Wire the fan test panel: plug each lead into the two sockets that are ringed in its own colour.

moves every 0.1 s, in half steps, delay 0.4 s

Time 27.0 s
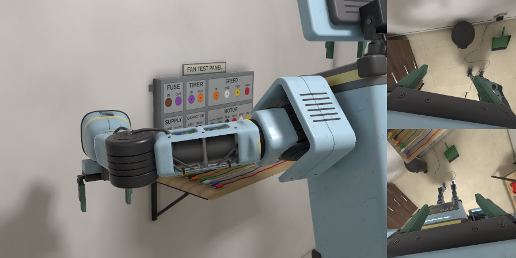C512 R610510560500600501590500544110e680483576 L443606514500600500589500545110e472552444

hold
R502492496502500500500e482518525 L500490500
R503474492504500500500e454536553 L498470502502500502500e506496498
R504458494502500502500e462516531 L498454504504500502500e510494499
R502458498e493482492 L500456500e512496503
R500472504e507474479 L502474498e513508511
R497492510496500498500e503488488 L502496496496500498500e511520515
R493506515 L502514498494500498500e505518514
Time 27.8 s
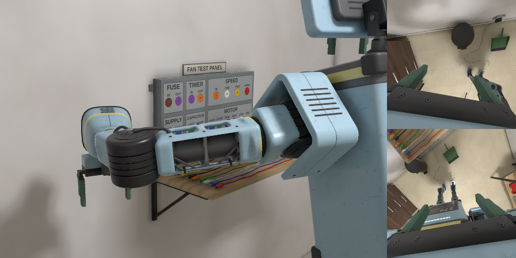C512 R610504558499600503590500544110e674487582 L443599515499600502589500545110e473551443

R495508510498500498500 Le500510506
hold
hold
R502500498500500500497 L502496498500500500497
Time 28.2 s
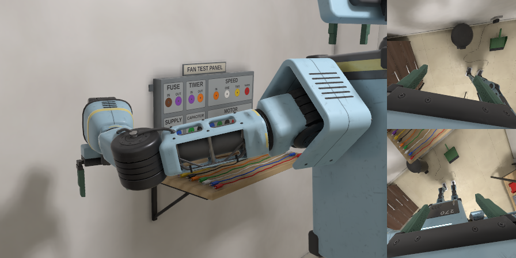C512 R610502560500600500590500544110e675484580 L443598514500600499589500545110e476553446

R501520510502504500500e518496495 L504498498500500500500
R500542526504510500489e533494492 L506500496500500500489
R505556536506520498500e539488485 L507498491
R507566542508530497485e533496492 L509500491500500500485
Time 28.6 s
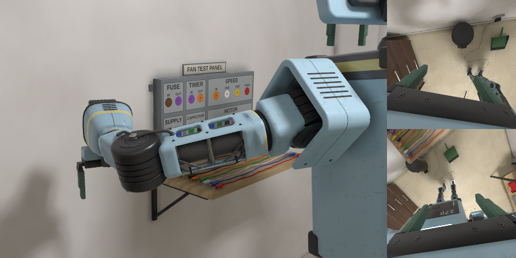C512 R610502560500600501590500543107e675484580 L443597514500600500589500545107e476554446

R509564541512534497500 L509498491
R509566543514536495482 L509500491500500500482
R509562543514536495500 L508498493
R511562543512536497479 L509500491500500500480
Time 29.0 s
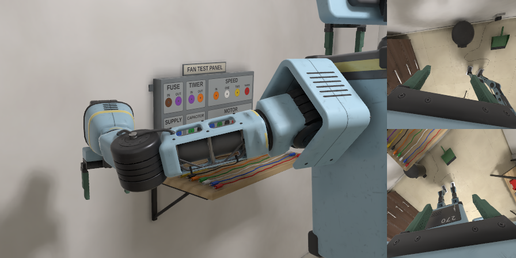C512 R611515568502600506596496527081e682483578 L445597513500600500589500545081e476552444

R511562541512534497500 L509500489
R511562539512534495482e507512508 L509498491502500500482
R511562539512534495500e502510506 L509500491
R513560539512536497490e500510506 L509500491500500498489
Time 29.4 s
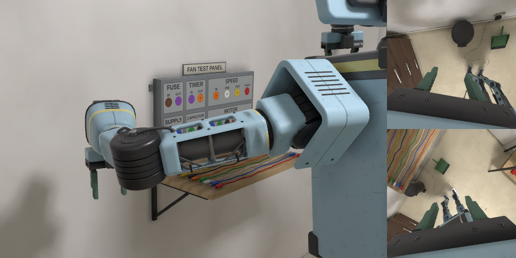C512 R613530578508599513600492499046e685487580 L447597511499600499590501545047e476551440

R513562539512536497500e497518512 L509502491
R513560537512534495497e491520515 L509500491
R513560537514534495500e491514511 L507496491
R515562535512534495500 L509500491
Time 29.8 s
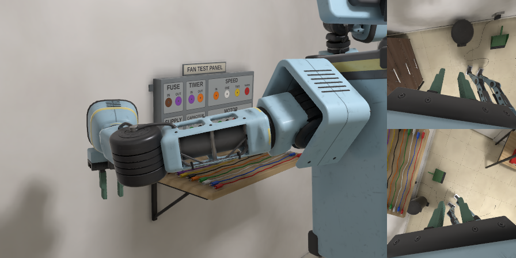C512 R615542585515597518596490476022e685489582 L449597509500600500589500545022e476548437

R514560533512536497500 L509500491
R514560533512536497500 L509500491500500500497
R514560533512534495500 L509500491
R514560533512534495500 L509500491
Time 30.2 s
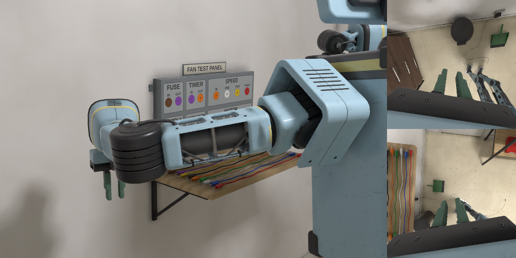C512 R619555593523595522586490450019e683494585 L451597507500600500590500545022e477546435

R514560531514534495500 L509500491
R514560529514534497500e479520512 L507500491
R512562529512534497500 L509500491
R512562529510532495500 L509500491
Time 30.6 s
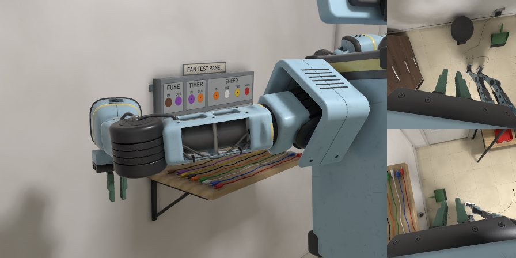C512 R622570602533592523567494426019e679499588 L453597505500600500590500544019e477542432

R510556527508522497500 L507500491
R506548524506512500500 L508500493
R503528514
hold
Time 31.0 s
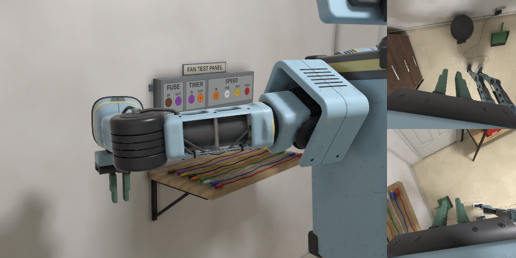C512 R625584608542589521547499412019e674505591 L455597503500600500590500545019e477539430

hold
hold
hold
L500500502
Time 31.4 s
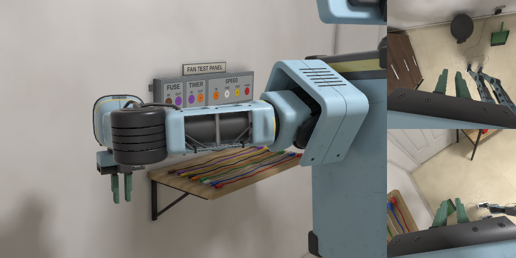C512 R626589610542588521544501410019e673509593 L456597503500600500590500545019e478537429

L496502506502502502500
L493506515506504506500
L492508523509508509500
L488510531511510511500
L485510541513514513500
L484510551517516517500
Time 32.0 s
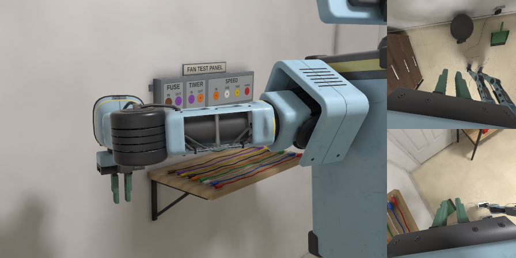C512 R626589610542588521544500410019e673509593 L455597504499600501590501544019e478538429

L482510561520520521500e497516514
L485506569522524523500
L486500579524526526500
L492498589526530528500e496524522
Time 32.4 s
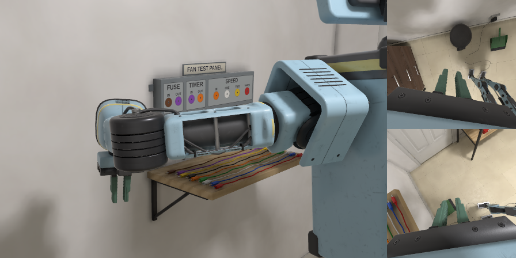C512 R626589610542588521544500410019e673509593 L452600513489599513594506534019e477542432

L497486600528536532500e496520526
L506476610531540536500e496524530
L518462617533544540500e496524534
L535458624535548544500e497526540
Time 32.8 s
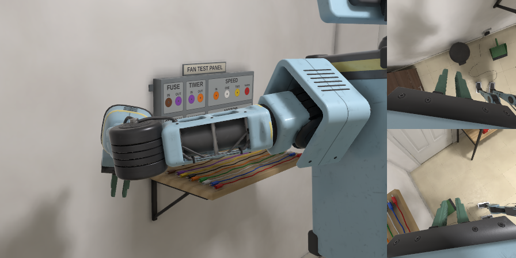C512 R626589610542588521544500410019e673509593 L449601527477593530596518520019e476547436

L547440629539550545500e497520544
L565428628541550545500e499518548
L581420621543550543500e500518550
L596412611545552543500e500512552
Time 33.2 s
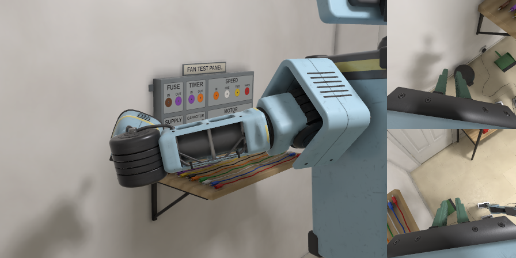C512 R626589610542588521544500410019e673509593 L452595552467574559590543497019e475553444

L613414600543554543500e500508554
L632410585543558543500e502504556
L651418567541562545500e502500558
L666428548539566547500e504496560
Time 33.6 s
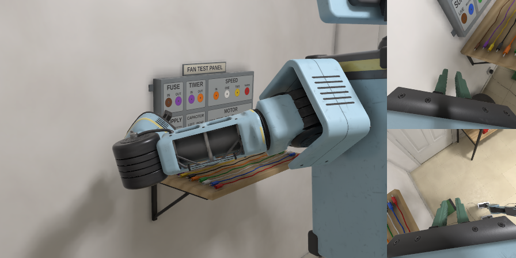C512 R626589610542588521544501410019e673509593 L467579579476541588567573484019e475556456

L676442527537568547500
L685456505536572550500e506484562
L683482483532574552500
L680506461528576558500
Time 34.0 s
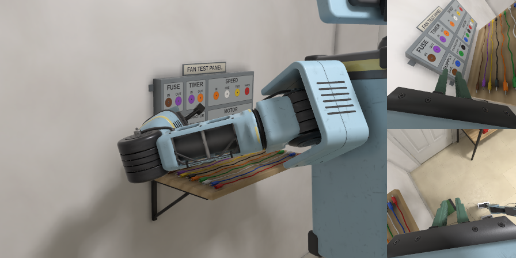C512 R626589610542588521544500410019e673509593 L497561597511508599531594489019e476556469

L662526444524574558500e512470559
L637548432518574559500e514470557
L611566426515574563500e516466557
L579578424511570563500
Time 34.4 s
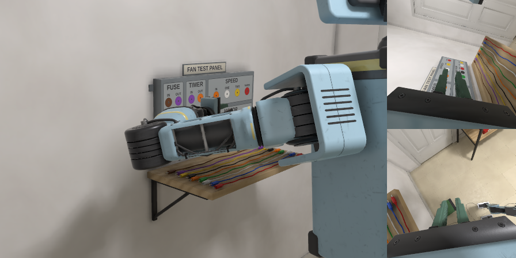C512 R626589610542588521544500410019e673509593 L537554596561499580491599509019e478552482

L551586424509566564500
L521592426505562566500
L491588432503558568500e521460543
L466580442501554568500
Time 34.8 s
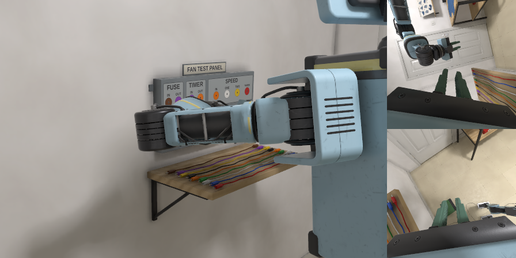C512 R626589610542588521544500410019e673509593 L567567580589531533457581540019e481545494

L445570456499548566500
L429556467497542564500
L420540474497536564500e524462528
L414526482496532560500
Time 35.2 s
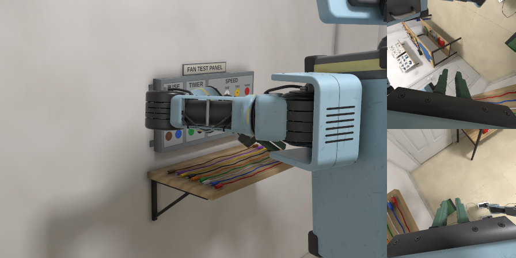C512 R626589610542588521544500410019e673509593 L567587565569572498446554564019e486536504

L413512490496528558500
L415502496496524554500
L420490502496520550500
L428484503497516544500e517476515
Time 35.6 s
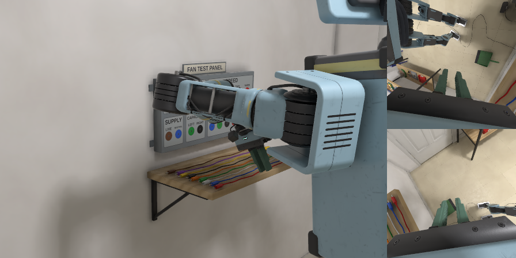C512 R626589610542588521544501410019e673508593 L552596559530594483446532578019e491527509

L438480504497512540500e515482511
L448480506498510534500
L458478507500508528500
L466482504498506522500
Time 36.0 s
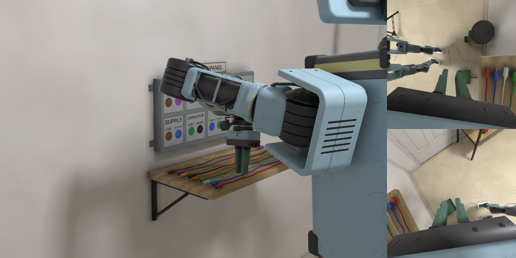C512 R626589610542588521544500410019e673508593 L534596559488597479451513586019e495519513

L476486502499504516500
L486490501501502510500
hold
hold
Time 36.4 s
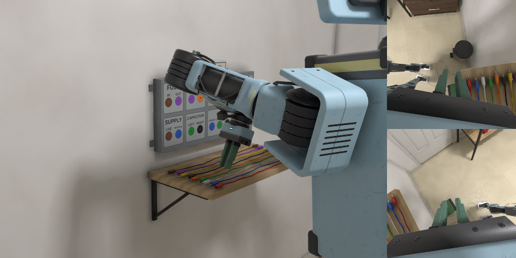C512 R626589610542588521544500410019e673508593 L523591560464591479455502589019e498516515

hold
B501498502
B504494505
B509489510
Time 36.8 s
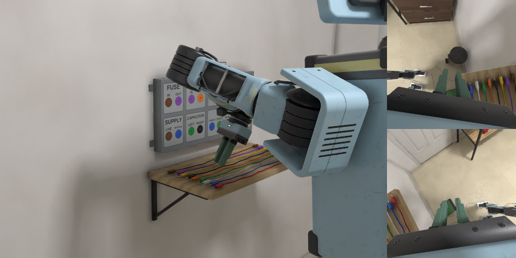C512 R626589610542588521544500410019e673508593 L521589560458588480456500590019e498515515

B513484515
B516480520
B519476523
B522472527
B525469530
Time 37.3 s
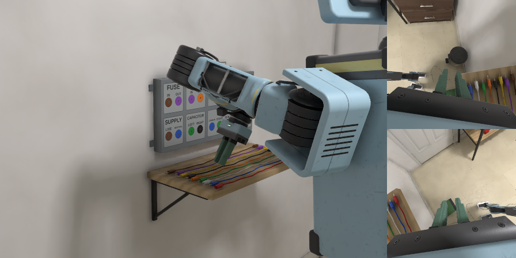C512 R625589614542588522546501411019e672508599 L521589561459589479454500589019e500515517

B526467531
B527465532
B528465534
B528465534
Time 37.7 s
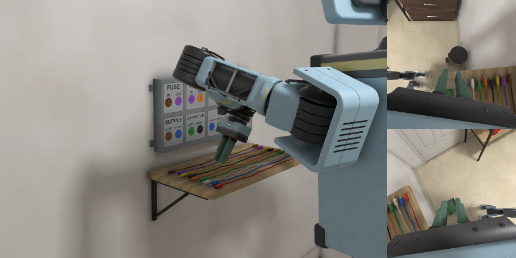C512 R621589627540588525552501415019e669508618 L521589567460589476448500585019e504515521

B528466533
B527467532
B524470529
B521473526
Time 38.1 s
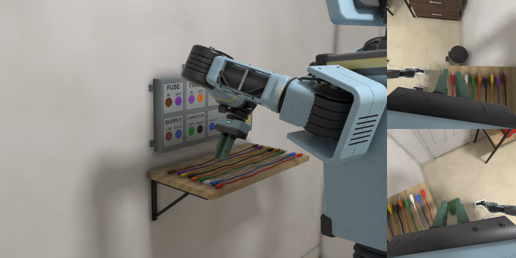C512 R614589648537588529562500421019e664508641 L521589577463589471438500579019e509515528

B519476523
B516480520
B512484515
B508489510
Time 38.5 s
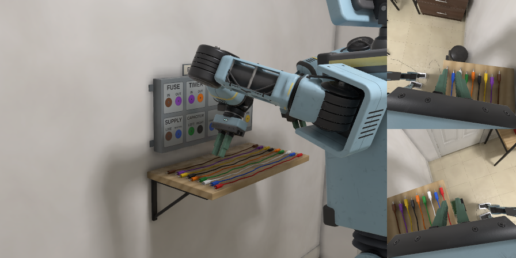C512 R607589662534588532568500427019e656508661 L521590584466588468432500573019e513515534

B504494505
hold
hold
hold
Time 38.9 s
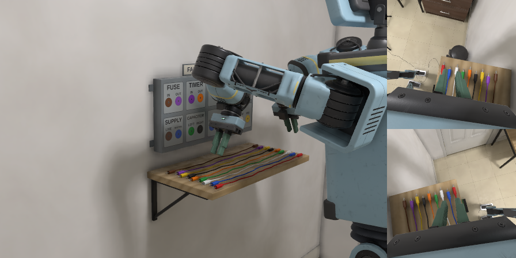C512 R601589671532588534572500431019e652508671 L520590588468588466428500570019e514515538

hold
L500500502
hold
hold
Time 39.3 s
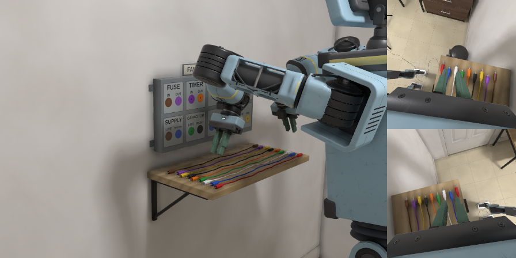C512 R601589671532588534572501431019e652508671 L520589588468589466428500569019e515515538

hold
R494502504502492500500 L496502506500508502500
R487504509504484500500 L493504513500516504500
R483506511504476500500 L489506517500524504500
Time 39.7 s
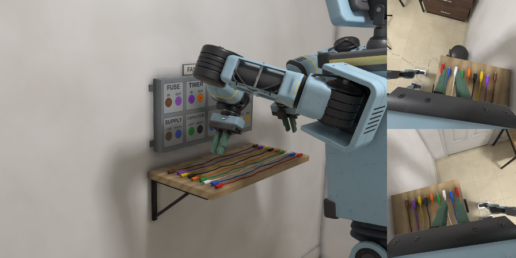C512 R601589671532588534572500431019e652508671 L520589588468589466428500569019e515515538

R483508511506470500500 L489508517498530506500
R481510511508466499500 L489510519499534508500
R479512514508464501500 L488510523501534508500
R475514516508464501500 L486512525500536506500
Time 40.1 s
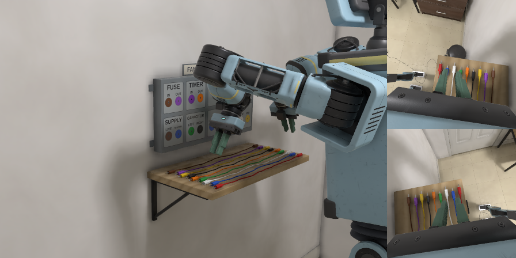C512 R598590673527587541581502442019e651509671 L518590591461588471438498578019e515515539

R473516518508466499496 L484514527498536506497
R471516518508466499500e500516506 L484516527501534508500
R471516518506464500495e507524510 L484516529501534508495
R471518518506464502500e507520508 L482516531500536506500
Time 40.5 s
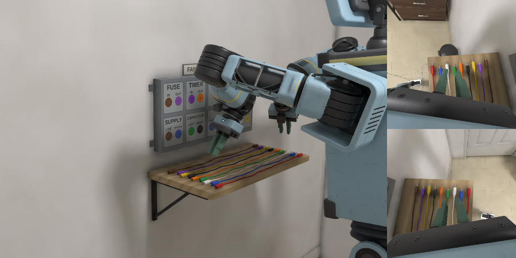C512 R593593676514584552594505466019e650509671 L515593596450585483461496592019e516515540

R467516520508466501500e502514504 L480516533500536506500
R467518520508466499500e505524508 L480518531501534508500
R466520523508464499497e511532511 L480518533501534508497
R466520523508464501500e511526509 L482518535499534508500
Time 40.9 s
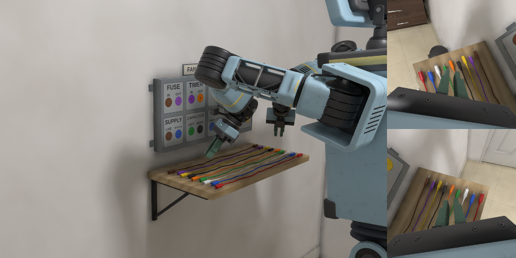C512 R587596680501582557599506489012e650513672 L512596602443582496484494599012e516516541

R466518523508466501500e506518506 L480516535499536508500
R466520523506466500500e509524507 L480518535500536506500
R466518523506464500500e515530509 L478518536500534506500
R466516523508464501500e513524507 L480516535501534508500e491520493
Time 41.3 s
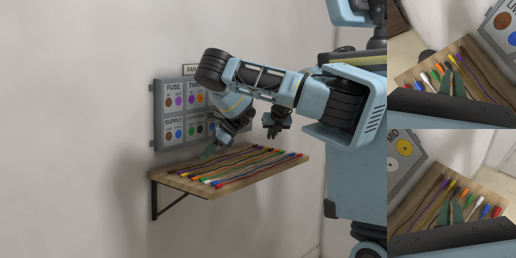C512 R579600685483578561598506519008e651519674 L507600610439578513514495599008e516518542

R464516523508466501500e506516504 L482516535501536508500e487530485
R465518521506466500500 L480518533500536506500e489528487
R463514521508466499500 L478512536500534506500
R465514521508466501500e508520503 L480512535500534506500
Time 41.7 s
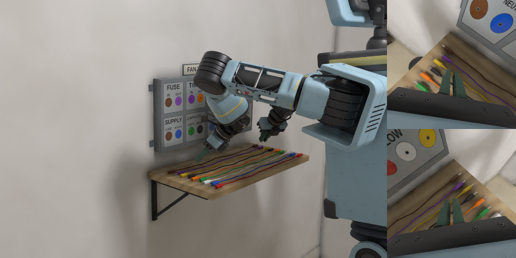C512 R572604689469575559591504542008e654524676 L503603617440575527537496593008e515521541

R464514523506466502500e510528505 L481514537500532506500e493522492
R462510527504478502500e496522500 L477512538500522506500e496532498
R464508523502488500500 L476510536500512502500e501526508
R475504512 L486504523
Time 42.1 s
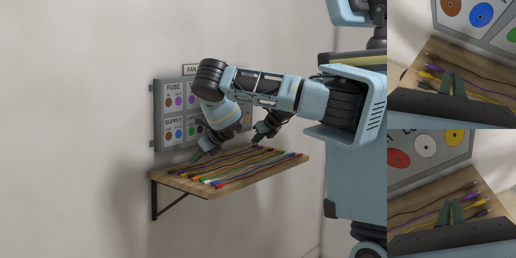C512 R564608693455572553577501564008e654527676 L499607625445572543560498580008e513525539

hold
R500498500 L502498500
R502498500
hold
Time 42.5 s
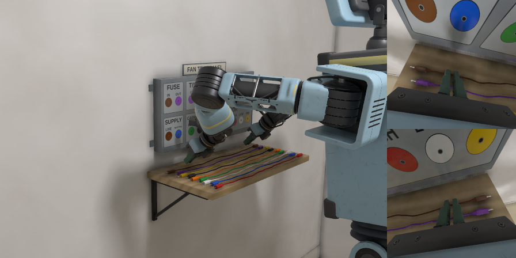C512 R557610698449571549569500573008e652530676 L494609632449571549569500573008e513530540

hold
R500502500
L500502500
hold
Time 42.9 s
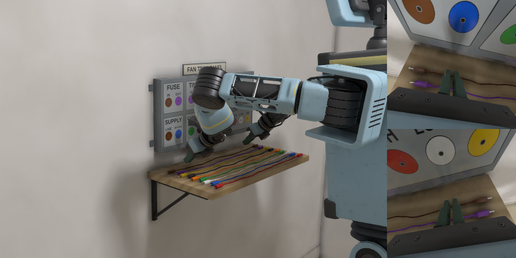C512 R557609698449571549569500573008e652530676 L495609632449571549569500573008e513530540

hold
hold
R492510505 L492508507
R485518511 L487516511
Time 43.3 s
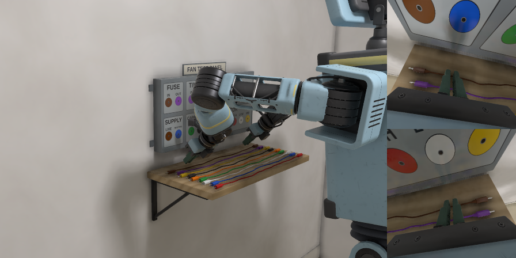C512 R557610698449571549569500573008e652531676 L494609632449571549569500573008e513530540

R483522513 L485522515
R483520513 L485518517
R483518511 L485516513
R489516509 L489514509
R498510498 L500508500
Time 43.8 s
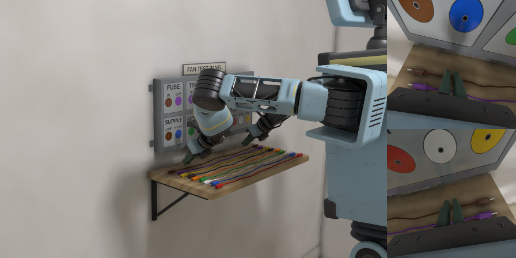C512 R554613700449571549569500573008e649533675 L492612634449571549569500573008e514533542

R509504491 L509504491
R517504485 L517504483
R523504478 L525504478
R525504478 L525504478
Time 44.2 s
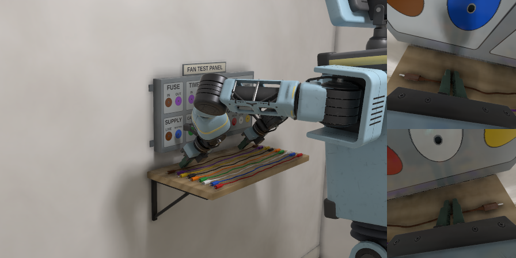C512 R552616701449571549569500573008e646535674 L490614636449571549569500573008e515535544

R521504482 L521504480
R513504489 L513504487
hold
hold
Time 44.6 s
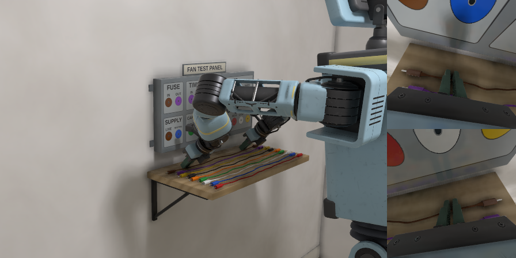C512 R555616698448570549569500573008e649535675 L494614633448570549569500573008e514534542

hold
R508492497500504498500 L504492494498496500500
R512480497500512498500 L505480490498488500500
R510474501500522500500 L501474490500478500500
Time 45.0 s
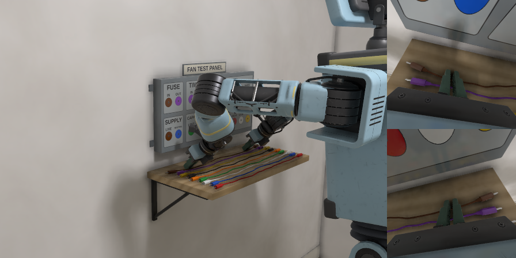C512 R557616697448570549569500573008e650535675 L495614631448570549569500573008e513534541

R510482501500530500500 L499482492500470500500
R510492501500534500500 L497492490500466500500
R510492503500534500500 L497492490500464500500
R510492503500534500500 L497492490500464500500
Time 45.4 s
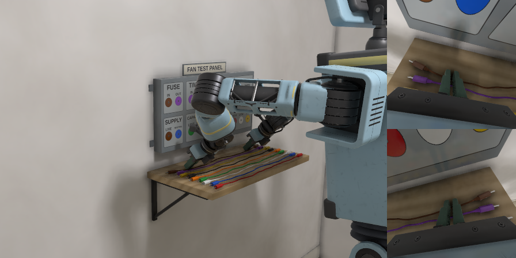C512 R558613697452570552573500568008e650534675 L495612630445570545564500577008e513532541

R512494505500534500504 L497494488500466500504
R514496505500536500500 L497494488500466500500
R512494505500536500503 L497494488500464500504
R512496505500534500500 L495496488500464500500
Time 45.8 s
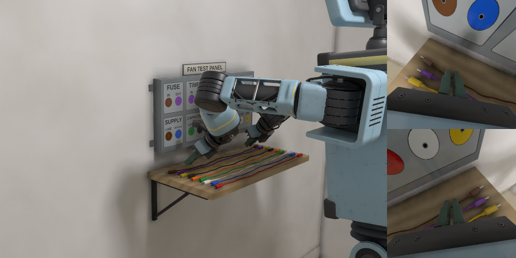C512 R560610698466570562588500548008e645534674 L495609628436570530542500591008e516533547

R514498505500534498504 L495498488500464500503
R516500505500534498500 L497498488500466500500
R514498505500534500500 L497498488500466500500
R515498507500536500500 L495498486500464500500
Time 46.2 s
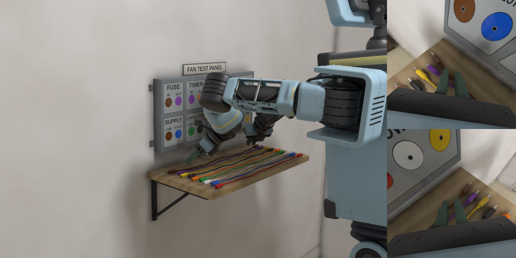C512 R563609699484570569597500523015e640535671 L494608625430571512516500599015e520535552

R512500505500536500500 L495500486500464500500
R512502505500534500500 L497502488498466500500
R515502507500534500500 L495500488500466502500
R515500507500534500500 L495500488500466502500
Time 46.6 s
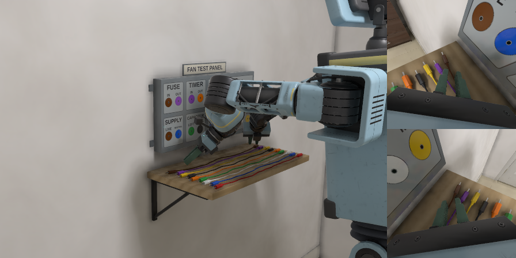C512 R566609700503570571600500496019e634537668 L493608623430571493490499599018e524538558

R515502507500534500500 L495502488500466500500
R513502507500534500500 L495502490500464500500
R511502507500534500500 L495502490500464500500
R510504505500534500500 L495502490500466500500
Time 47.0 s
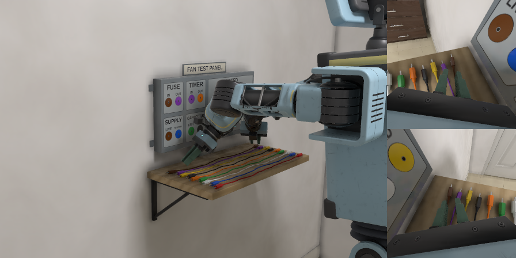C512 R570609702523571567594500467019e629540665 L492608619435571472461500592018e529541563

R510504505500532500500 L495504490500468500500
R511504509500524500500 L491506493500476502500
R511506511500516500500 L491504491500484502500e571534535
R509504507500508500500 L495502492500492500500e546520521
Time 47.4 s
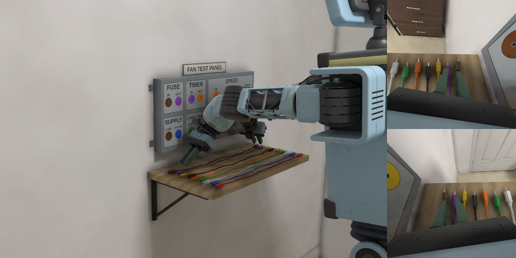C512 R572609704538571560584500446019e622544659 L491608617444571458440500580018e538547570

hold
L498500498
hold
hold
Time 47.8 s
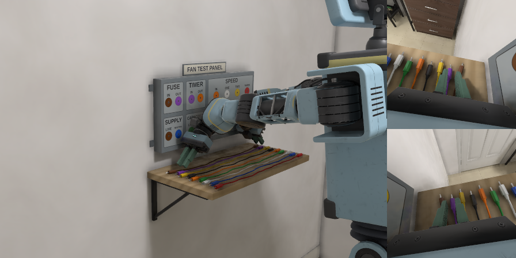C512 R574610706547571552574500433019e619547656 L490609615451571449427500569018e551553577

hold
hold
L500498500
R500500502 Le506502504
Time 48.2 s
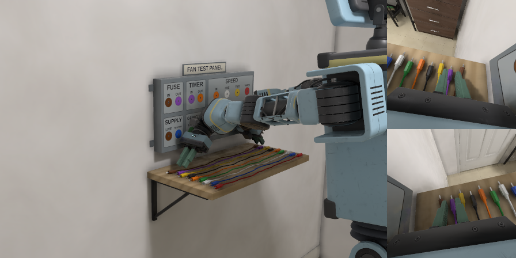C512 R574610706547571552574500433019e619547656 L489609615452571449427500569018e551553577

hold
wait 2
R500500498
hold
hold
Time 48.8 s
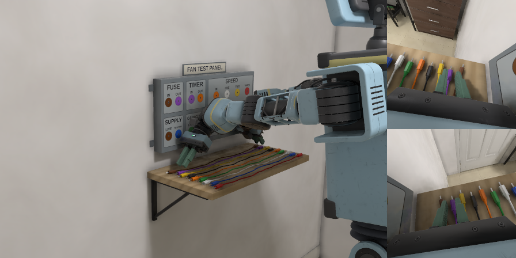C512 R575610706547571552574500433019e619547656 L489609615452571449427500569018e552553577

hold
hold
Le512506505
R500500498 B501500500
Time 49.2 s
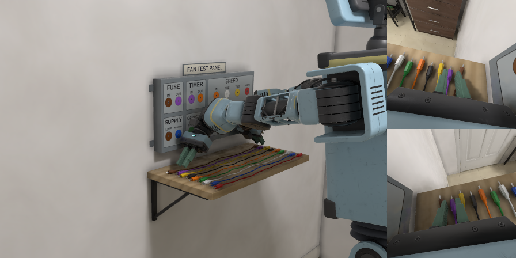C512 R575610706547571552574500433019e619547656 L489609615451571449427500569018e552553577

R502500498 L502500498e519508507
Le519508507
B501499500
R502500498
L500500500
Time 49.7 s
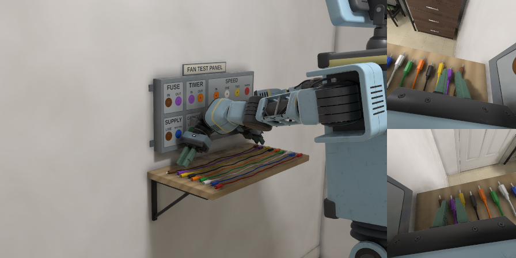C512 R574610706547571552574500433019e619547656 L489609615451571449427500569018e554554578

R500500498
hold
B501500500
hold
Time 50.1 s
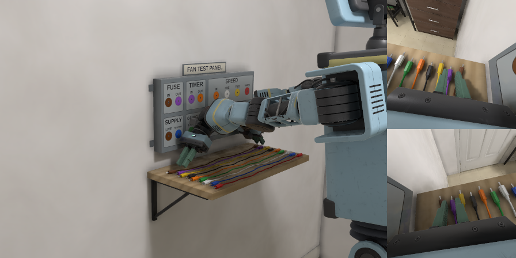C512 R575610706547571552574500433019e619546657 L489609615451571449427500569018e556555579

hold
hold
hold
R500500498
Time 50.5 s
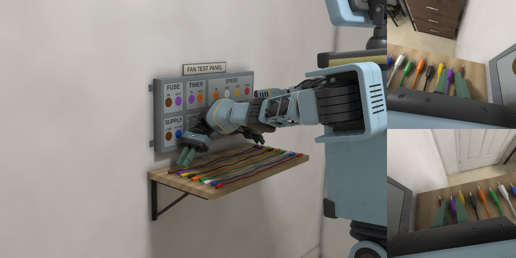C512 R574610706547571552574500433019e619546657 L489609615451571449427500569018e556555579

hold
hold
hold
hold
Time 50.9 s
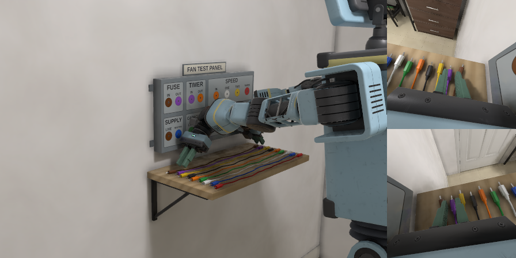C512 R574610706547571552574500433019e619546657 L489609615451571449427500569018e556555579

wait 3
Le500490502
hold
hold
Le500492502
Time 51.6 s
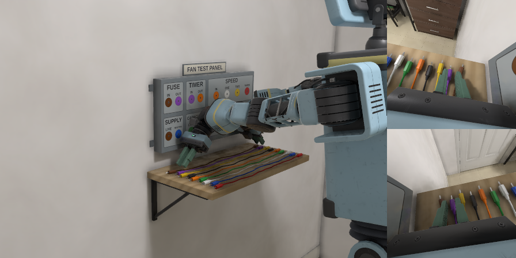C512 R574610706547571552574500433019e619547657 L489609615451571449427500569018e556555579

hold
L504508500498502498503
R500502500 L512526499492506495500e462516479
R500506502 L510526499494508496500e431532455
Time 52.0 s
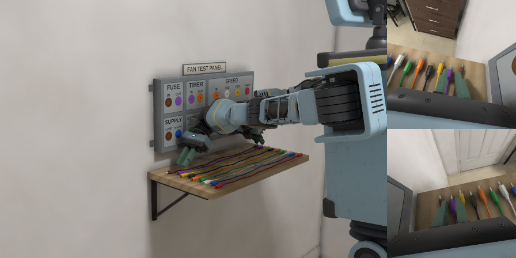C512 R574610706547571552574500433019e619547657 L489609615452571449427500569018e556553580

R500508502 L492498497504504504500e424542441
R500504502 L480480497513504507500e431540439
R502508500 L477486490511504507500e446536446
R500514500 L489506491504506504500e472522470
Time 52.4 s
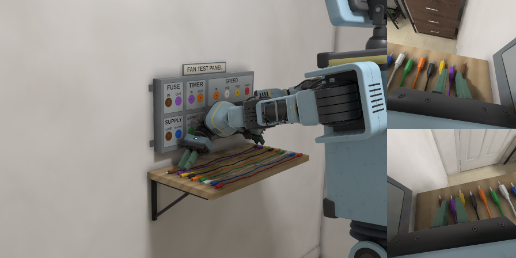C512 R575611706548571552574500433019e619547657 L491614615451570447430505572021e550556576

R502518502 L502520496500508502500e487516485
R502518502 L500518500e496506494
R500516500 L500518500e504500504
L500514500e504502506
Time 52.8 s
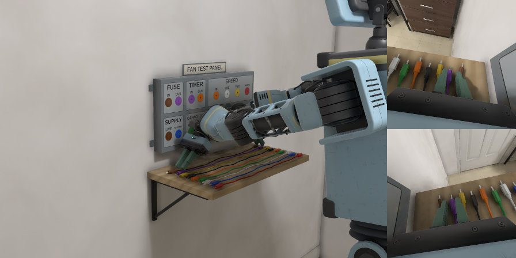C512 R575613706547571552574500433019e618548656 L488612614447571454433498574021e539563566

L500504500
hold
hold
R498504500500500500481 L500504500500500498479
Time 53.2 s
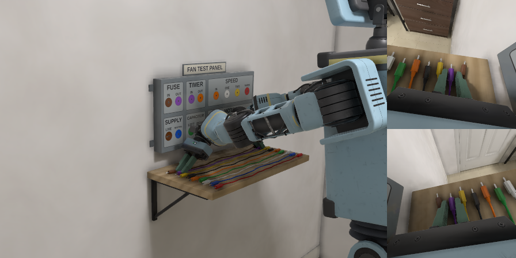C512 R575616706548571553574500433019e618550655 L488615614445570455435498576021e539563566

hold
hold
hold
hold
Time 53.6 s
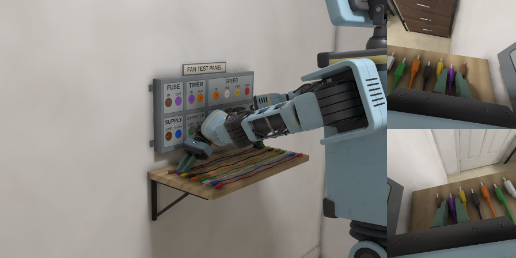C512 R575616706548570553574500433018e618550655 L488615614445570455435498576020e539564566

hold
hold
hold
hold
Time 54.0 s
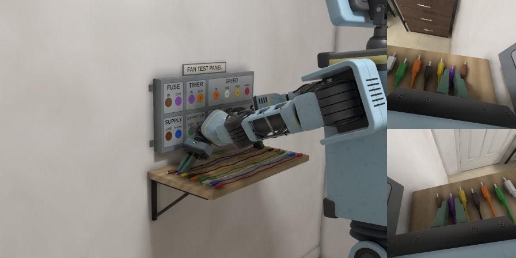C512 R575616706548570553574501433012e617551654 L489615614446571454434499576012e539564566

hold
R502480498 L498480502
R502454496 L500456502e471478486
R506428494498494504500 L506432498504506502500e450464468
R511424485498488504500 L513426489506510500500e439460454
R515428485500480506500 L515430485510518499500e436458442
R515442485499472510500 L515442485514524499500e435456434
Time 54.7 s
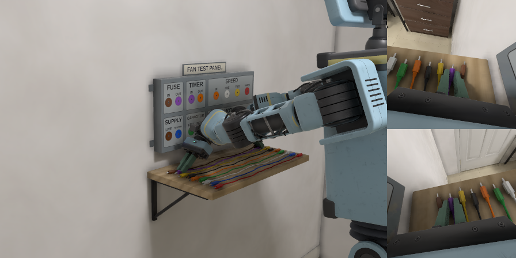C512 R575611706547570553574500433012e620547658 L489611614446571455435498576012e536562564

R515448487499468512500 L513448485518528499500e441456430
R515456485499468512500 L515456487518530497500e449460431
R509454479499468512500 L515456487518532499500e457458433
R500458470499466512500 L513458487518532499500e463456434
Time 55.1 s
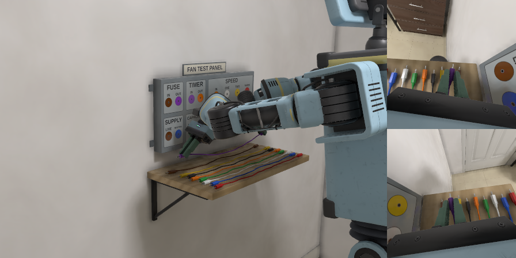C512 R577596703534573559583505445012e633533668 L492595612440573469446491584012e522553552

R487456461499466514500 L513456489518530499500e467454436
R476460450499468512500 L518458493518530497500e474464440
R464460438499468512500 L518458499518530497500
R451456431501466512500 L518456503520530499500
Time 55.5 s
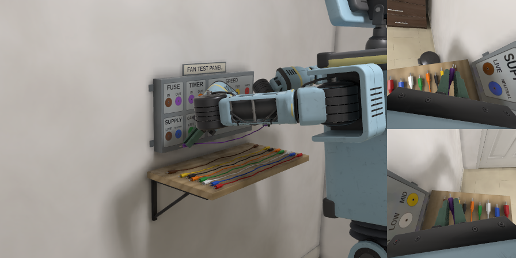C512 R579584697508576565595514471012e647525674 L495584609436577497470477593012e512543538

R443462426499466512500 L518460505518532499500
R436462420499468512500 L519462507518530501500
R432464421499468512500 L517462509518528501500
R430466421499468512500 L515466511516528499500
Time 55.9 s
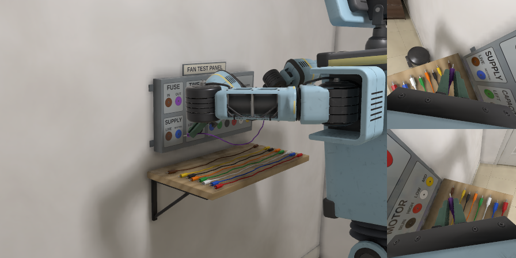C512 R572576685488576564597522492012e651520675 L499575608438576520488466593012e507537525

R426468423499470512500 L513466513516530499500
R424470423499470512500 L511468515518528499500
R422472425499470512500 L509472517518528499500e497512464
R421472427499468512500 L507474520516530499500e500514466
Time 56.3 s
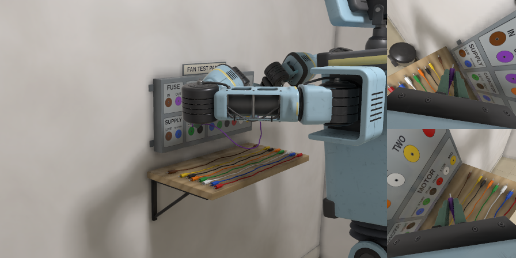C512 R555567665463574557593532518012e644518672 L503566610447571545511453587012e505536515

R419474432501466514500 L506474522518530499500
R419474434501466514500 L502474524520530499500
R420482442499468512500 L500482524518532499500
R420482450499466514500e469506480 L496480526518532499500
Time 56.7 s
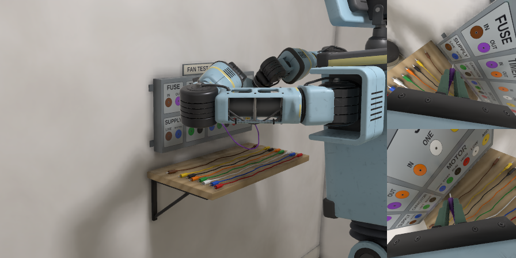C512 R540562650447571547585539536012e634516667 L505561613457565562527443578012e505538508

R417484468499470512500 L482482535516526499500
R413484492499478508500 L469486546514520499500
R423490514498486506500 L461490549508512499500
R446496528 L461496541
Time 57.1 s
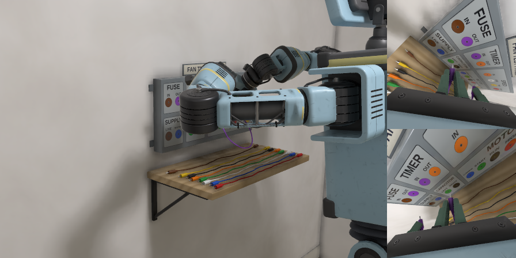C512 R522556637430564531568547556012e626517662 L505555619475555579543433561012e505539501

R472500528 L474498526
R491500513 L491498511
hold
R500500500
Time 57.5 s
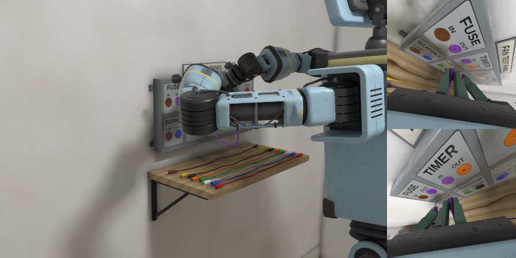C512 R506554638424561523560550563012e619519657 L497553629483550585548429552012e505540507

hold
hold
L500502500
L500502500
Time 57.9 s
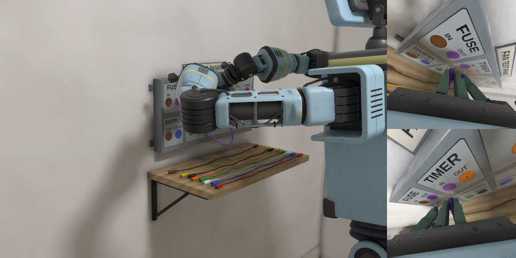C512 R505554640424561523559550563012e619520656 L496552630483550585548429552012e505540508

hold
hold
hold
hold
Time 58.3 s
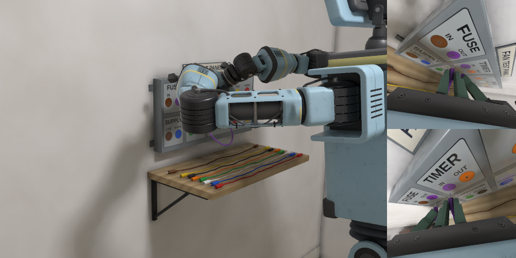C512 R505554640424561523560550563012e619520656 L496553630483550585548429552012e505540508

hold
hold
hold
hold
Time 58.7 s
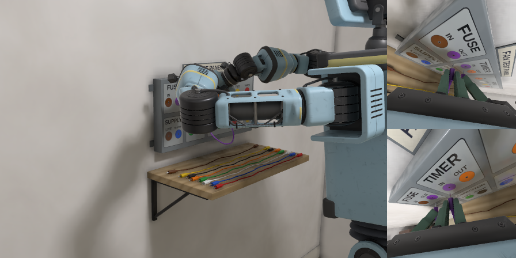C512 R505554640424561523560550563012e619520656 L496553630483550585548429552012e505540508

hold
hold
R498496506500498500500 L488496501
R497494512500496500500 L478494502
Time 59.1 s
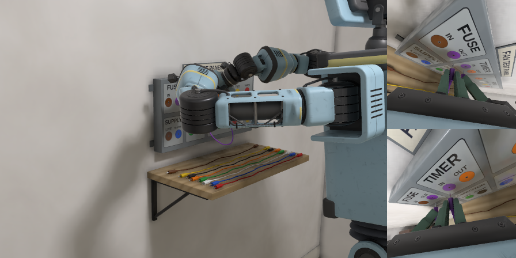C512 R505554640424561523560550563012e619520656 L496553630483550585548429552012e505540508

R495496512 L478494506
R493500509500498500500 L482498507
R491500509 L487500509
R491498509 L489500511
R491500509 L491500511
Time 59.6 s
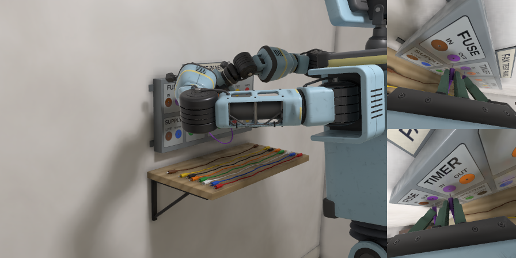C512 R505553642424561522559550564012e619520657 L493552630483550585548429552012e505540509

R491500511 L489500511
R491500509
hold
hold
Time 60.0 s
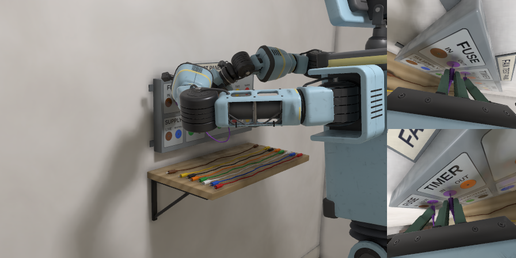C512 R503553643424561521558550564012e618520656 L490552632483550585548429552012e505539511

hold
R491500509 L489500511
R483500515 L481500517
R481500517 L477500520
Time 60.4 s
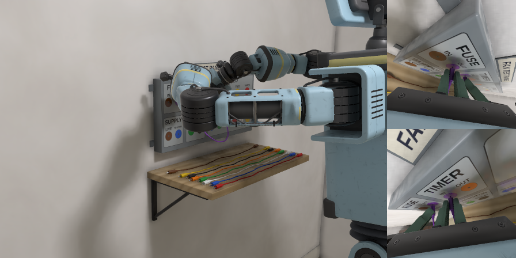C512 R502553644424562521558550564012e618521655 L490552633483551585548429552012e505539512

R479500518 L477500522
R483500515 L481500517
hold
hold
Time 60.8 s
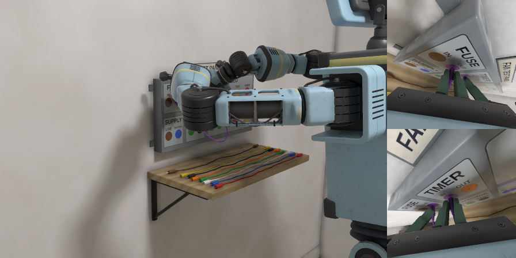C512 R501553645424562521559550564012e616521654 L489552634484551584548430552012e505539514

R485500513 L483500515
R492500507 L490500507
R502500498 L500500500
R504500498 L502500498
hold
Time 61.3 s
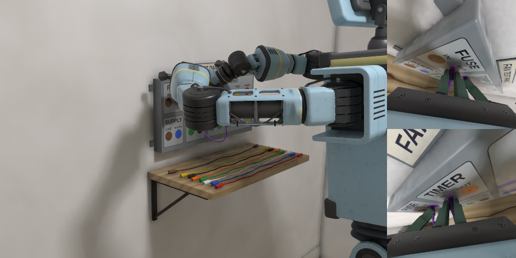C512 R500553645425562521559549564012e616521654 L488552634484552584548430552012e505539514

hold
hold
hold
hold
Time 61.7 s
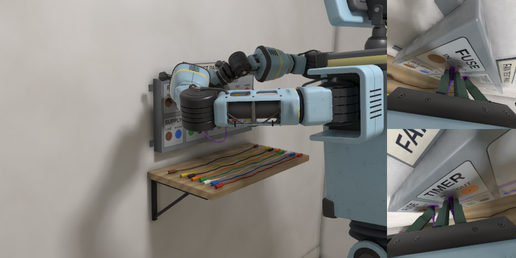C512 R501553645424561521558550564012e617521655 L488552634483550585548429552012e505540513

L504498496
hold
hold
R504500498500500500512 L504498496500500500512
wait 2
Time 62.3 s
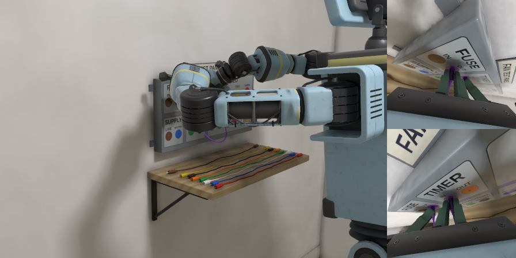C512 R501553645424561521558550564012e617521655 L488552634483550585548429552012e505540512

hold
R502500498 L502500498
R521494484 L517496479e498492474
R544484469 L533488454
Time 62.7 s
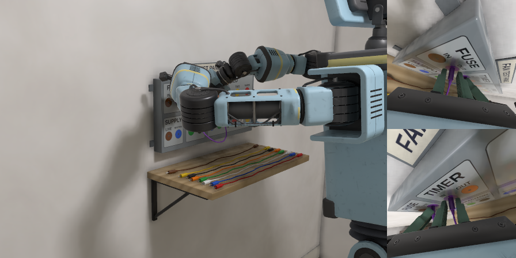C512 R501553645424561521558550564024e618521655 L489551633482550585548429552024e505540512

R572472465500504500500 L541478429500498500500
R590470467500508498500 L544474417496494500500
R601482479500514494500 L544482417492486501500
R604498493501522490500 L547500426486478499500
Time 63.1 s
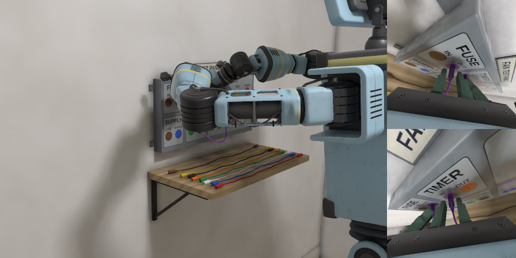C512 R506552642424561521558550564024e620519658 L492551629482550585548429552024e505538507

R603510505501530486500 L544512439482472499500
R603518513499534486496e531474510 L540516447480468499496
R602526523499534486500 L535524453480466499500
R603532533501534486500 L531530456480466499500
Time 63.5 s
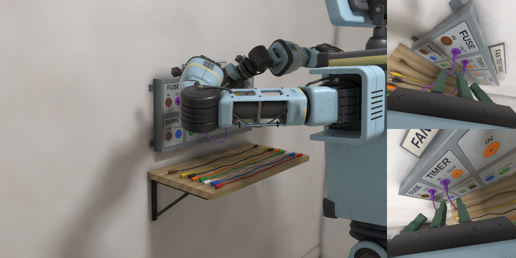C512 R524548637427563527564549559024e631513664 L501547613476553581544432558024e505536494

R601536541501534486500 L525534460482468499500
R602540547501534486500 L524536464482468499500
R596542551501534486500 L520540469480468499500e497492546
R594546555501534486500 L514540473480468499500
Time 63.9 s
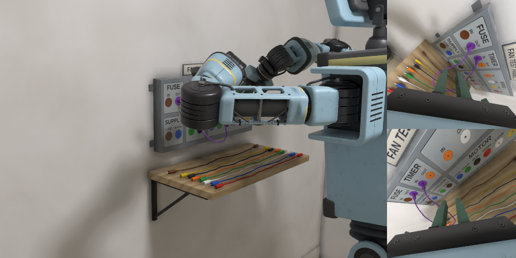C512 R546552640442569543581542542020e639509667 L510552601459564565528441576020e505533497

R591548560499534486500 L510544475482468499500
R585552562499534486500 L507548479482470499500e502496550
R579552565501534486500 L503550482480470501500e504480552
R575552565501534486500 L499550486480468501500e508474554
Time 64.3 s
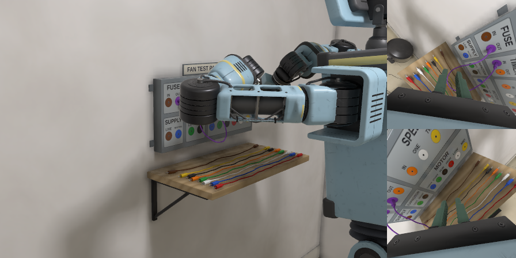C512 R568561651461573556592533520020e648511672 L514560594446572544507452588020e505532506

R565550566501532488500 L493548490482468499500e510472553
R557552564501532488500e523520508 L489550493482468499500e512474553
R546554561501534486500 L486554497480468499500e514478557
R534544558501534486500 L482546501480468499500e518476559
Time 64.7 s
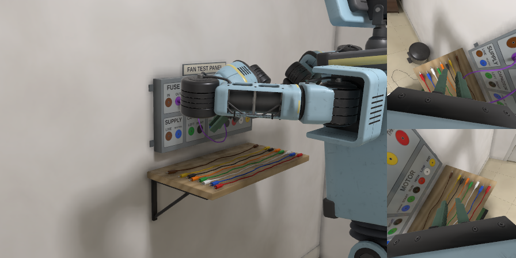C512 R588573666487576564597523493020e657517676 L515572589438577516483467593020e506530517

R522546549499534486500 L480548505482468497500e523480563
R509546541501534488500e466516494 L479546512482468499500e525486566
R492542535501532488500e447506488 L477542516482468499500e531490570
R482542529501532488500e437516482 L475542520482468499500e535500574
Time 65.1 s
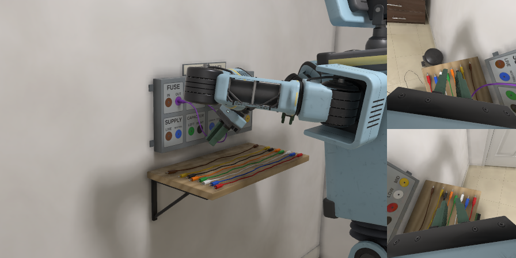C512 R598583679508576565595515472020e660522677 L513582588437578493463479590020e509524530

R470544530501532488500 L470544530482470499500e537524574
R461548537501530490500 L463548537484472499500
R449550546499520492500 L451552546488480499500
R442544554500510496500 L444548554496490500500
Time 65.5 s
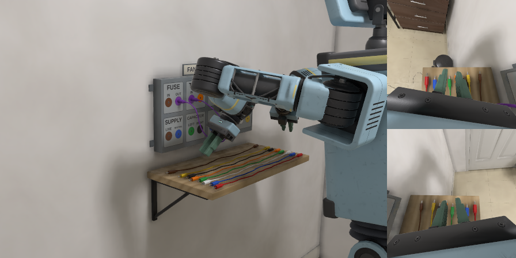C512 R599593688531574560585505448020e649526675 L508592591443575466441492580020e516522545

R447532550 L447534550
R459520539 L457520539
R476508524 L475508522
L491504509500502500500
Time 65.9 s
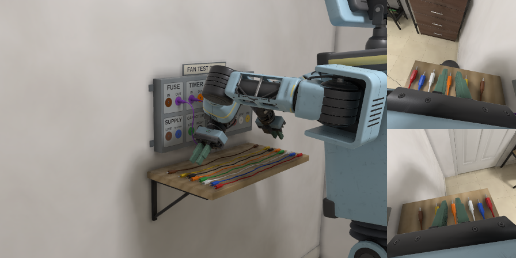C512 R588605698548571552574499432020e633536668 L497604601452571448427500568020e525534560

hold
hold
hold
L500500500
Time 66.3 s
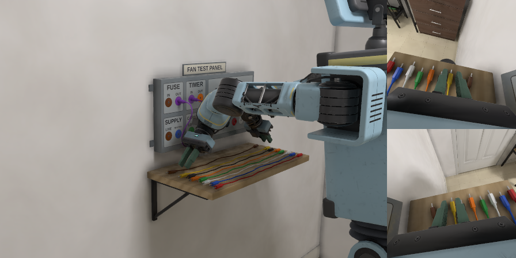C512 R582608704548570552574499432020e626540664 L492607607452571448427500568020e530540565

hold
L498500502
hold
hold
hold
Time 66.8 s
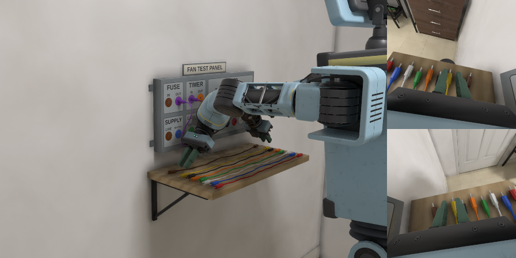C512 R582608704548570552574500433020e627540664 L491607607452571448427500568020e530540565

hold
R500512500 L502510500
R500524500 L502522502500498500500
R500530500 L502530502
R500528500 L500528502
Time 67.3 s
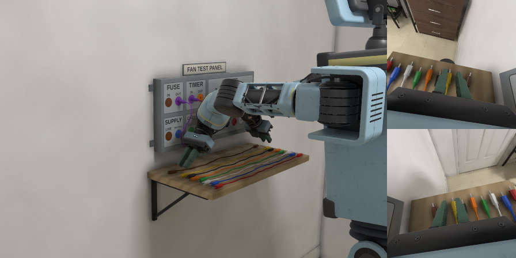C512 R582608704548570552574500433020e627539664 L491607607452571448427500568020e530540565

R502526498 L500524500
R500520500 L502520500
R500510502
R500504500 L500504500
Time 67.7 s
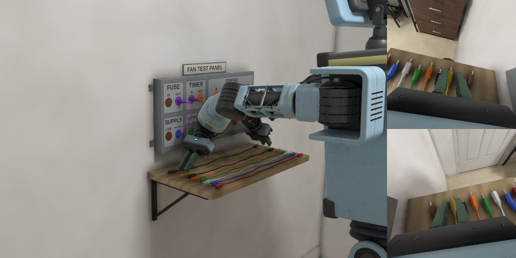C512 R582612704548571552574500433020e626543663 L492612607452571448426500568020e532544566

R500502500500500500480 L500502500500500500480
hold
hold
L500502500
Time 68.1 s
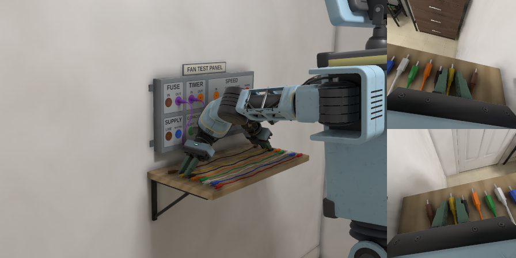C512 R582616704548570553574500433020e625545662 L492615607452571448427500568020e533546567

hold
hold
R502482498 L502484498
R502462496 L508466493
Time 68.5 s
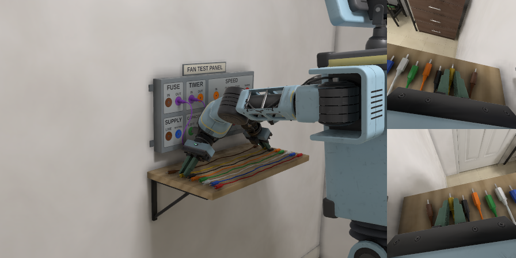C512 R582616704548570553574500433012e625545662 L492615607452570448427500568012e533546567

R500450496500500502500 L525458480
R502456494 L543470463502502500500
R502460494500494500500 L551474454502506500500
R501456492500486502500 L553470452506512500500
R503454492498482504500 L553468454510516499500
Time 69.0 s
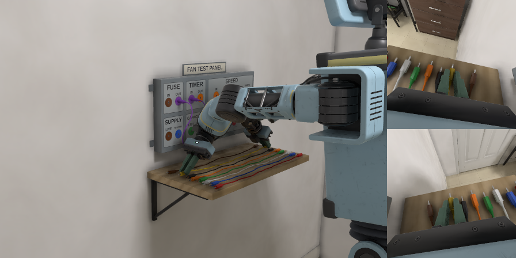C512 R582610703547571553574500433012e627540664 L493610607452571448427500568012e529540564

R505458490498476504500 L545468459514522499500
R505466490500470504500 L538466467516528499500
R505472492500468506500 L533466480516530499500
R506474494498468506500 L534464494518530501500
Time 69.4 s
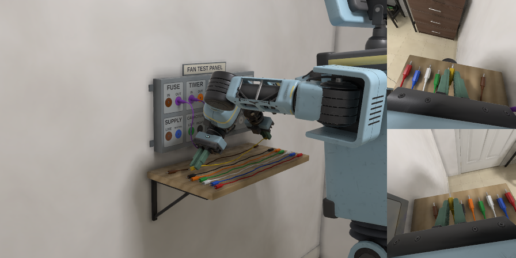C512 R582601702543571556579501438012e632533668 L504604597448572455432497573012e519530552

R506478498498470506500 L539462509518530501500
R506482498500470506500 L546460525516532501500
R504486494500468506500 L555458542516530501500
R501488492498468506500 L562458558518530501500e518470521
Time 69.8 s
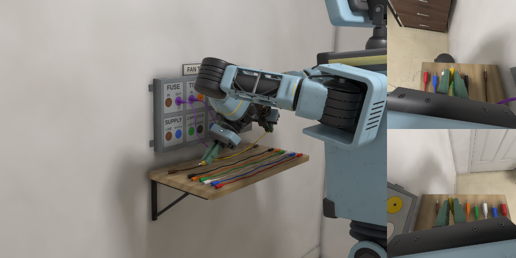C512 R583593699524573564592505460012e643525673 L514595591440577479451485586012e514520541

R499488492498470506500 L567458569518530499500e524470530
R499490492500472506500 L567458573516528499500
R497494492500472506500 L566458576516528501500
R496496494500472504500 L566460577516526501500
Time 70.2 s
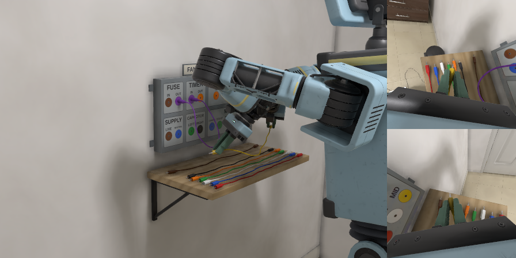C512 R584590698507574567598509480012e653521676 L524587598437578501470474592012e516514542

R496494494500474504500 L566460581514524501500
R496496494498476506500 L564460584514524499500
R496496496498476506500 L562460582514526499500
R494496496500474504500 L562462582514526501500
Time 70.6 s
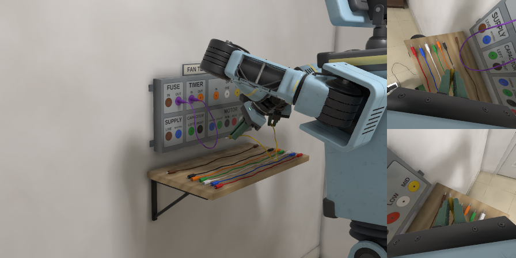C512 R584587696489574567599513502012e662520678 L538578614440576524490463592010e522510550

R492498497500474504500 L560464584516526501500
R492498499500474506500 L558466586516526501500
R492498501498472506500e532498500 L559466590516526499500
R492498501498472506500 L555466592516528501500
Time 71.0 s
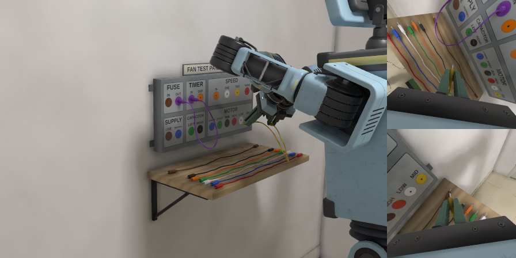C512 R583586695474573563596517521012e670520678 L553569632446573543507453588012e530508559

R488498503500470506500 L549468591518530501500
R486500505500468506500 L542470589518532501500
R485500509498468506500 L528474584518532501500
R483500511498468506500 L516478581518532499500
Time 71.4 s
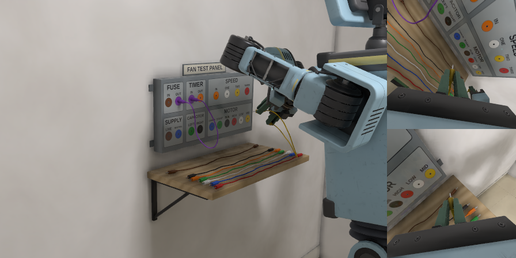C512 R581586695458572556589520540012e677521679 L566561651456566560523443579012e538508566

R477500518500472504500 L488482579516528499500e496518504
R472500524500478504500 L460484579514522499500
R468498528500488504500 L437490577508514499500
R468498528500496502500 L429496567
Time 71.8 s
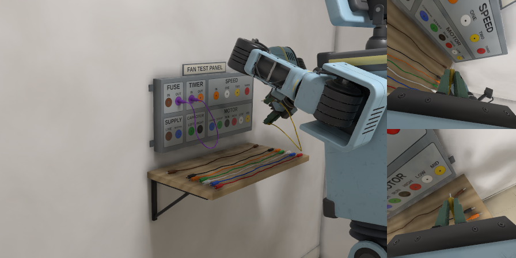C512 R578586696443570544576524560012e683522679 L574555670472557577541434563012e541512570

R474498524e468490500 L438498555
R481500519 L453500539
R491498511 L473502520
hold
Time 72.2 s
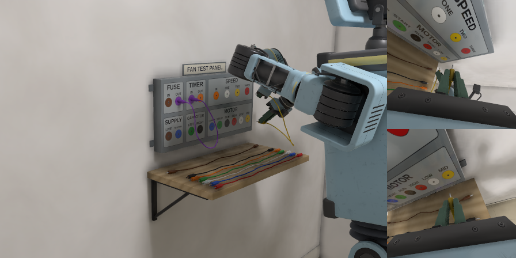C512 R572585701436568536566526570012e680522679 L565551687483550585549430552012e542516572

hold
L500500500
R500502500
hold
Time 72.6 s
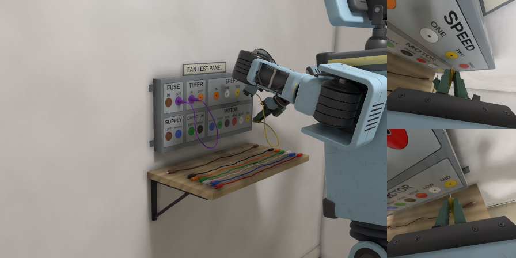C512 R568585705436568536566526570012e676521679 L557551695483550585549429551012e544518574

hold
hold
hold
hold
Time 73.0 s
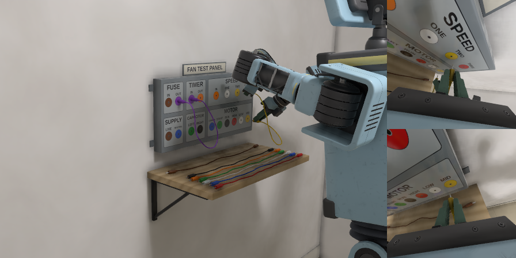C512 R568585705436568536566526570012e676521679 L557551695483550585549429552012e544518575

R497498510500498500500 L488504503
R493496521 L478506506
R490496523500498500500 L476506508500502500500
R487498519 L483504509
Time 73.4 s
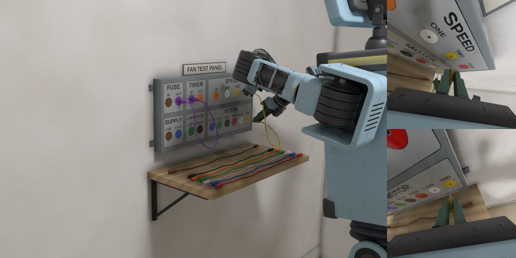C512 R568585705436568536566526570012e676521679 L557551695483550585549429552012e544518574

R487498515 L487502511
R489500511 L489500511
R489500509 L491500511
R489500509 L489500511
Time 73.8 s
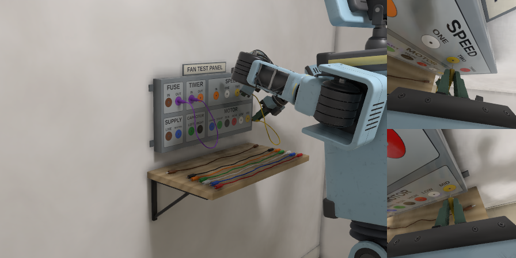C512 R567585709435568535565526571012e674520679 L553552696484550585549430551012e544520575

R490500507
R492500507
hold
hold
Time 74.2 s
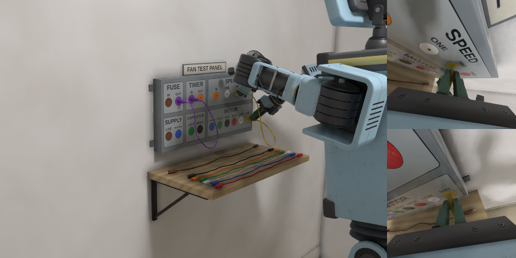C512 R565585711436568535566526571012e671520679 L551552698484550585549429551012e546522576

hold
R489500509 L489500511
R481500515 L481500517
R477500518 L479500520
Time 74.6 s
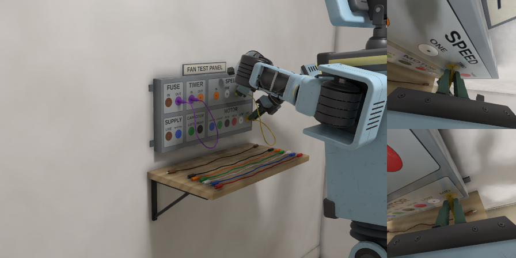C512 R564585711436568535566526571012e671520679 L550552698484551585549430551012e546522576

R475500520 L479500520
R479500518 L481500517
L483500517
hold
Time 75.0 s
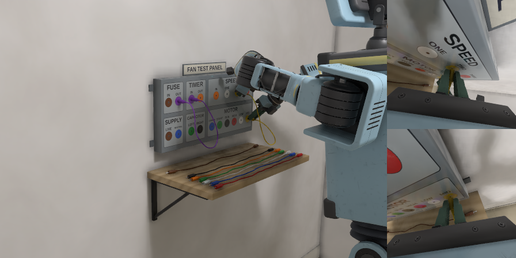C512 R564585712436569535566526571012e669520678 L549552699484551585549430552012e548523578

R483500513 L487500513
R492500507 L494500504
R500500498 L502500498
R502500496 L504500496
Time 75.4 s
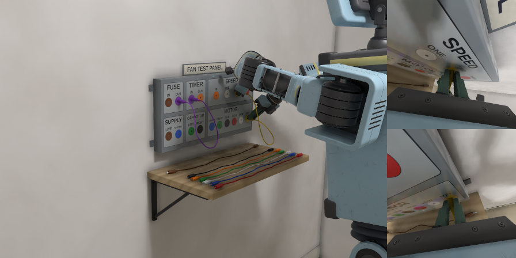C512 R563585713436569534566525571012e668520678 L549552700485551584549430552012e549524578

hold
hold
R500500498500500500512 L502500496500498500512
hold
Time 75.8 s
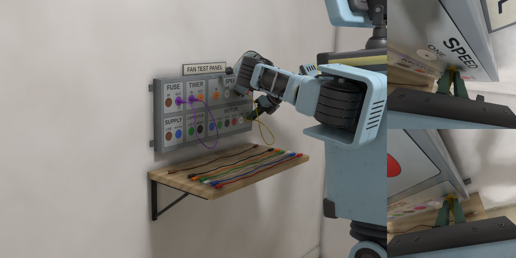C512 R563585713436568535566526571012e670520679 L549552700484550585549429551012e546522577

hold
hold
R504498498 L502500498
R521494482 L517496479
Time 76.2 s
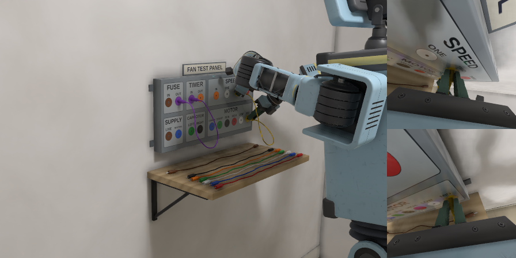C512 R563585712436568535566526571024e670520679 L549552699484550585549429551024e547522577

R542484467 L531488454
R559470454500502500500 L537478427500498500500
R568464447500506500500 L533476407498494500500
R568474447500514498500 L523484396492486501500e460448449
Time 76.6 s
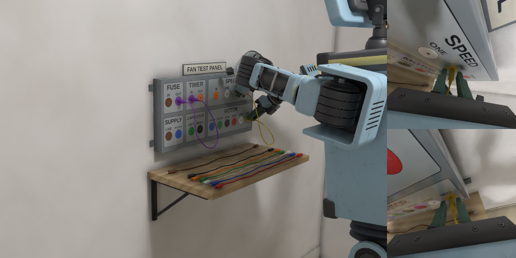C512 R564585711436568535566526571024e672520679 L550552698484550585549429551024e545521575

R565488449500522494500 L512498393486480499500e473450456
R557500452499528492500 L500510394482472499500
R547506457500532494496 L491518396480468499496
R543512461500534494500 L482524395480466499500
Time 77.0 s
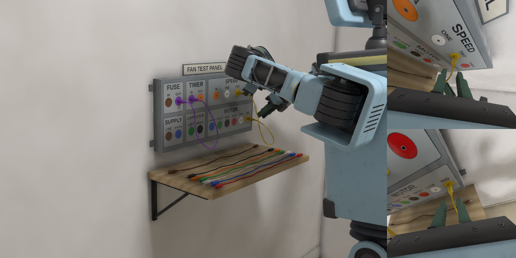C512 R577578701437568537568526569024e688519678 L557548681481551584547430554024e535511565

R540516465501534492500 L474528392480466499500
R534516469501534492500 L466532394480468499500
R530518472500534494500 L458538395480468499500
R526520476500532494500 L455540397480468499500e482490469
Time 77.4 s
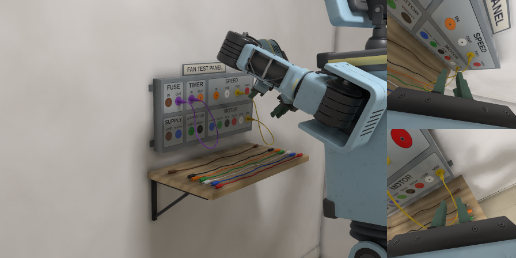C512 R589578691449571549582523552020e691520677 L557550658465561571534438570020e531503558

R525520478502532494500e452492501 L451542399480466499500
R521520482502532494500 L447544404480466499500
R517522485499532492500 L445548406480468499500
R513526489499532492500 L441554410480468497500
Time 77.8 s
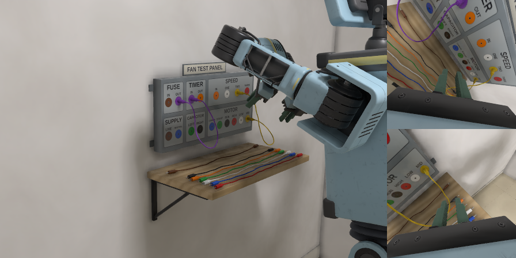C512 R596582684467573560594519530020e683520678 L549558635450570552515448584020e527500550

R509524491500534494500 L438550414480466499500
R506522496500534494500 L440550424480466499500
R504522498499534492500 L443550432480468499500
R500522502499534492500 L444548442480468499500
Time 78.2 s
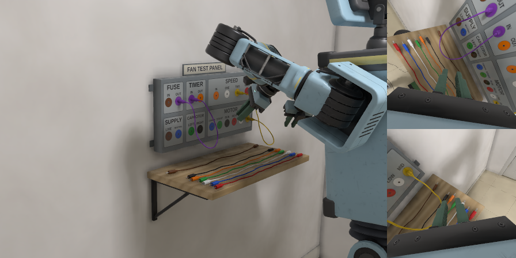C512 R601587681486574566599514506020e672520678 L538568614441576528494461592020e521502543

R496520506502532494500 L446548452480468499500
R493520511502532494500 L451546465482468501500
R491520511500534494500 L458546477482468501500
R487520513500534494500 L469544492480468499500
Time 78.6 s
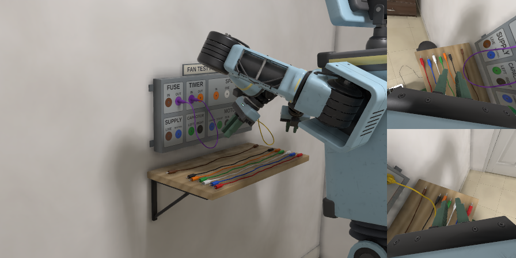C512 R602592680507574567598509480020e660523677 L525579598438578502470475592020e517508539

R483520517500532494500 L476542506482468499500
R479522520500532494500 L477544518482468499500
R474526524500532494500e442512478 L474546526482470501500
R459534537500524496500e434508473 L461550539488478501500
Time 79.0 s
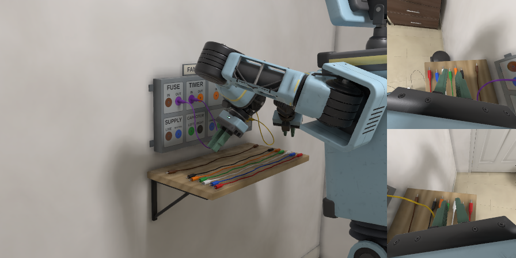C512 R600597683530573562588504453020e650527675 L514590591442576472446489583020e517516544

R445534550502512498500e438522470 L447554548494488500500
R449528548502504500500e452530473 L449540548498494500500
R461516539e466522478 L461522539
R479508522 L477508522
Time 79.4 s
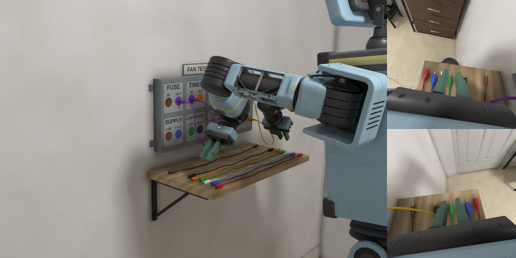C512 R595602688545571554576500435020e637531671 L509599596450572451430499571020e523528557

R494504506
hold
hold
hold
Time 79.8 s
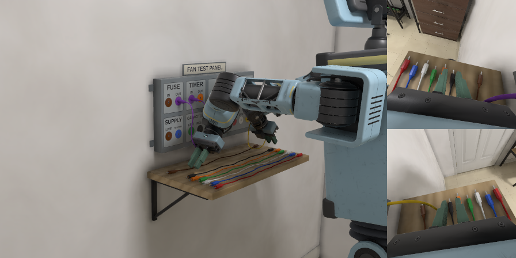C512 R585607697548570552574500432020e629536666 L499607605453571448426501567020e529537564

hold
hold
hold
R500512500500502500500 L500510500
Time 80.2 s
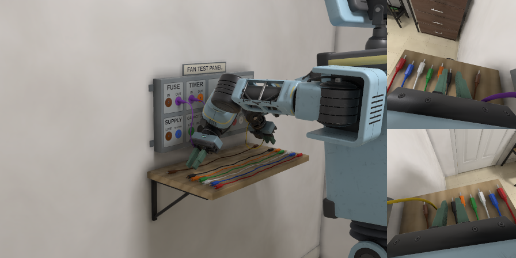C512 R585608697547570553574500433020e629536666 L499607605452571448427500568020e528536564

R502524502 L500522502
R502532502 L500530502500502500500
R500530502 L500530500
R500526500 L500526500
R500520500 L500520500
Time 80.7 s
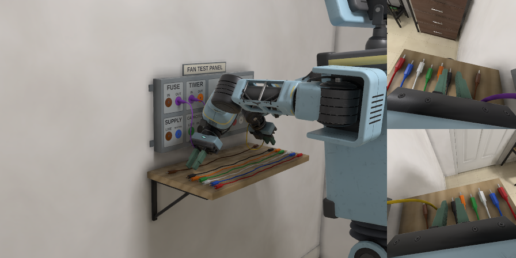C512 R585611697548570552574500432020e629537666 L499610605452571448427500568020e529538564

R500512500 L500514498
hold
R500504500
R500504500498500500480 L500506498498500500480
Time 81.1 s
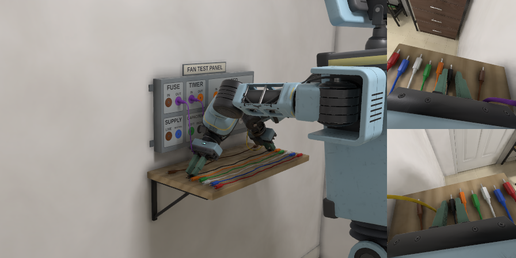C512 R585616697548570552574500432019e628541665 L498614605451571449427499568020e530541565

hold
hold
hold
hold
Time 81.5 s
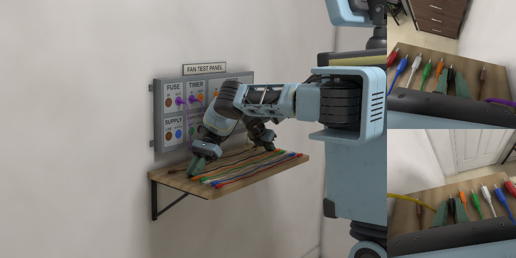C512 R585616697548570553574501432016e627541665 L498615605451571449427499568013e530542565

hold
R506482494 L506482494
R513460485 L515460487
R532444468500498502500 L534450468498504500500
R552452448500494502500 L553456450498508500500e469440462
R558460444500482502500 L558460446498516500500
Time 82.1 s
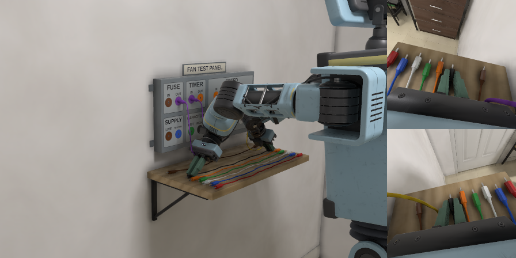C512 R586615697548571552574500432012e628540665 L499614605451571449427499569012e529540564

R551462450500472504500 L553462452500528498500
R537466463500466506500 L540468465500534498500
R526472472498464506500 L528472476498536500500
R514478477498464504500 L525476490498536500500
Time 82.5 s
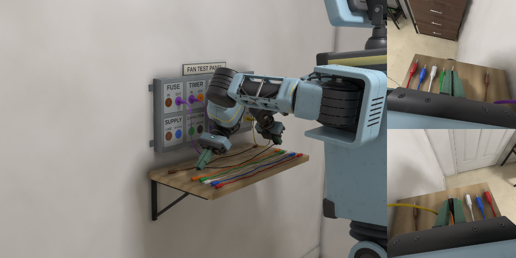C512 R596603686540572557580502440012e639530672 L510602595446570454435500576007e523528557

R502480478500464504500 L526478502500536498500
R488482475500464506500 L527480514500538498500
R478482470499464508500 L530482524498538500500
R470482468499464508500 L532484534498536500500
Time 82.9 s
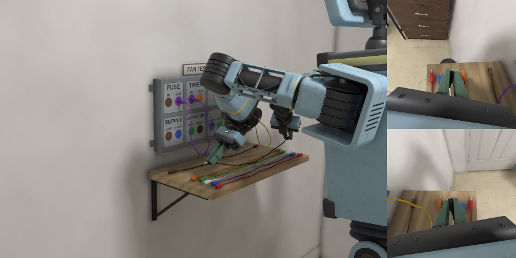C512 R601597680523573564592506461012e651523676 L516597591436570468455500589012e520519550

R464484469500462506500 L535482544500536498500
R458484467500462506500 L533482548500538498500
R451482465498464506500e494482494 L532482552500538500500
R448484468499464508500e494484494 L532482556500538500500
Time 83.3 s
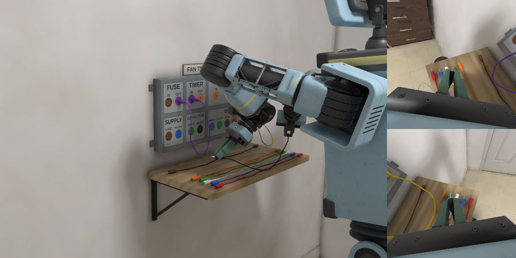C512 R596593673498574567599511491012e655519676 L524592597430571489486500599012e521514551

R448486470501464508500 L532484558500536500500
R446488472500462506500 L528488560500538500500
R444488476498462506500 L524488560500538498500
R441490482499464508500 L518490561500538498500
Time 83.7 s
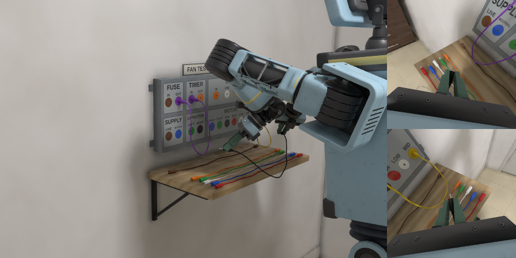C512 R587589666478573564598516516012e654516675 L530588607430571507511500599012e525510554

R443494488499464508500 L512492561500538500500
R443496494499462508500 L504494560500538500500
R444496504501462508500 L496496556502536500500
R438498525500466506500e510500501 L474498562502534498500
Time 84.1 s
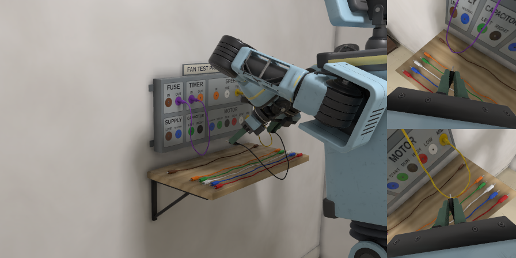C512 R573586661455571553587521545012e653515675 L536585622436571529542501591012e527509556

R429498545498472504500 L453498570500530498500
R424496560498482504500 L435498573500518500500
R427502567 L427502571500506500500
R438500561e461500489 L436502561
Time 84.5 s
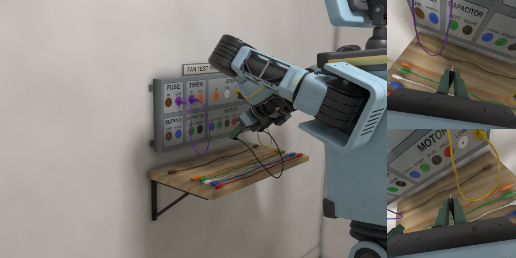C512 R559586664439569539571525566012e655516675 L533584636446571546564500576012e526509554

R453498545 L451500546
R474498524 L474500524
R492500507 L490500507
R500500500
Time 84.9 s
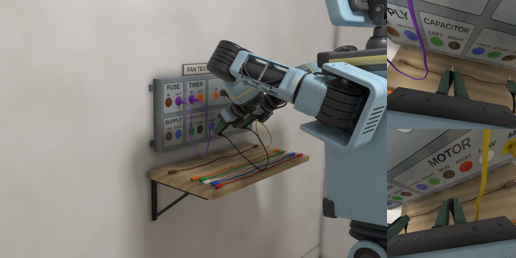C512 R546586675436568535566526570012e650517674 L520584649449571548569500573012e525513556

L500500500
hold
hold
hold
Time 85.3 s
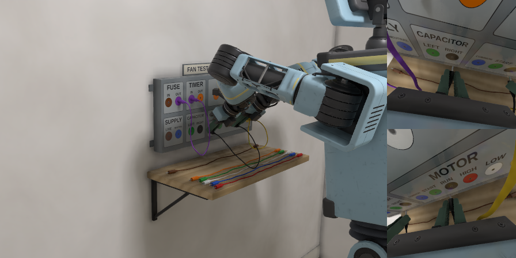C512 R542585679436568536567526570012e647517673 L516584652448571549569500573012e526515557

hold
hold
hold
L500500500498500498500
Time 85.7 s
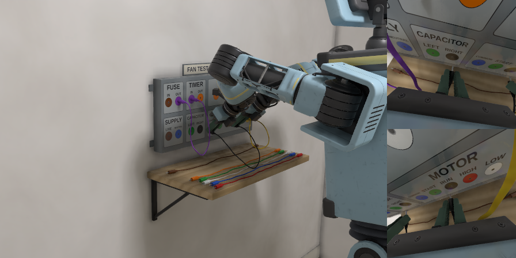C512 R542585679436568536567526570012e647517673 L516584652448571548568500573012e526515557

R498500504500498500500 L496500500493500492500
R499498510500496500500 L492498503489498487500
R499498514 L488498505487496487500
R499498514500498500500 L488498505489498489500
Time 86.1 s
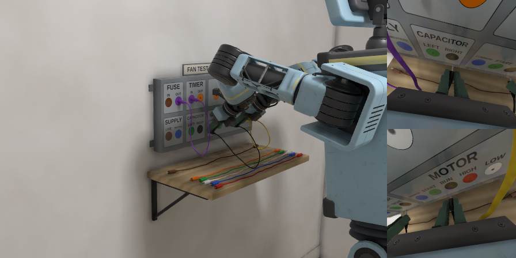C512 R542585679436568536567526570012e647517673 L516584652449571548569500573012e526515557

R495500512 L486498507493498492500
R493498513 L483496511
R491500511 L485498513
R489500509 L489500511
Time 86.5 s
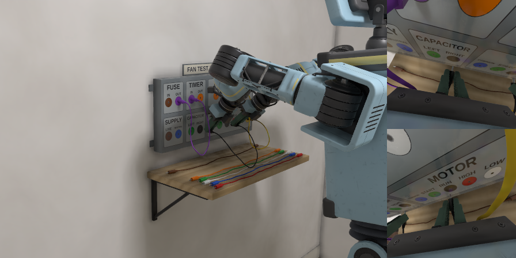C512 R542585681435568534565526571012e648516673 L514584653455579541567500574012e527516558

R489500509 L491500511
R489500509 L489500511
R491500509
hold
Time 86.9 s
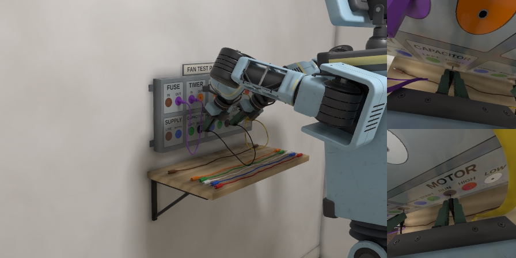C512 R540585684435568534565526571012e647517673 L511583655456580540567500574012e528518560

hold
L492500507
R487500511 L487500513
R481500517 L481500519
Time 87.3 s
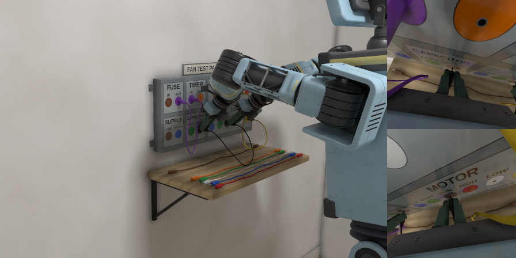C512 R539585684436569534565526571012e646517672 L510583656456581539567500575012e528519561

R479500518 L481500519
R477500520 L479500522502502502500
R477500520 L479500522
L479500520
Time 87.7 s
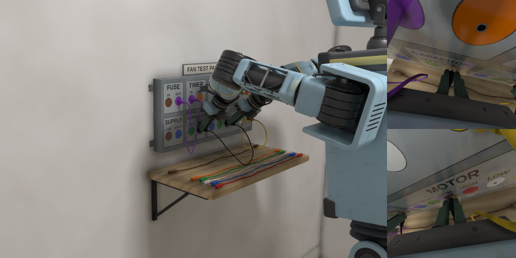C512 R539585685436569534565526571012e645517672 L509583657456581539566500575012e529520562

hold
L481500517
R492500507 L489500511
R500500498 L498500502e495482490
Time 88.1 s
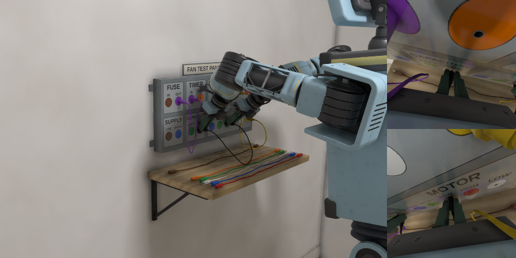C512 R538585686436569534565526571012e643517672 L509583657457582538567501574012e530520563

R502500496 L500500500
hold
hold
R502500498
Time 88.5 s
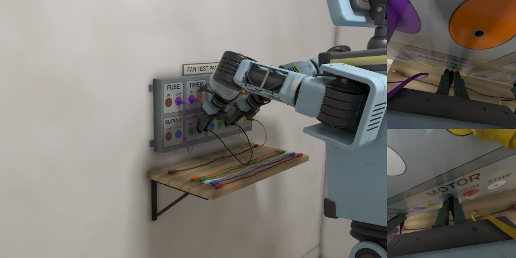C512 R538585686436568534565526571012e645517672 L509583657456581539567500574012e529518562

R500500498 L496500504
R496500502 L493500509
R492500507 L487500513
R491500509 L479500520
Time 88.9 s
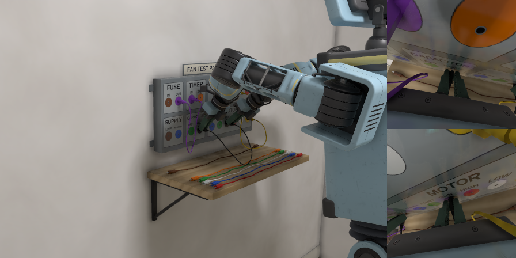C512 R538585686435568534565526571012e645517672 L509583657456580540567500574012e529518562

R489500509 L476500524
R489500509
hold
hold
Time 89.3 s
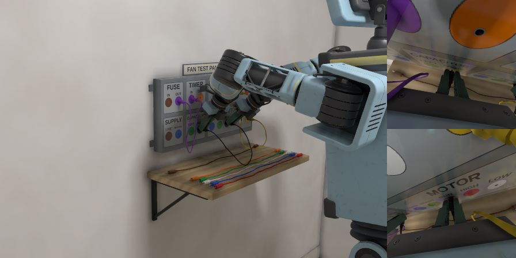C512 R538585686436569534565526571012e644518672 L509583657457582538567501574012e530519563

R490500507 L481500517
R496500502e504492500 L493500509
R502500498 L500500500
R502500496 L502500498
hold
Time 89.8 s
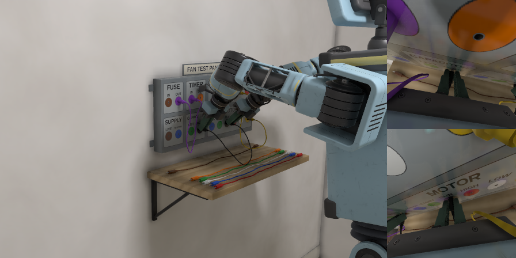C512 R538585686436569534565526571012e644518672 L509583657457582538567501574012e530520563

R502500498
hold
hold
hold
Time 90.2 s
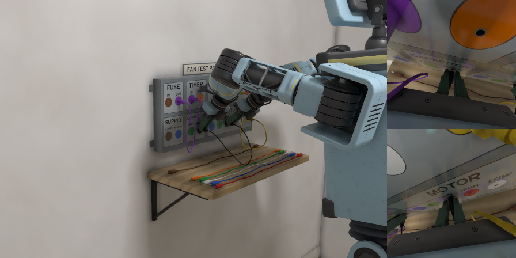C512 R538585686435568534565526571012e645517672 L509583657456580540567500574012e529518562

L504498498
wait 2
R502500496500500500512 L504498498500500500512
hold
R502498498
hold
R506498498 L504498494
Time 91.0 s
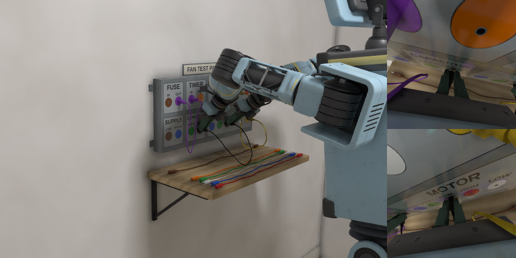C512 R538585686435568534565526571018e645517672 L509583657455580540567500574015e529518561

R525494480 L523492478
R546484465 L541482459
R565468455500502500500 L552468444500498500500
R579464454500508498500 L553462432500492502500
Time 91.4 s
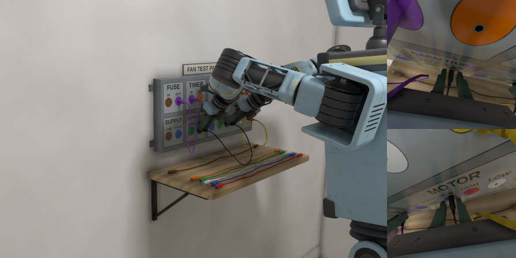C512 R538585685435568534565526571024e645516672 L510583657455580540567500574024e528517561

R585476458500518496500 L549474422500480502500
R584492466500528494500e530480502 L540492417500472502500
R577504476502534494500e512484497 L528504420498466502500
R573510483501536492495 L516508421498464504495
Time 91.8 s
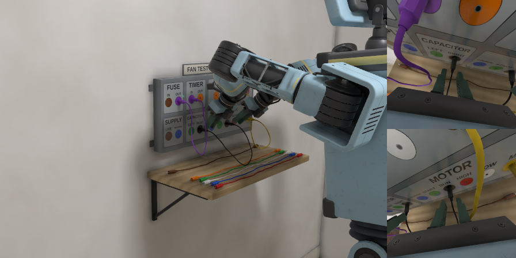C512 R549580677436568535566526571024e656512675 L518578647455580540566500575024e526508554

R570514491499536492500 L509510425500464504500
R570520497499538492500 L505520423498464504500
R566520503499536492500 L497520428498464504500e500494498
R563520508501536492500 L493520430500464504500
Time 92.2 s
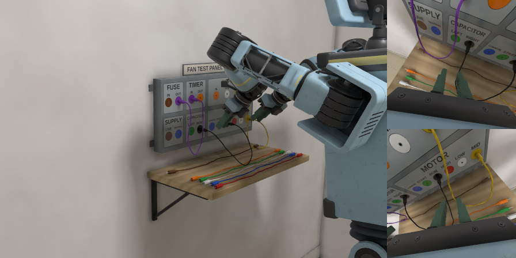C512 R567578671447570548580523555024e661509675 L527576630446579529549501587024e526502550

R561524512501538492500 L489524431500464504500
R555524514500536494500 L485522433498464504500
R551524516500534494500e492506499 L482524439498466504500
R548524521501536492500 L480526445500466504500
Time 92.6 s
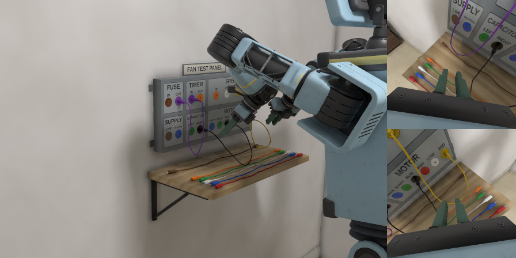C512 R582582670466573559593519531019e661510675 L527580613438577513524502597019e525501549

R542524521501536492500 L476526450500464504500
R538526521499536492500 L475526456500464504500
R532524524500536494500 L475526462498464504500
R526522524500536494500 L476524470498466502500
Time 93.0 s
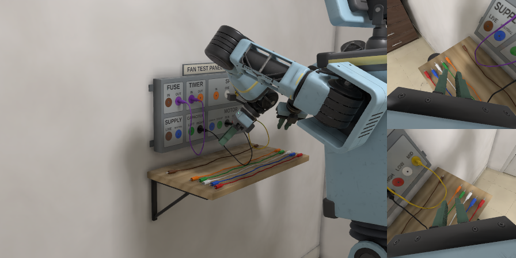C512 R595588675489573567599513501019e659512675 L523586598434575494494503600019e523504547

R518520523499536492500 L478522477500466502500
R509520519499536492500 L479520485500464504500
R501520518502534494500 L481522493500464504500
R497522516502534494500 L484522503500466504500
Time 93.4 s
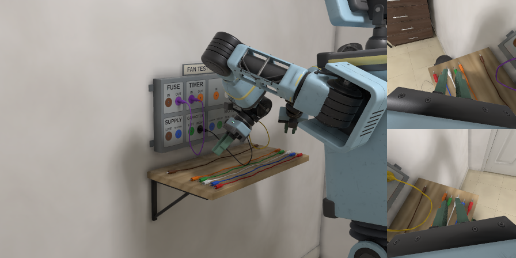C512 R602593679509574567597509477019e656516676 L518591590436573478470503595019e521509547

R489524515500536494500 L485522511500466504500
R479526520500532494500 L479528520500468504500
R466536531500524496500 L466536532500476504500
R457540541500516496500 L457540541500484502500
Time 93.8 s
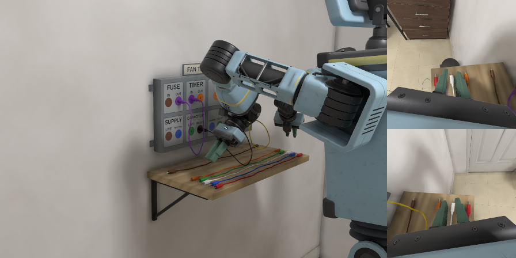C512 R603597683530572562588504452019e649521675 L513596587443572461445502584019e521515550

R457530541500508498500 L459532541
R466518532 L466518532
R483506515 L483506517
R496500504
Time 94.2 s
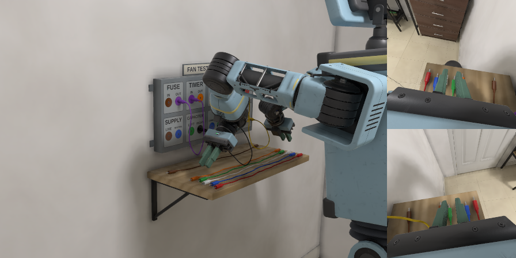C512 R598604689546571553575500434019e638529671 L507603593451571449428500570019e524525557

L500500500
L498500500500500500500
hold
hold
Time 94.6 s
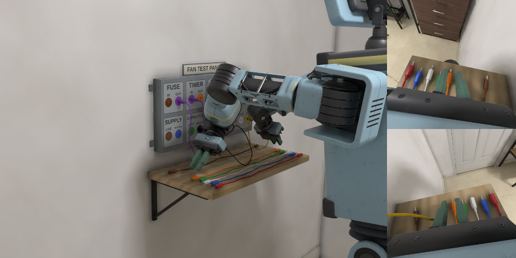C512 R592608695548571552574500432019e634532669 L502607598452571448427500569019e526529560

hold
hold
L500500502
hold
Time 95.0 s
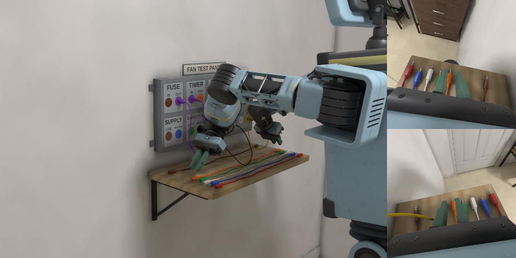C512 R592608695548571552574500433019e634532669 L501607598452571448427500569019e526529560

hold
hold
L513480513500500500505
L526464524
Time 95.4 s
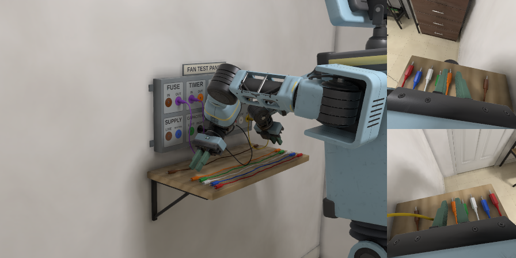C512 R592608695548571552574500433019e634532669 L502607598452571448427500569019e526529560

R500500500 L536472505
L540490473500504500500e493470488
L543490455500514500500
L545482455500524500500
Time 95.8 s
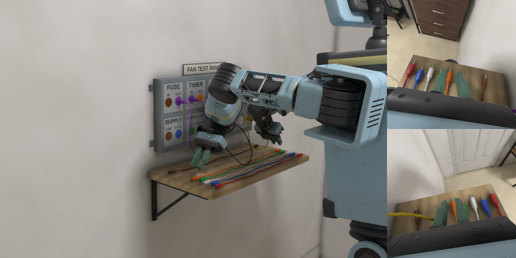C512 R592608695548571552574500433019e634532669 L505602601452571449427500569024e527527562

L538480465500532500500
L526478478500536500500
L519478491498536500500
L518478503498534498500
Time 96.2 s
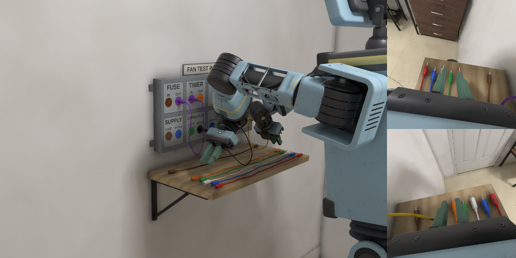C512 R592608695548571552574500433019e634532669 L514600593446571454435500576024e525519557

L519474513500536498500
L524474520500536500500
L526474528500536500500
L527474536498536500500
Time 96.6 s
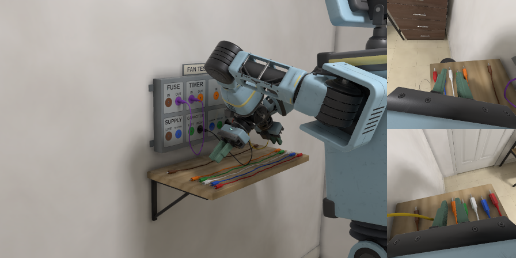C512 R592608695548571552574500433019e634532669 L519595591436571470458500591024e524511553

L527476542500536500500
L529478546500536500500
L528478550500536500500
L526478554500536498500
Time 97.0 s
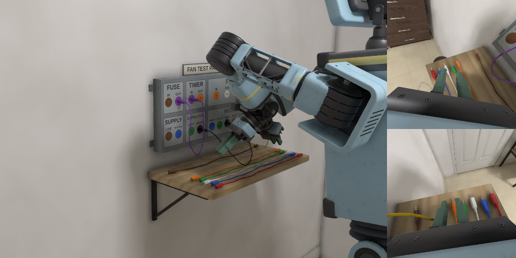C512 R592608695548571552574500433019e634532669 L525588598430571491488500599024e526506553

L524480556500536498500
L522482557500536500500
L518484557500536500500
L512486557500536500500
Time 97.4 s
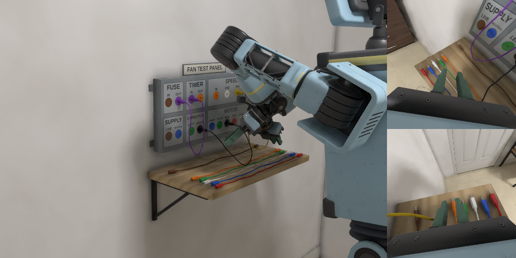C512 R592608695548571552574500433019e634532669 L531584608430571509513500599024e529502554

L506488558500536500500
L500488556500536500500
L488490559500536500500
L474492562500534498500e489502489
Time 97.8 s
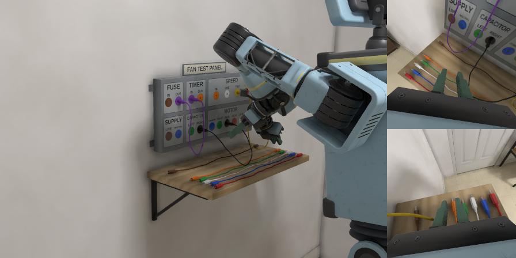C512 R592608695548571552574500433019e634532669 L535580620435571528539500592024e530500555

L451496568500526498500
L433496573500518500500
L427498573
L429500567
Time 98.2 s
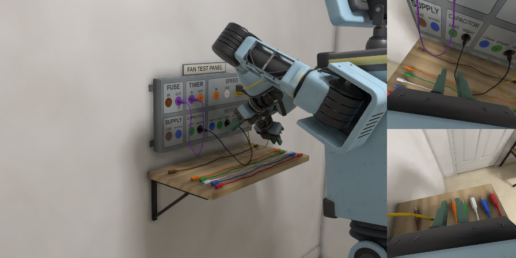C512 R592608695548571552574500433019e634532669 L533578634445571544562500578024e528501553

L444502554
L461500539
L479500520
hold
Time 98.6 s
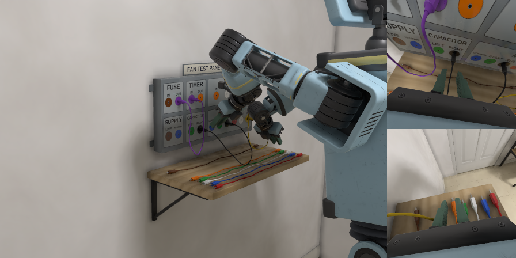C512 R592608695548571552574500433019e634532669 L515577651448571548569501573024e527507555

L500500500
L500500500
L498502500500500500497
L496510504
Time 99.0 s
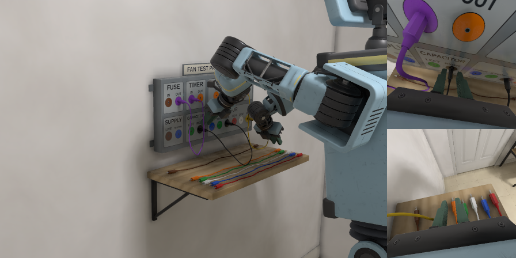C512 R592608695548571552574500433019e634532669 L512577655448571548568500573024e528510558

L493516509
L491522509
L493524509
L496522506
L498516502
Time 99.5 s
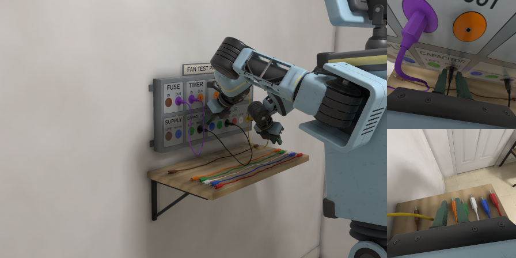C512 R592608695548571552574500433019e634532669 L511579656448571548568500573021e528512559

hold
L500504500
hold
L500500500500500500479
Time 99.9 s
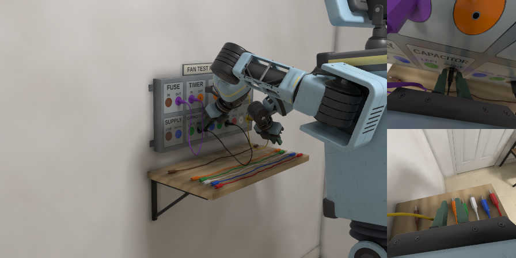C512 R592608695548571552574500433019e634532669 L509583657448571548568500573021e528515560

hold
hold
hold
hold
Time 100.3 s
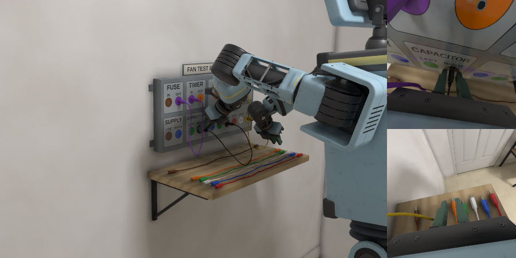C512 R592608695548571552574500433019e634532669 L510584657448571548568500573021e529515560

hold
L494500506
L489500511
L485500515
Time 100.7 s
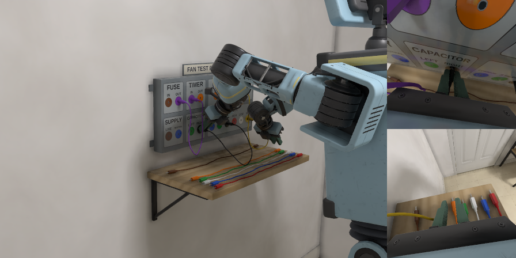C512 R592608695548571552574500433019e634532669 L509584657448571548568500573012e528515560

L481500517
L481500517
hold
hold
L485500515
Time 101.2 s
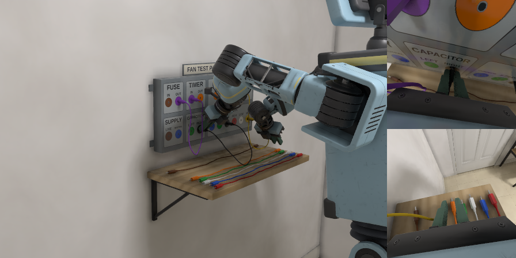C512 R592607694548571552574500433019e634532669 L509584657449572547568501573012e529516561

L494500506504502502500
L502500500
L504500498
hold
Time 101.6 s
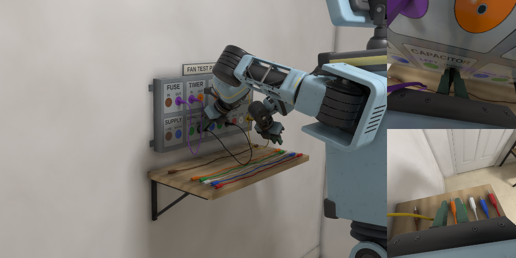C512 R592607694548571552574500433019e634532669 L509584657449572547568501573012e529516561

hold
hold
hold
hold
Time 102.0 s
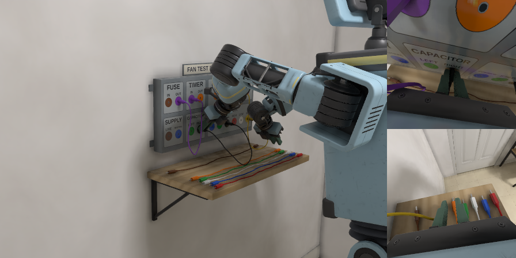C512 R592608695548571552574500433019e634532669 L509584657449571548569500573012e528515560

hold
hold
L504500498500500500512
hold
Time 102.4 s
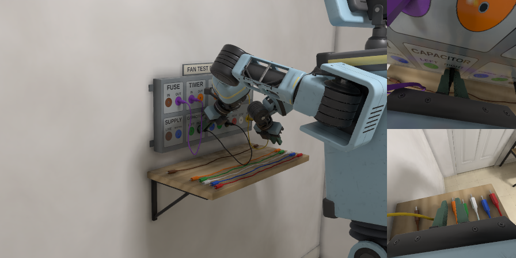C512 R592608695548571552574500433019e634532669 L509584657449571549569500573012e528515560

hold
L500500500
L509496489
L528490472e499472486
L545478455500498500500
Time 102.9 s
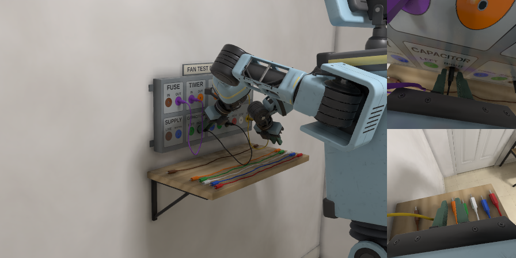C512 R592608695548571552574500433019e634532669 L510584657449571549569500573024e528515560

L556466440500496500500
L555468428500490500500
L548478418500478500500
L536492417500470500500
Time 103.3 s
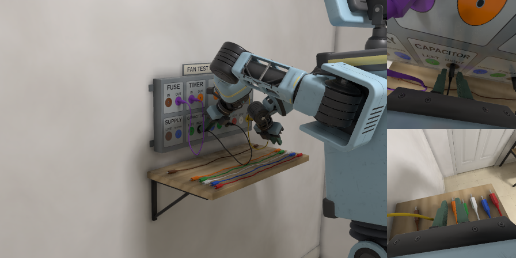C512 R592607695548571552574500433019e634532669 L515581651448571549569500573024e528510557

L526504422500466500500
L515510423498462500495e508486501
L507514425498462500500e506490504
L501516426500462500500
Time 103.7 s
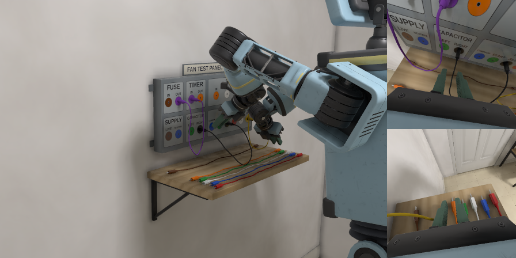C512 R592608695548571552574500433019e634532669 L526576634442570541558500582024e527501552

L495520428500464500500
L489520431500464500500
L487524433500464500500
L483526435500462500500
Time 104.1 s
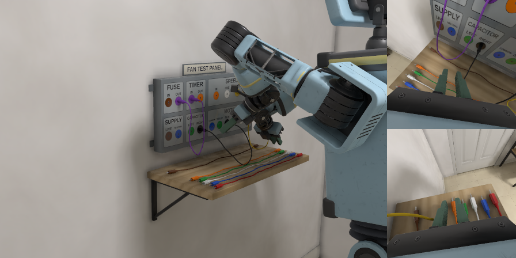C512 R592608695548571552574500433019e634532669 L528580618433571524533500594019e528499551

L480526441500462500500
L476526448498464500500
L474526452498464500500
L475524458500464500500
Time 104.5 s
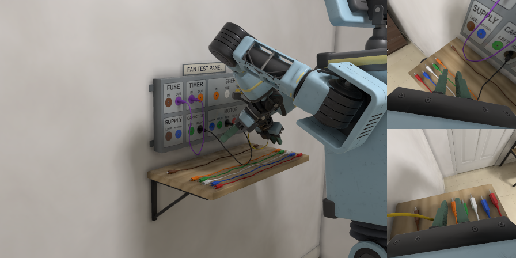C512 R592608695548571552574500433019e634532669 L525584605430571507510500599019e526502550

L475524464500464500500
L474522472500464500500
L476520480500466500500
L479520489500466502500e501520510
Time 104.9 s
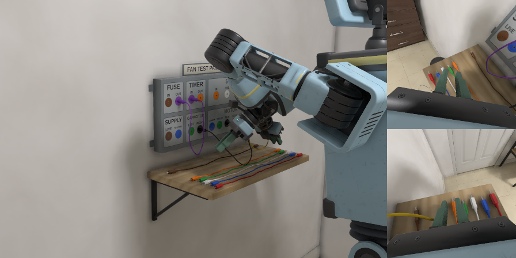C512 R592608695548571552574500433019e634532669 L520589593431571487482500598019e523507549

L484522497500464500500e505524518
L486522505500464500500
L485524511500466500500
L475528522500470500500
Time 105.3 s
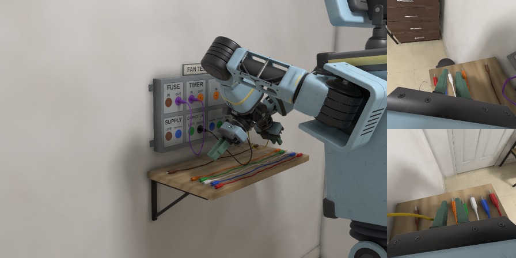C512 R592608695548571552574500433019e634532669 L515594588437571469456500590019e521512550

L463538537500476500500
L457538543500486502500
L459528539
L472514526
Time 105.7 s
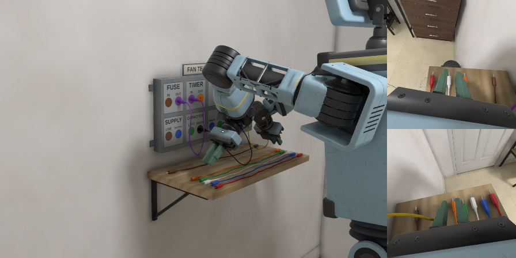C512 R592608695548571552574500433019e634532669 L511599589447571453434500575019e523520555

L487504511
hold
hold
L500500502
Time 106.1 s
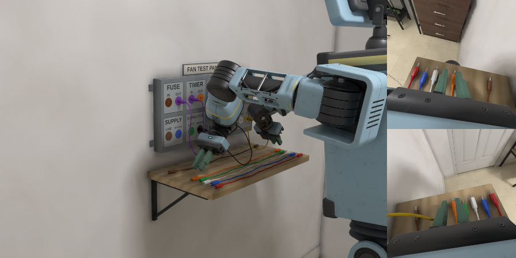C512 R592608695548571552574500433019e634532669 L502606598452570448427500568019e526529561

hold
hold
R500512500 L500512500
R500524500 L502524502
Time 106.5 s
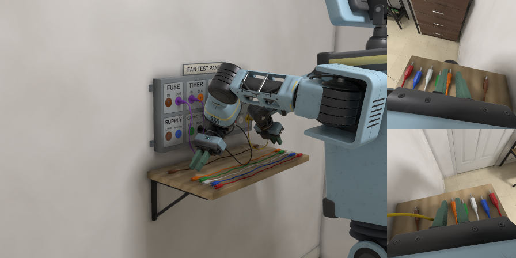C512 R592608695548571552574500433019e634532669 L501607598451570448427500569019e526529561

R500530500 L502532502
R500528500 L500530500
R502524500 L498524500
R500520500 L500520500
R498510500 L500512500
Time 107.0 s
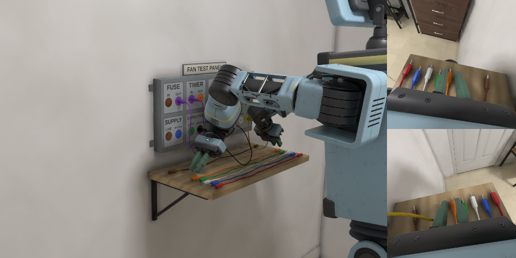C512 R592611695548571552574500433019e633535668 L502610599451570448427500569019e527532562

R500504500
hold
L500502500500500498500
R500504500500500500481 L500502500500500498481
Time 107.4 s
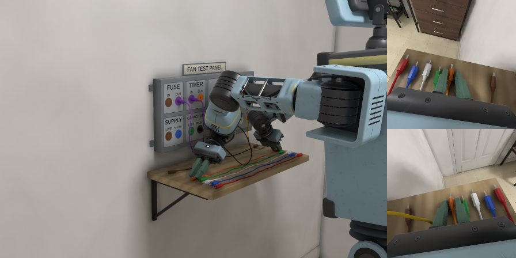C512 R592616695548571552574500432019e632537668 L502615599451570448427500569019e528535563

hold
hold
hold
hold
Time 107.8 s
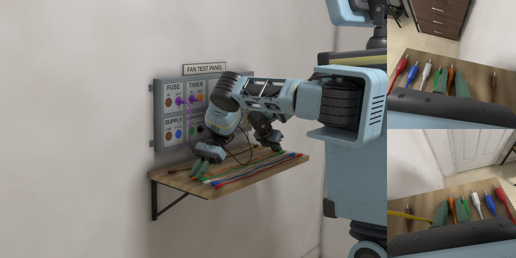C512 R592616695548570553574501433017e632537668 L501615599451570448427500569014e528535563

hold
R506480494 L506480496
R513456487 L513456489
R528438470500496504500 L530438472502504500500
R547442453498490506500 L549442454504510500500
R549446454499482510500e566442525 L549448454508520501500
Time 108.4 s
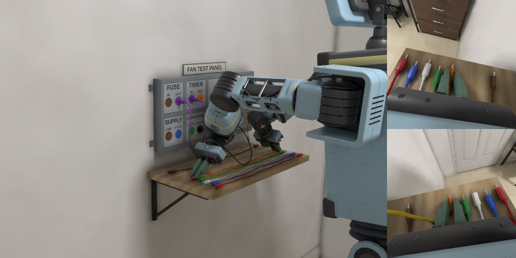C512 R592616695548570553574500433012e633536668 L502615599452571448427500569012e527534562

R539452463499474514500 L538454465510528499500
R526460474499470516500 L526460478510530499500
R513462481499468518500 L519462487512532499500e491448461
R501462482499468518500 L516464497512532499500
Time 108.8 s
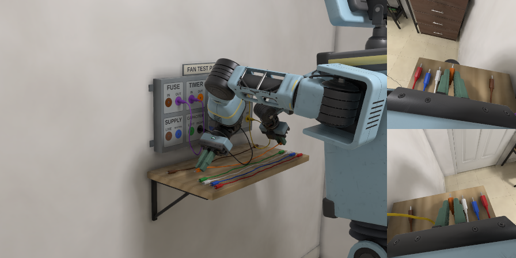C512 R599603687542573555578503437012e645525673 L509603592448572454432498573012e522520554

R492462478499468520500 L518462505512534499500
R480460471499468520500 L523460516512534501500
R469460466499470518500 L524460524512532501500
R459460461499470518500 L527460534512532499500
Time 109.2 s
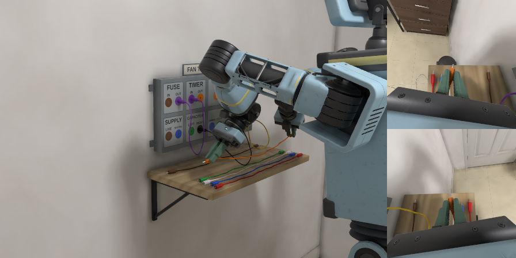C512 R604594681518577561589514457012e659517676 L515594588439575474451491587012e519508544

R451458457499468518500 L529456540512532499500
R445456454499468518500e500478494 L531454546512532499500
R440454452499468518500e495478492 L532454550512534501500
R436454452499468520500e491482493 L532454552512534501500
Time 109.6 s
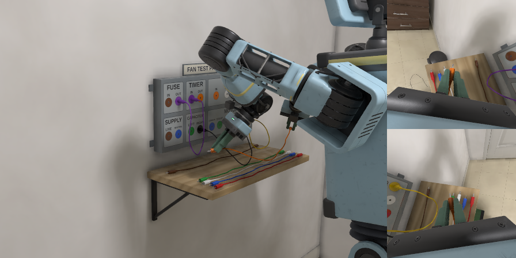C512 R597584673488578562594529481012e666513677 L521583593435576500477481595012e519501539

R432452453499468520500 L532452556512534499500
R432458453499468518500 L530456558512534499500
R431454455499468520500 L528454560514534499500e507482489
R431460461499468520500 L524460558514532499500
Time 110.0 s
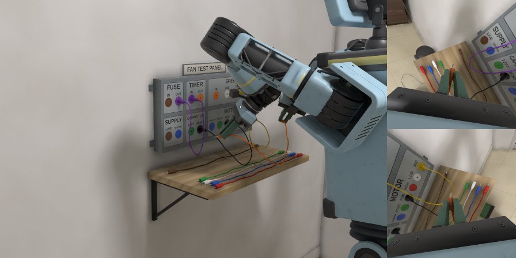C512 R586575664466575557592540501012e665508675 L527574602437575521499473596012e521495537

R431462465499468518500 L520462559514534501500
R432468471499468518500 L514468557512534501500
R434470477499468520500 L508470556512534499500
R437474488499468520500e504512504 L500474556512534499500
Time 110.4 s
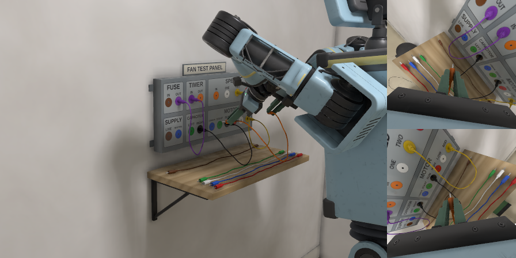C512 R571565654443568546582553522012e662507674 L534564614446572543523464590012e522492535

R438478500499468518500 L490478555512532499500
R431480521499470516500 L470480562512530499500
R427484543497476514500 L449484570510524499500
R424488562e476504498 L435490573506514500500e497518518
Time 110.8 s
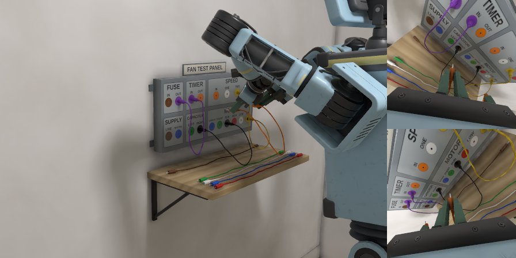C512 R555557648423558527564565542012e661509675 L536556628461566564547455576012e520494532

R429494567500496504500e461492491 L431494569e506512532
R444498556e463492489 L440498554e506512534
R461498541 L457498539
R480498524 L477498520
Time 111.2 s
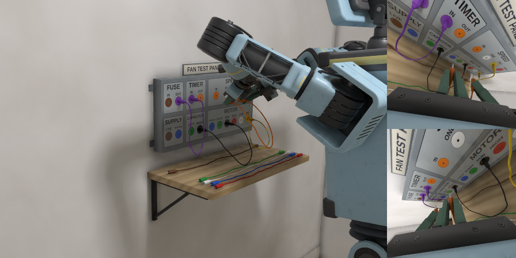C512 R542554653415551513549570551012e658512675 L528552641472562574559450564012e518499532

hold
R500500502 L502500500
hold
hold
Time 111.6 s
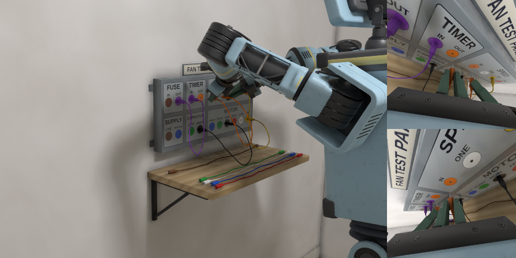C512 R530553664414550512548571552012e652510673 L517552652473561574559450563012e519501538

hold
L500502500
hold
hold
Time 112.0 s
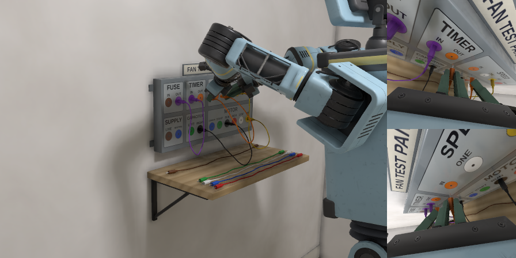C512 R530553665414550512548571552012e652510673 L517552652473561574559450563012e519501538

L498500500
hold
hold
hold
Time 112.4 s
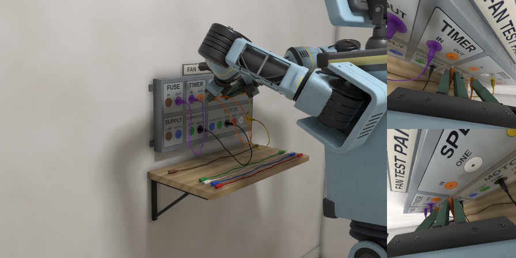C512 R530553665414550512548571552012e652510673 L517552652473561574559450563012e519501538

hold
hold
R499502510498498498500 L492500501
R497504520498496498500 L482500501500500502500
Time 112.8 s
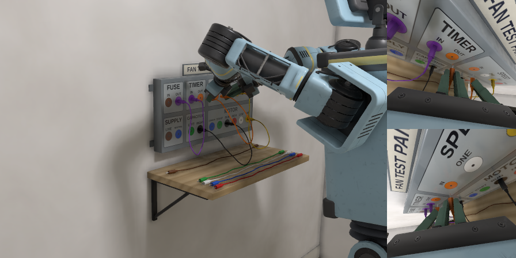C512 R530553665414550512548571552012e652510673 L517552652473561574559450563012e519501538

R495502518 L480500503
R493502515 L486500507
R491500511 L489500509
R489500511 L491500509
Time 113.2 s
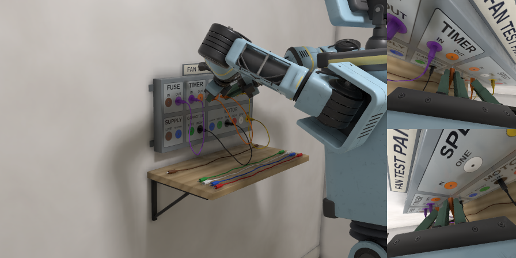C512 R530554667414550511548571552012e652509673 L515552652472561574560450563012e519501538

R489500509 L489500511
R489500509 L491500511
R492500507 L493500509
L494500506502500500500
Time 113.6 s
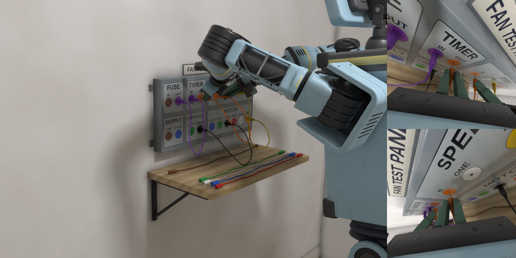C512 R528554669414551511548571552012e650509672 L512552654472561574560450563012e519502539

hold
hold
R489502509e490494495 L491500511
R481502515e483492491 L483500517
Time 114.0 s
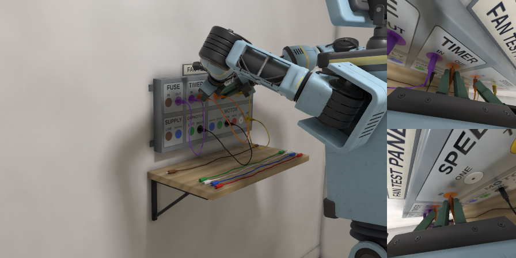C512 R527554670414551511548571552012e649509672 L511552655472561574560450563012e519503540

R479500518 L481500519
R477500520 L479500522
hold
hold
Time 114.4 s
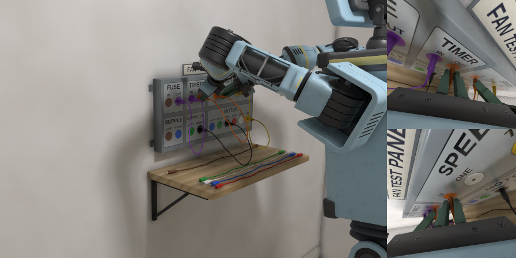C512 R526554671414551510548571552012e648508671 L510552656472561574559450563012e519504541

hold
R485500513 L485500515
R492500507 L494500506
R502500498 L502500500
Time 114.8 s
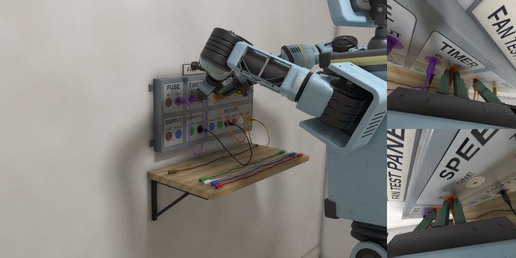C512 R525554672415551510549570552012e647508670 L510552656473562574559450563012e519504541

L504500498
R502500498
R502500498
hold
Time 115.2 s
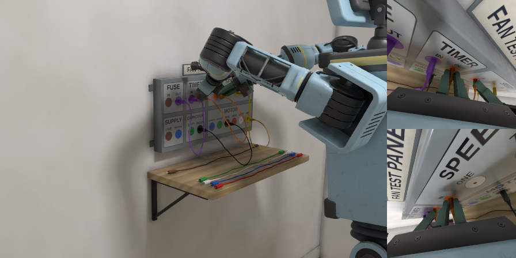C512 R525554672415551510548570552012e648508671 L510552656472561574559450563012e519504540

hold
hold
hold
R502500498500500500512 L504500498500500500512
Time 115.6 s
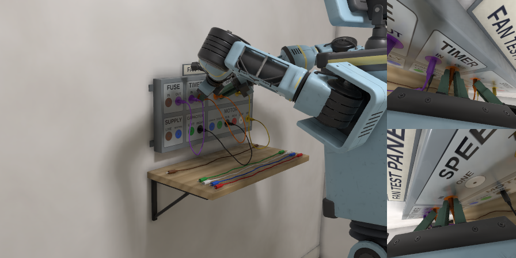C512 R525554672414550511548571552012e648508671 L510552656472561575559450563012e519504540

hold
hold
hold
R502500498 L500500500
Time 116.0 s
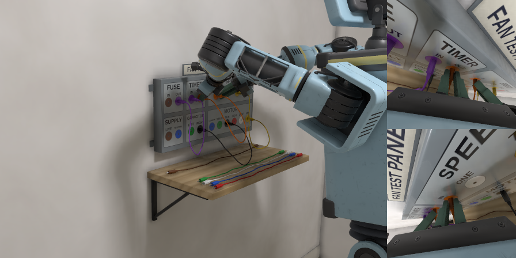C512 R525554672414550511548571552024e648508671 L510552656472561575559450563020e519504540

R519498487 L513496483
R542492473 L531488460e498474468
R570480467 L543476435500498500500
R590474465500504498500 L548468418498496500500
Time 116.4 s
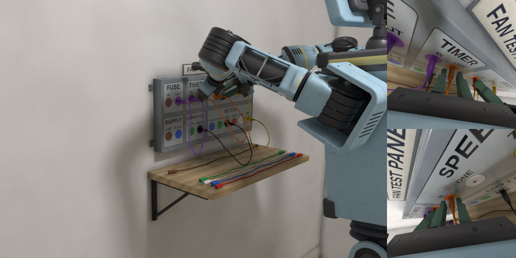C512 R526554671414550511548571552024e649508671 L510552656472561574559450563024e519504540

R600488469501512492500 L546480409494490500500
R602500471503518486500e568482503 L541498405490480501500
R603516479505524482500e554480498 L535514405488474501500
R601528489505528480500e542484495 L525526408486470503500e513470483
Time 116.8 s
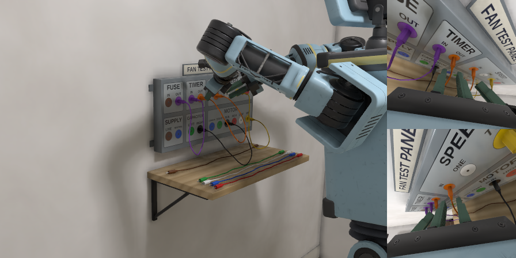C512 R543550664415551513550570551024e661507674 L520547641470561574558450565024e518497530

R598538499504532478500 L514538413484468503500
R595544509504532478500 L506544415484468503500
R590552520504532476500 L496554418484468501500
R584556528504532476500 L489558425484466501500
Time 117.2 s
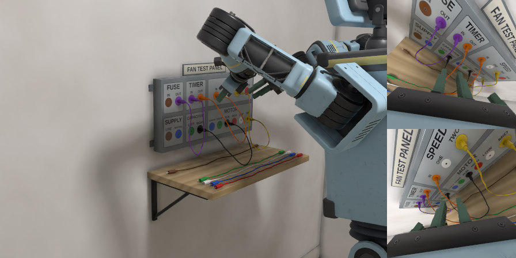C512 R562552660424559527565562544024e674504674 L526550623458566563547456577024e519491522

R577562535506532477500e502504502 L479564433486468503500
R569566541506532477500e494506502 L472568440486468503500e498514524
R558566548504532478500e484514505 L464568450484468501500
R548568553504532478500e477526510 L459568459484468501500
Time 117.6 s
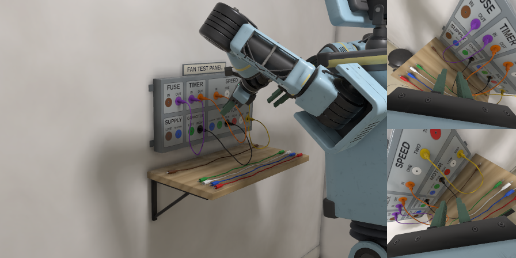C512 R582562664443569545582549528024e679505674 L526560605444571543527466590024e519490522

R534570558504532478500e467540512 L456570473486468503500e482554535
R522564559506530477500e457536509 L453566483486468503500e480564535
R506560558506530477500 L450564498486470503500e491558543
R492560553504532478500 L449562510486470503500e495560548
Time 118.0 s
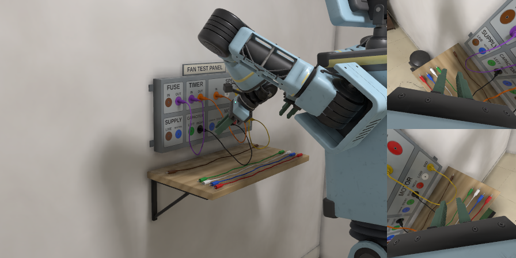C512 R595577674468574559594534509024e676508676 L519576594436574521505477597024e518495528

R476556550505532480500 L450556526486468503500e498572552
R463556549505530480500 L451556538486468501500
R450552552505526482500 L447556548488474501500
R440550556503520486500 L440552556490480503500
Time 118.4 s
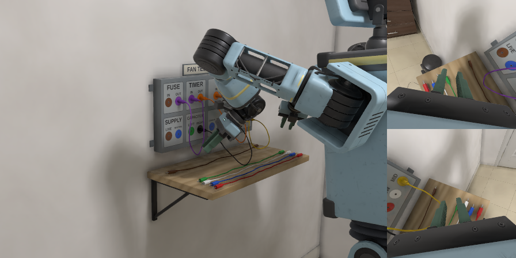C512 R596591687495575567597518487024e663515677 L508590593432573497481487597024e515508537

R434548561501512492500 L434548563494488502500
R430542565502504498500 L433540567
R440528556 L440528558502500500500
R455516543 L453518545
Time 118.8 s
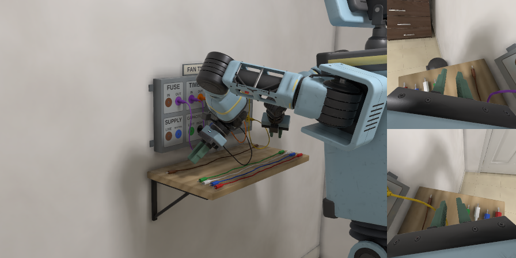C512 R586603699519571567594505468024e642525672 L495602603434571475461496592024e519524551

R474506526 L474506528
R491502511 L491500511
R498500502500500500500
R500500500
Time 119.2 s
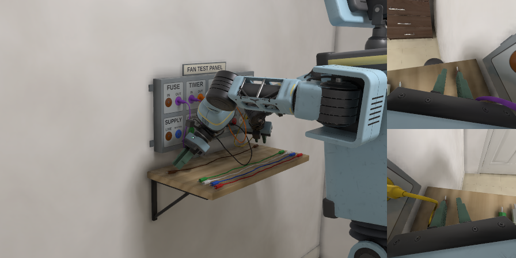C512 R573610710522571567594504465024e629535666 L483609615435571473459497591024e526536561

R500500500
hold
hold
hold
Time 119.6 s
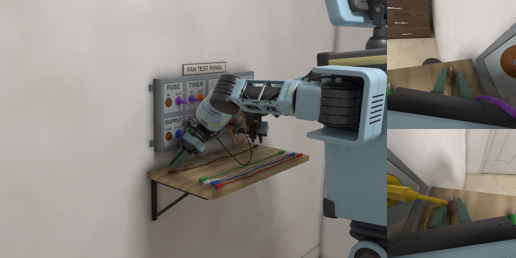C512 R572610712522571567594504465024e628536665 L482610616435571473459497591024e527537562

L500498500
hold
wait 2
R496506502500496500500 L498506504
R492514505500494502500 L496514506
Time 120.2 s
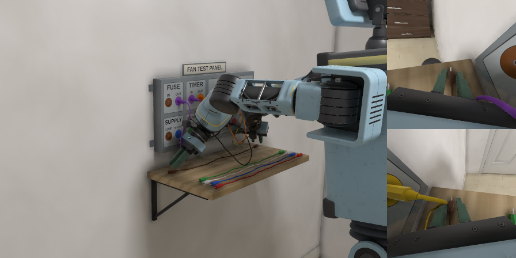C512 R572610712522571567594504465024e628536666 L481609616434571474460497591024e527537562

R492520505500496502500 L496520504
R494520504500496500500 L498520502
R496518502 L498518502e502522500
R498516498 L500516502e500524498
R500510498 Le500514498
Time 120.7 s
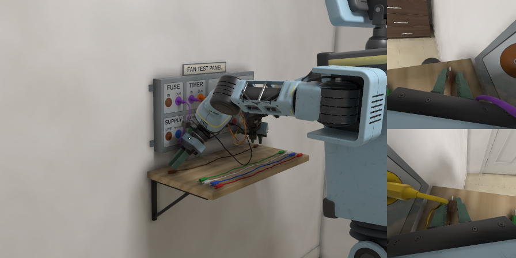C512 R571612712520571568595505468024e628537665 L481611617435571474459497591024e528539563

hold
hold
L500504498
R500502500500500500476 L500502498498500500476
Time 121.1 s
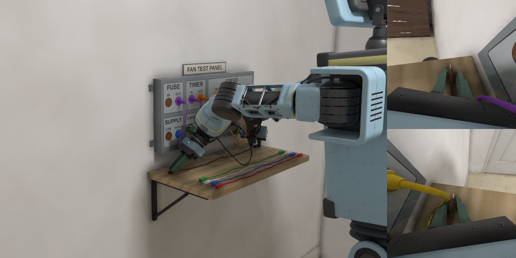C512 R571616712519571568595504469024e627539665 L481615617435571474459496591024e528543563

hold
hold
hold
L498502500
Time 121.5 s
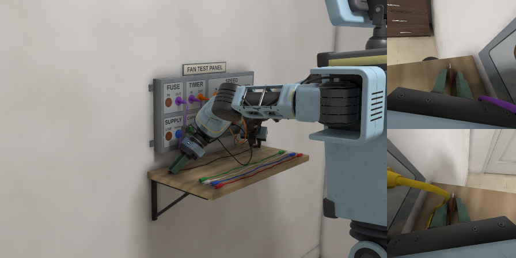C512 R571616712519571568595504469024e627539665 L481615617435571474460496591024e528543563

hold
R498502502500500502500
hold
hold
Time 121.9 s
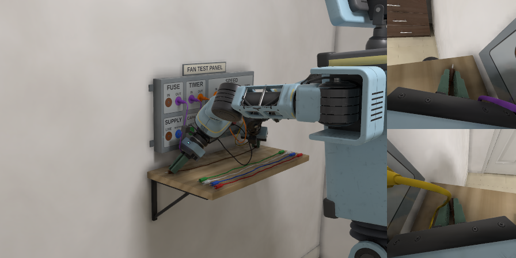C512 R571616712519570568595504469012e627539665 L481615617435571474459496591012e528543563

R504480496 L506480494
R513460485 L517462487
R532462466 L536466467
R554488448 L554488448500500500500
R562500443 L560500442
R562500443500502498500 L560500442
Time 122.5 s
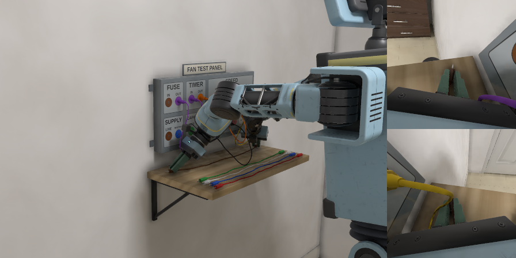C512 R573610710518570569595505470008e630535667 L483609615434571474460496591012e526539561

R564502441500506496500e541502519 L562500441498494500500
R564502441500510496500 L562502439496490498500
R566502441498512496500 L562500439496488498500
R564498441498512494500 L562498439496488498500
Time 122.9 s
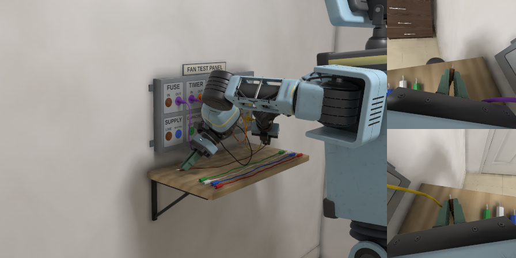C512 R584610699518571568595505469011e639529672 L495609604434571474460496592012e519532553

R562488443498510494500 L560488442496490498500
R554474448498508496500 L554474448498494498500
R537450463498498504500 L537448463502504498500
R521434478499486510500 L523428480506514498500
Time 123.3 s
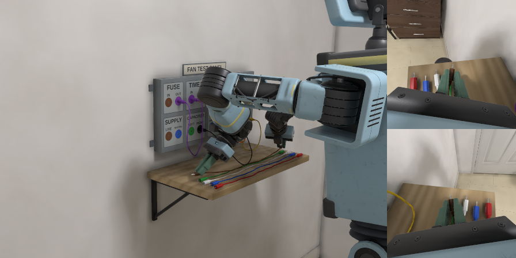C512 R600609684526571566592501461012e646530675 L510608589437570467453499588012e517530549

R507440491497478516500 L512430495510522497500
R500458496495472518500 L504446500514528499500
R492472495495470520500 L498454502514532499500
R483476489495470520500 L494454504514532497500
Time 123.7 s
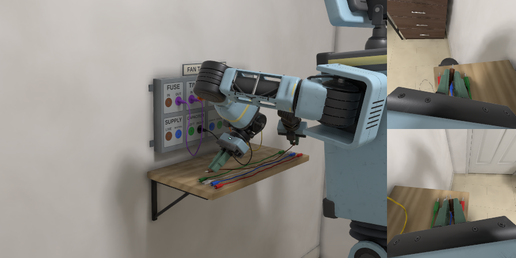C512 R607598677519573566594506467012e654524677 L518596583436572473458497591012e514523542

R466478474497470520500 L494452504514532497500
R447482456497470520500 L494452504514532499500
R429484439495472520500e468492494 L495454508512530499500
R419488430495474518500e443492490 L495458510512528499500
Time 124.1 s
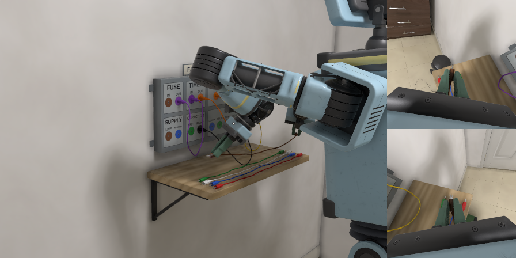C512 R606592676496576565597518485012e668519678 L518586583434575494478488597012e511514531

R414490426497476516500e431498487 L495462512512524497500
R412494424497478516500e427504485 L495466512510522497500
R412494426497478516500e424504479 L495466514510522499500
R415494428497480514500 L497470512510522499500
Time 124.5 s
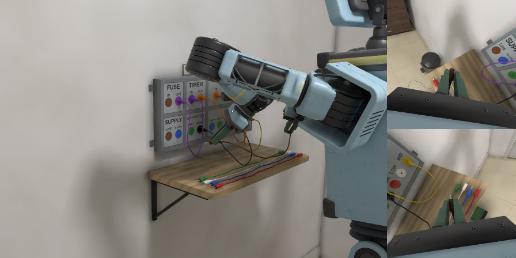C512 R589588661469575559594533507012e662518677 L517575585436574519503477597012e510508517

R414494426497480514500e426504471 L495470514510520499500
R412494426497480514500e425496463 L493472515508520497500
R413496428497482512500e429500461 L493474515508520497500
R413496430499482512500e435510463 L493474517508520499500
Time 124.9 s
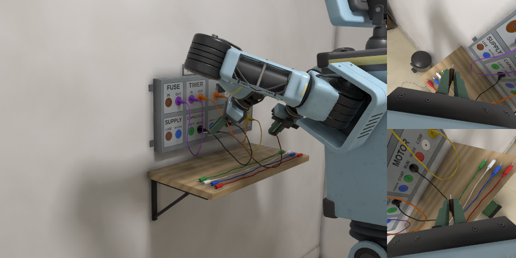C512 R573587647454572552588543519012e645519673 L516569588441573533517471594012e509507507

R411498430497480514500e439516462 L491476519510518499500
R411500432497480514500 L489478519510518497500
R409498436497480514500 L487478521508520499500
R407496438497480514500 L486478523510522499500e504504472
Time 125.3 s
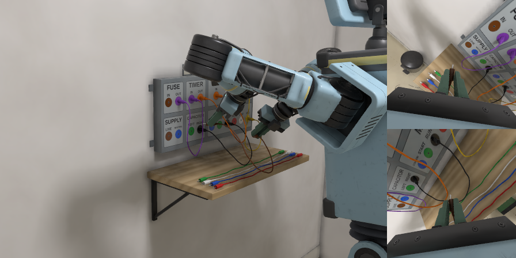C512 R553585631441568543580551530012e629519665 L514562591447571547531465588012e509508498

R404496441497480514500 L484482525510522497500
R402498445497478516500 L480482528510524497500
R400500453497478516500 L474486532510524497500
R397498463497478516500 L469484538510522499500
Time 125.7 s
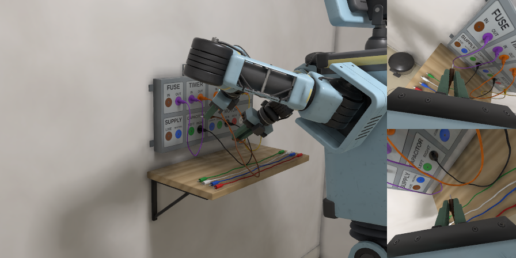C512 R530585614427561530568561541012e617524656 L511557596457567561545457579012e509509492

R393498484497482512500 L455486549508518499500
R394498508499486510500e471518458 L446490558506514500500
R406500537e475510464 L438492563504508500500
R422498558e484518473 L434496563e496490558
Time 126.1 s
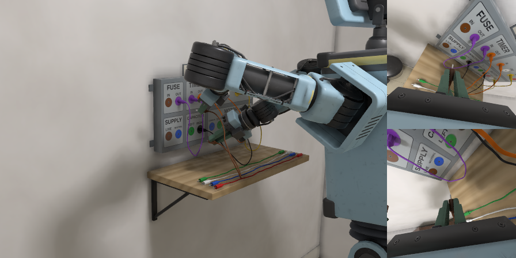C512 R511585605418554518555568549012e609530647 L506553603468563570555452568012e509512489

R440500560 L444498554
R457500547 L461498539
R478500526500500500500 L479502518
hold
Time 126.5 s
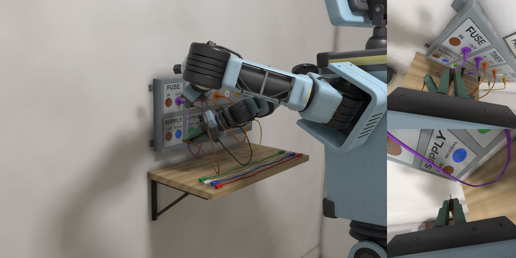C512 R490585610414550513549570551012e603534638 L493552616474562574560450563012e508511499

L502498500
hold
hold
hold
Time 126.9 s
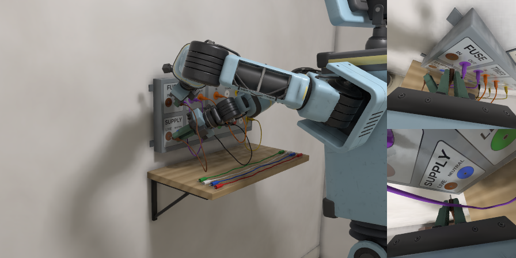C512 R484584616414550513549571552012e601536636 L487552621473561574560450563012e508511504

hold
hold
L500502500
hold
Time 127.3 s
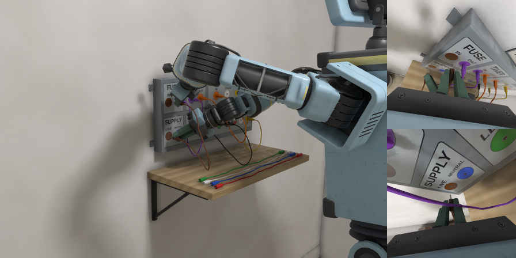C512 R484584616414550513549571551012e601536636 L487552621473561574560450563012e508511504

hold
hold
hold
R500500502 L498498500
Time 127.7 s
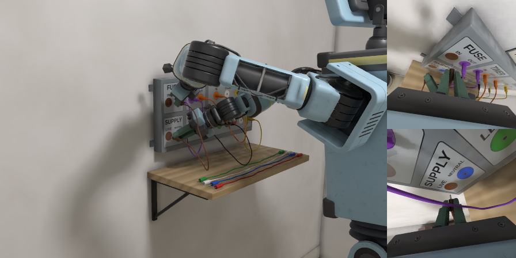C512 R485584616414550513549571551012e601536636 L487552621473561574560450563012e508511504

R499502510498498500500 L488498499
R495502520498496498500 L480498501
R493500521 L480500503
R491498517 L486500507
R491500511 L489498509
R489500511 L489498509
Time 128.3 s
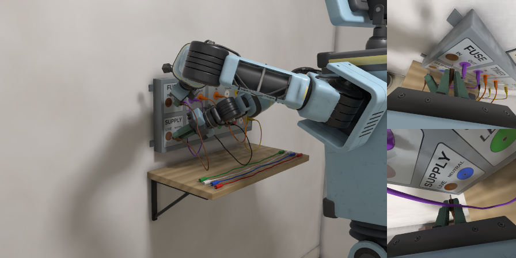C512 R484585618414550512548571551012e602536636 L486552621473561574560450563012e508511504

R489500509 L489500511
R489500509 L489500511
R491500509 L491500509502500502500
hold
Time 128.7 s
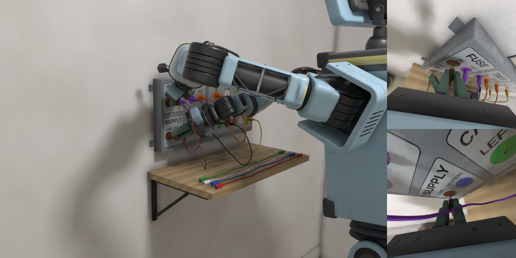C512 R482585621415551511548571552012e601536635 L482551623473561574560450563012e508512506

L496500502
hold
hold
R489502511 L489500511
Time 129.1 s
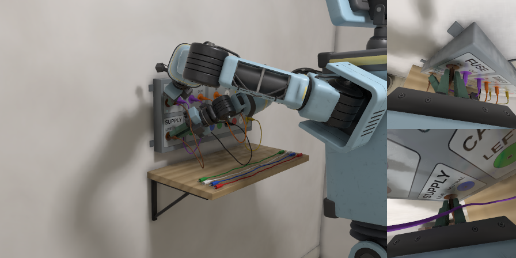C512 R481585622415551511549570552012e601536634 L481551624473561574560450563012e508512508

R481502517 L481500517
R479500520 L479500520
R477500522 L479500520
hold
hold
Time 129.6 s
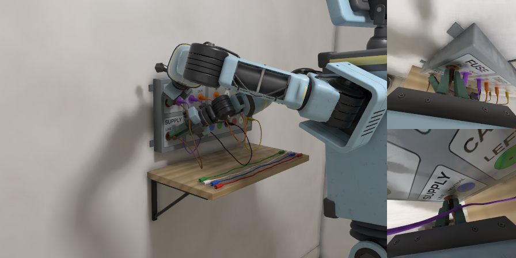C512 R480585623415551510549570552012e600537633 L480551625473561574560450563012e508513509

hold
R483500515 L483500515
R491500509 L490500507
R500500500 L498500500
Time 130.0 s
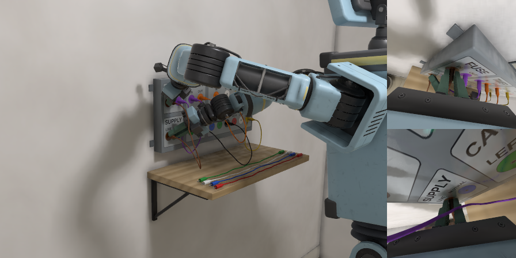C512 R480585624415552510549570552012e599537631 L480551625474562574560450563012e508513510

R502500500 L500500498
hold
hold
hold
hold
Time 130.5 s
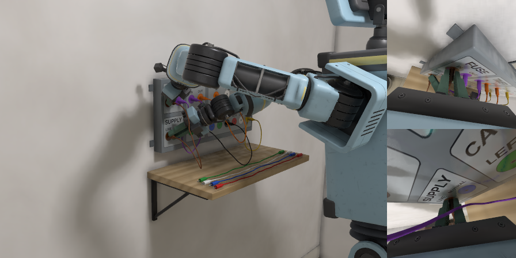C512 R480585623415551511548571552012e600536634 L480552625473561575560450562012e507513508

R500500500500500500512 L500500500500500500512
hold
hold
hold
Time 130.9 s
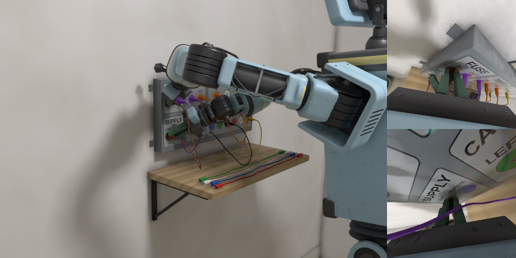C512 R480585623414551511548571552012e600536633 L480552625473561575560450562014e507513508

R511498491 L509496489e503488488
R532494478 L526490468
R558484472500502500500 L538480447500498500500
R580474474500504498500 L545472433498496500500
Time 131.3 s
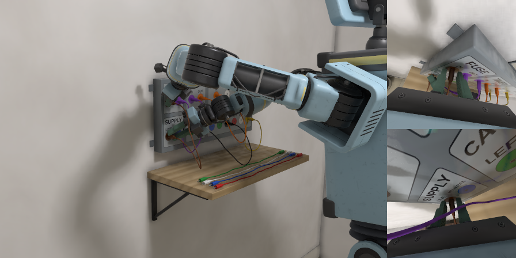C512 R480585623414551511548571552024e600537633 L480552625473561575560450562024e508513508

R595474487500508496500 L547472432496492500500
R602484499501514492500e542458553 L548486438494484500500
R607496510501522486500 L548502446490476499500
R608502520501528482500 L547512455488472499500
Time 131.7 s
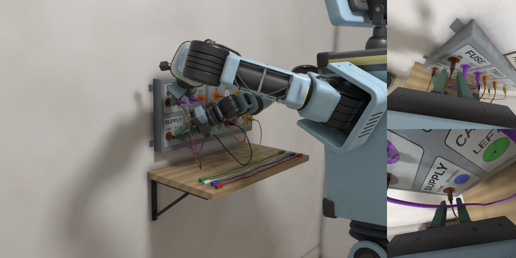C512 R494581618415551513550570551024e606532643 L489547613471561574559450564024e509510497

R606506530501530482497 L541516463488470499497e507476512
R605510539501530482500 L538522469488470501500e506472524
R603512545501528482500 L534524473488470501500
R602514549501528482500 L530528476490470499500
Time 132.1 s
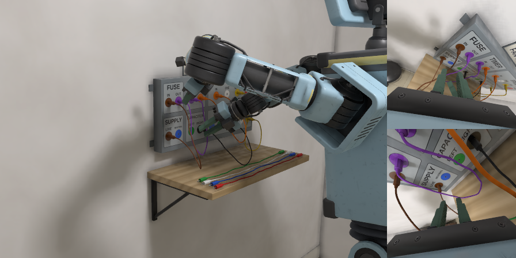C512 R518580621424559527564564541023e615524653 L499548601459566563546455577024e510508491

R598514553501528482500 L528528478490472501500
R598514557501528482500e544482527 L527532480490474501500
R599516561501526482500e548484527 L525534482490474501500
R597516561501526484500e550490528 L521536484490474499500
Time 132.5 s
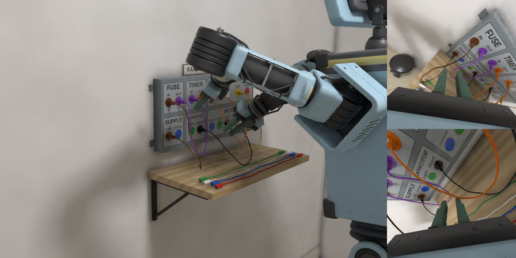C512 R540582631439567541579556527021e623520660 L506553596447571547527462588021e511503497

R593520564501526484500e548496529 L519542487490474499500
R591518564501528484500 L519540489490472499500
R591516566501528482500 L517542489488472499500
R589518568501528482500 L515542491490472501500
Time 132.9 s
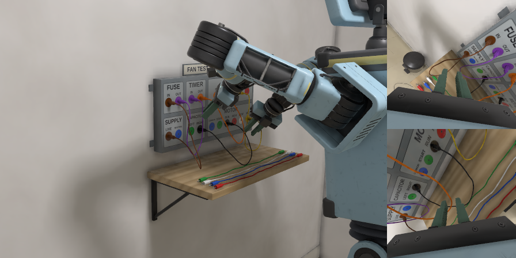C512 R558585642454573551587547513021e634517667 L511560592440573532511468594021e512500508

R587520568501528482500 L515546491490472501500
R585520568501530482500 L514548493488470499500
R577520565501530482500e541502513 L510550495488468499500
R571520563501532482500 L506550496488468501500
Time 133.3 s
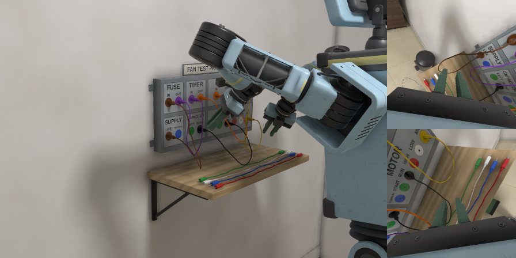C512 R578588656474577559593536494021e645517673 L515569590436576513490475596021e513501521

R560518556501532482500 L504548496488468501500
R549520545501532482500 L502546498488468499500e514530553
R532518534501530482500 L500544500488468499500
R518518523501530480500 L498542502488468499500
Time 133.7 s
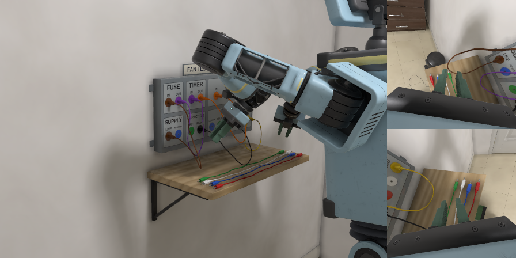C512 R595593671499578562593523473021e655518676 L517580588435576490468484593021e515507535

R505520514501532480500 L496542502488468499500
R497522508503532482500 L492542507488468499500
R487528513503528484500 L485548513490472501500
R475538522501520488500 L476560524492478501500
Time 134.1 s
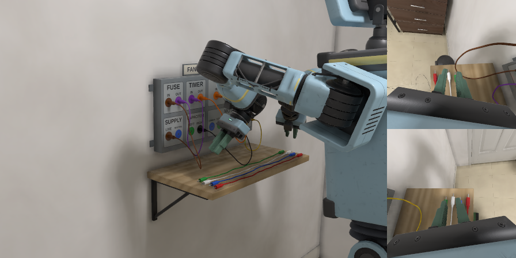C512 R603598680528576559585509449021e653521676 L517591588442574465443494582021e518514546

R468536528499512492500 L470556530496486500500
R466526532500506496500 L468538530
R474514526 L474516524500500500500
L487506511
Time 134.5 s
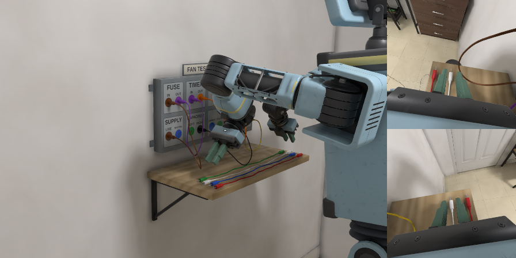C512 R600604683545571553575501434021e641528672 L514601591451571450428500570021e521526555

R498502500500498502500
R500500500
hold
hold
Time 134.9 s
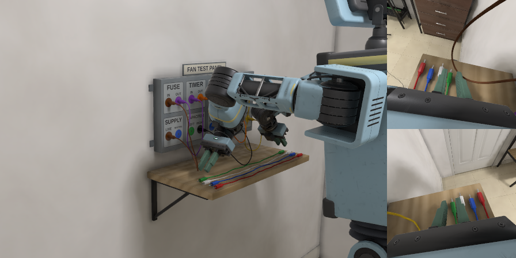C512 R595608688548570552573499432021e636532670 L509607596452570448427501568021e524531558

R500502500 L500502500
R500512500 L502512500
R500522500 L502524500
R498528500 L500530500
R498528500 L500530500500502500500
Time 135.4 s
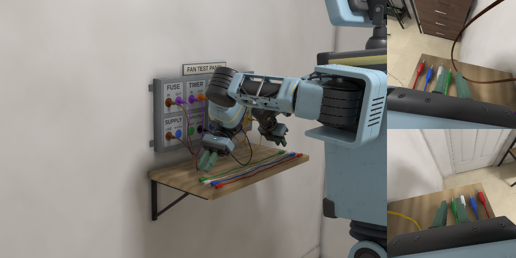C512 R595608688548571552574500433021e636532670 L508607596452571448427500568021e524531558

R500526500 L500524500
R500522500 L500520500
R500510500 L500512500
hold
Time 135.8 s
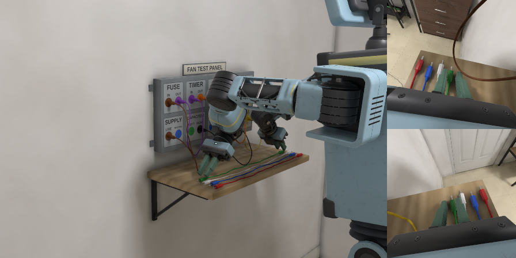C512 R595613688548571552574500433021e635535670 L509613596452571448427500568021e525535559

R500502500
R500502500500500500479 L500502500500500500479
hold
hold
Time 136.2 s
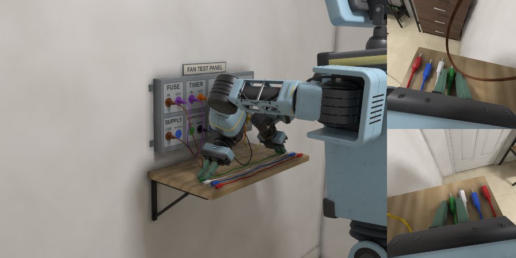C512 R595616688548571552574500433021e634537669 L509615596451570448427500569021e525536560

hold
hold
hold
hold
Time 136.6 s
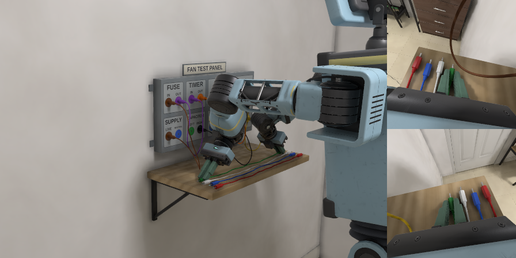C512 R595616688547571552574500433012e634537669 L509615596451570448427500569012e525537560

R502480498 L502482498
R502456498 L508462493
R500430496500496502500 L528440476500504500500
R503422492500490502500 L549436458500510500500
R501422484500478502500 L551436458500520500500
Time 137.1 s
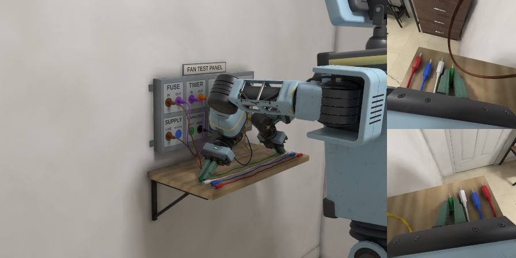C512 R595615687548571552574500433012e635536670 L509614596451570448427500569012e525536560

R496428478498470504500e530440506 L544442467498530498500
R488436473498466506500 L537448479498536498500
R482446469500464506500 L533452492498536500500
R477454464500464506500 L530458502498536500500
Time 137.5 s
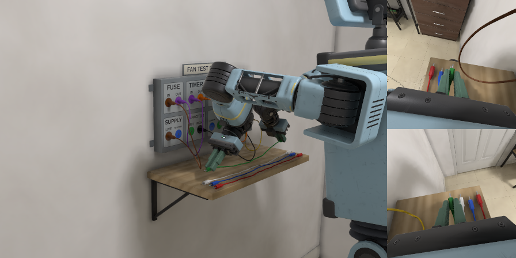C512 R595599686541571556580502440012e640525672 L517601589447571454434499575012e521524553

R473454458501464508500 L529458508500536500500e508456493
R469458454499464508500 L527458512500536498500
R464460450498464506500 L525460514500536498500
R460462451500464506500 L524462520500536500500
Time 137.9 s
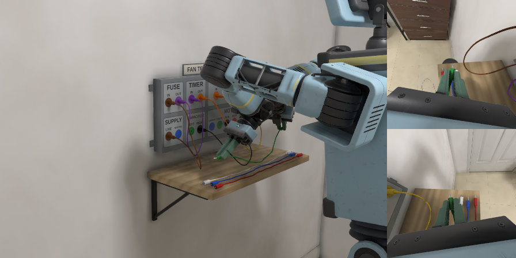C512 R591586679521573565593506463012e645515672 L525590587436570469457500590012e520514549

R458468451500464506500 L520466523500538500500
R459472453498464506500 L518466525498538500500
R457474455499464508500 L516464527500536500500
R457476459501464508500 L512468527500536500500
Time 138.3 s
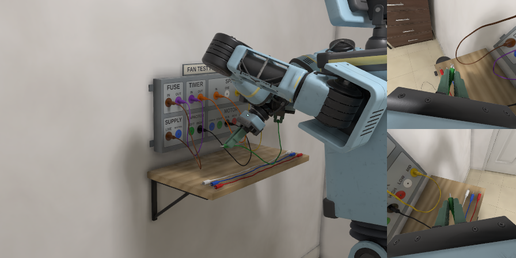C512 R584577668499574568599511490012e646509670 L531581590430571489484500599012e522506548

R455478461500464506500 L508470529500536500500
R456484467498464506500e504488496 L504472530500536500500
R458488473499464508500 L498478530500536498500
R461488481499464508500 L492482531500538498500
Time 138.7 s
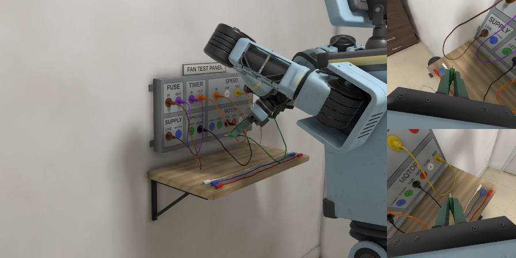C512 R573570657474573563596516521012e645506669 L534572596430570511516500599012e523500544

R461494489498462506500 L488486531500538500500
R464496501501462508500 L480490531500538500500
R467498510501464508500 L472494534500536500500
R462502527498468506500 L457500543500534500500
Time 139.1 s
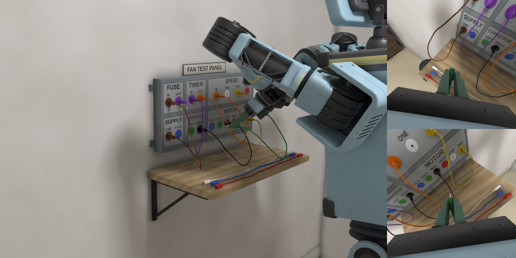C512 R564567651454572553586521546012e646504669 L534568603436571530543500590012e521497537

R455506541498472506500 L442504556500528498500
R448510552500484504500 L431508567500516498500e490518499
R444512556e480510497 L423510572500506500500e497516520
R444510554500500500500 L425510570
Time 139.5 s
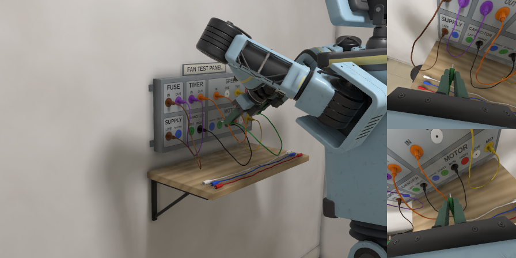C512 R557567653440569540572525565012e653508672 L528566610445570545563500578012e516499528

R449506548 L432508563
R459512539 L446512554
R466516532500500500500 L457518545
R473528520 L477530538
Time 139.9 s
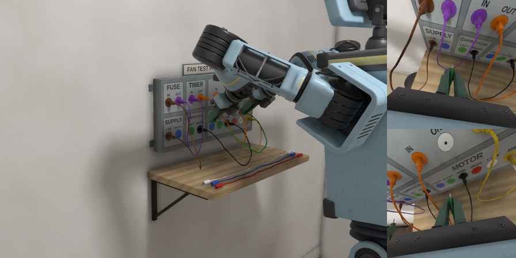C512 R544569667436568536567526570012e650511673 L510568627449571549569500573012e515503531

R479544510 L494544532
R484550499 L510550531
R487546493 L522546528
R493540486 L530540524
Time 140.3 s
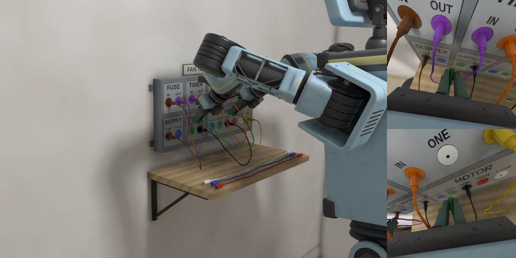C512 R537575672436568535566526570012e645515672 L502574637449571549569500573012e516509538

R499532484 L529532518
R501518490 L519520509
R500508496
hold
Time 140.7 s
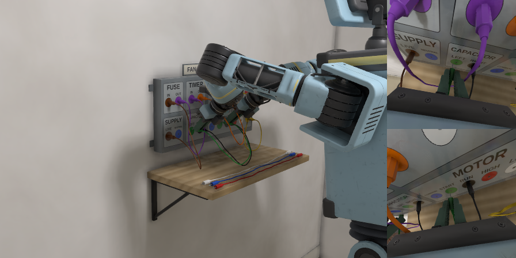C512 R534583671436568535566526570012e641521671 L506582642449571548569500573012e518515546

hold
hold
hold
hold
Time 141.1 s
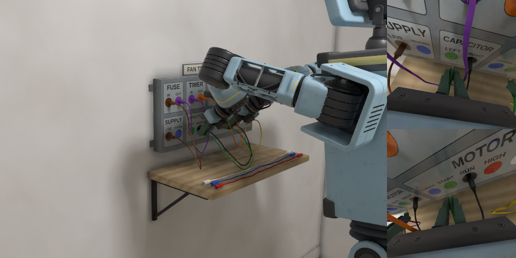C512 R534586669436568535566526570012e640523671 L508585643449571548569500573012e519517548

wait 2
R499496510500498500500 L490496501502502502500
R497492520502496502500 L480492501502502504500
R495494520 L480494505
R493498515 L486496507
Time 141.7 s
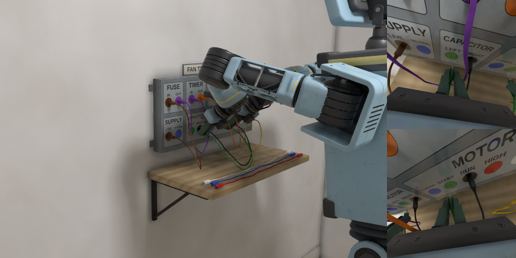C512 R534586670436568535566526570012e640523671 L508585643449571549569500573012e519517548

R491500511e492494495 L489498509
R491500509 L489500511
R489498509 L489500511
R489500511 L491500511
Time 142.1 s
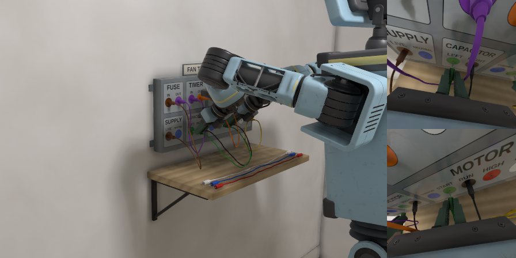C512 R533585674435567535565526572012e641523672 L504583644448569550569500572012e518517547

hold
L492500507
hold
hold
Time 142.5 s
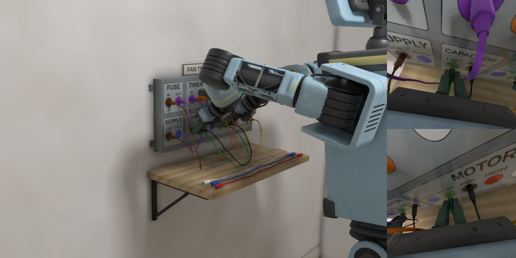C512 R531585675435568535565526571012e639522671 L503584646448570549569500572012e519518548

hold
R489498511 L489500511
R481498517 L483500517
R479498518 L479500520
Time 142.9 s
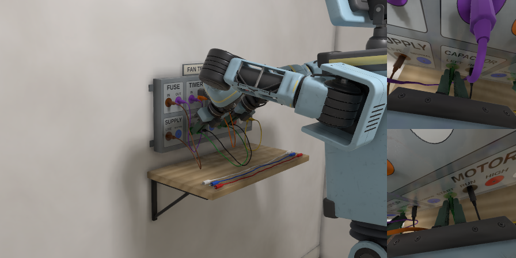C512 R531585675435568535565526571012e639522670 L502584646448570549569501572012e519518549

R479498520 L477500522
L479500522
hold
hold
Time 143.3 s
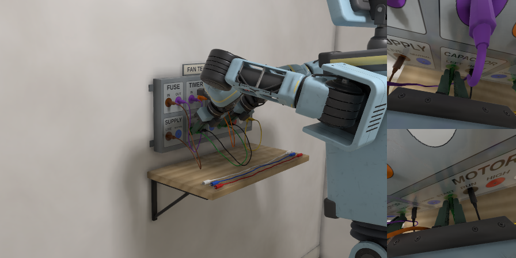C512 R530585676436568534565525571012e637523670 L502583647448571548569501572012e520518550

R485498513 L485500515
R492498507 L493500509
R502498500 L502500500e498490494
R504498498 L504500498e500490494
hold
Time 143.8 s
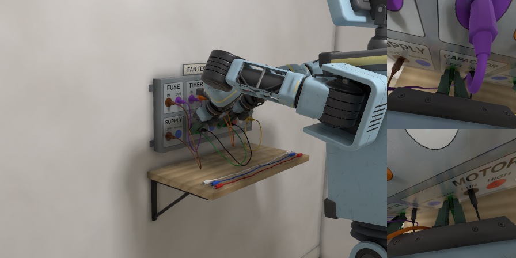C512 R530585676436569534565525571012e637523670 L501583647448571548569501573012e520519550

hold
hold
R502498498500500500512 L502500500500500500512
hold
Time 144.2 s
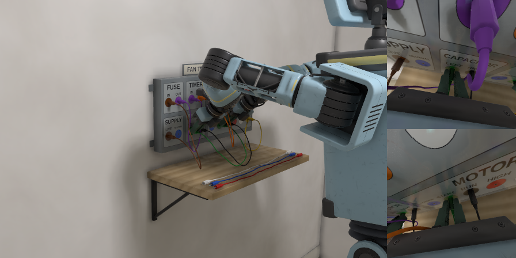C512 R530585676435568535565526571012e638522670 L501584647448569550569500572012e519517549

hold
hold
R510498493 L509496489
R528492476 L528490474
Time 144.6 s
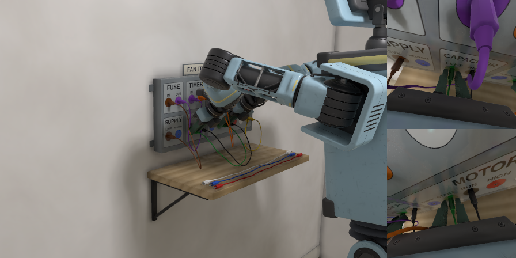C512 R530585676435568535565526572024e638522670 L501584647448569550569500572024e519517549

R549478462500502500500 L545476457
R567464457500504500500 L554464442500496500500
R579464460500510498500 L555464432500488500500
R586480468500520496500 L551478426500478500500
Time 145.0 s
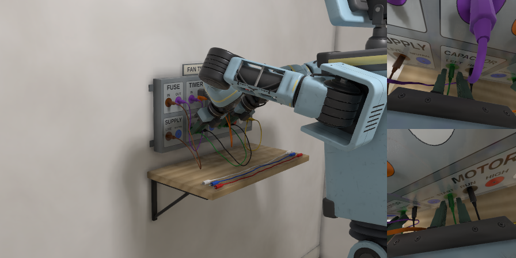C512 R533584674435568535565526571024e641522671 L504583645448569550569500572024e519516547

R585496478500530494500e524480504 L539494429500470500500
R579506488499534492500e510482499 L527504434500466500500
R576512497499536492495 L518508437500464500495
R573514505499536492500 L514512439500464500500e507494510
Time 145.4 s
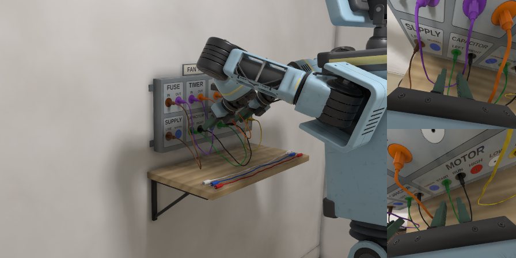C512 R552577665440569542573525564024e651517674 L517576628443569544561500580024e517509541

R573516511501536492500 L510516441500464500500
R571518515501536492500 L504516444498466500500
R570520519499536492500 L498520446498464498500
R568520523500534494500 L494522448500464498500
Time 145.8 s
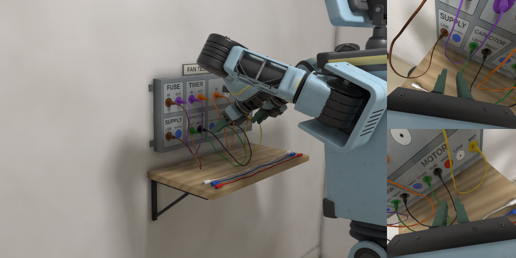C512 R566579664455571554587521545019e653514674 L521578616434569530541499591019e518507542

R564522525500534494500 L492522450500464500500
R560522528499536492500 L491522453500464500500
R556522530501536492500 L487522457500466500500
R552520528501534492500 L485520461500466500500
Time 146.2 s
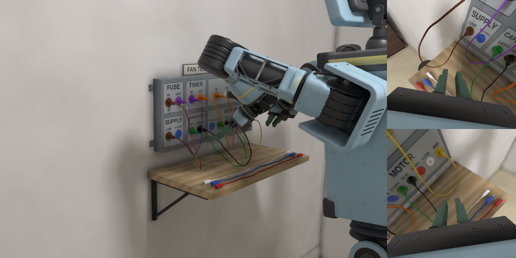C512 R583584669476573564597516518019e656516675 L520583603429570509512499599019e518509543

R548520529500534494500 L485520465500464500500
R540518529500534494500 L486518469500464500500
R536518527499534492500e492508499 L488518473500466500500
R530516522499534492500 L488516479500466500500
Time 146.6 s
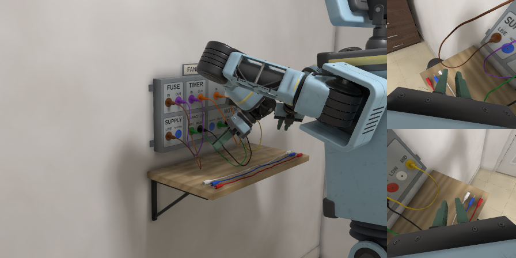C512 R594588675495574568599511494019e658519677 L518587594429570492488500599019e517514544

R521514519502534494500 L489518485500466500500
R513518513502534494500 L491518491500464500500e505512518
R507518510500534494500 L494518496500464500500e514502525
R500516506500536494500 L496516500500466500500e514504525
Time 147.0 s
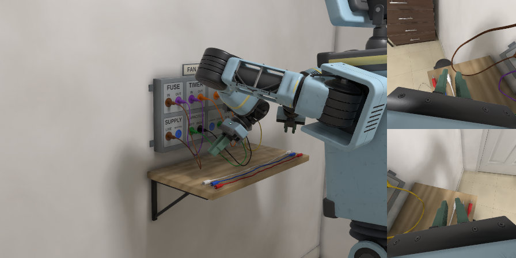C512 R603592681519573565594506466019e657521677 L515591588435570471459500591019e516518544

R494524506500534494500 L496524504500468500500e512518523
R490542507500528494500 L492542507500472498500
R491546509502520496500 L491548509500480500500
R493548509 L492548507
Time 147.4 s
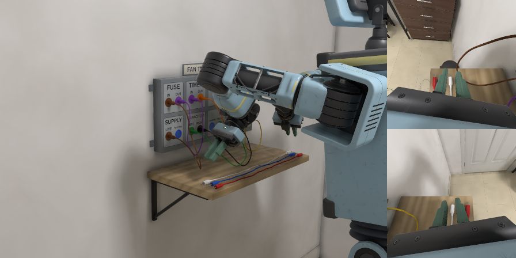C512 R604595684537572559583503445019e651525676 L513595587444570457439499579019e518520549

R496538504 L496538504
R498518500 L500518502
hold
hold
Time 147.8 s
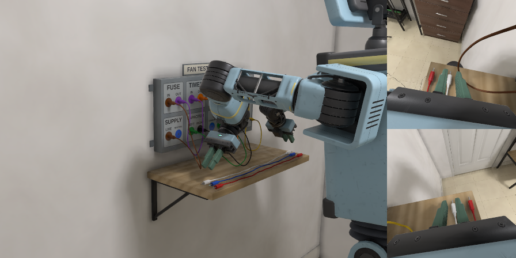C512 R602605685548570552574500432019e644532674 L512605589451570448427500568019e520528553

hold
hold
hold
hold
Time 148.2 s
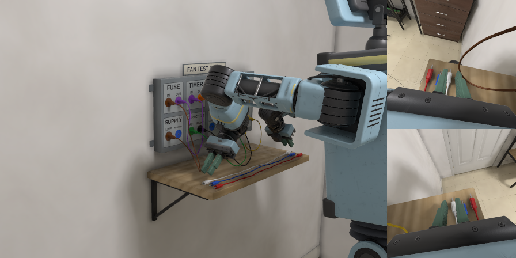C512 R602608685548571553574500433019e643534673 L512607589451570448427500569019e520530554

hold
R500510502 L498512500500498500500
R500522502 L498524500
R500530500 L500530500
R500530500 L500528500
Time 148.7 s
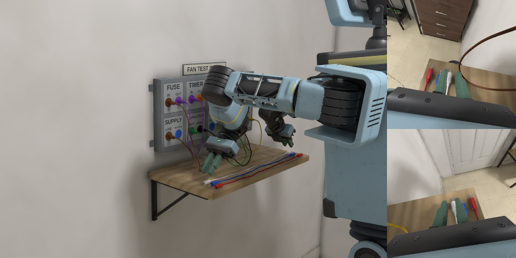C512 R602608685547571553574500433019e643534673 L512607589451570448428500569019e520530554

R500524500500502500500 L500524498
R502518500 L500518498
R500512500 L500512500
R500504500
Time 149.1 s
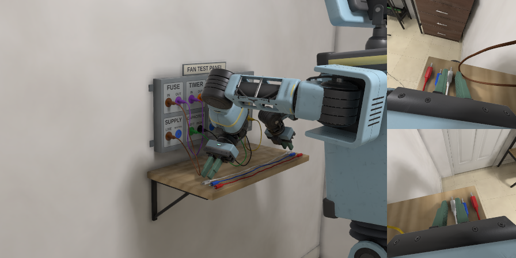C512 R602613685548571552574500433019e642537673 L511612589452570448427500568019e521533555

hold
R500502500500498500481 L502502500500500498481
hold
R500500500498500500500
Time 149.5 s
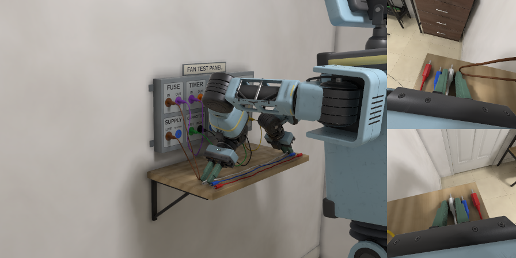C512 R602616685548570552573500432019e641539673 L511615589451570448427500568020e521535555

hold
hold
hold
hold
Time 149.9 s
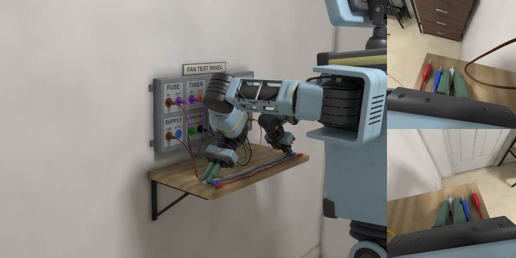C512 R602616686548570552574500433012e641538673 L511615589451570448427500568012e521535555

hold
hold
hold
hold
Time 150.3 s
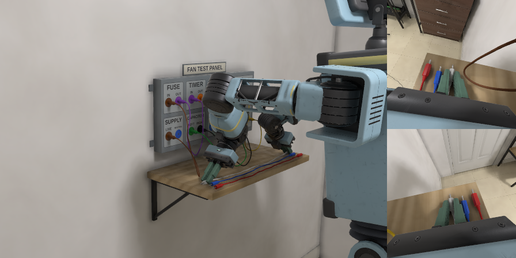C512 R602616685548571552574500433012e641538673 L511615589451570448427500568012e521535555

R500480498 L502482498
R500456498 L506460496
R500430498500496502500 L519436485504504500500
R500420496500488502500 L532430472504510500500
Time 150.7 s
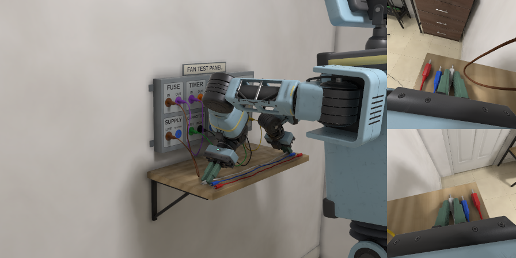C512 R602616685548571552574500432012e641538673 L511615589451570448427500568012e521535555

R500420494500478504500 L535436479508520501500
R499432492500472504500 L531450492510528501500
R497444492500468506500 L531460508510532499500
R493452490500466506500 L534464522512534499500
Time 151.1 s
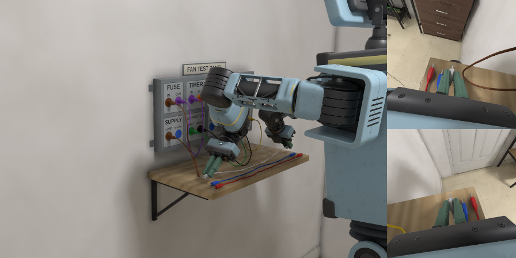C512 R602602685544571554577501436012e645530674 L515603586450572452430499571012e518526550

R491454489498466506500 L538466533512534499500
R491456489498468506500e532464502 L543466543512532501500
R489460487500468506500 L548466551512532501500e521470519
R487464485500466506500 L552466558512534499500e524470522
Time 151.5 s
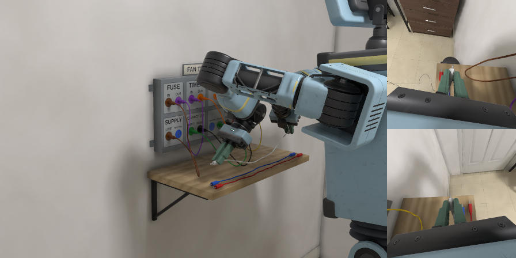C512 R601590683530573562588504453012e653521676 L522594586441574468446493584012e518517546

R485464485498466506500 L553464566512534499500
R485470487498466506500 L555468568512534499500
R483468489501468508500 L555460572514534501500
R483474487500468506500 L557460574514534499500
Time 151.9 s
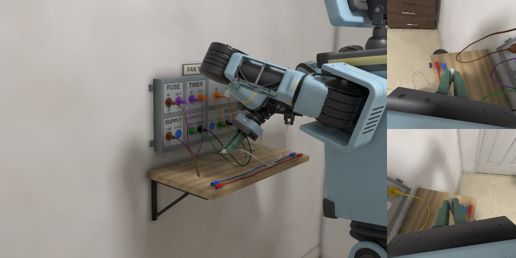C512 R599580680510573567597508477012e661514676 L532586596436576492469484594012e522510550

R481476487500466506500 L558458578512534499500
R481478489498466506500 L556458580512534501500
R479482493498466506500 L554460580514534501500
R478484496501466508500 L552460580514534499500
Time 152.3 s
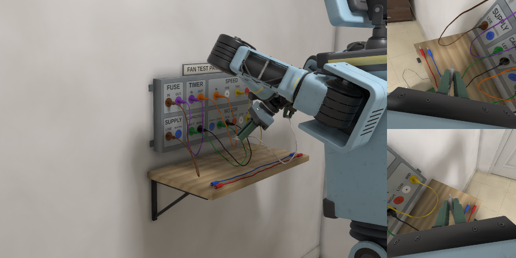C512 R595573677486574566599514505012e668512676 L546577613437576519497473596012e528506556

R478488498501466508500 L546460579512534499500
R478490502498466506500 L541462575512534501500
R478494506498466506500 L535466574514534501500
R479496510500468506500e538510497 L529470572514534499500e506498504
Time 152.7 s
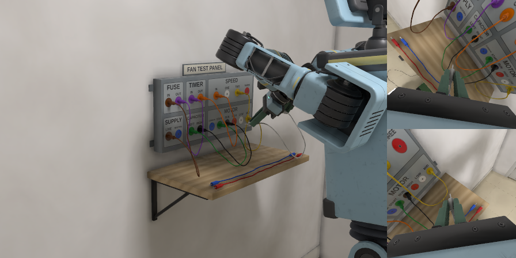C512 R591569675469573561594518528012e677512677 L556569629443573539518465592012e534504560

R475500516498466506500e536510497 L521472571514534499500
R472500522498466506500 L509472570512534499500
R461506537498472506500 L487476575510528499500
R447506550500480506500 L464474581508520499500
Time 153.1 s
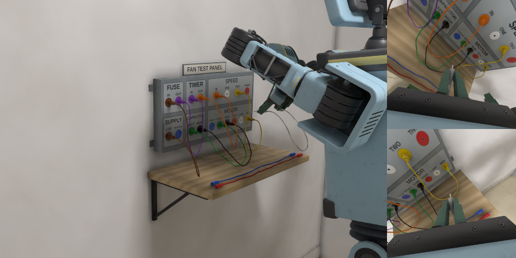C512 R586567675451571550583522551012e685515677 L565561645455568558541457581012e536503562

R438510559500488502500 L443484578504512500500
R436512561e444496504 L429490571
R442508554e444494502 L430496561
R451508546e450498502 L442498552
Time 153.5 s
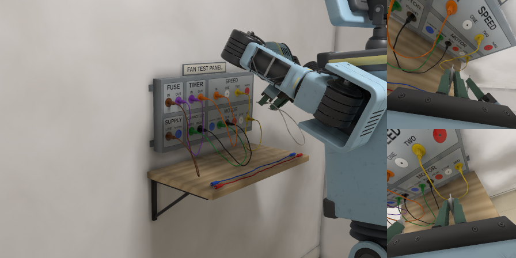C512 R579567682438569537569526568012e687517677 L565554662470562572557451566012e535506563

R462524535 L457504541
R472536524 L468502530
R479546512 L481500517
R486554499 L490500507
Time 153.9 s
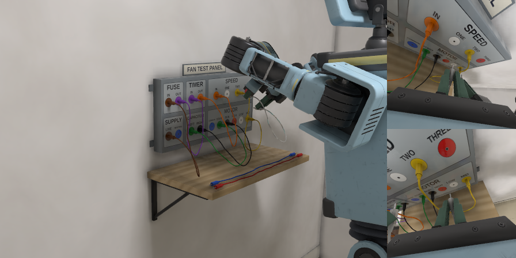C512 R564570695436569535566526570012e676517678 L550552678473562574560450563012e537511566

R495552490
R499542488 L500500500
R499524490
R500508496
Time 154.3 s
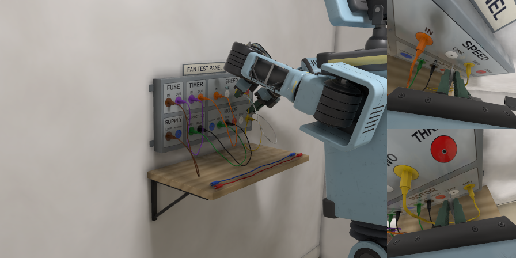C512 R560578698436568535566526570012e670522679 L545552683473561574560450563012e538513568

hold
hold
hold
R499498512504498504500 L488500501502500500500
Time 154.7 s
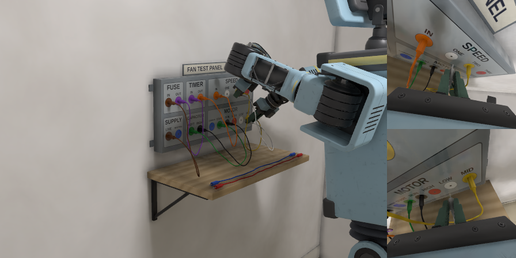C512 R559586696436568535566526570012e669525679 L545552683473561574560450563012e538513569

R496494522507496508500 L478500502502500502500
R494496523504498506500 L476500504
R489498517 L484498507
R489500511 L487500509
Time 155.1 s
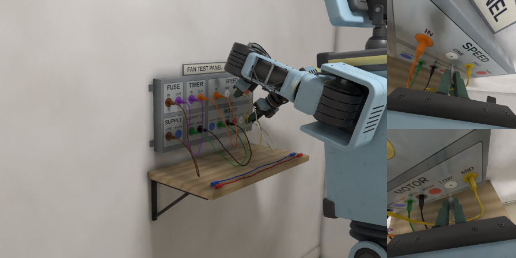C512 R559585697436568535566526571012e669525679 L545552683473561574560450563012e538513568

R489498509 L489500511
R489500511 L489500511
R489498511 L489500511
hold
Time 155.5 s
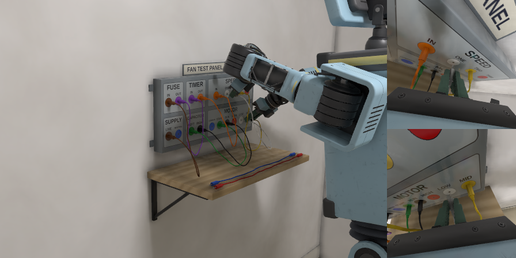C512 R557585701433565536564526572012e668526679 L540552684472560575560450563012e538514568

R493500509502500502500
hold
hold
hold
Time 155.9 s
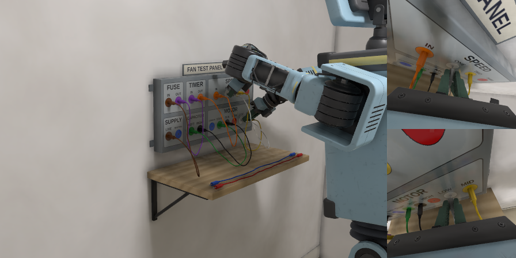C512 R556585702433566536564526572012e666526679 L539552685473561574560450563012e538515569

R487498511e486492497 L487502511
R479498520 L481502517
R477498522 L477502522
R476498524 L476502524
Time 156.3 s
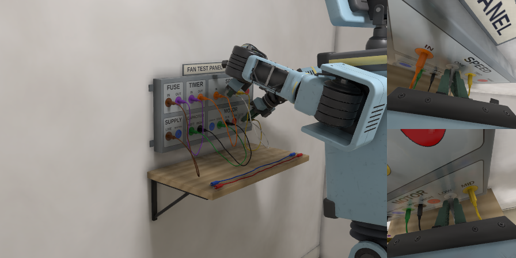C512 R556585703433565536564526572012e666526679 L539552685472561574560450563012e538515570

hold
hold
hold
R483498515
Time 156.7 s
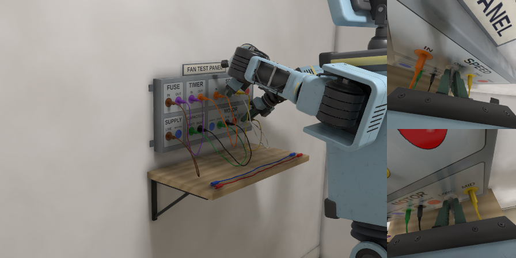C512 R555585703434566535564526572012e663524678 L537552686473562574560451563012e540517571

R491500509 L493502509
R500500500 L500502500
R502500500 L502502498
hold
R500498500
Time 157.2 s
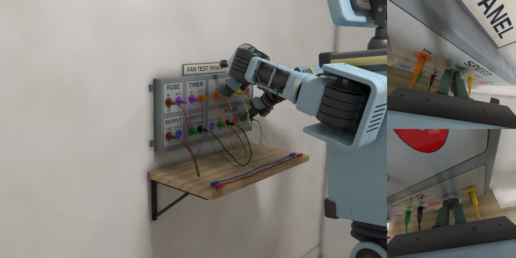C512 R554585704434566536565526572012e664524678 L537552687473562574560451563012e540516571

hold
R500498500500500500512 L500500498500500500512
hold
hold
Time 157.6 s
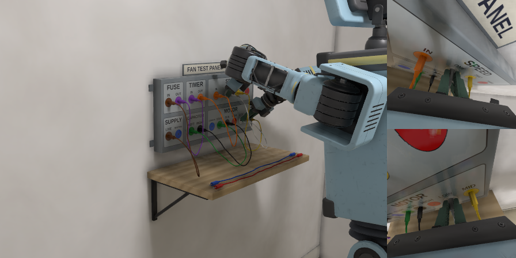C512 R554585704433565536564526572012e665525679 L537552687472560575560450562012e539516570

hold
R504500498 L504498498
R521496482 L519494481
R542488465 L535488457
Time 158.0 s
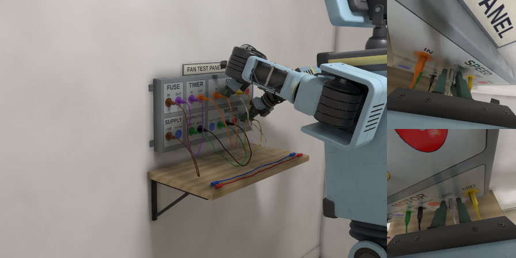C512 R554585704433565536564526572024e665525679 L537552686472560575560450562024e539516570

R561472454500502500500 L541476431500498500500
R572464447500506500500 L540470415498494500500
R574472447500514496500 L531478404494484500500e481446455
R571486451500524494500e538490495 L521496398490476499500e489450463
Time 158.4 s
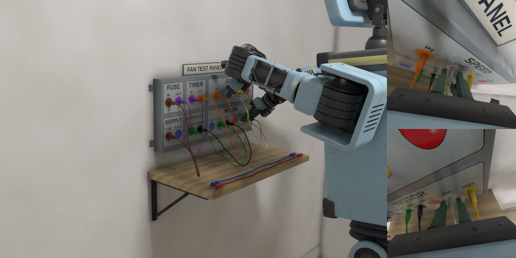C512 R557584701433565536564526572024e670525679 L540551683472560575560450562024e536513567

R563500459500532494500e516492497 L509510399488470499500
R554506466500534494496 L499516404486466499496
R550514470497536492500 L489526403486464499500
R546516475497536492500 L481534403486464499500
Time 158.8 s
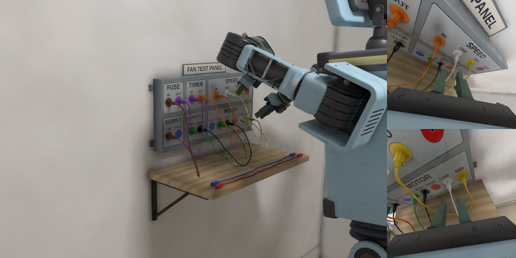C512 R575578689438566543572525565024e683523679 L548547661465563569553452570024e531502557

R543516479499536492500 L471536402486464499500
R541518481499536492500 L467538402486464499500
R539520483499536492500 L461544403486462499500
R535520489499534492500 L459548405486464499500
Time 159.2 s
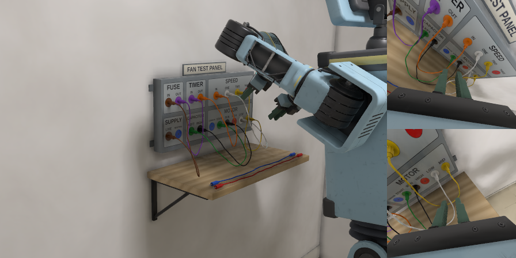C512 R585579683452569555586522546020e681523679 L547551643451568555536458584020e530497552

R531520492499534492500 L457550409484464499500
R530522494500536494500 L454550413484464499500
R528522496500536494500e460504499 L454550419486464499500e481514483
R524520498499536492500 L457550425488464499500
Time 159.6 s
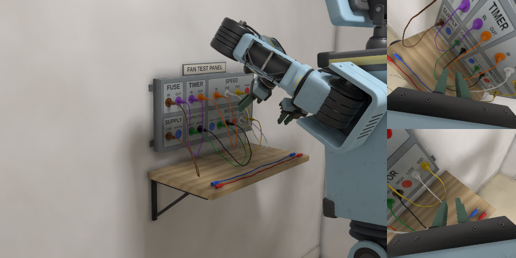C512 R594583679472571565596518522020e674523679 L540560622440573533511467594020e525498546

R520518499499534492500 L459550431486466499500
R518518499500534494500 L459548437486466499500
R516518501500536494500e463502493 L464546446486464501500
R512516501497536492500e459490491 L471544456486464501500
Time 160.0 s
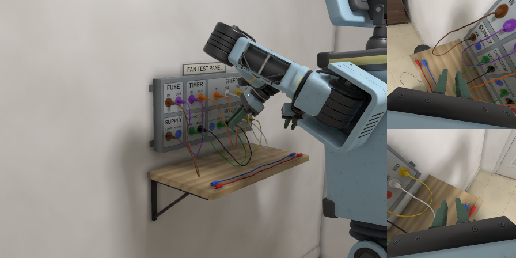C512 R600588678494572569599513495020e666525679 L530571603435576508485477596020e521502543

R508516499497536492500e457486489 L480542469488466499500
R506518500500534494500e457490487 L486544479488466499500
R502516500500534494500e457488485 L493540490488466499500
R500520500500534494500e457494485 L498542498486466499500
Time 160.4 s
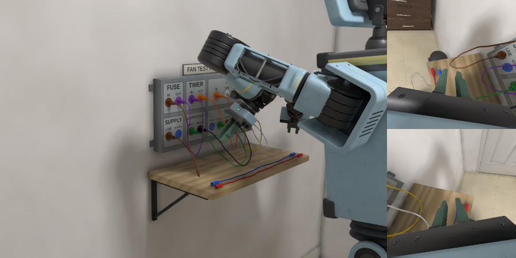C512 R604592678519573566594507465020e657525677 L521583589437575480457488589020e518508542

R498532500500530494500e461512489 L500556502488470499500
R498542502498524496500 L498564502492476501500
R498550502498514498500 L498564502496486500500
R498546502 L498554502
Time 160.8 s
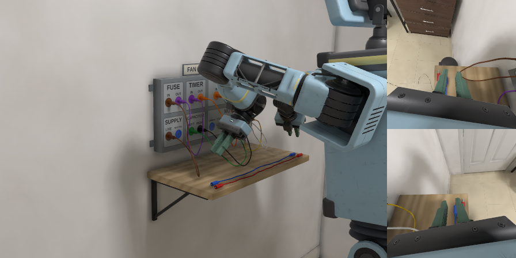C512 R605596678537572559583503444020e648523674 L519591586445573460437496578020e519517549

R500528500 L500530502
R500508500 L500510500
R500500500500500500500 L500500500
hold
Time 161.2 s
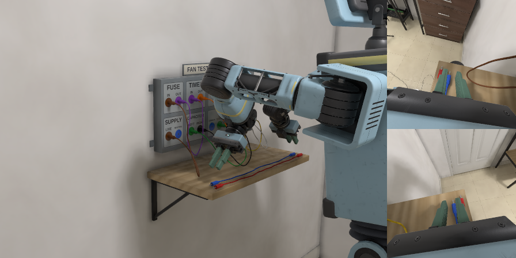C512 R605605678548571552574500432020e643530673 L518604587452571448426500567020e521527554

R500502500 L500502500
R498512500 L500512500
R498524500 L500524500500502500500
R500530500 L500532500
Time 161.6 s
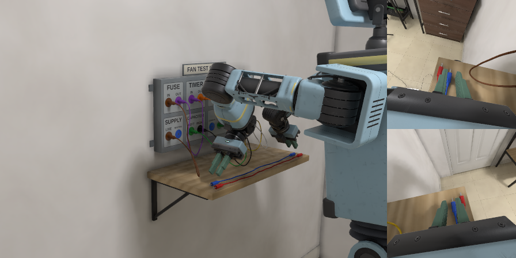C512 R605607678548571552574500433020e643530673 L518607587452571448426500568020e521528554

R500530500 L500532500
R500528500 L500528502
R500520500 L500520502
R500512500 L500512500
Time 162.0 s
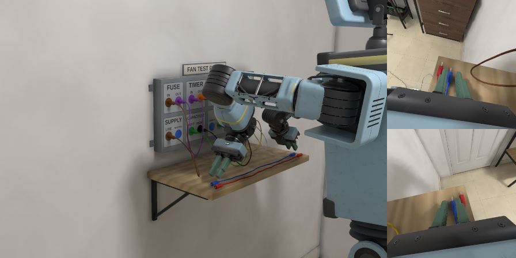C512 R605612679548571552574500432020e641533673 L518611587452571448427500568020e521531555

hold
hold
hold
R500504500500500500480 L500508498500500498480
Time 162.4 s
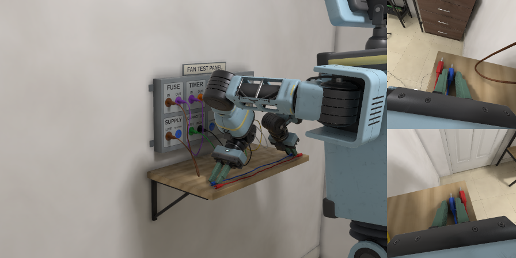C512 R605616678548571552574500433020e640536672 L518615587451570448427500568020e522534556

hold
L500508498
hold
hold
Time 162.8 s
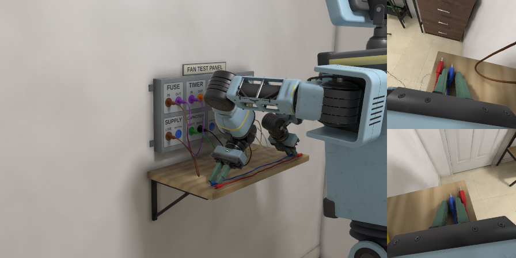C512 R605616679547570553574501433016e640536672 L518615587451570448427500568014e522534556

hold
R504482496 L504486496
R509460489 L511462489
R526440474500496500500 L528440474502504500500
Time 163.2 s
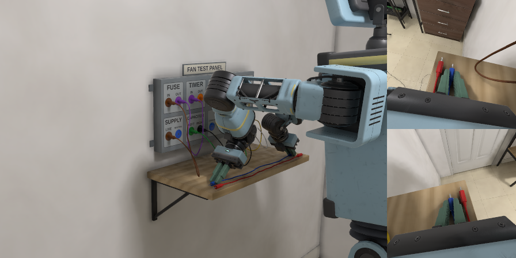C512 R605616678548570553574501433011e640536672 L518615587451570448427500568012e522534557

R543438457500490500500 L547440457500512500500
R539440461500478500500 L545442459498522500500
R522444474500470498500 L532444474498530500500
R509450487500466498500 L519450487498534500500e501450486
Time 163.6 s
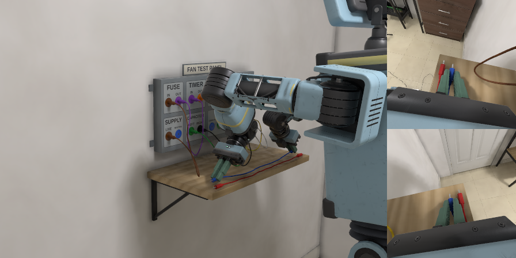C512 R607608676547571553575500434005e644531674 L521608585451571449428500569012e520528554

R500456496500464498500 L510456493498536500500e503452486
R494458502500464498500 L502458500500536500500
R488458505500466500500 L498458504500534500500
R478460502498466500500e520464497 L497460510498534500500
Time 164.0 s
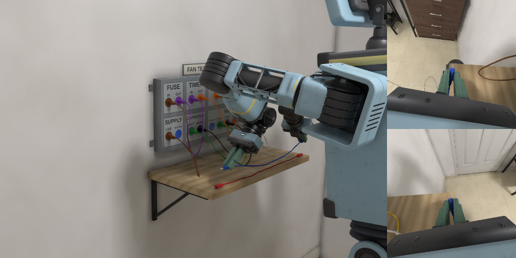C512 R613596669535571562587501451012e651522675 L529596578441571461445500583012e519517549

R466462496500466500500 L497460518498536500500
R451464485500464500500 L500462526500536498500
R440464476500464500500 L504464532500536498500
R429464467500464500500 L507464538500536500500
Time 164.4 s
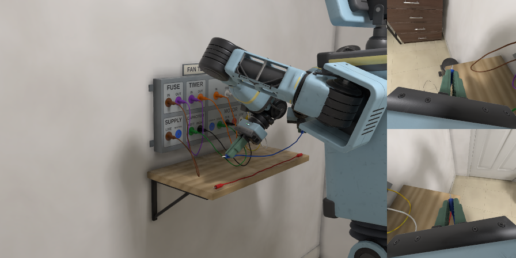C512 R610586670517571569597500476012e656514675 L529586579432570478469500595009e519509545

R423466459500464500500 L509466543500536500500
R419468456500466500500 L509466545500534500500
R412470452498466500500 L509468545500534500500
R410474448498464500500e454478471 L507472548500536500500
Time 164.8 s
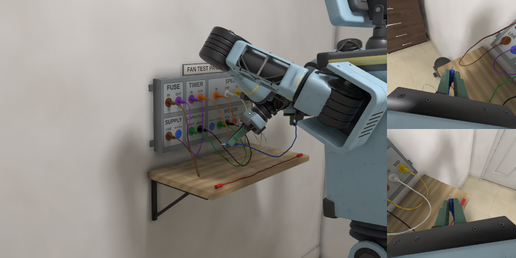C512 R598578665498571571600500503012e653509673 L530578586429571498497500600012e520502541

R412476448500464500500 L503476546500536500500
R412480450500464502500 L499480544500536500500
R412484454500464502500 L495484544500536498500
R417490462500464500500 L489488541500536498500
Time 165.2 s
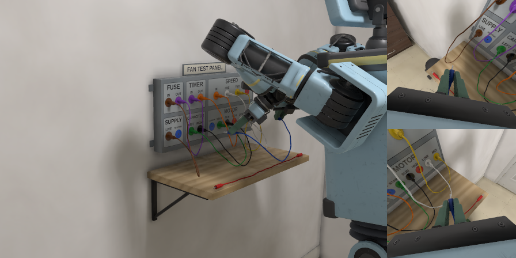C512 R576571653477571567595500533012e642504667 L532570597432570519527500596012e521497539

R420492470500464500500 L481490537500536500500
R418496482500464500500 L465496539500536500500
R417500496498468500500 L451500548500532500500e479514463
R421508522498478500500 L438506559500522500500e487516487
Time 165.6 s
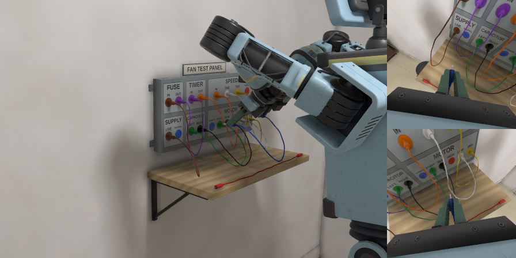C512 R558568643460571558582500557012e634503662 L531567606440571537552500585012e519497533

R429510547 L429510567500510500500e493520511
R438512561500498502500 L429512569e498524524
R444512560 L431512567e502524532
R451510550 L442508556500500500500e504520532
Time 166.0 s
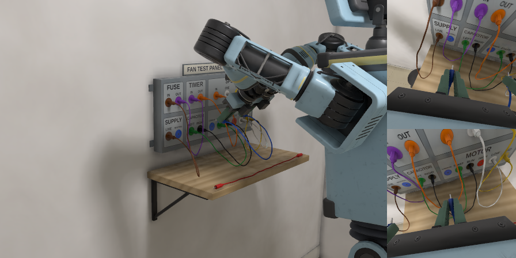C512 R542568643450571549570500572012e629506660 L521566616448571548568500574012e515500527

R461514541 L451514546e502522528
R472526532500500500500 L462526531e498524522
R482538525 L469540518e495528514
R491552517 L476550502e492530505
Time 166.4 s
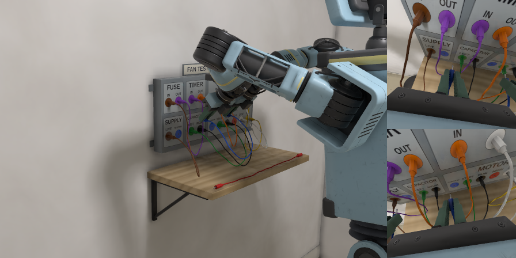C512 R529570655449570549569500572012e626511659 L506568630448571548569501573012e516505534

R499548510 L479548489e490526495
R508548501 L484548479e487524487
R512542499 L492542476e487520485
R508518499 L497518484e493508488
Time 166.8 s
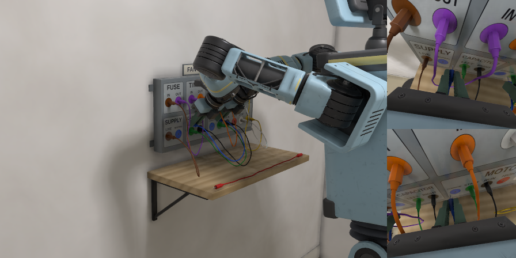C512 R524579661449570549569500572012e623517659 L498577634448571548569501573012e515511537

R504506500 L500508494e500502496
hold
hold
R500504500
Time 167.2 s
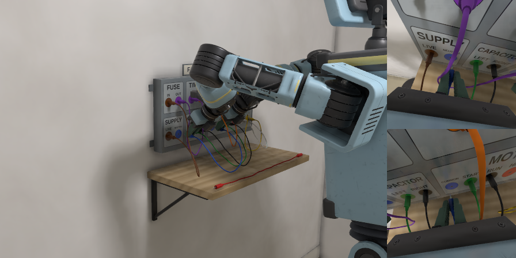C512 R526586661448570549569500573012e623521660 L496584630448571548569500573012e512515535

hold
hold
hold
R497496510500498500500 L490496503500502500500
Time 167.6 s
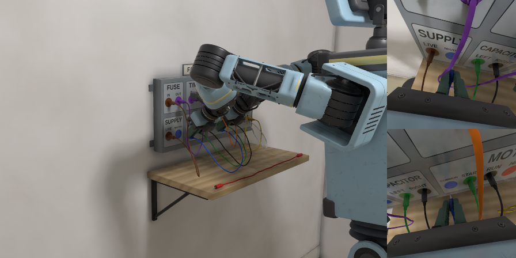C512 R526586661449571549569500572012e623521660 L496585630448571548568500573012e513515535

R493492521500496500500 L478494506
R492494523500496500500 L478494508
R489498517 L483498509
R489500511 L487498511
R489500509 L489500511
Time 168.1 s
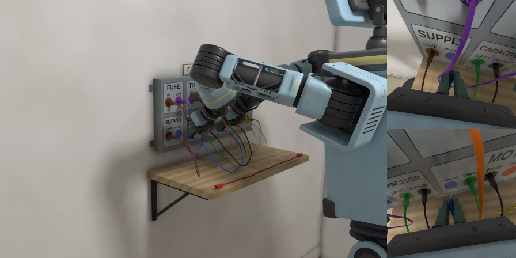C512 R526585662448570548568500573012e623521660 L495584631449571549569501572012e513515535

R489500509 L491500511
R491500509 L491500511
R492500507 L493500509
hold
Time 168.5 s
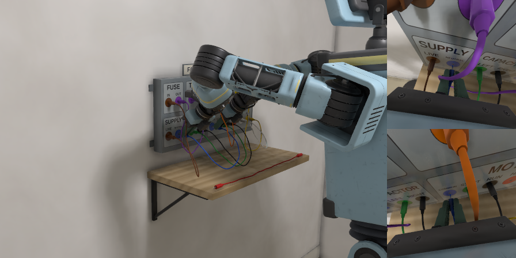C512 R523585666448570548567500574012e623521660 L491583633449571549569500572012e513515536

hold
R496500502
hold
R494500504 L496500506
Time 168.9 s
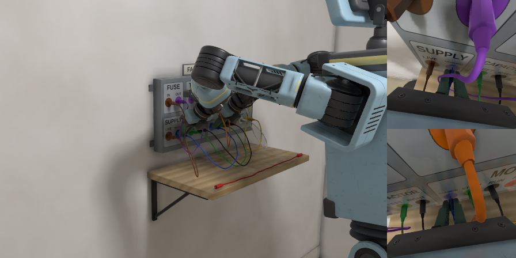C512 R522585667448571548567500574012e622522660 L490583634449571548569501573012e513516537

R489500511 L489500513
R481500515 L483500517
R479500518 L481500519
R481500517 L481500519
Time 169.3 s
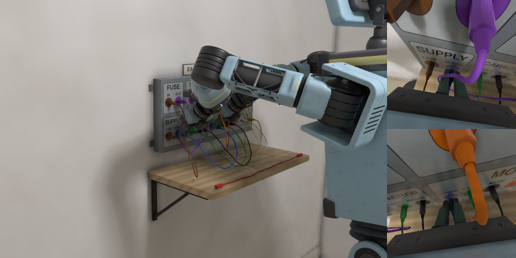C512 R522585667448571548567500574012e622522660 L490583634449571548569501573012e513516537

R483500515
hold
hold
R485500513 L485500515
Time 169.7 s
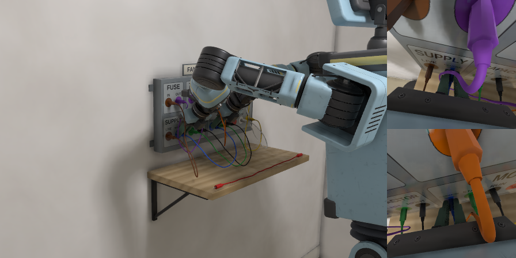C512 R521585668449571547567499574012e621523658 L488583635449571548569501573012e514517539

R492500507 L495500508504502502500
R500500498 L502500500
R502500498
R502500498 L502500500
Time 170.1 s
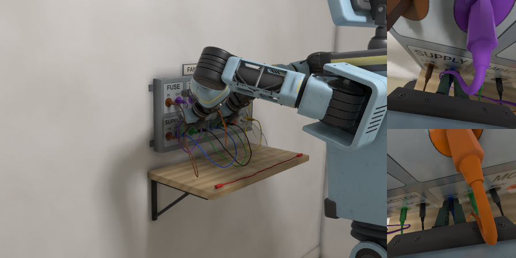C512 R521585668449572547567499574012e621523659 L488583635449572547569501573012e514516539

hold
hold
hold
hold
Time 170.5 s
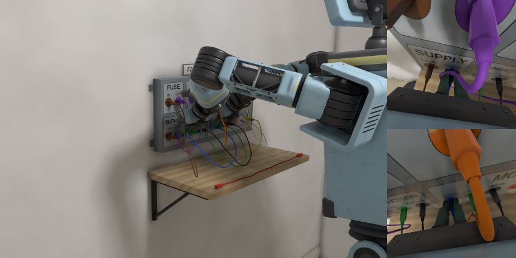C512 R521585668448571548567500574012e622522660 L488584635449571549569500572012e513516537

R502500498500500500512 L502500500500500500512
hold
hold
hold
R506498494 L506498494
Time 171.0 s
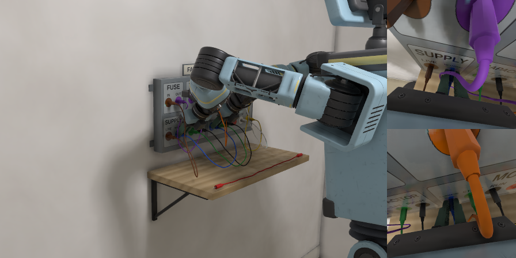C512 R521585668447570548567500574018e622522659 L488584635448570549569500572015e513516537

R525494478 L524494476
R543484461 L545484457
R560472448 L560470442
R572466445500504500500 L565466433500494500500e497460458
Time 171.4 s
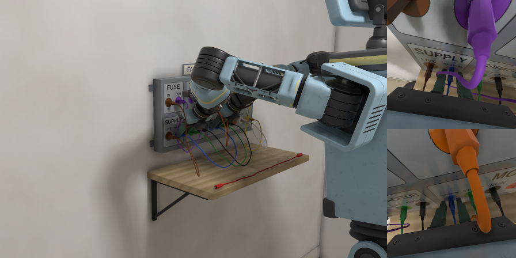C512 R522585667448570548567500574024e622522660 L489584635449570549569500572024e513516537

R585472452500514498500e531458510 L567472429500486500500e502462468
R594484463498522498500e525466506 L563484427500478500500e505474482
R595494477500530500500 L555492432500470500500
R594508491500536500496 L548508436498466498496
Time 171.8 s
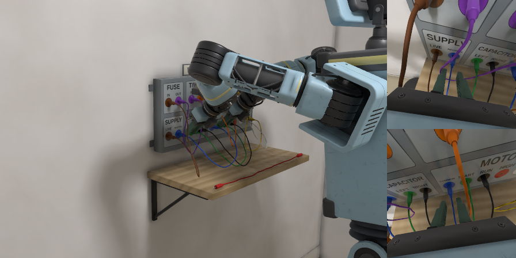C512 R536579655448570549569500572024e629515663 L503577621447570548567500574024e512510528

R594514501500538498500 L540512441498462500500
R595516511500538498500 L532514444500462500500
R593518517500538498500 L528516446500462500500
R592520523500536500500 L524518450500464500500
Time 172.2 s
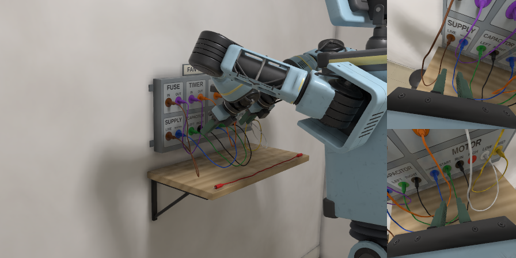C512 R557578651461570559584501555020e634511665 L515577606438571535549500587020e513506527

R590522530500536500500 L519522453500464500500
R587522534500538498500 L515522457500464500500
R583522536500538498500 L511524461498464500500
R579522538500536500500 L508524465498464500500e506516528
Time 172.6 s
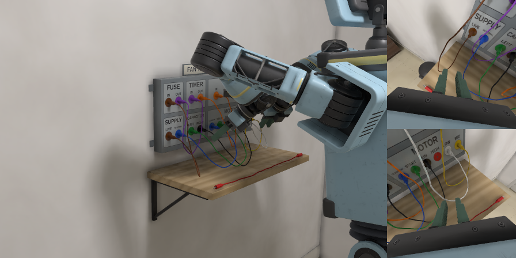C512 R577582655478571567595501530020e639512668 L520581594431571517523500597020e514507532

R573522539500536500500e535512516 L506524468500464500500
R567522537500536498500 L504522472500464500500
R561520538502536498500 L502520474500464500500
R553522534500536500500 L500522478500464500500e510506521
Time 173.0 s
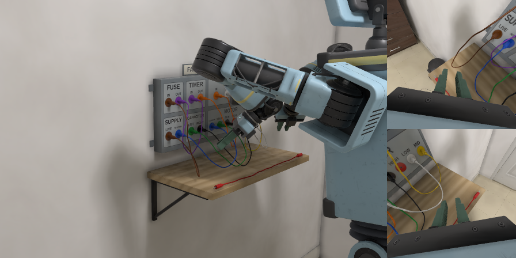C512 R593586663495571570600501506020e647515673 L522585587429571499499500600020e515511538

R544518529500536500500 L499518484500464500500e514496523
R536516525500536500500 L497516488500464500500e509504519
R525518518500536500500 L497518490500464500500
R515518511500536500500 L497520492500464500500
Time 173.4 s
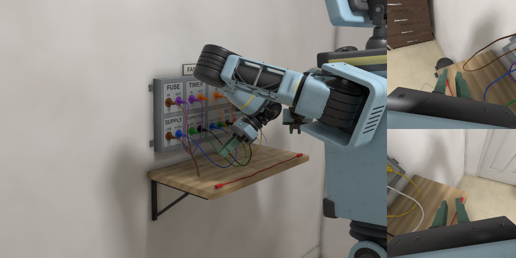C512 R606591671515571569598500479020e654519676 L523590581432571480472500596020e516515542

R506516506500536500500e473500494 L498518498500464500500
R500522502500534500500e465496490 L498524500500466500500
R496534502500532500500e467516492 L496536502500468502500
R494546504500524500500 L496546504500476502500
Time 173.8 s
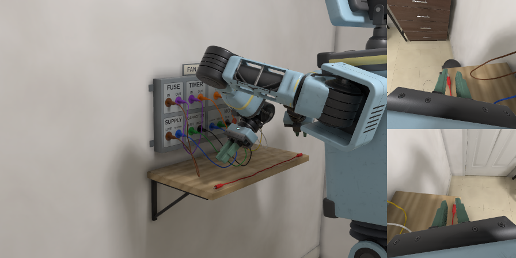C512 R613595675533571562588500453020e655523676 L523594579440571462446500584020e517517545

R496552504500512500500 L496552506500488500500
R498544502 L496544504
R498522500 L498522500
R498504500
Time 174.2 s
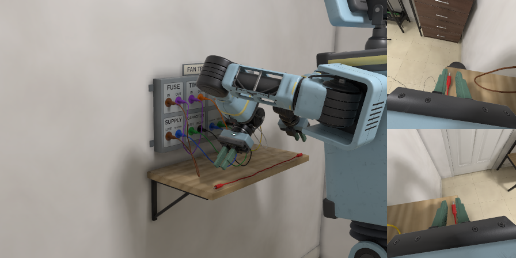C512 R612602676547571553575500434020e648525675 L522601579451570449428500569020e518525549

hold
hold
R500512500 L500512500
R500524500 L500524500
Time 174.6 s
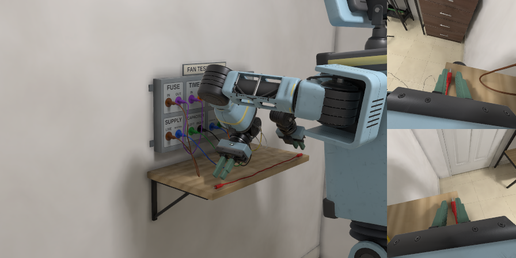C512 R612608676548571552574500432020e646529675 L521607580451570448427500568020e518529550

R500530500 L500532500
R500528500 L500530500
R500526500 L500526500
R500520500 L500520500
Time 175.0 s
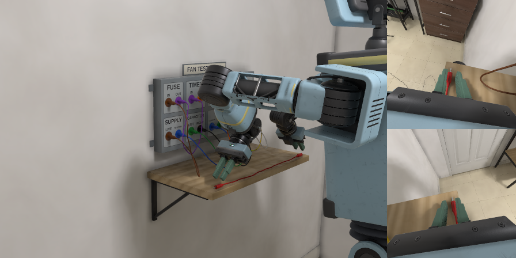C512 R612610676547571552574500433020e646530675 L521610580451570448427500568020e518530551

R500512500 L500512500
hold
hold
R500504500500500498480 L500510500502500498480
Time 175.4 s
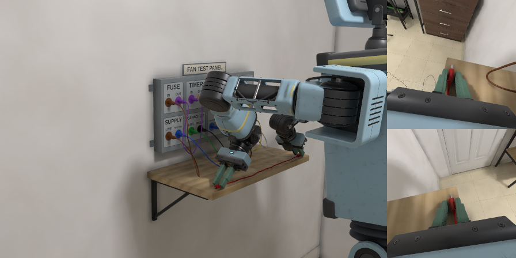C512 R612616676547571552574501433020e645534674 L521615580451570448427500568020e519534552

hold
R502504498498500500500
hold
hold
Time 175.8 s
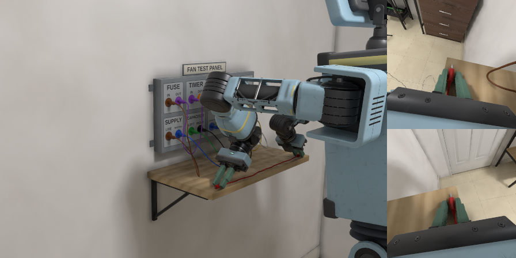C512 R611616676548570553574501433012e644534674 L522615580451570448427500568013e519534552

hold
R500480498 L500486500
R498454498498498500500 L498458502502502498500
R492426505500492500500 L494420506506508500500
R492418507500484500500 L494406506508514499500
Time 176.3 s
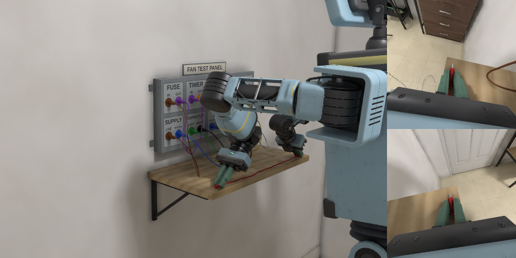C512 R611616676547570553574501433012e644534674 L522615580451570448427500568012e519534552

R490428507500476500500 L494418506512522501500
R489444509500470498500 L495436508516530501500
R489454511500466498500 L495448514518532501500
R491458511500466500500e528462500 L499452520518532501500
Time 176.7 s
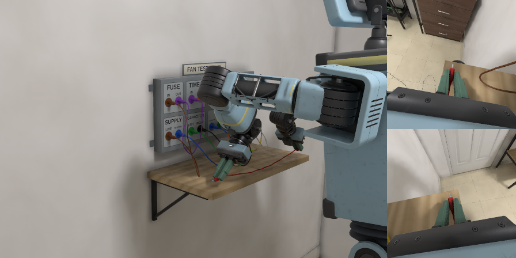C512 R610602677544571555578501438012e648525675 L521601581449572454431497573012e517524547

R491462511500468500500 L512454533518532501500
R491462511500468500500 L523456544518532501500
R489464511500466500500 L534460556518532499500e512470503
R486462507500466500500 L545462567518532499500
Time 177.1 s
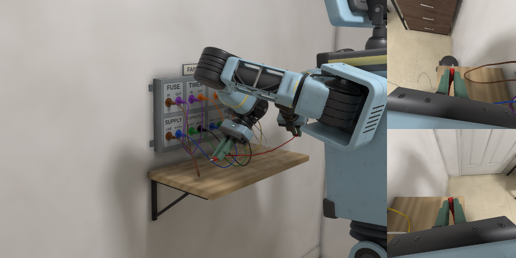C512 R608592679531571563590500456012e654517675 L520589583441576474447488584012e515513539

R484464505500468500500 L554466576518532501500
R484464505500468500500 L560468584520532501500
R482464505500466500500 L562470588520532501500
R482466503498468500500 L565474590518532499500
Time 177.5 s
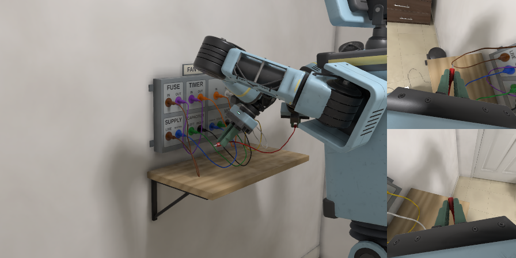C512 R605582681512570570599500483012e661511675 L527578596437578503472474592012e517507539

R482466501498468500500 L567476593518530499500e531494544
R482466501500468500500 L567478593518530501500e533496546
R480468503500468500500 L567480593518532501500e531502542
R478470504500468500500 L565484594518532501500e529508540
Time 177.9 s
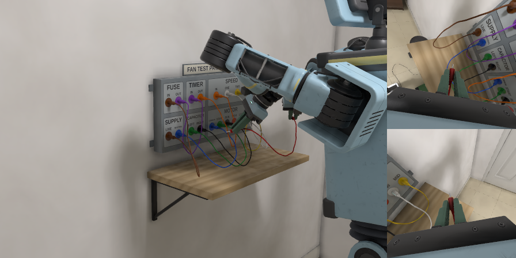C512 R602574682495571571600500508012e669507675 L541572615441575529495461592012e522505547

R478470504500468502500 L561486594520532501500e527512536
R476472504500466500500 L557490592520534499500e522518532
R476474506500466500500 L548492585518534499500
R474476506500466500500 L540494581520532501500
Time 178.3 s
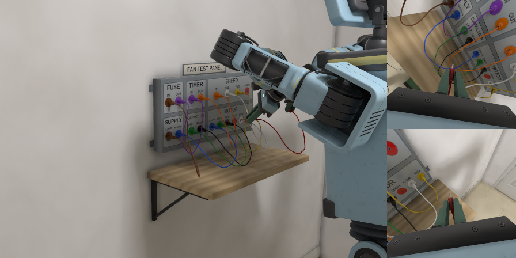C512 R598568682480571568596500529012e678505674 L554567633449571549513450586012e530505557

R473478510500468500500 L527496574520532501500
R467478514498468500500e520498497 L513500569518532501500
R454478525498472500500 L483506569516528499500
R439478538500478500500 L455510571512522499500
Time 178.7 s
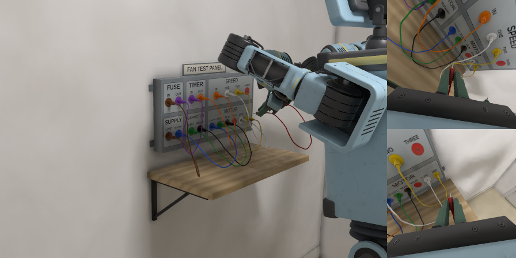C512 R593562683463570561585500552012e686506674 L566565652463562569533439572012e534509563

R429484551500488500500 L433512573508512499500e494526502
R430490559 L425514570
R442496554 L430514559
R453498545 L441516550
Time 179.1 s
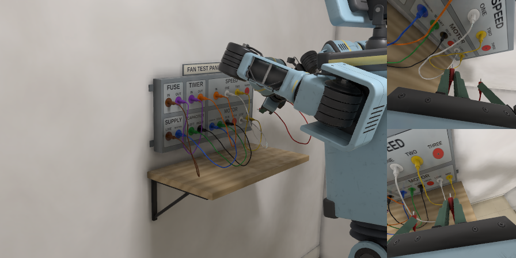C512 R584557687451571551572500570012e685505674 L567565668480552583547431555012e532516564

R468500530e468498498 L463530539
R481500519e480496497 L482544529
R491500509 L502550526500500500500
R496502504 L516550525
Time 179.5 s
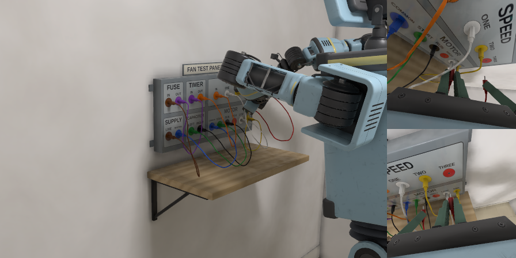C512 R569555700449571549569500572012e674505674 L551568684483550585549429551012e534521568

L526544520
L525536514
L517522507
R500502500500498500500
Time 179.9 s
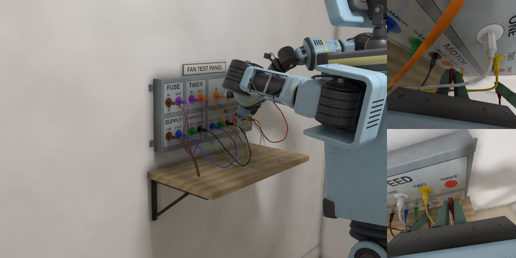C512 R566555703449571549569500572012e671504674 L550577690483550585549429551012e539529573

hold
R500500500500500500500
hold
hold
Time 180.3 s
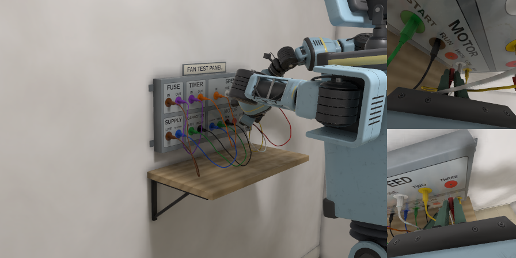C512 R566555703449571549569500572012e671504674 L554583692483550585548429551012e543533575

hold
hold
hold
L498500500
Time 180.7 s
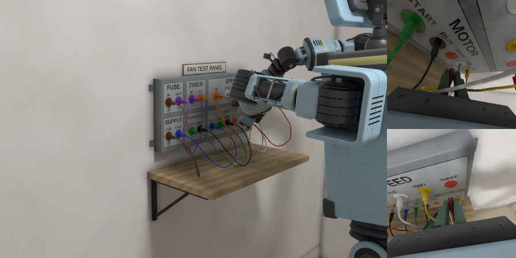C512 R566555703449571549569500573012e671504674 L554583692483550585548429552012e543533575

R499496510500498502500 L488502501502500502500
R495492520502498502500 L480504501502498504500
R494494523502498502500 L480504505
R489498515 L483502509502500502500
R489500513 L487502509
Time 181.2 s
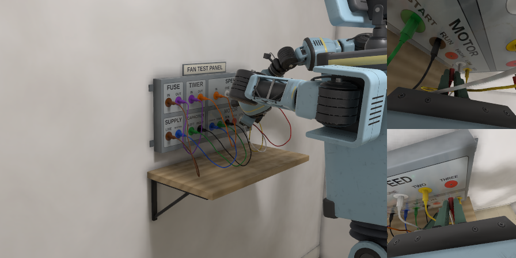C512 R566555703448571549569500573012e671505674 L554583692483550585549429551012e542533575

R489500509 L489500509
R489498509 L489498511
R489498509 L489498511
R490500507 L491500509
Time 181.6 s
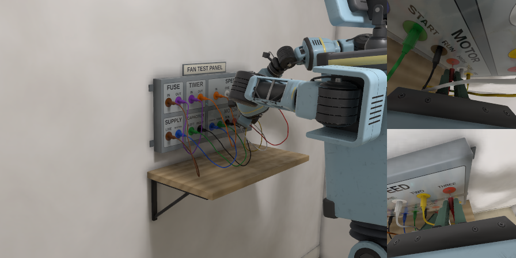C512 R564554708447569549568500574012e670505674 L550584694481548586550429551012e543535575

hold
R494500504
hold
L496500504500500500500
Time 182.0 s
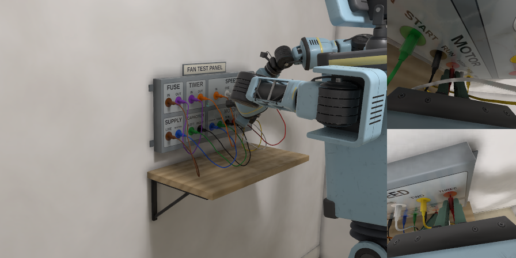C512 R562553709448570549568500573012e667505674 L548584695482548586550429551012e544535576

R494500504 L494500506
R487500511 L487500513
R481500515 L481500519
R479500518 L477500522
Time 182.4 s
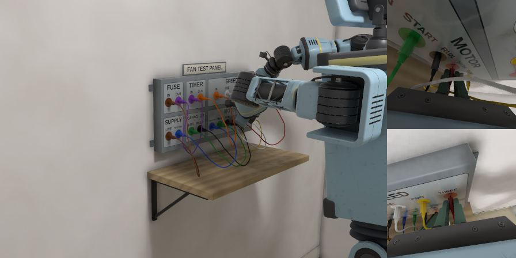C512 R562553710447570549568500573012e667506674 L548584695482548586550429551012e544535576

R479500518 L476500524
hold
hold
hold
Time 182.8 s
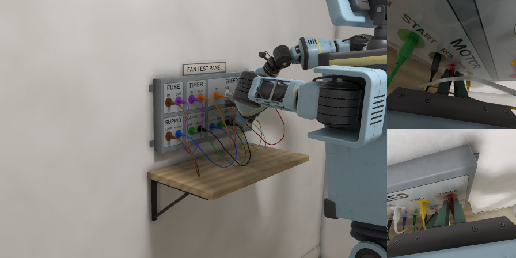C512 R561553710448570549568500573012e665506674 L547584696482549585549430551012e546535577

R487500511 L485500515
R494500504 L494500506
R502500498 L502500500
R502500496
L502500500
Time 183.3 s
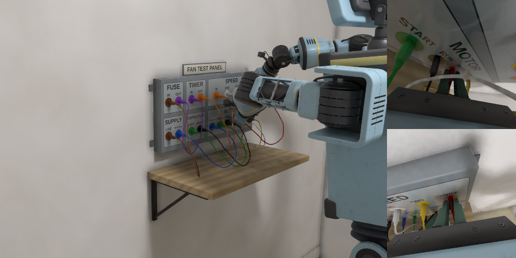C512 R561553711448571548568500573012e665506674 L546584696482550585549430551012e546535577

hold
hold
R502500496
hold
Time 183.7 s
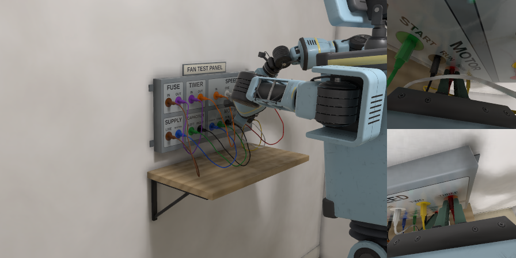C512 R561553711447569549568500573012e667506675 L547584696482549585549429551012e545535577

L504500498
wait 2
R502500496498500498512 L504498498500500500512
hold
R502500498500498500500
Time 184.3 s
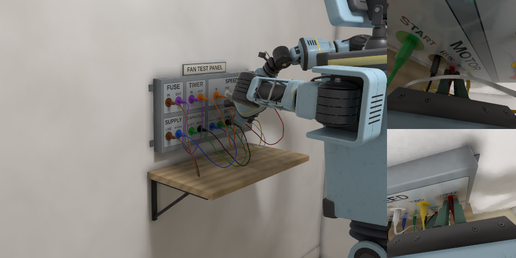C512 R561553711447569549568500573012e667506674 L547584696481548586550429551012e545535576

hold
R502500500500500500500
hold
hold
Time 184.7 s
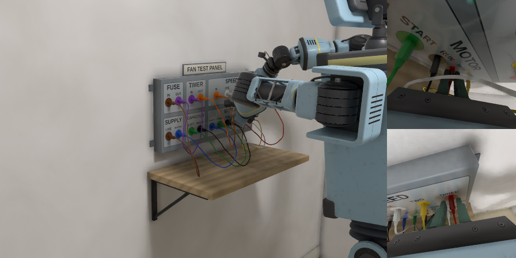C512 R561554710447570548568500573024e667506674 L547584696481548586549429551012e545535577

R500500500 L498500500
R506496496 L502498494
R519482483 L508488473e477478484
R536468467 L521478452
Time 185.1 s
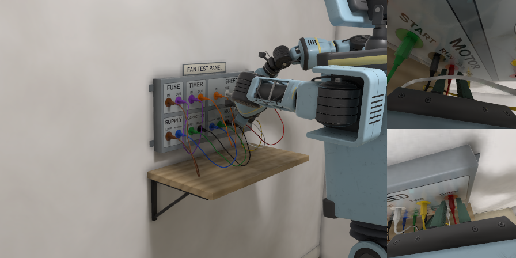C512 R561553710447570548568500574024e667506674 L547583696481548586550429551024e545535576

R553466450e556480494 L539474435
R566476441500500500506e568484493 L555480428500500498506
R574482439e572492493 L563482429
R576486438500500500509e574500493 L569484431500500500513
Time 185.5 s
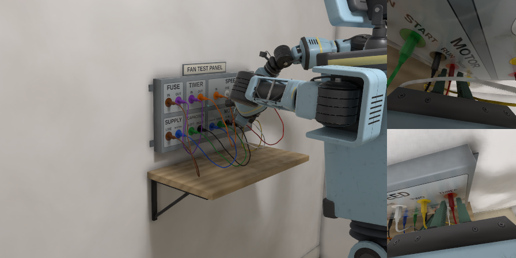C512 R565550707447570549568500574024e672504674 L549581691481548586550430551024e540531573

R576490438e570506491 L573488433
R576490438 L574484435
R576488440 L574480437
R570494447498500498500 L568488441
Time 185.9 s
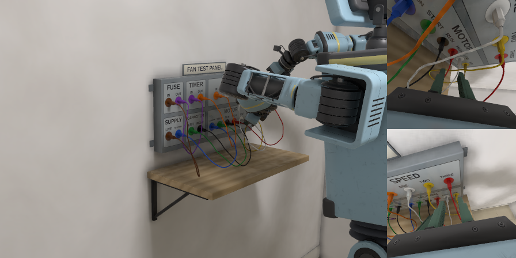C512 R581545693447569549568500574039e687502672 L563577675481548586549429551038e532527567

R555492458 L555488456
R538496471 L536492471500500500503e511486507
R517500487 L515498487
L504500496
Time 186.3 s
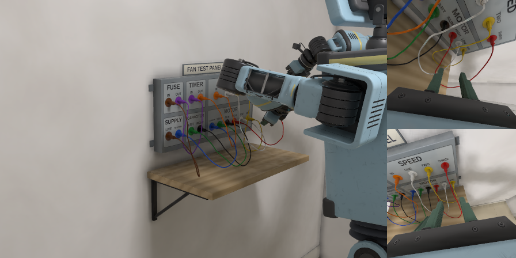C512 R595543682447569549568500574039e702506670 L577574662482548586549429551038e533524566

hold
hold
hold
hold
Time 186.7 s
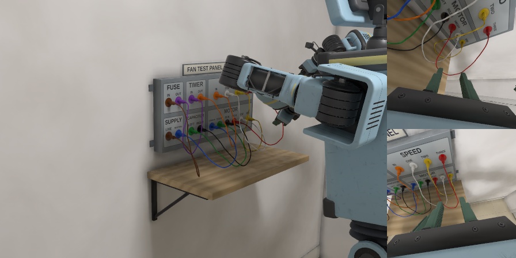C512 R602542677447570548568500574039e706508669 L583572657481548586549429551041e534522567

hold
hold
L498500502
L498500502
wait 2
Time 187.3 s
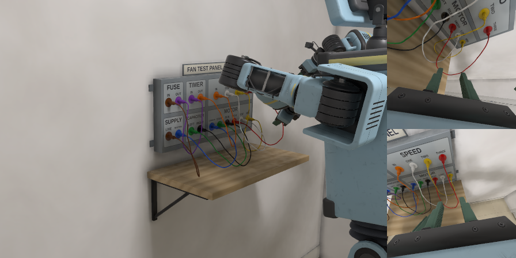C512 R602542677447570548568500574039e706508669 L583572657481548586549429551041e534522567

hold
hold
hold
hold
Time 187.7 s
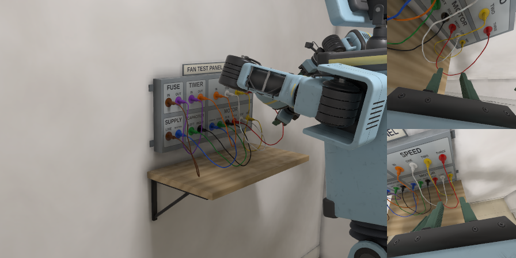C512 R602542677447570548568500574039e706508669 L583572657481548586549429551041e534522567

hold
hold
hold
hold
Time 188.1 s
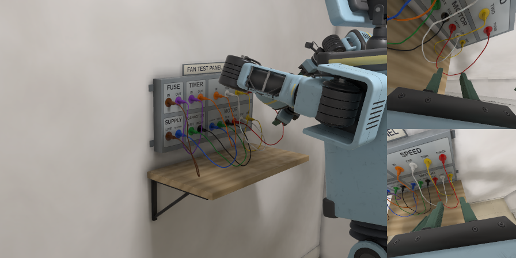C512 R602542677447570548568500574039e706508669 L583572657481548586549429551041e534522567

hold
hold
hold
hold
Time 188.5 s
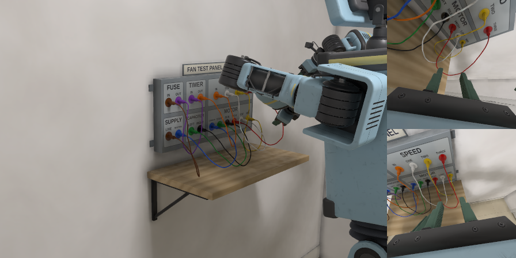C512 R602542677447570548568500574039e706508669 L583572657481548586549429551041e534522567

done
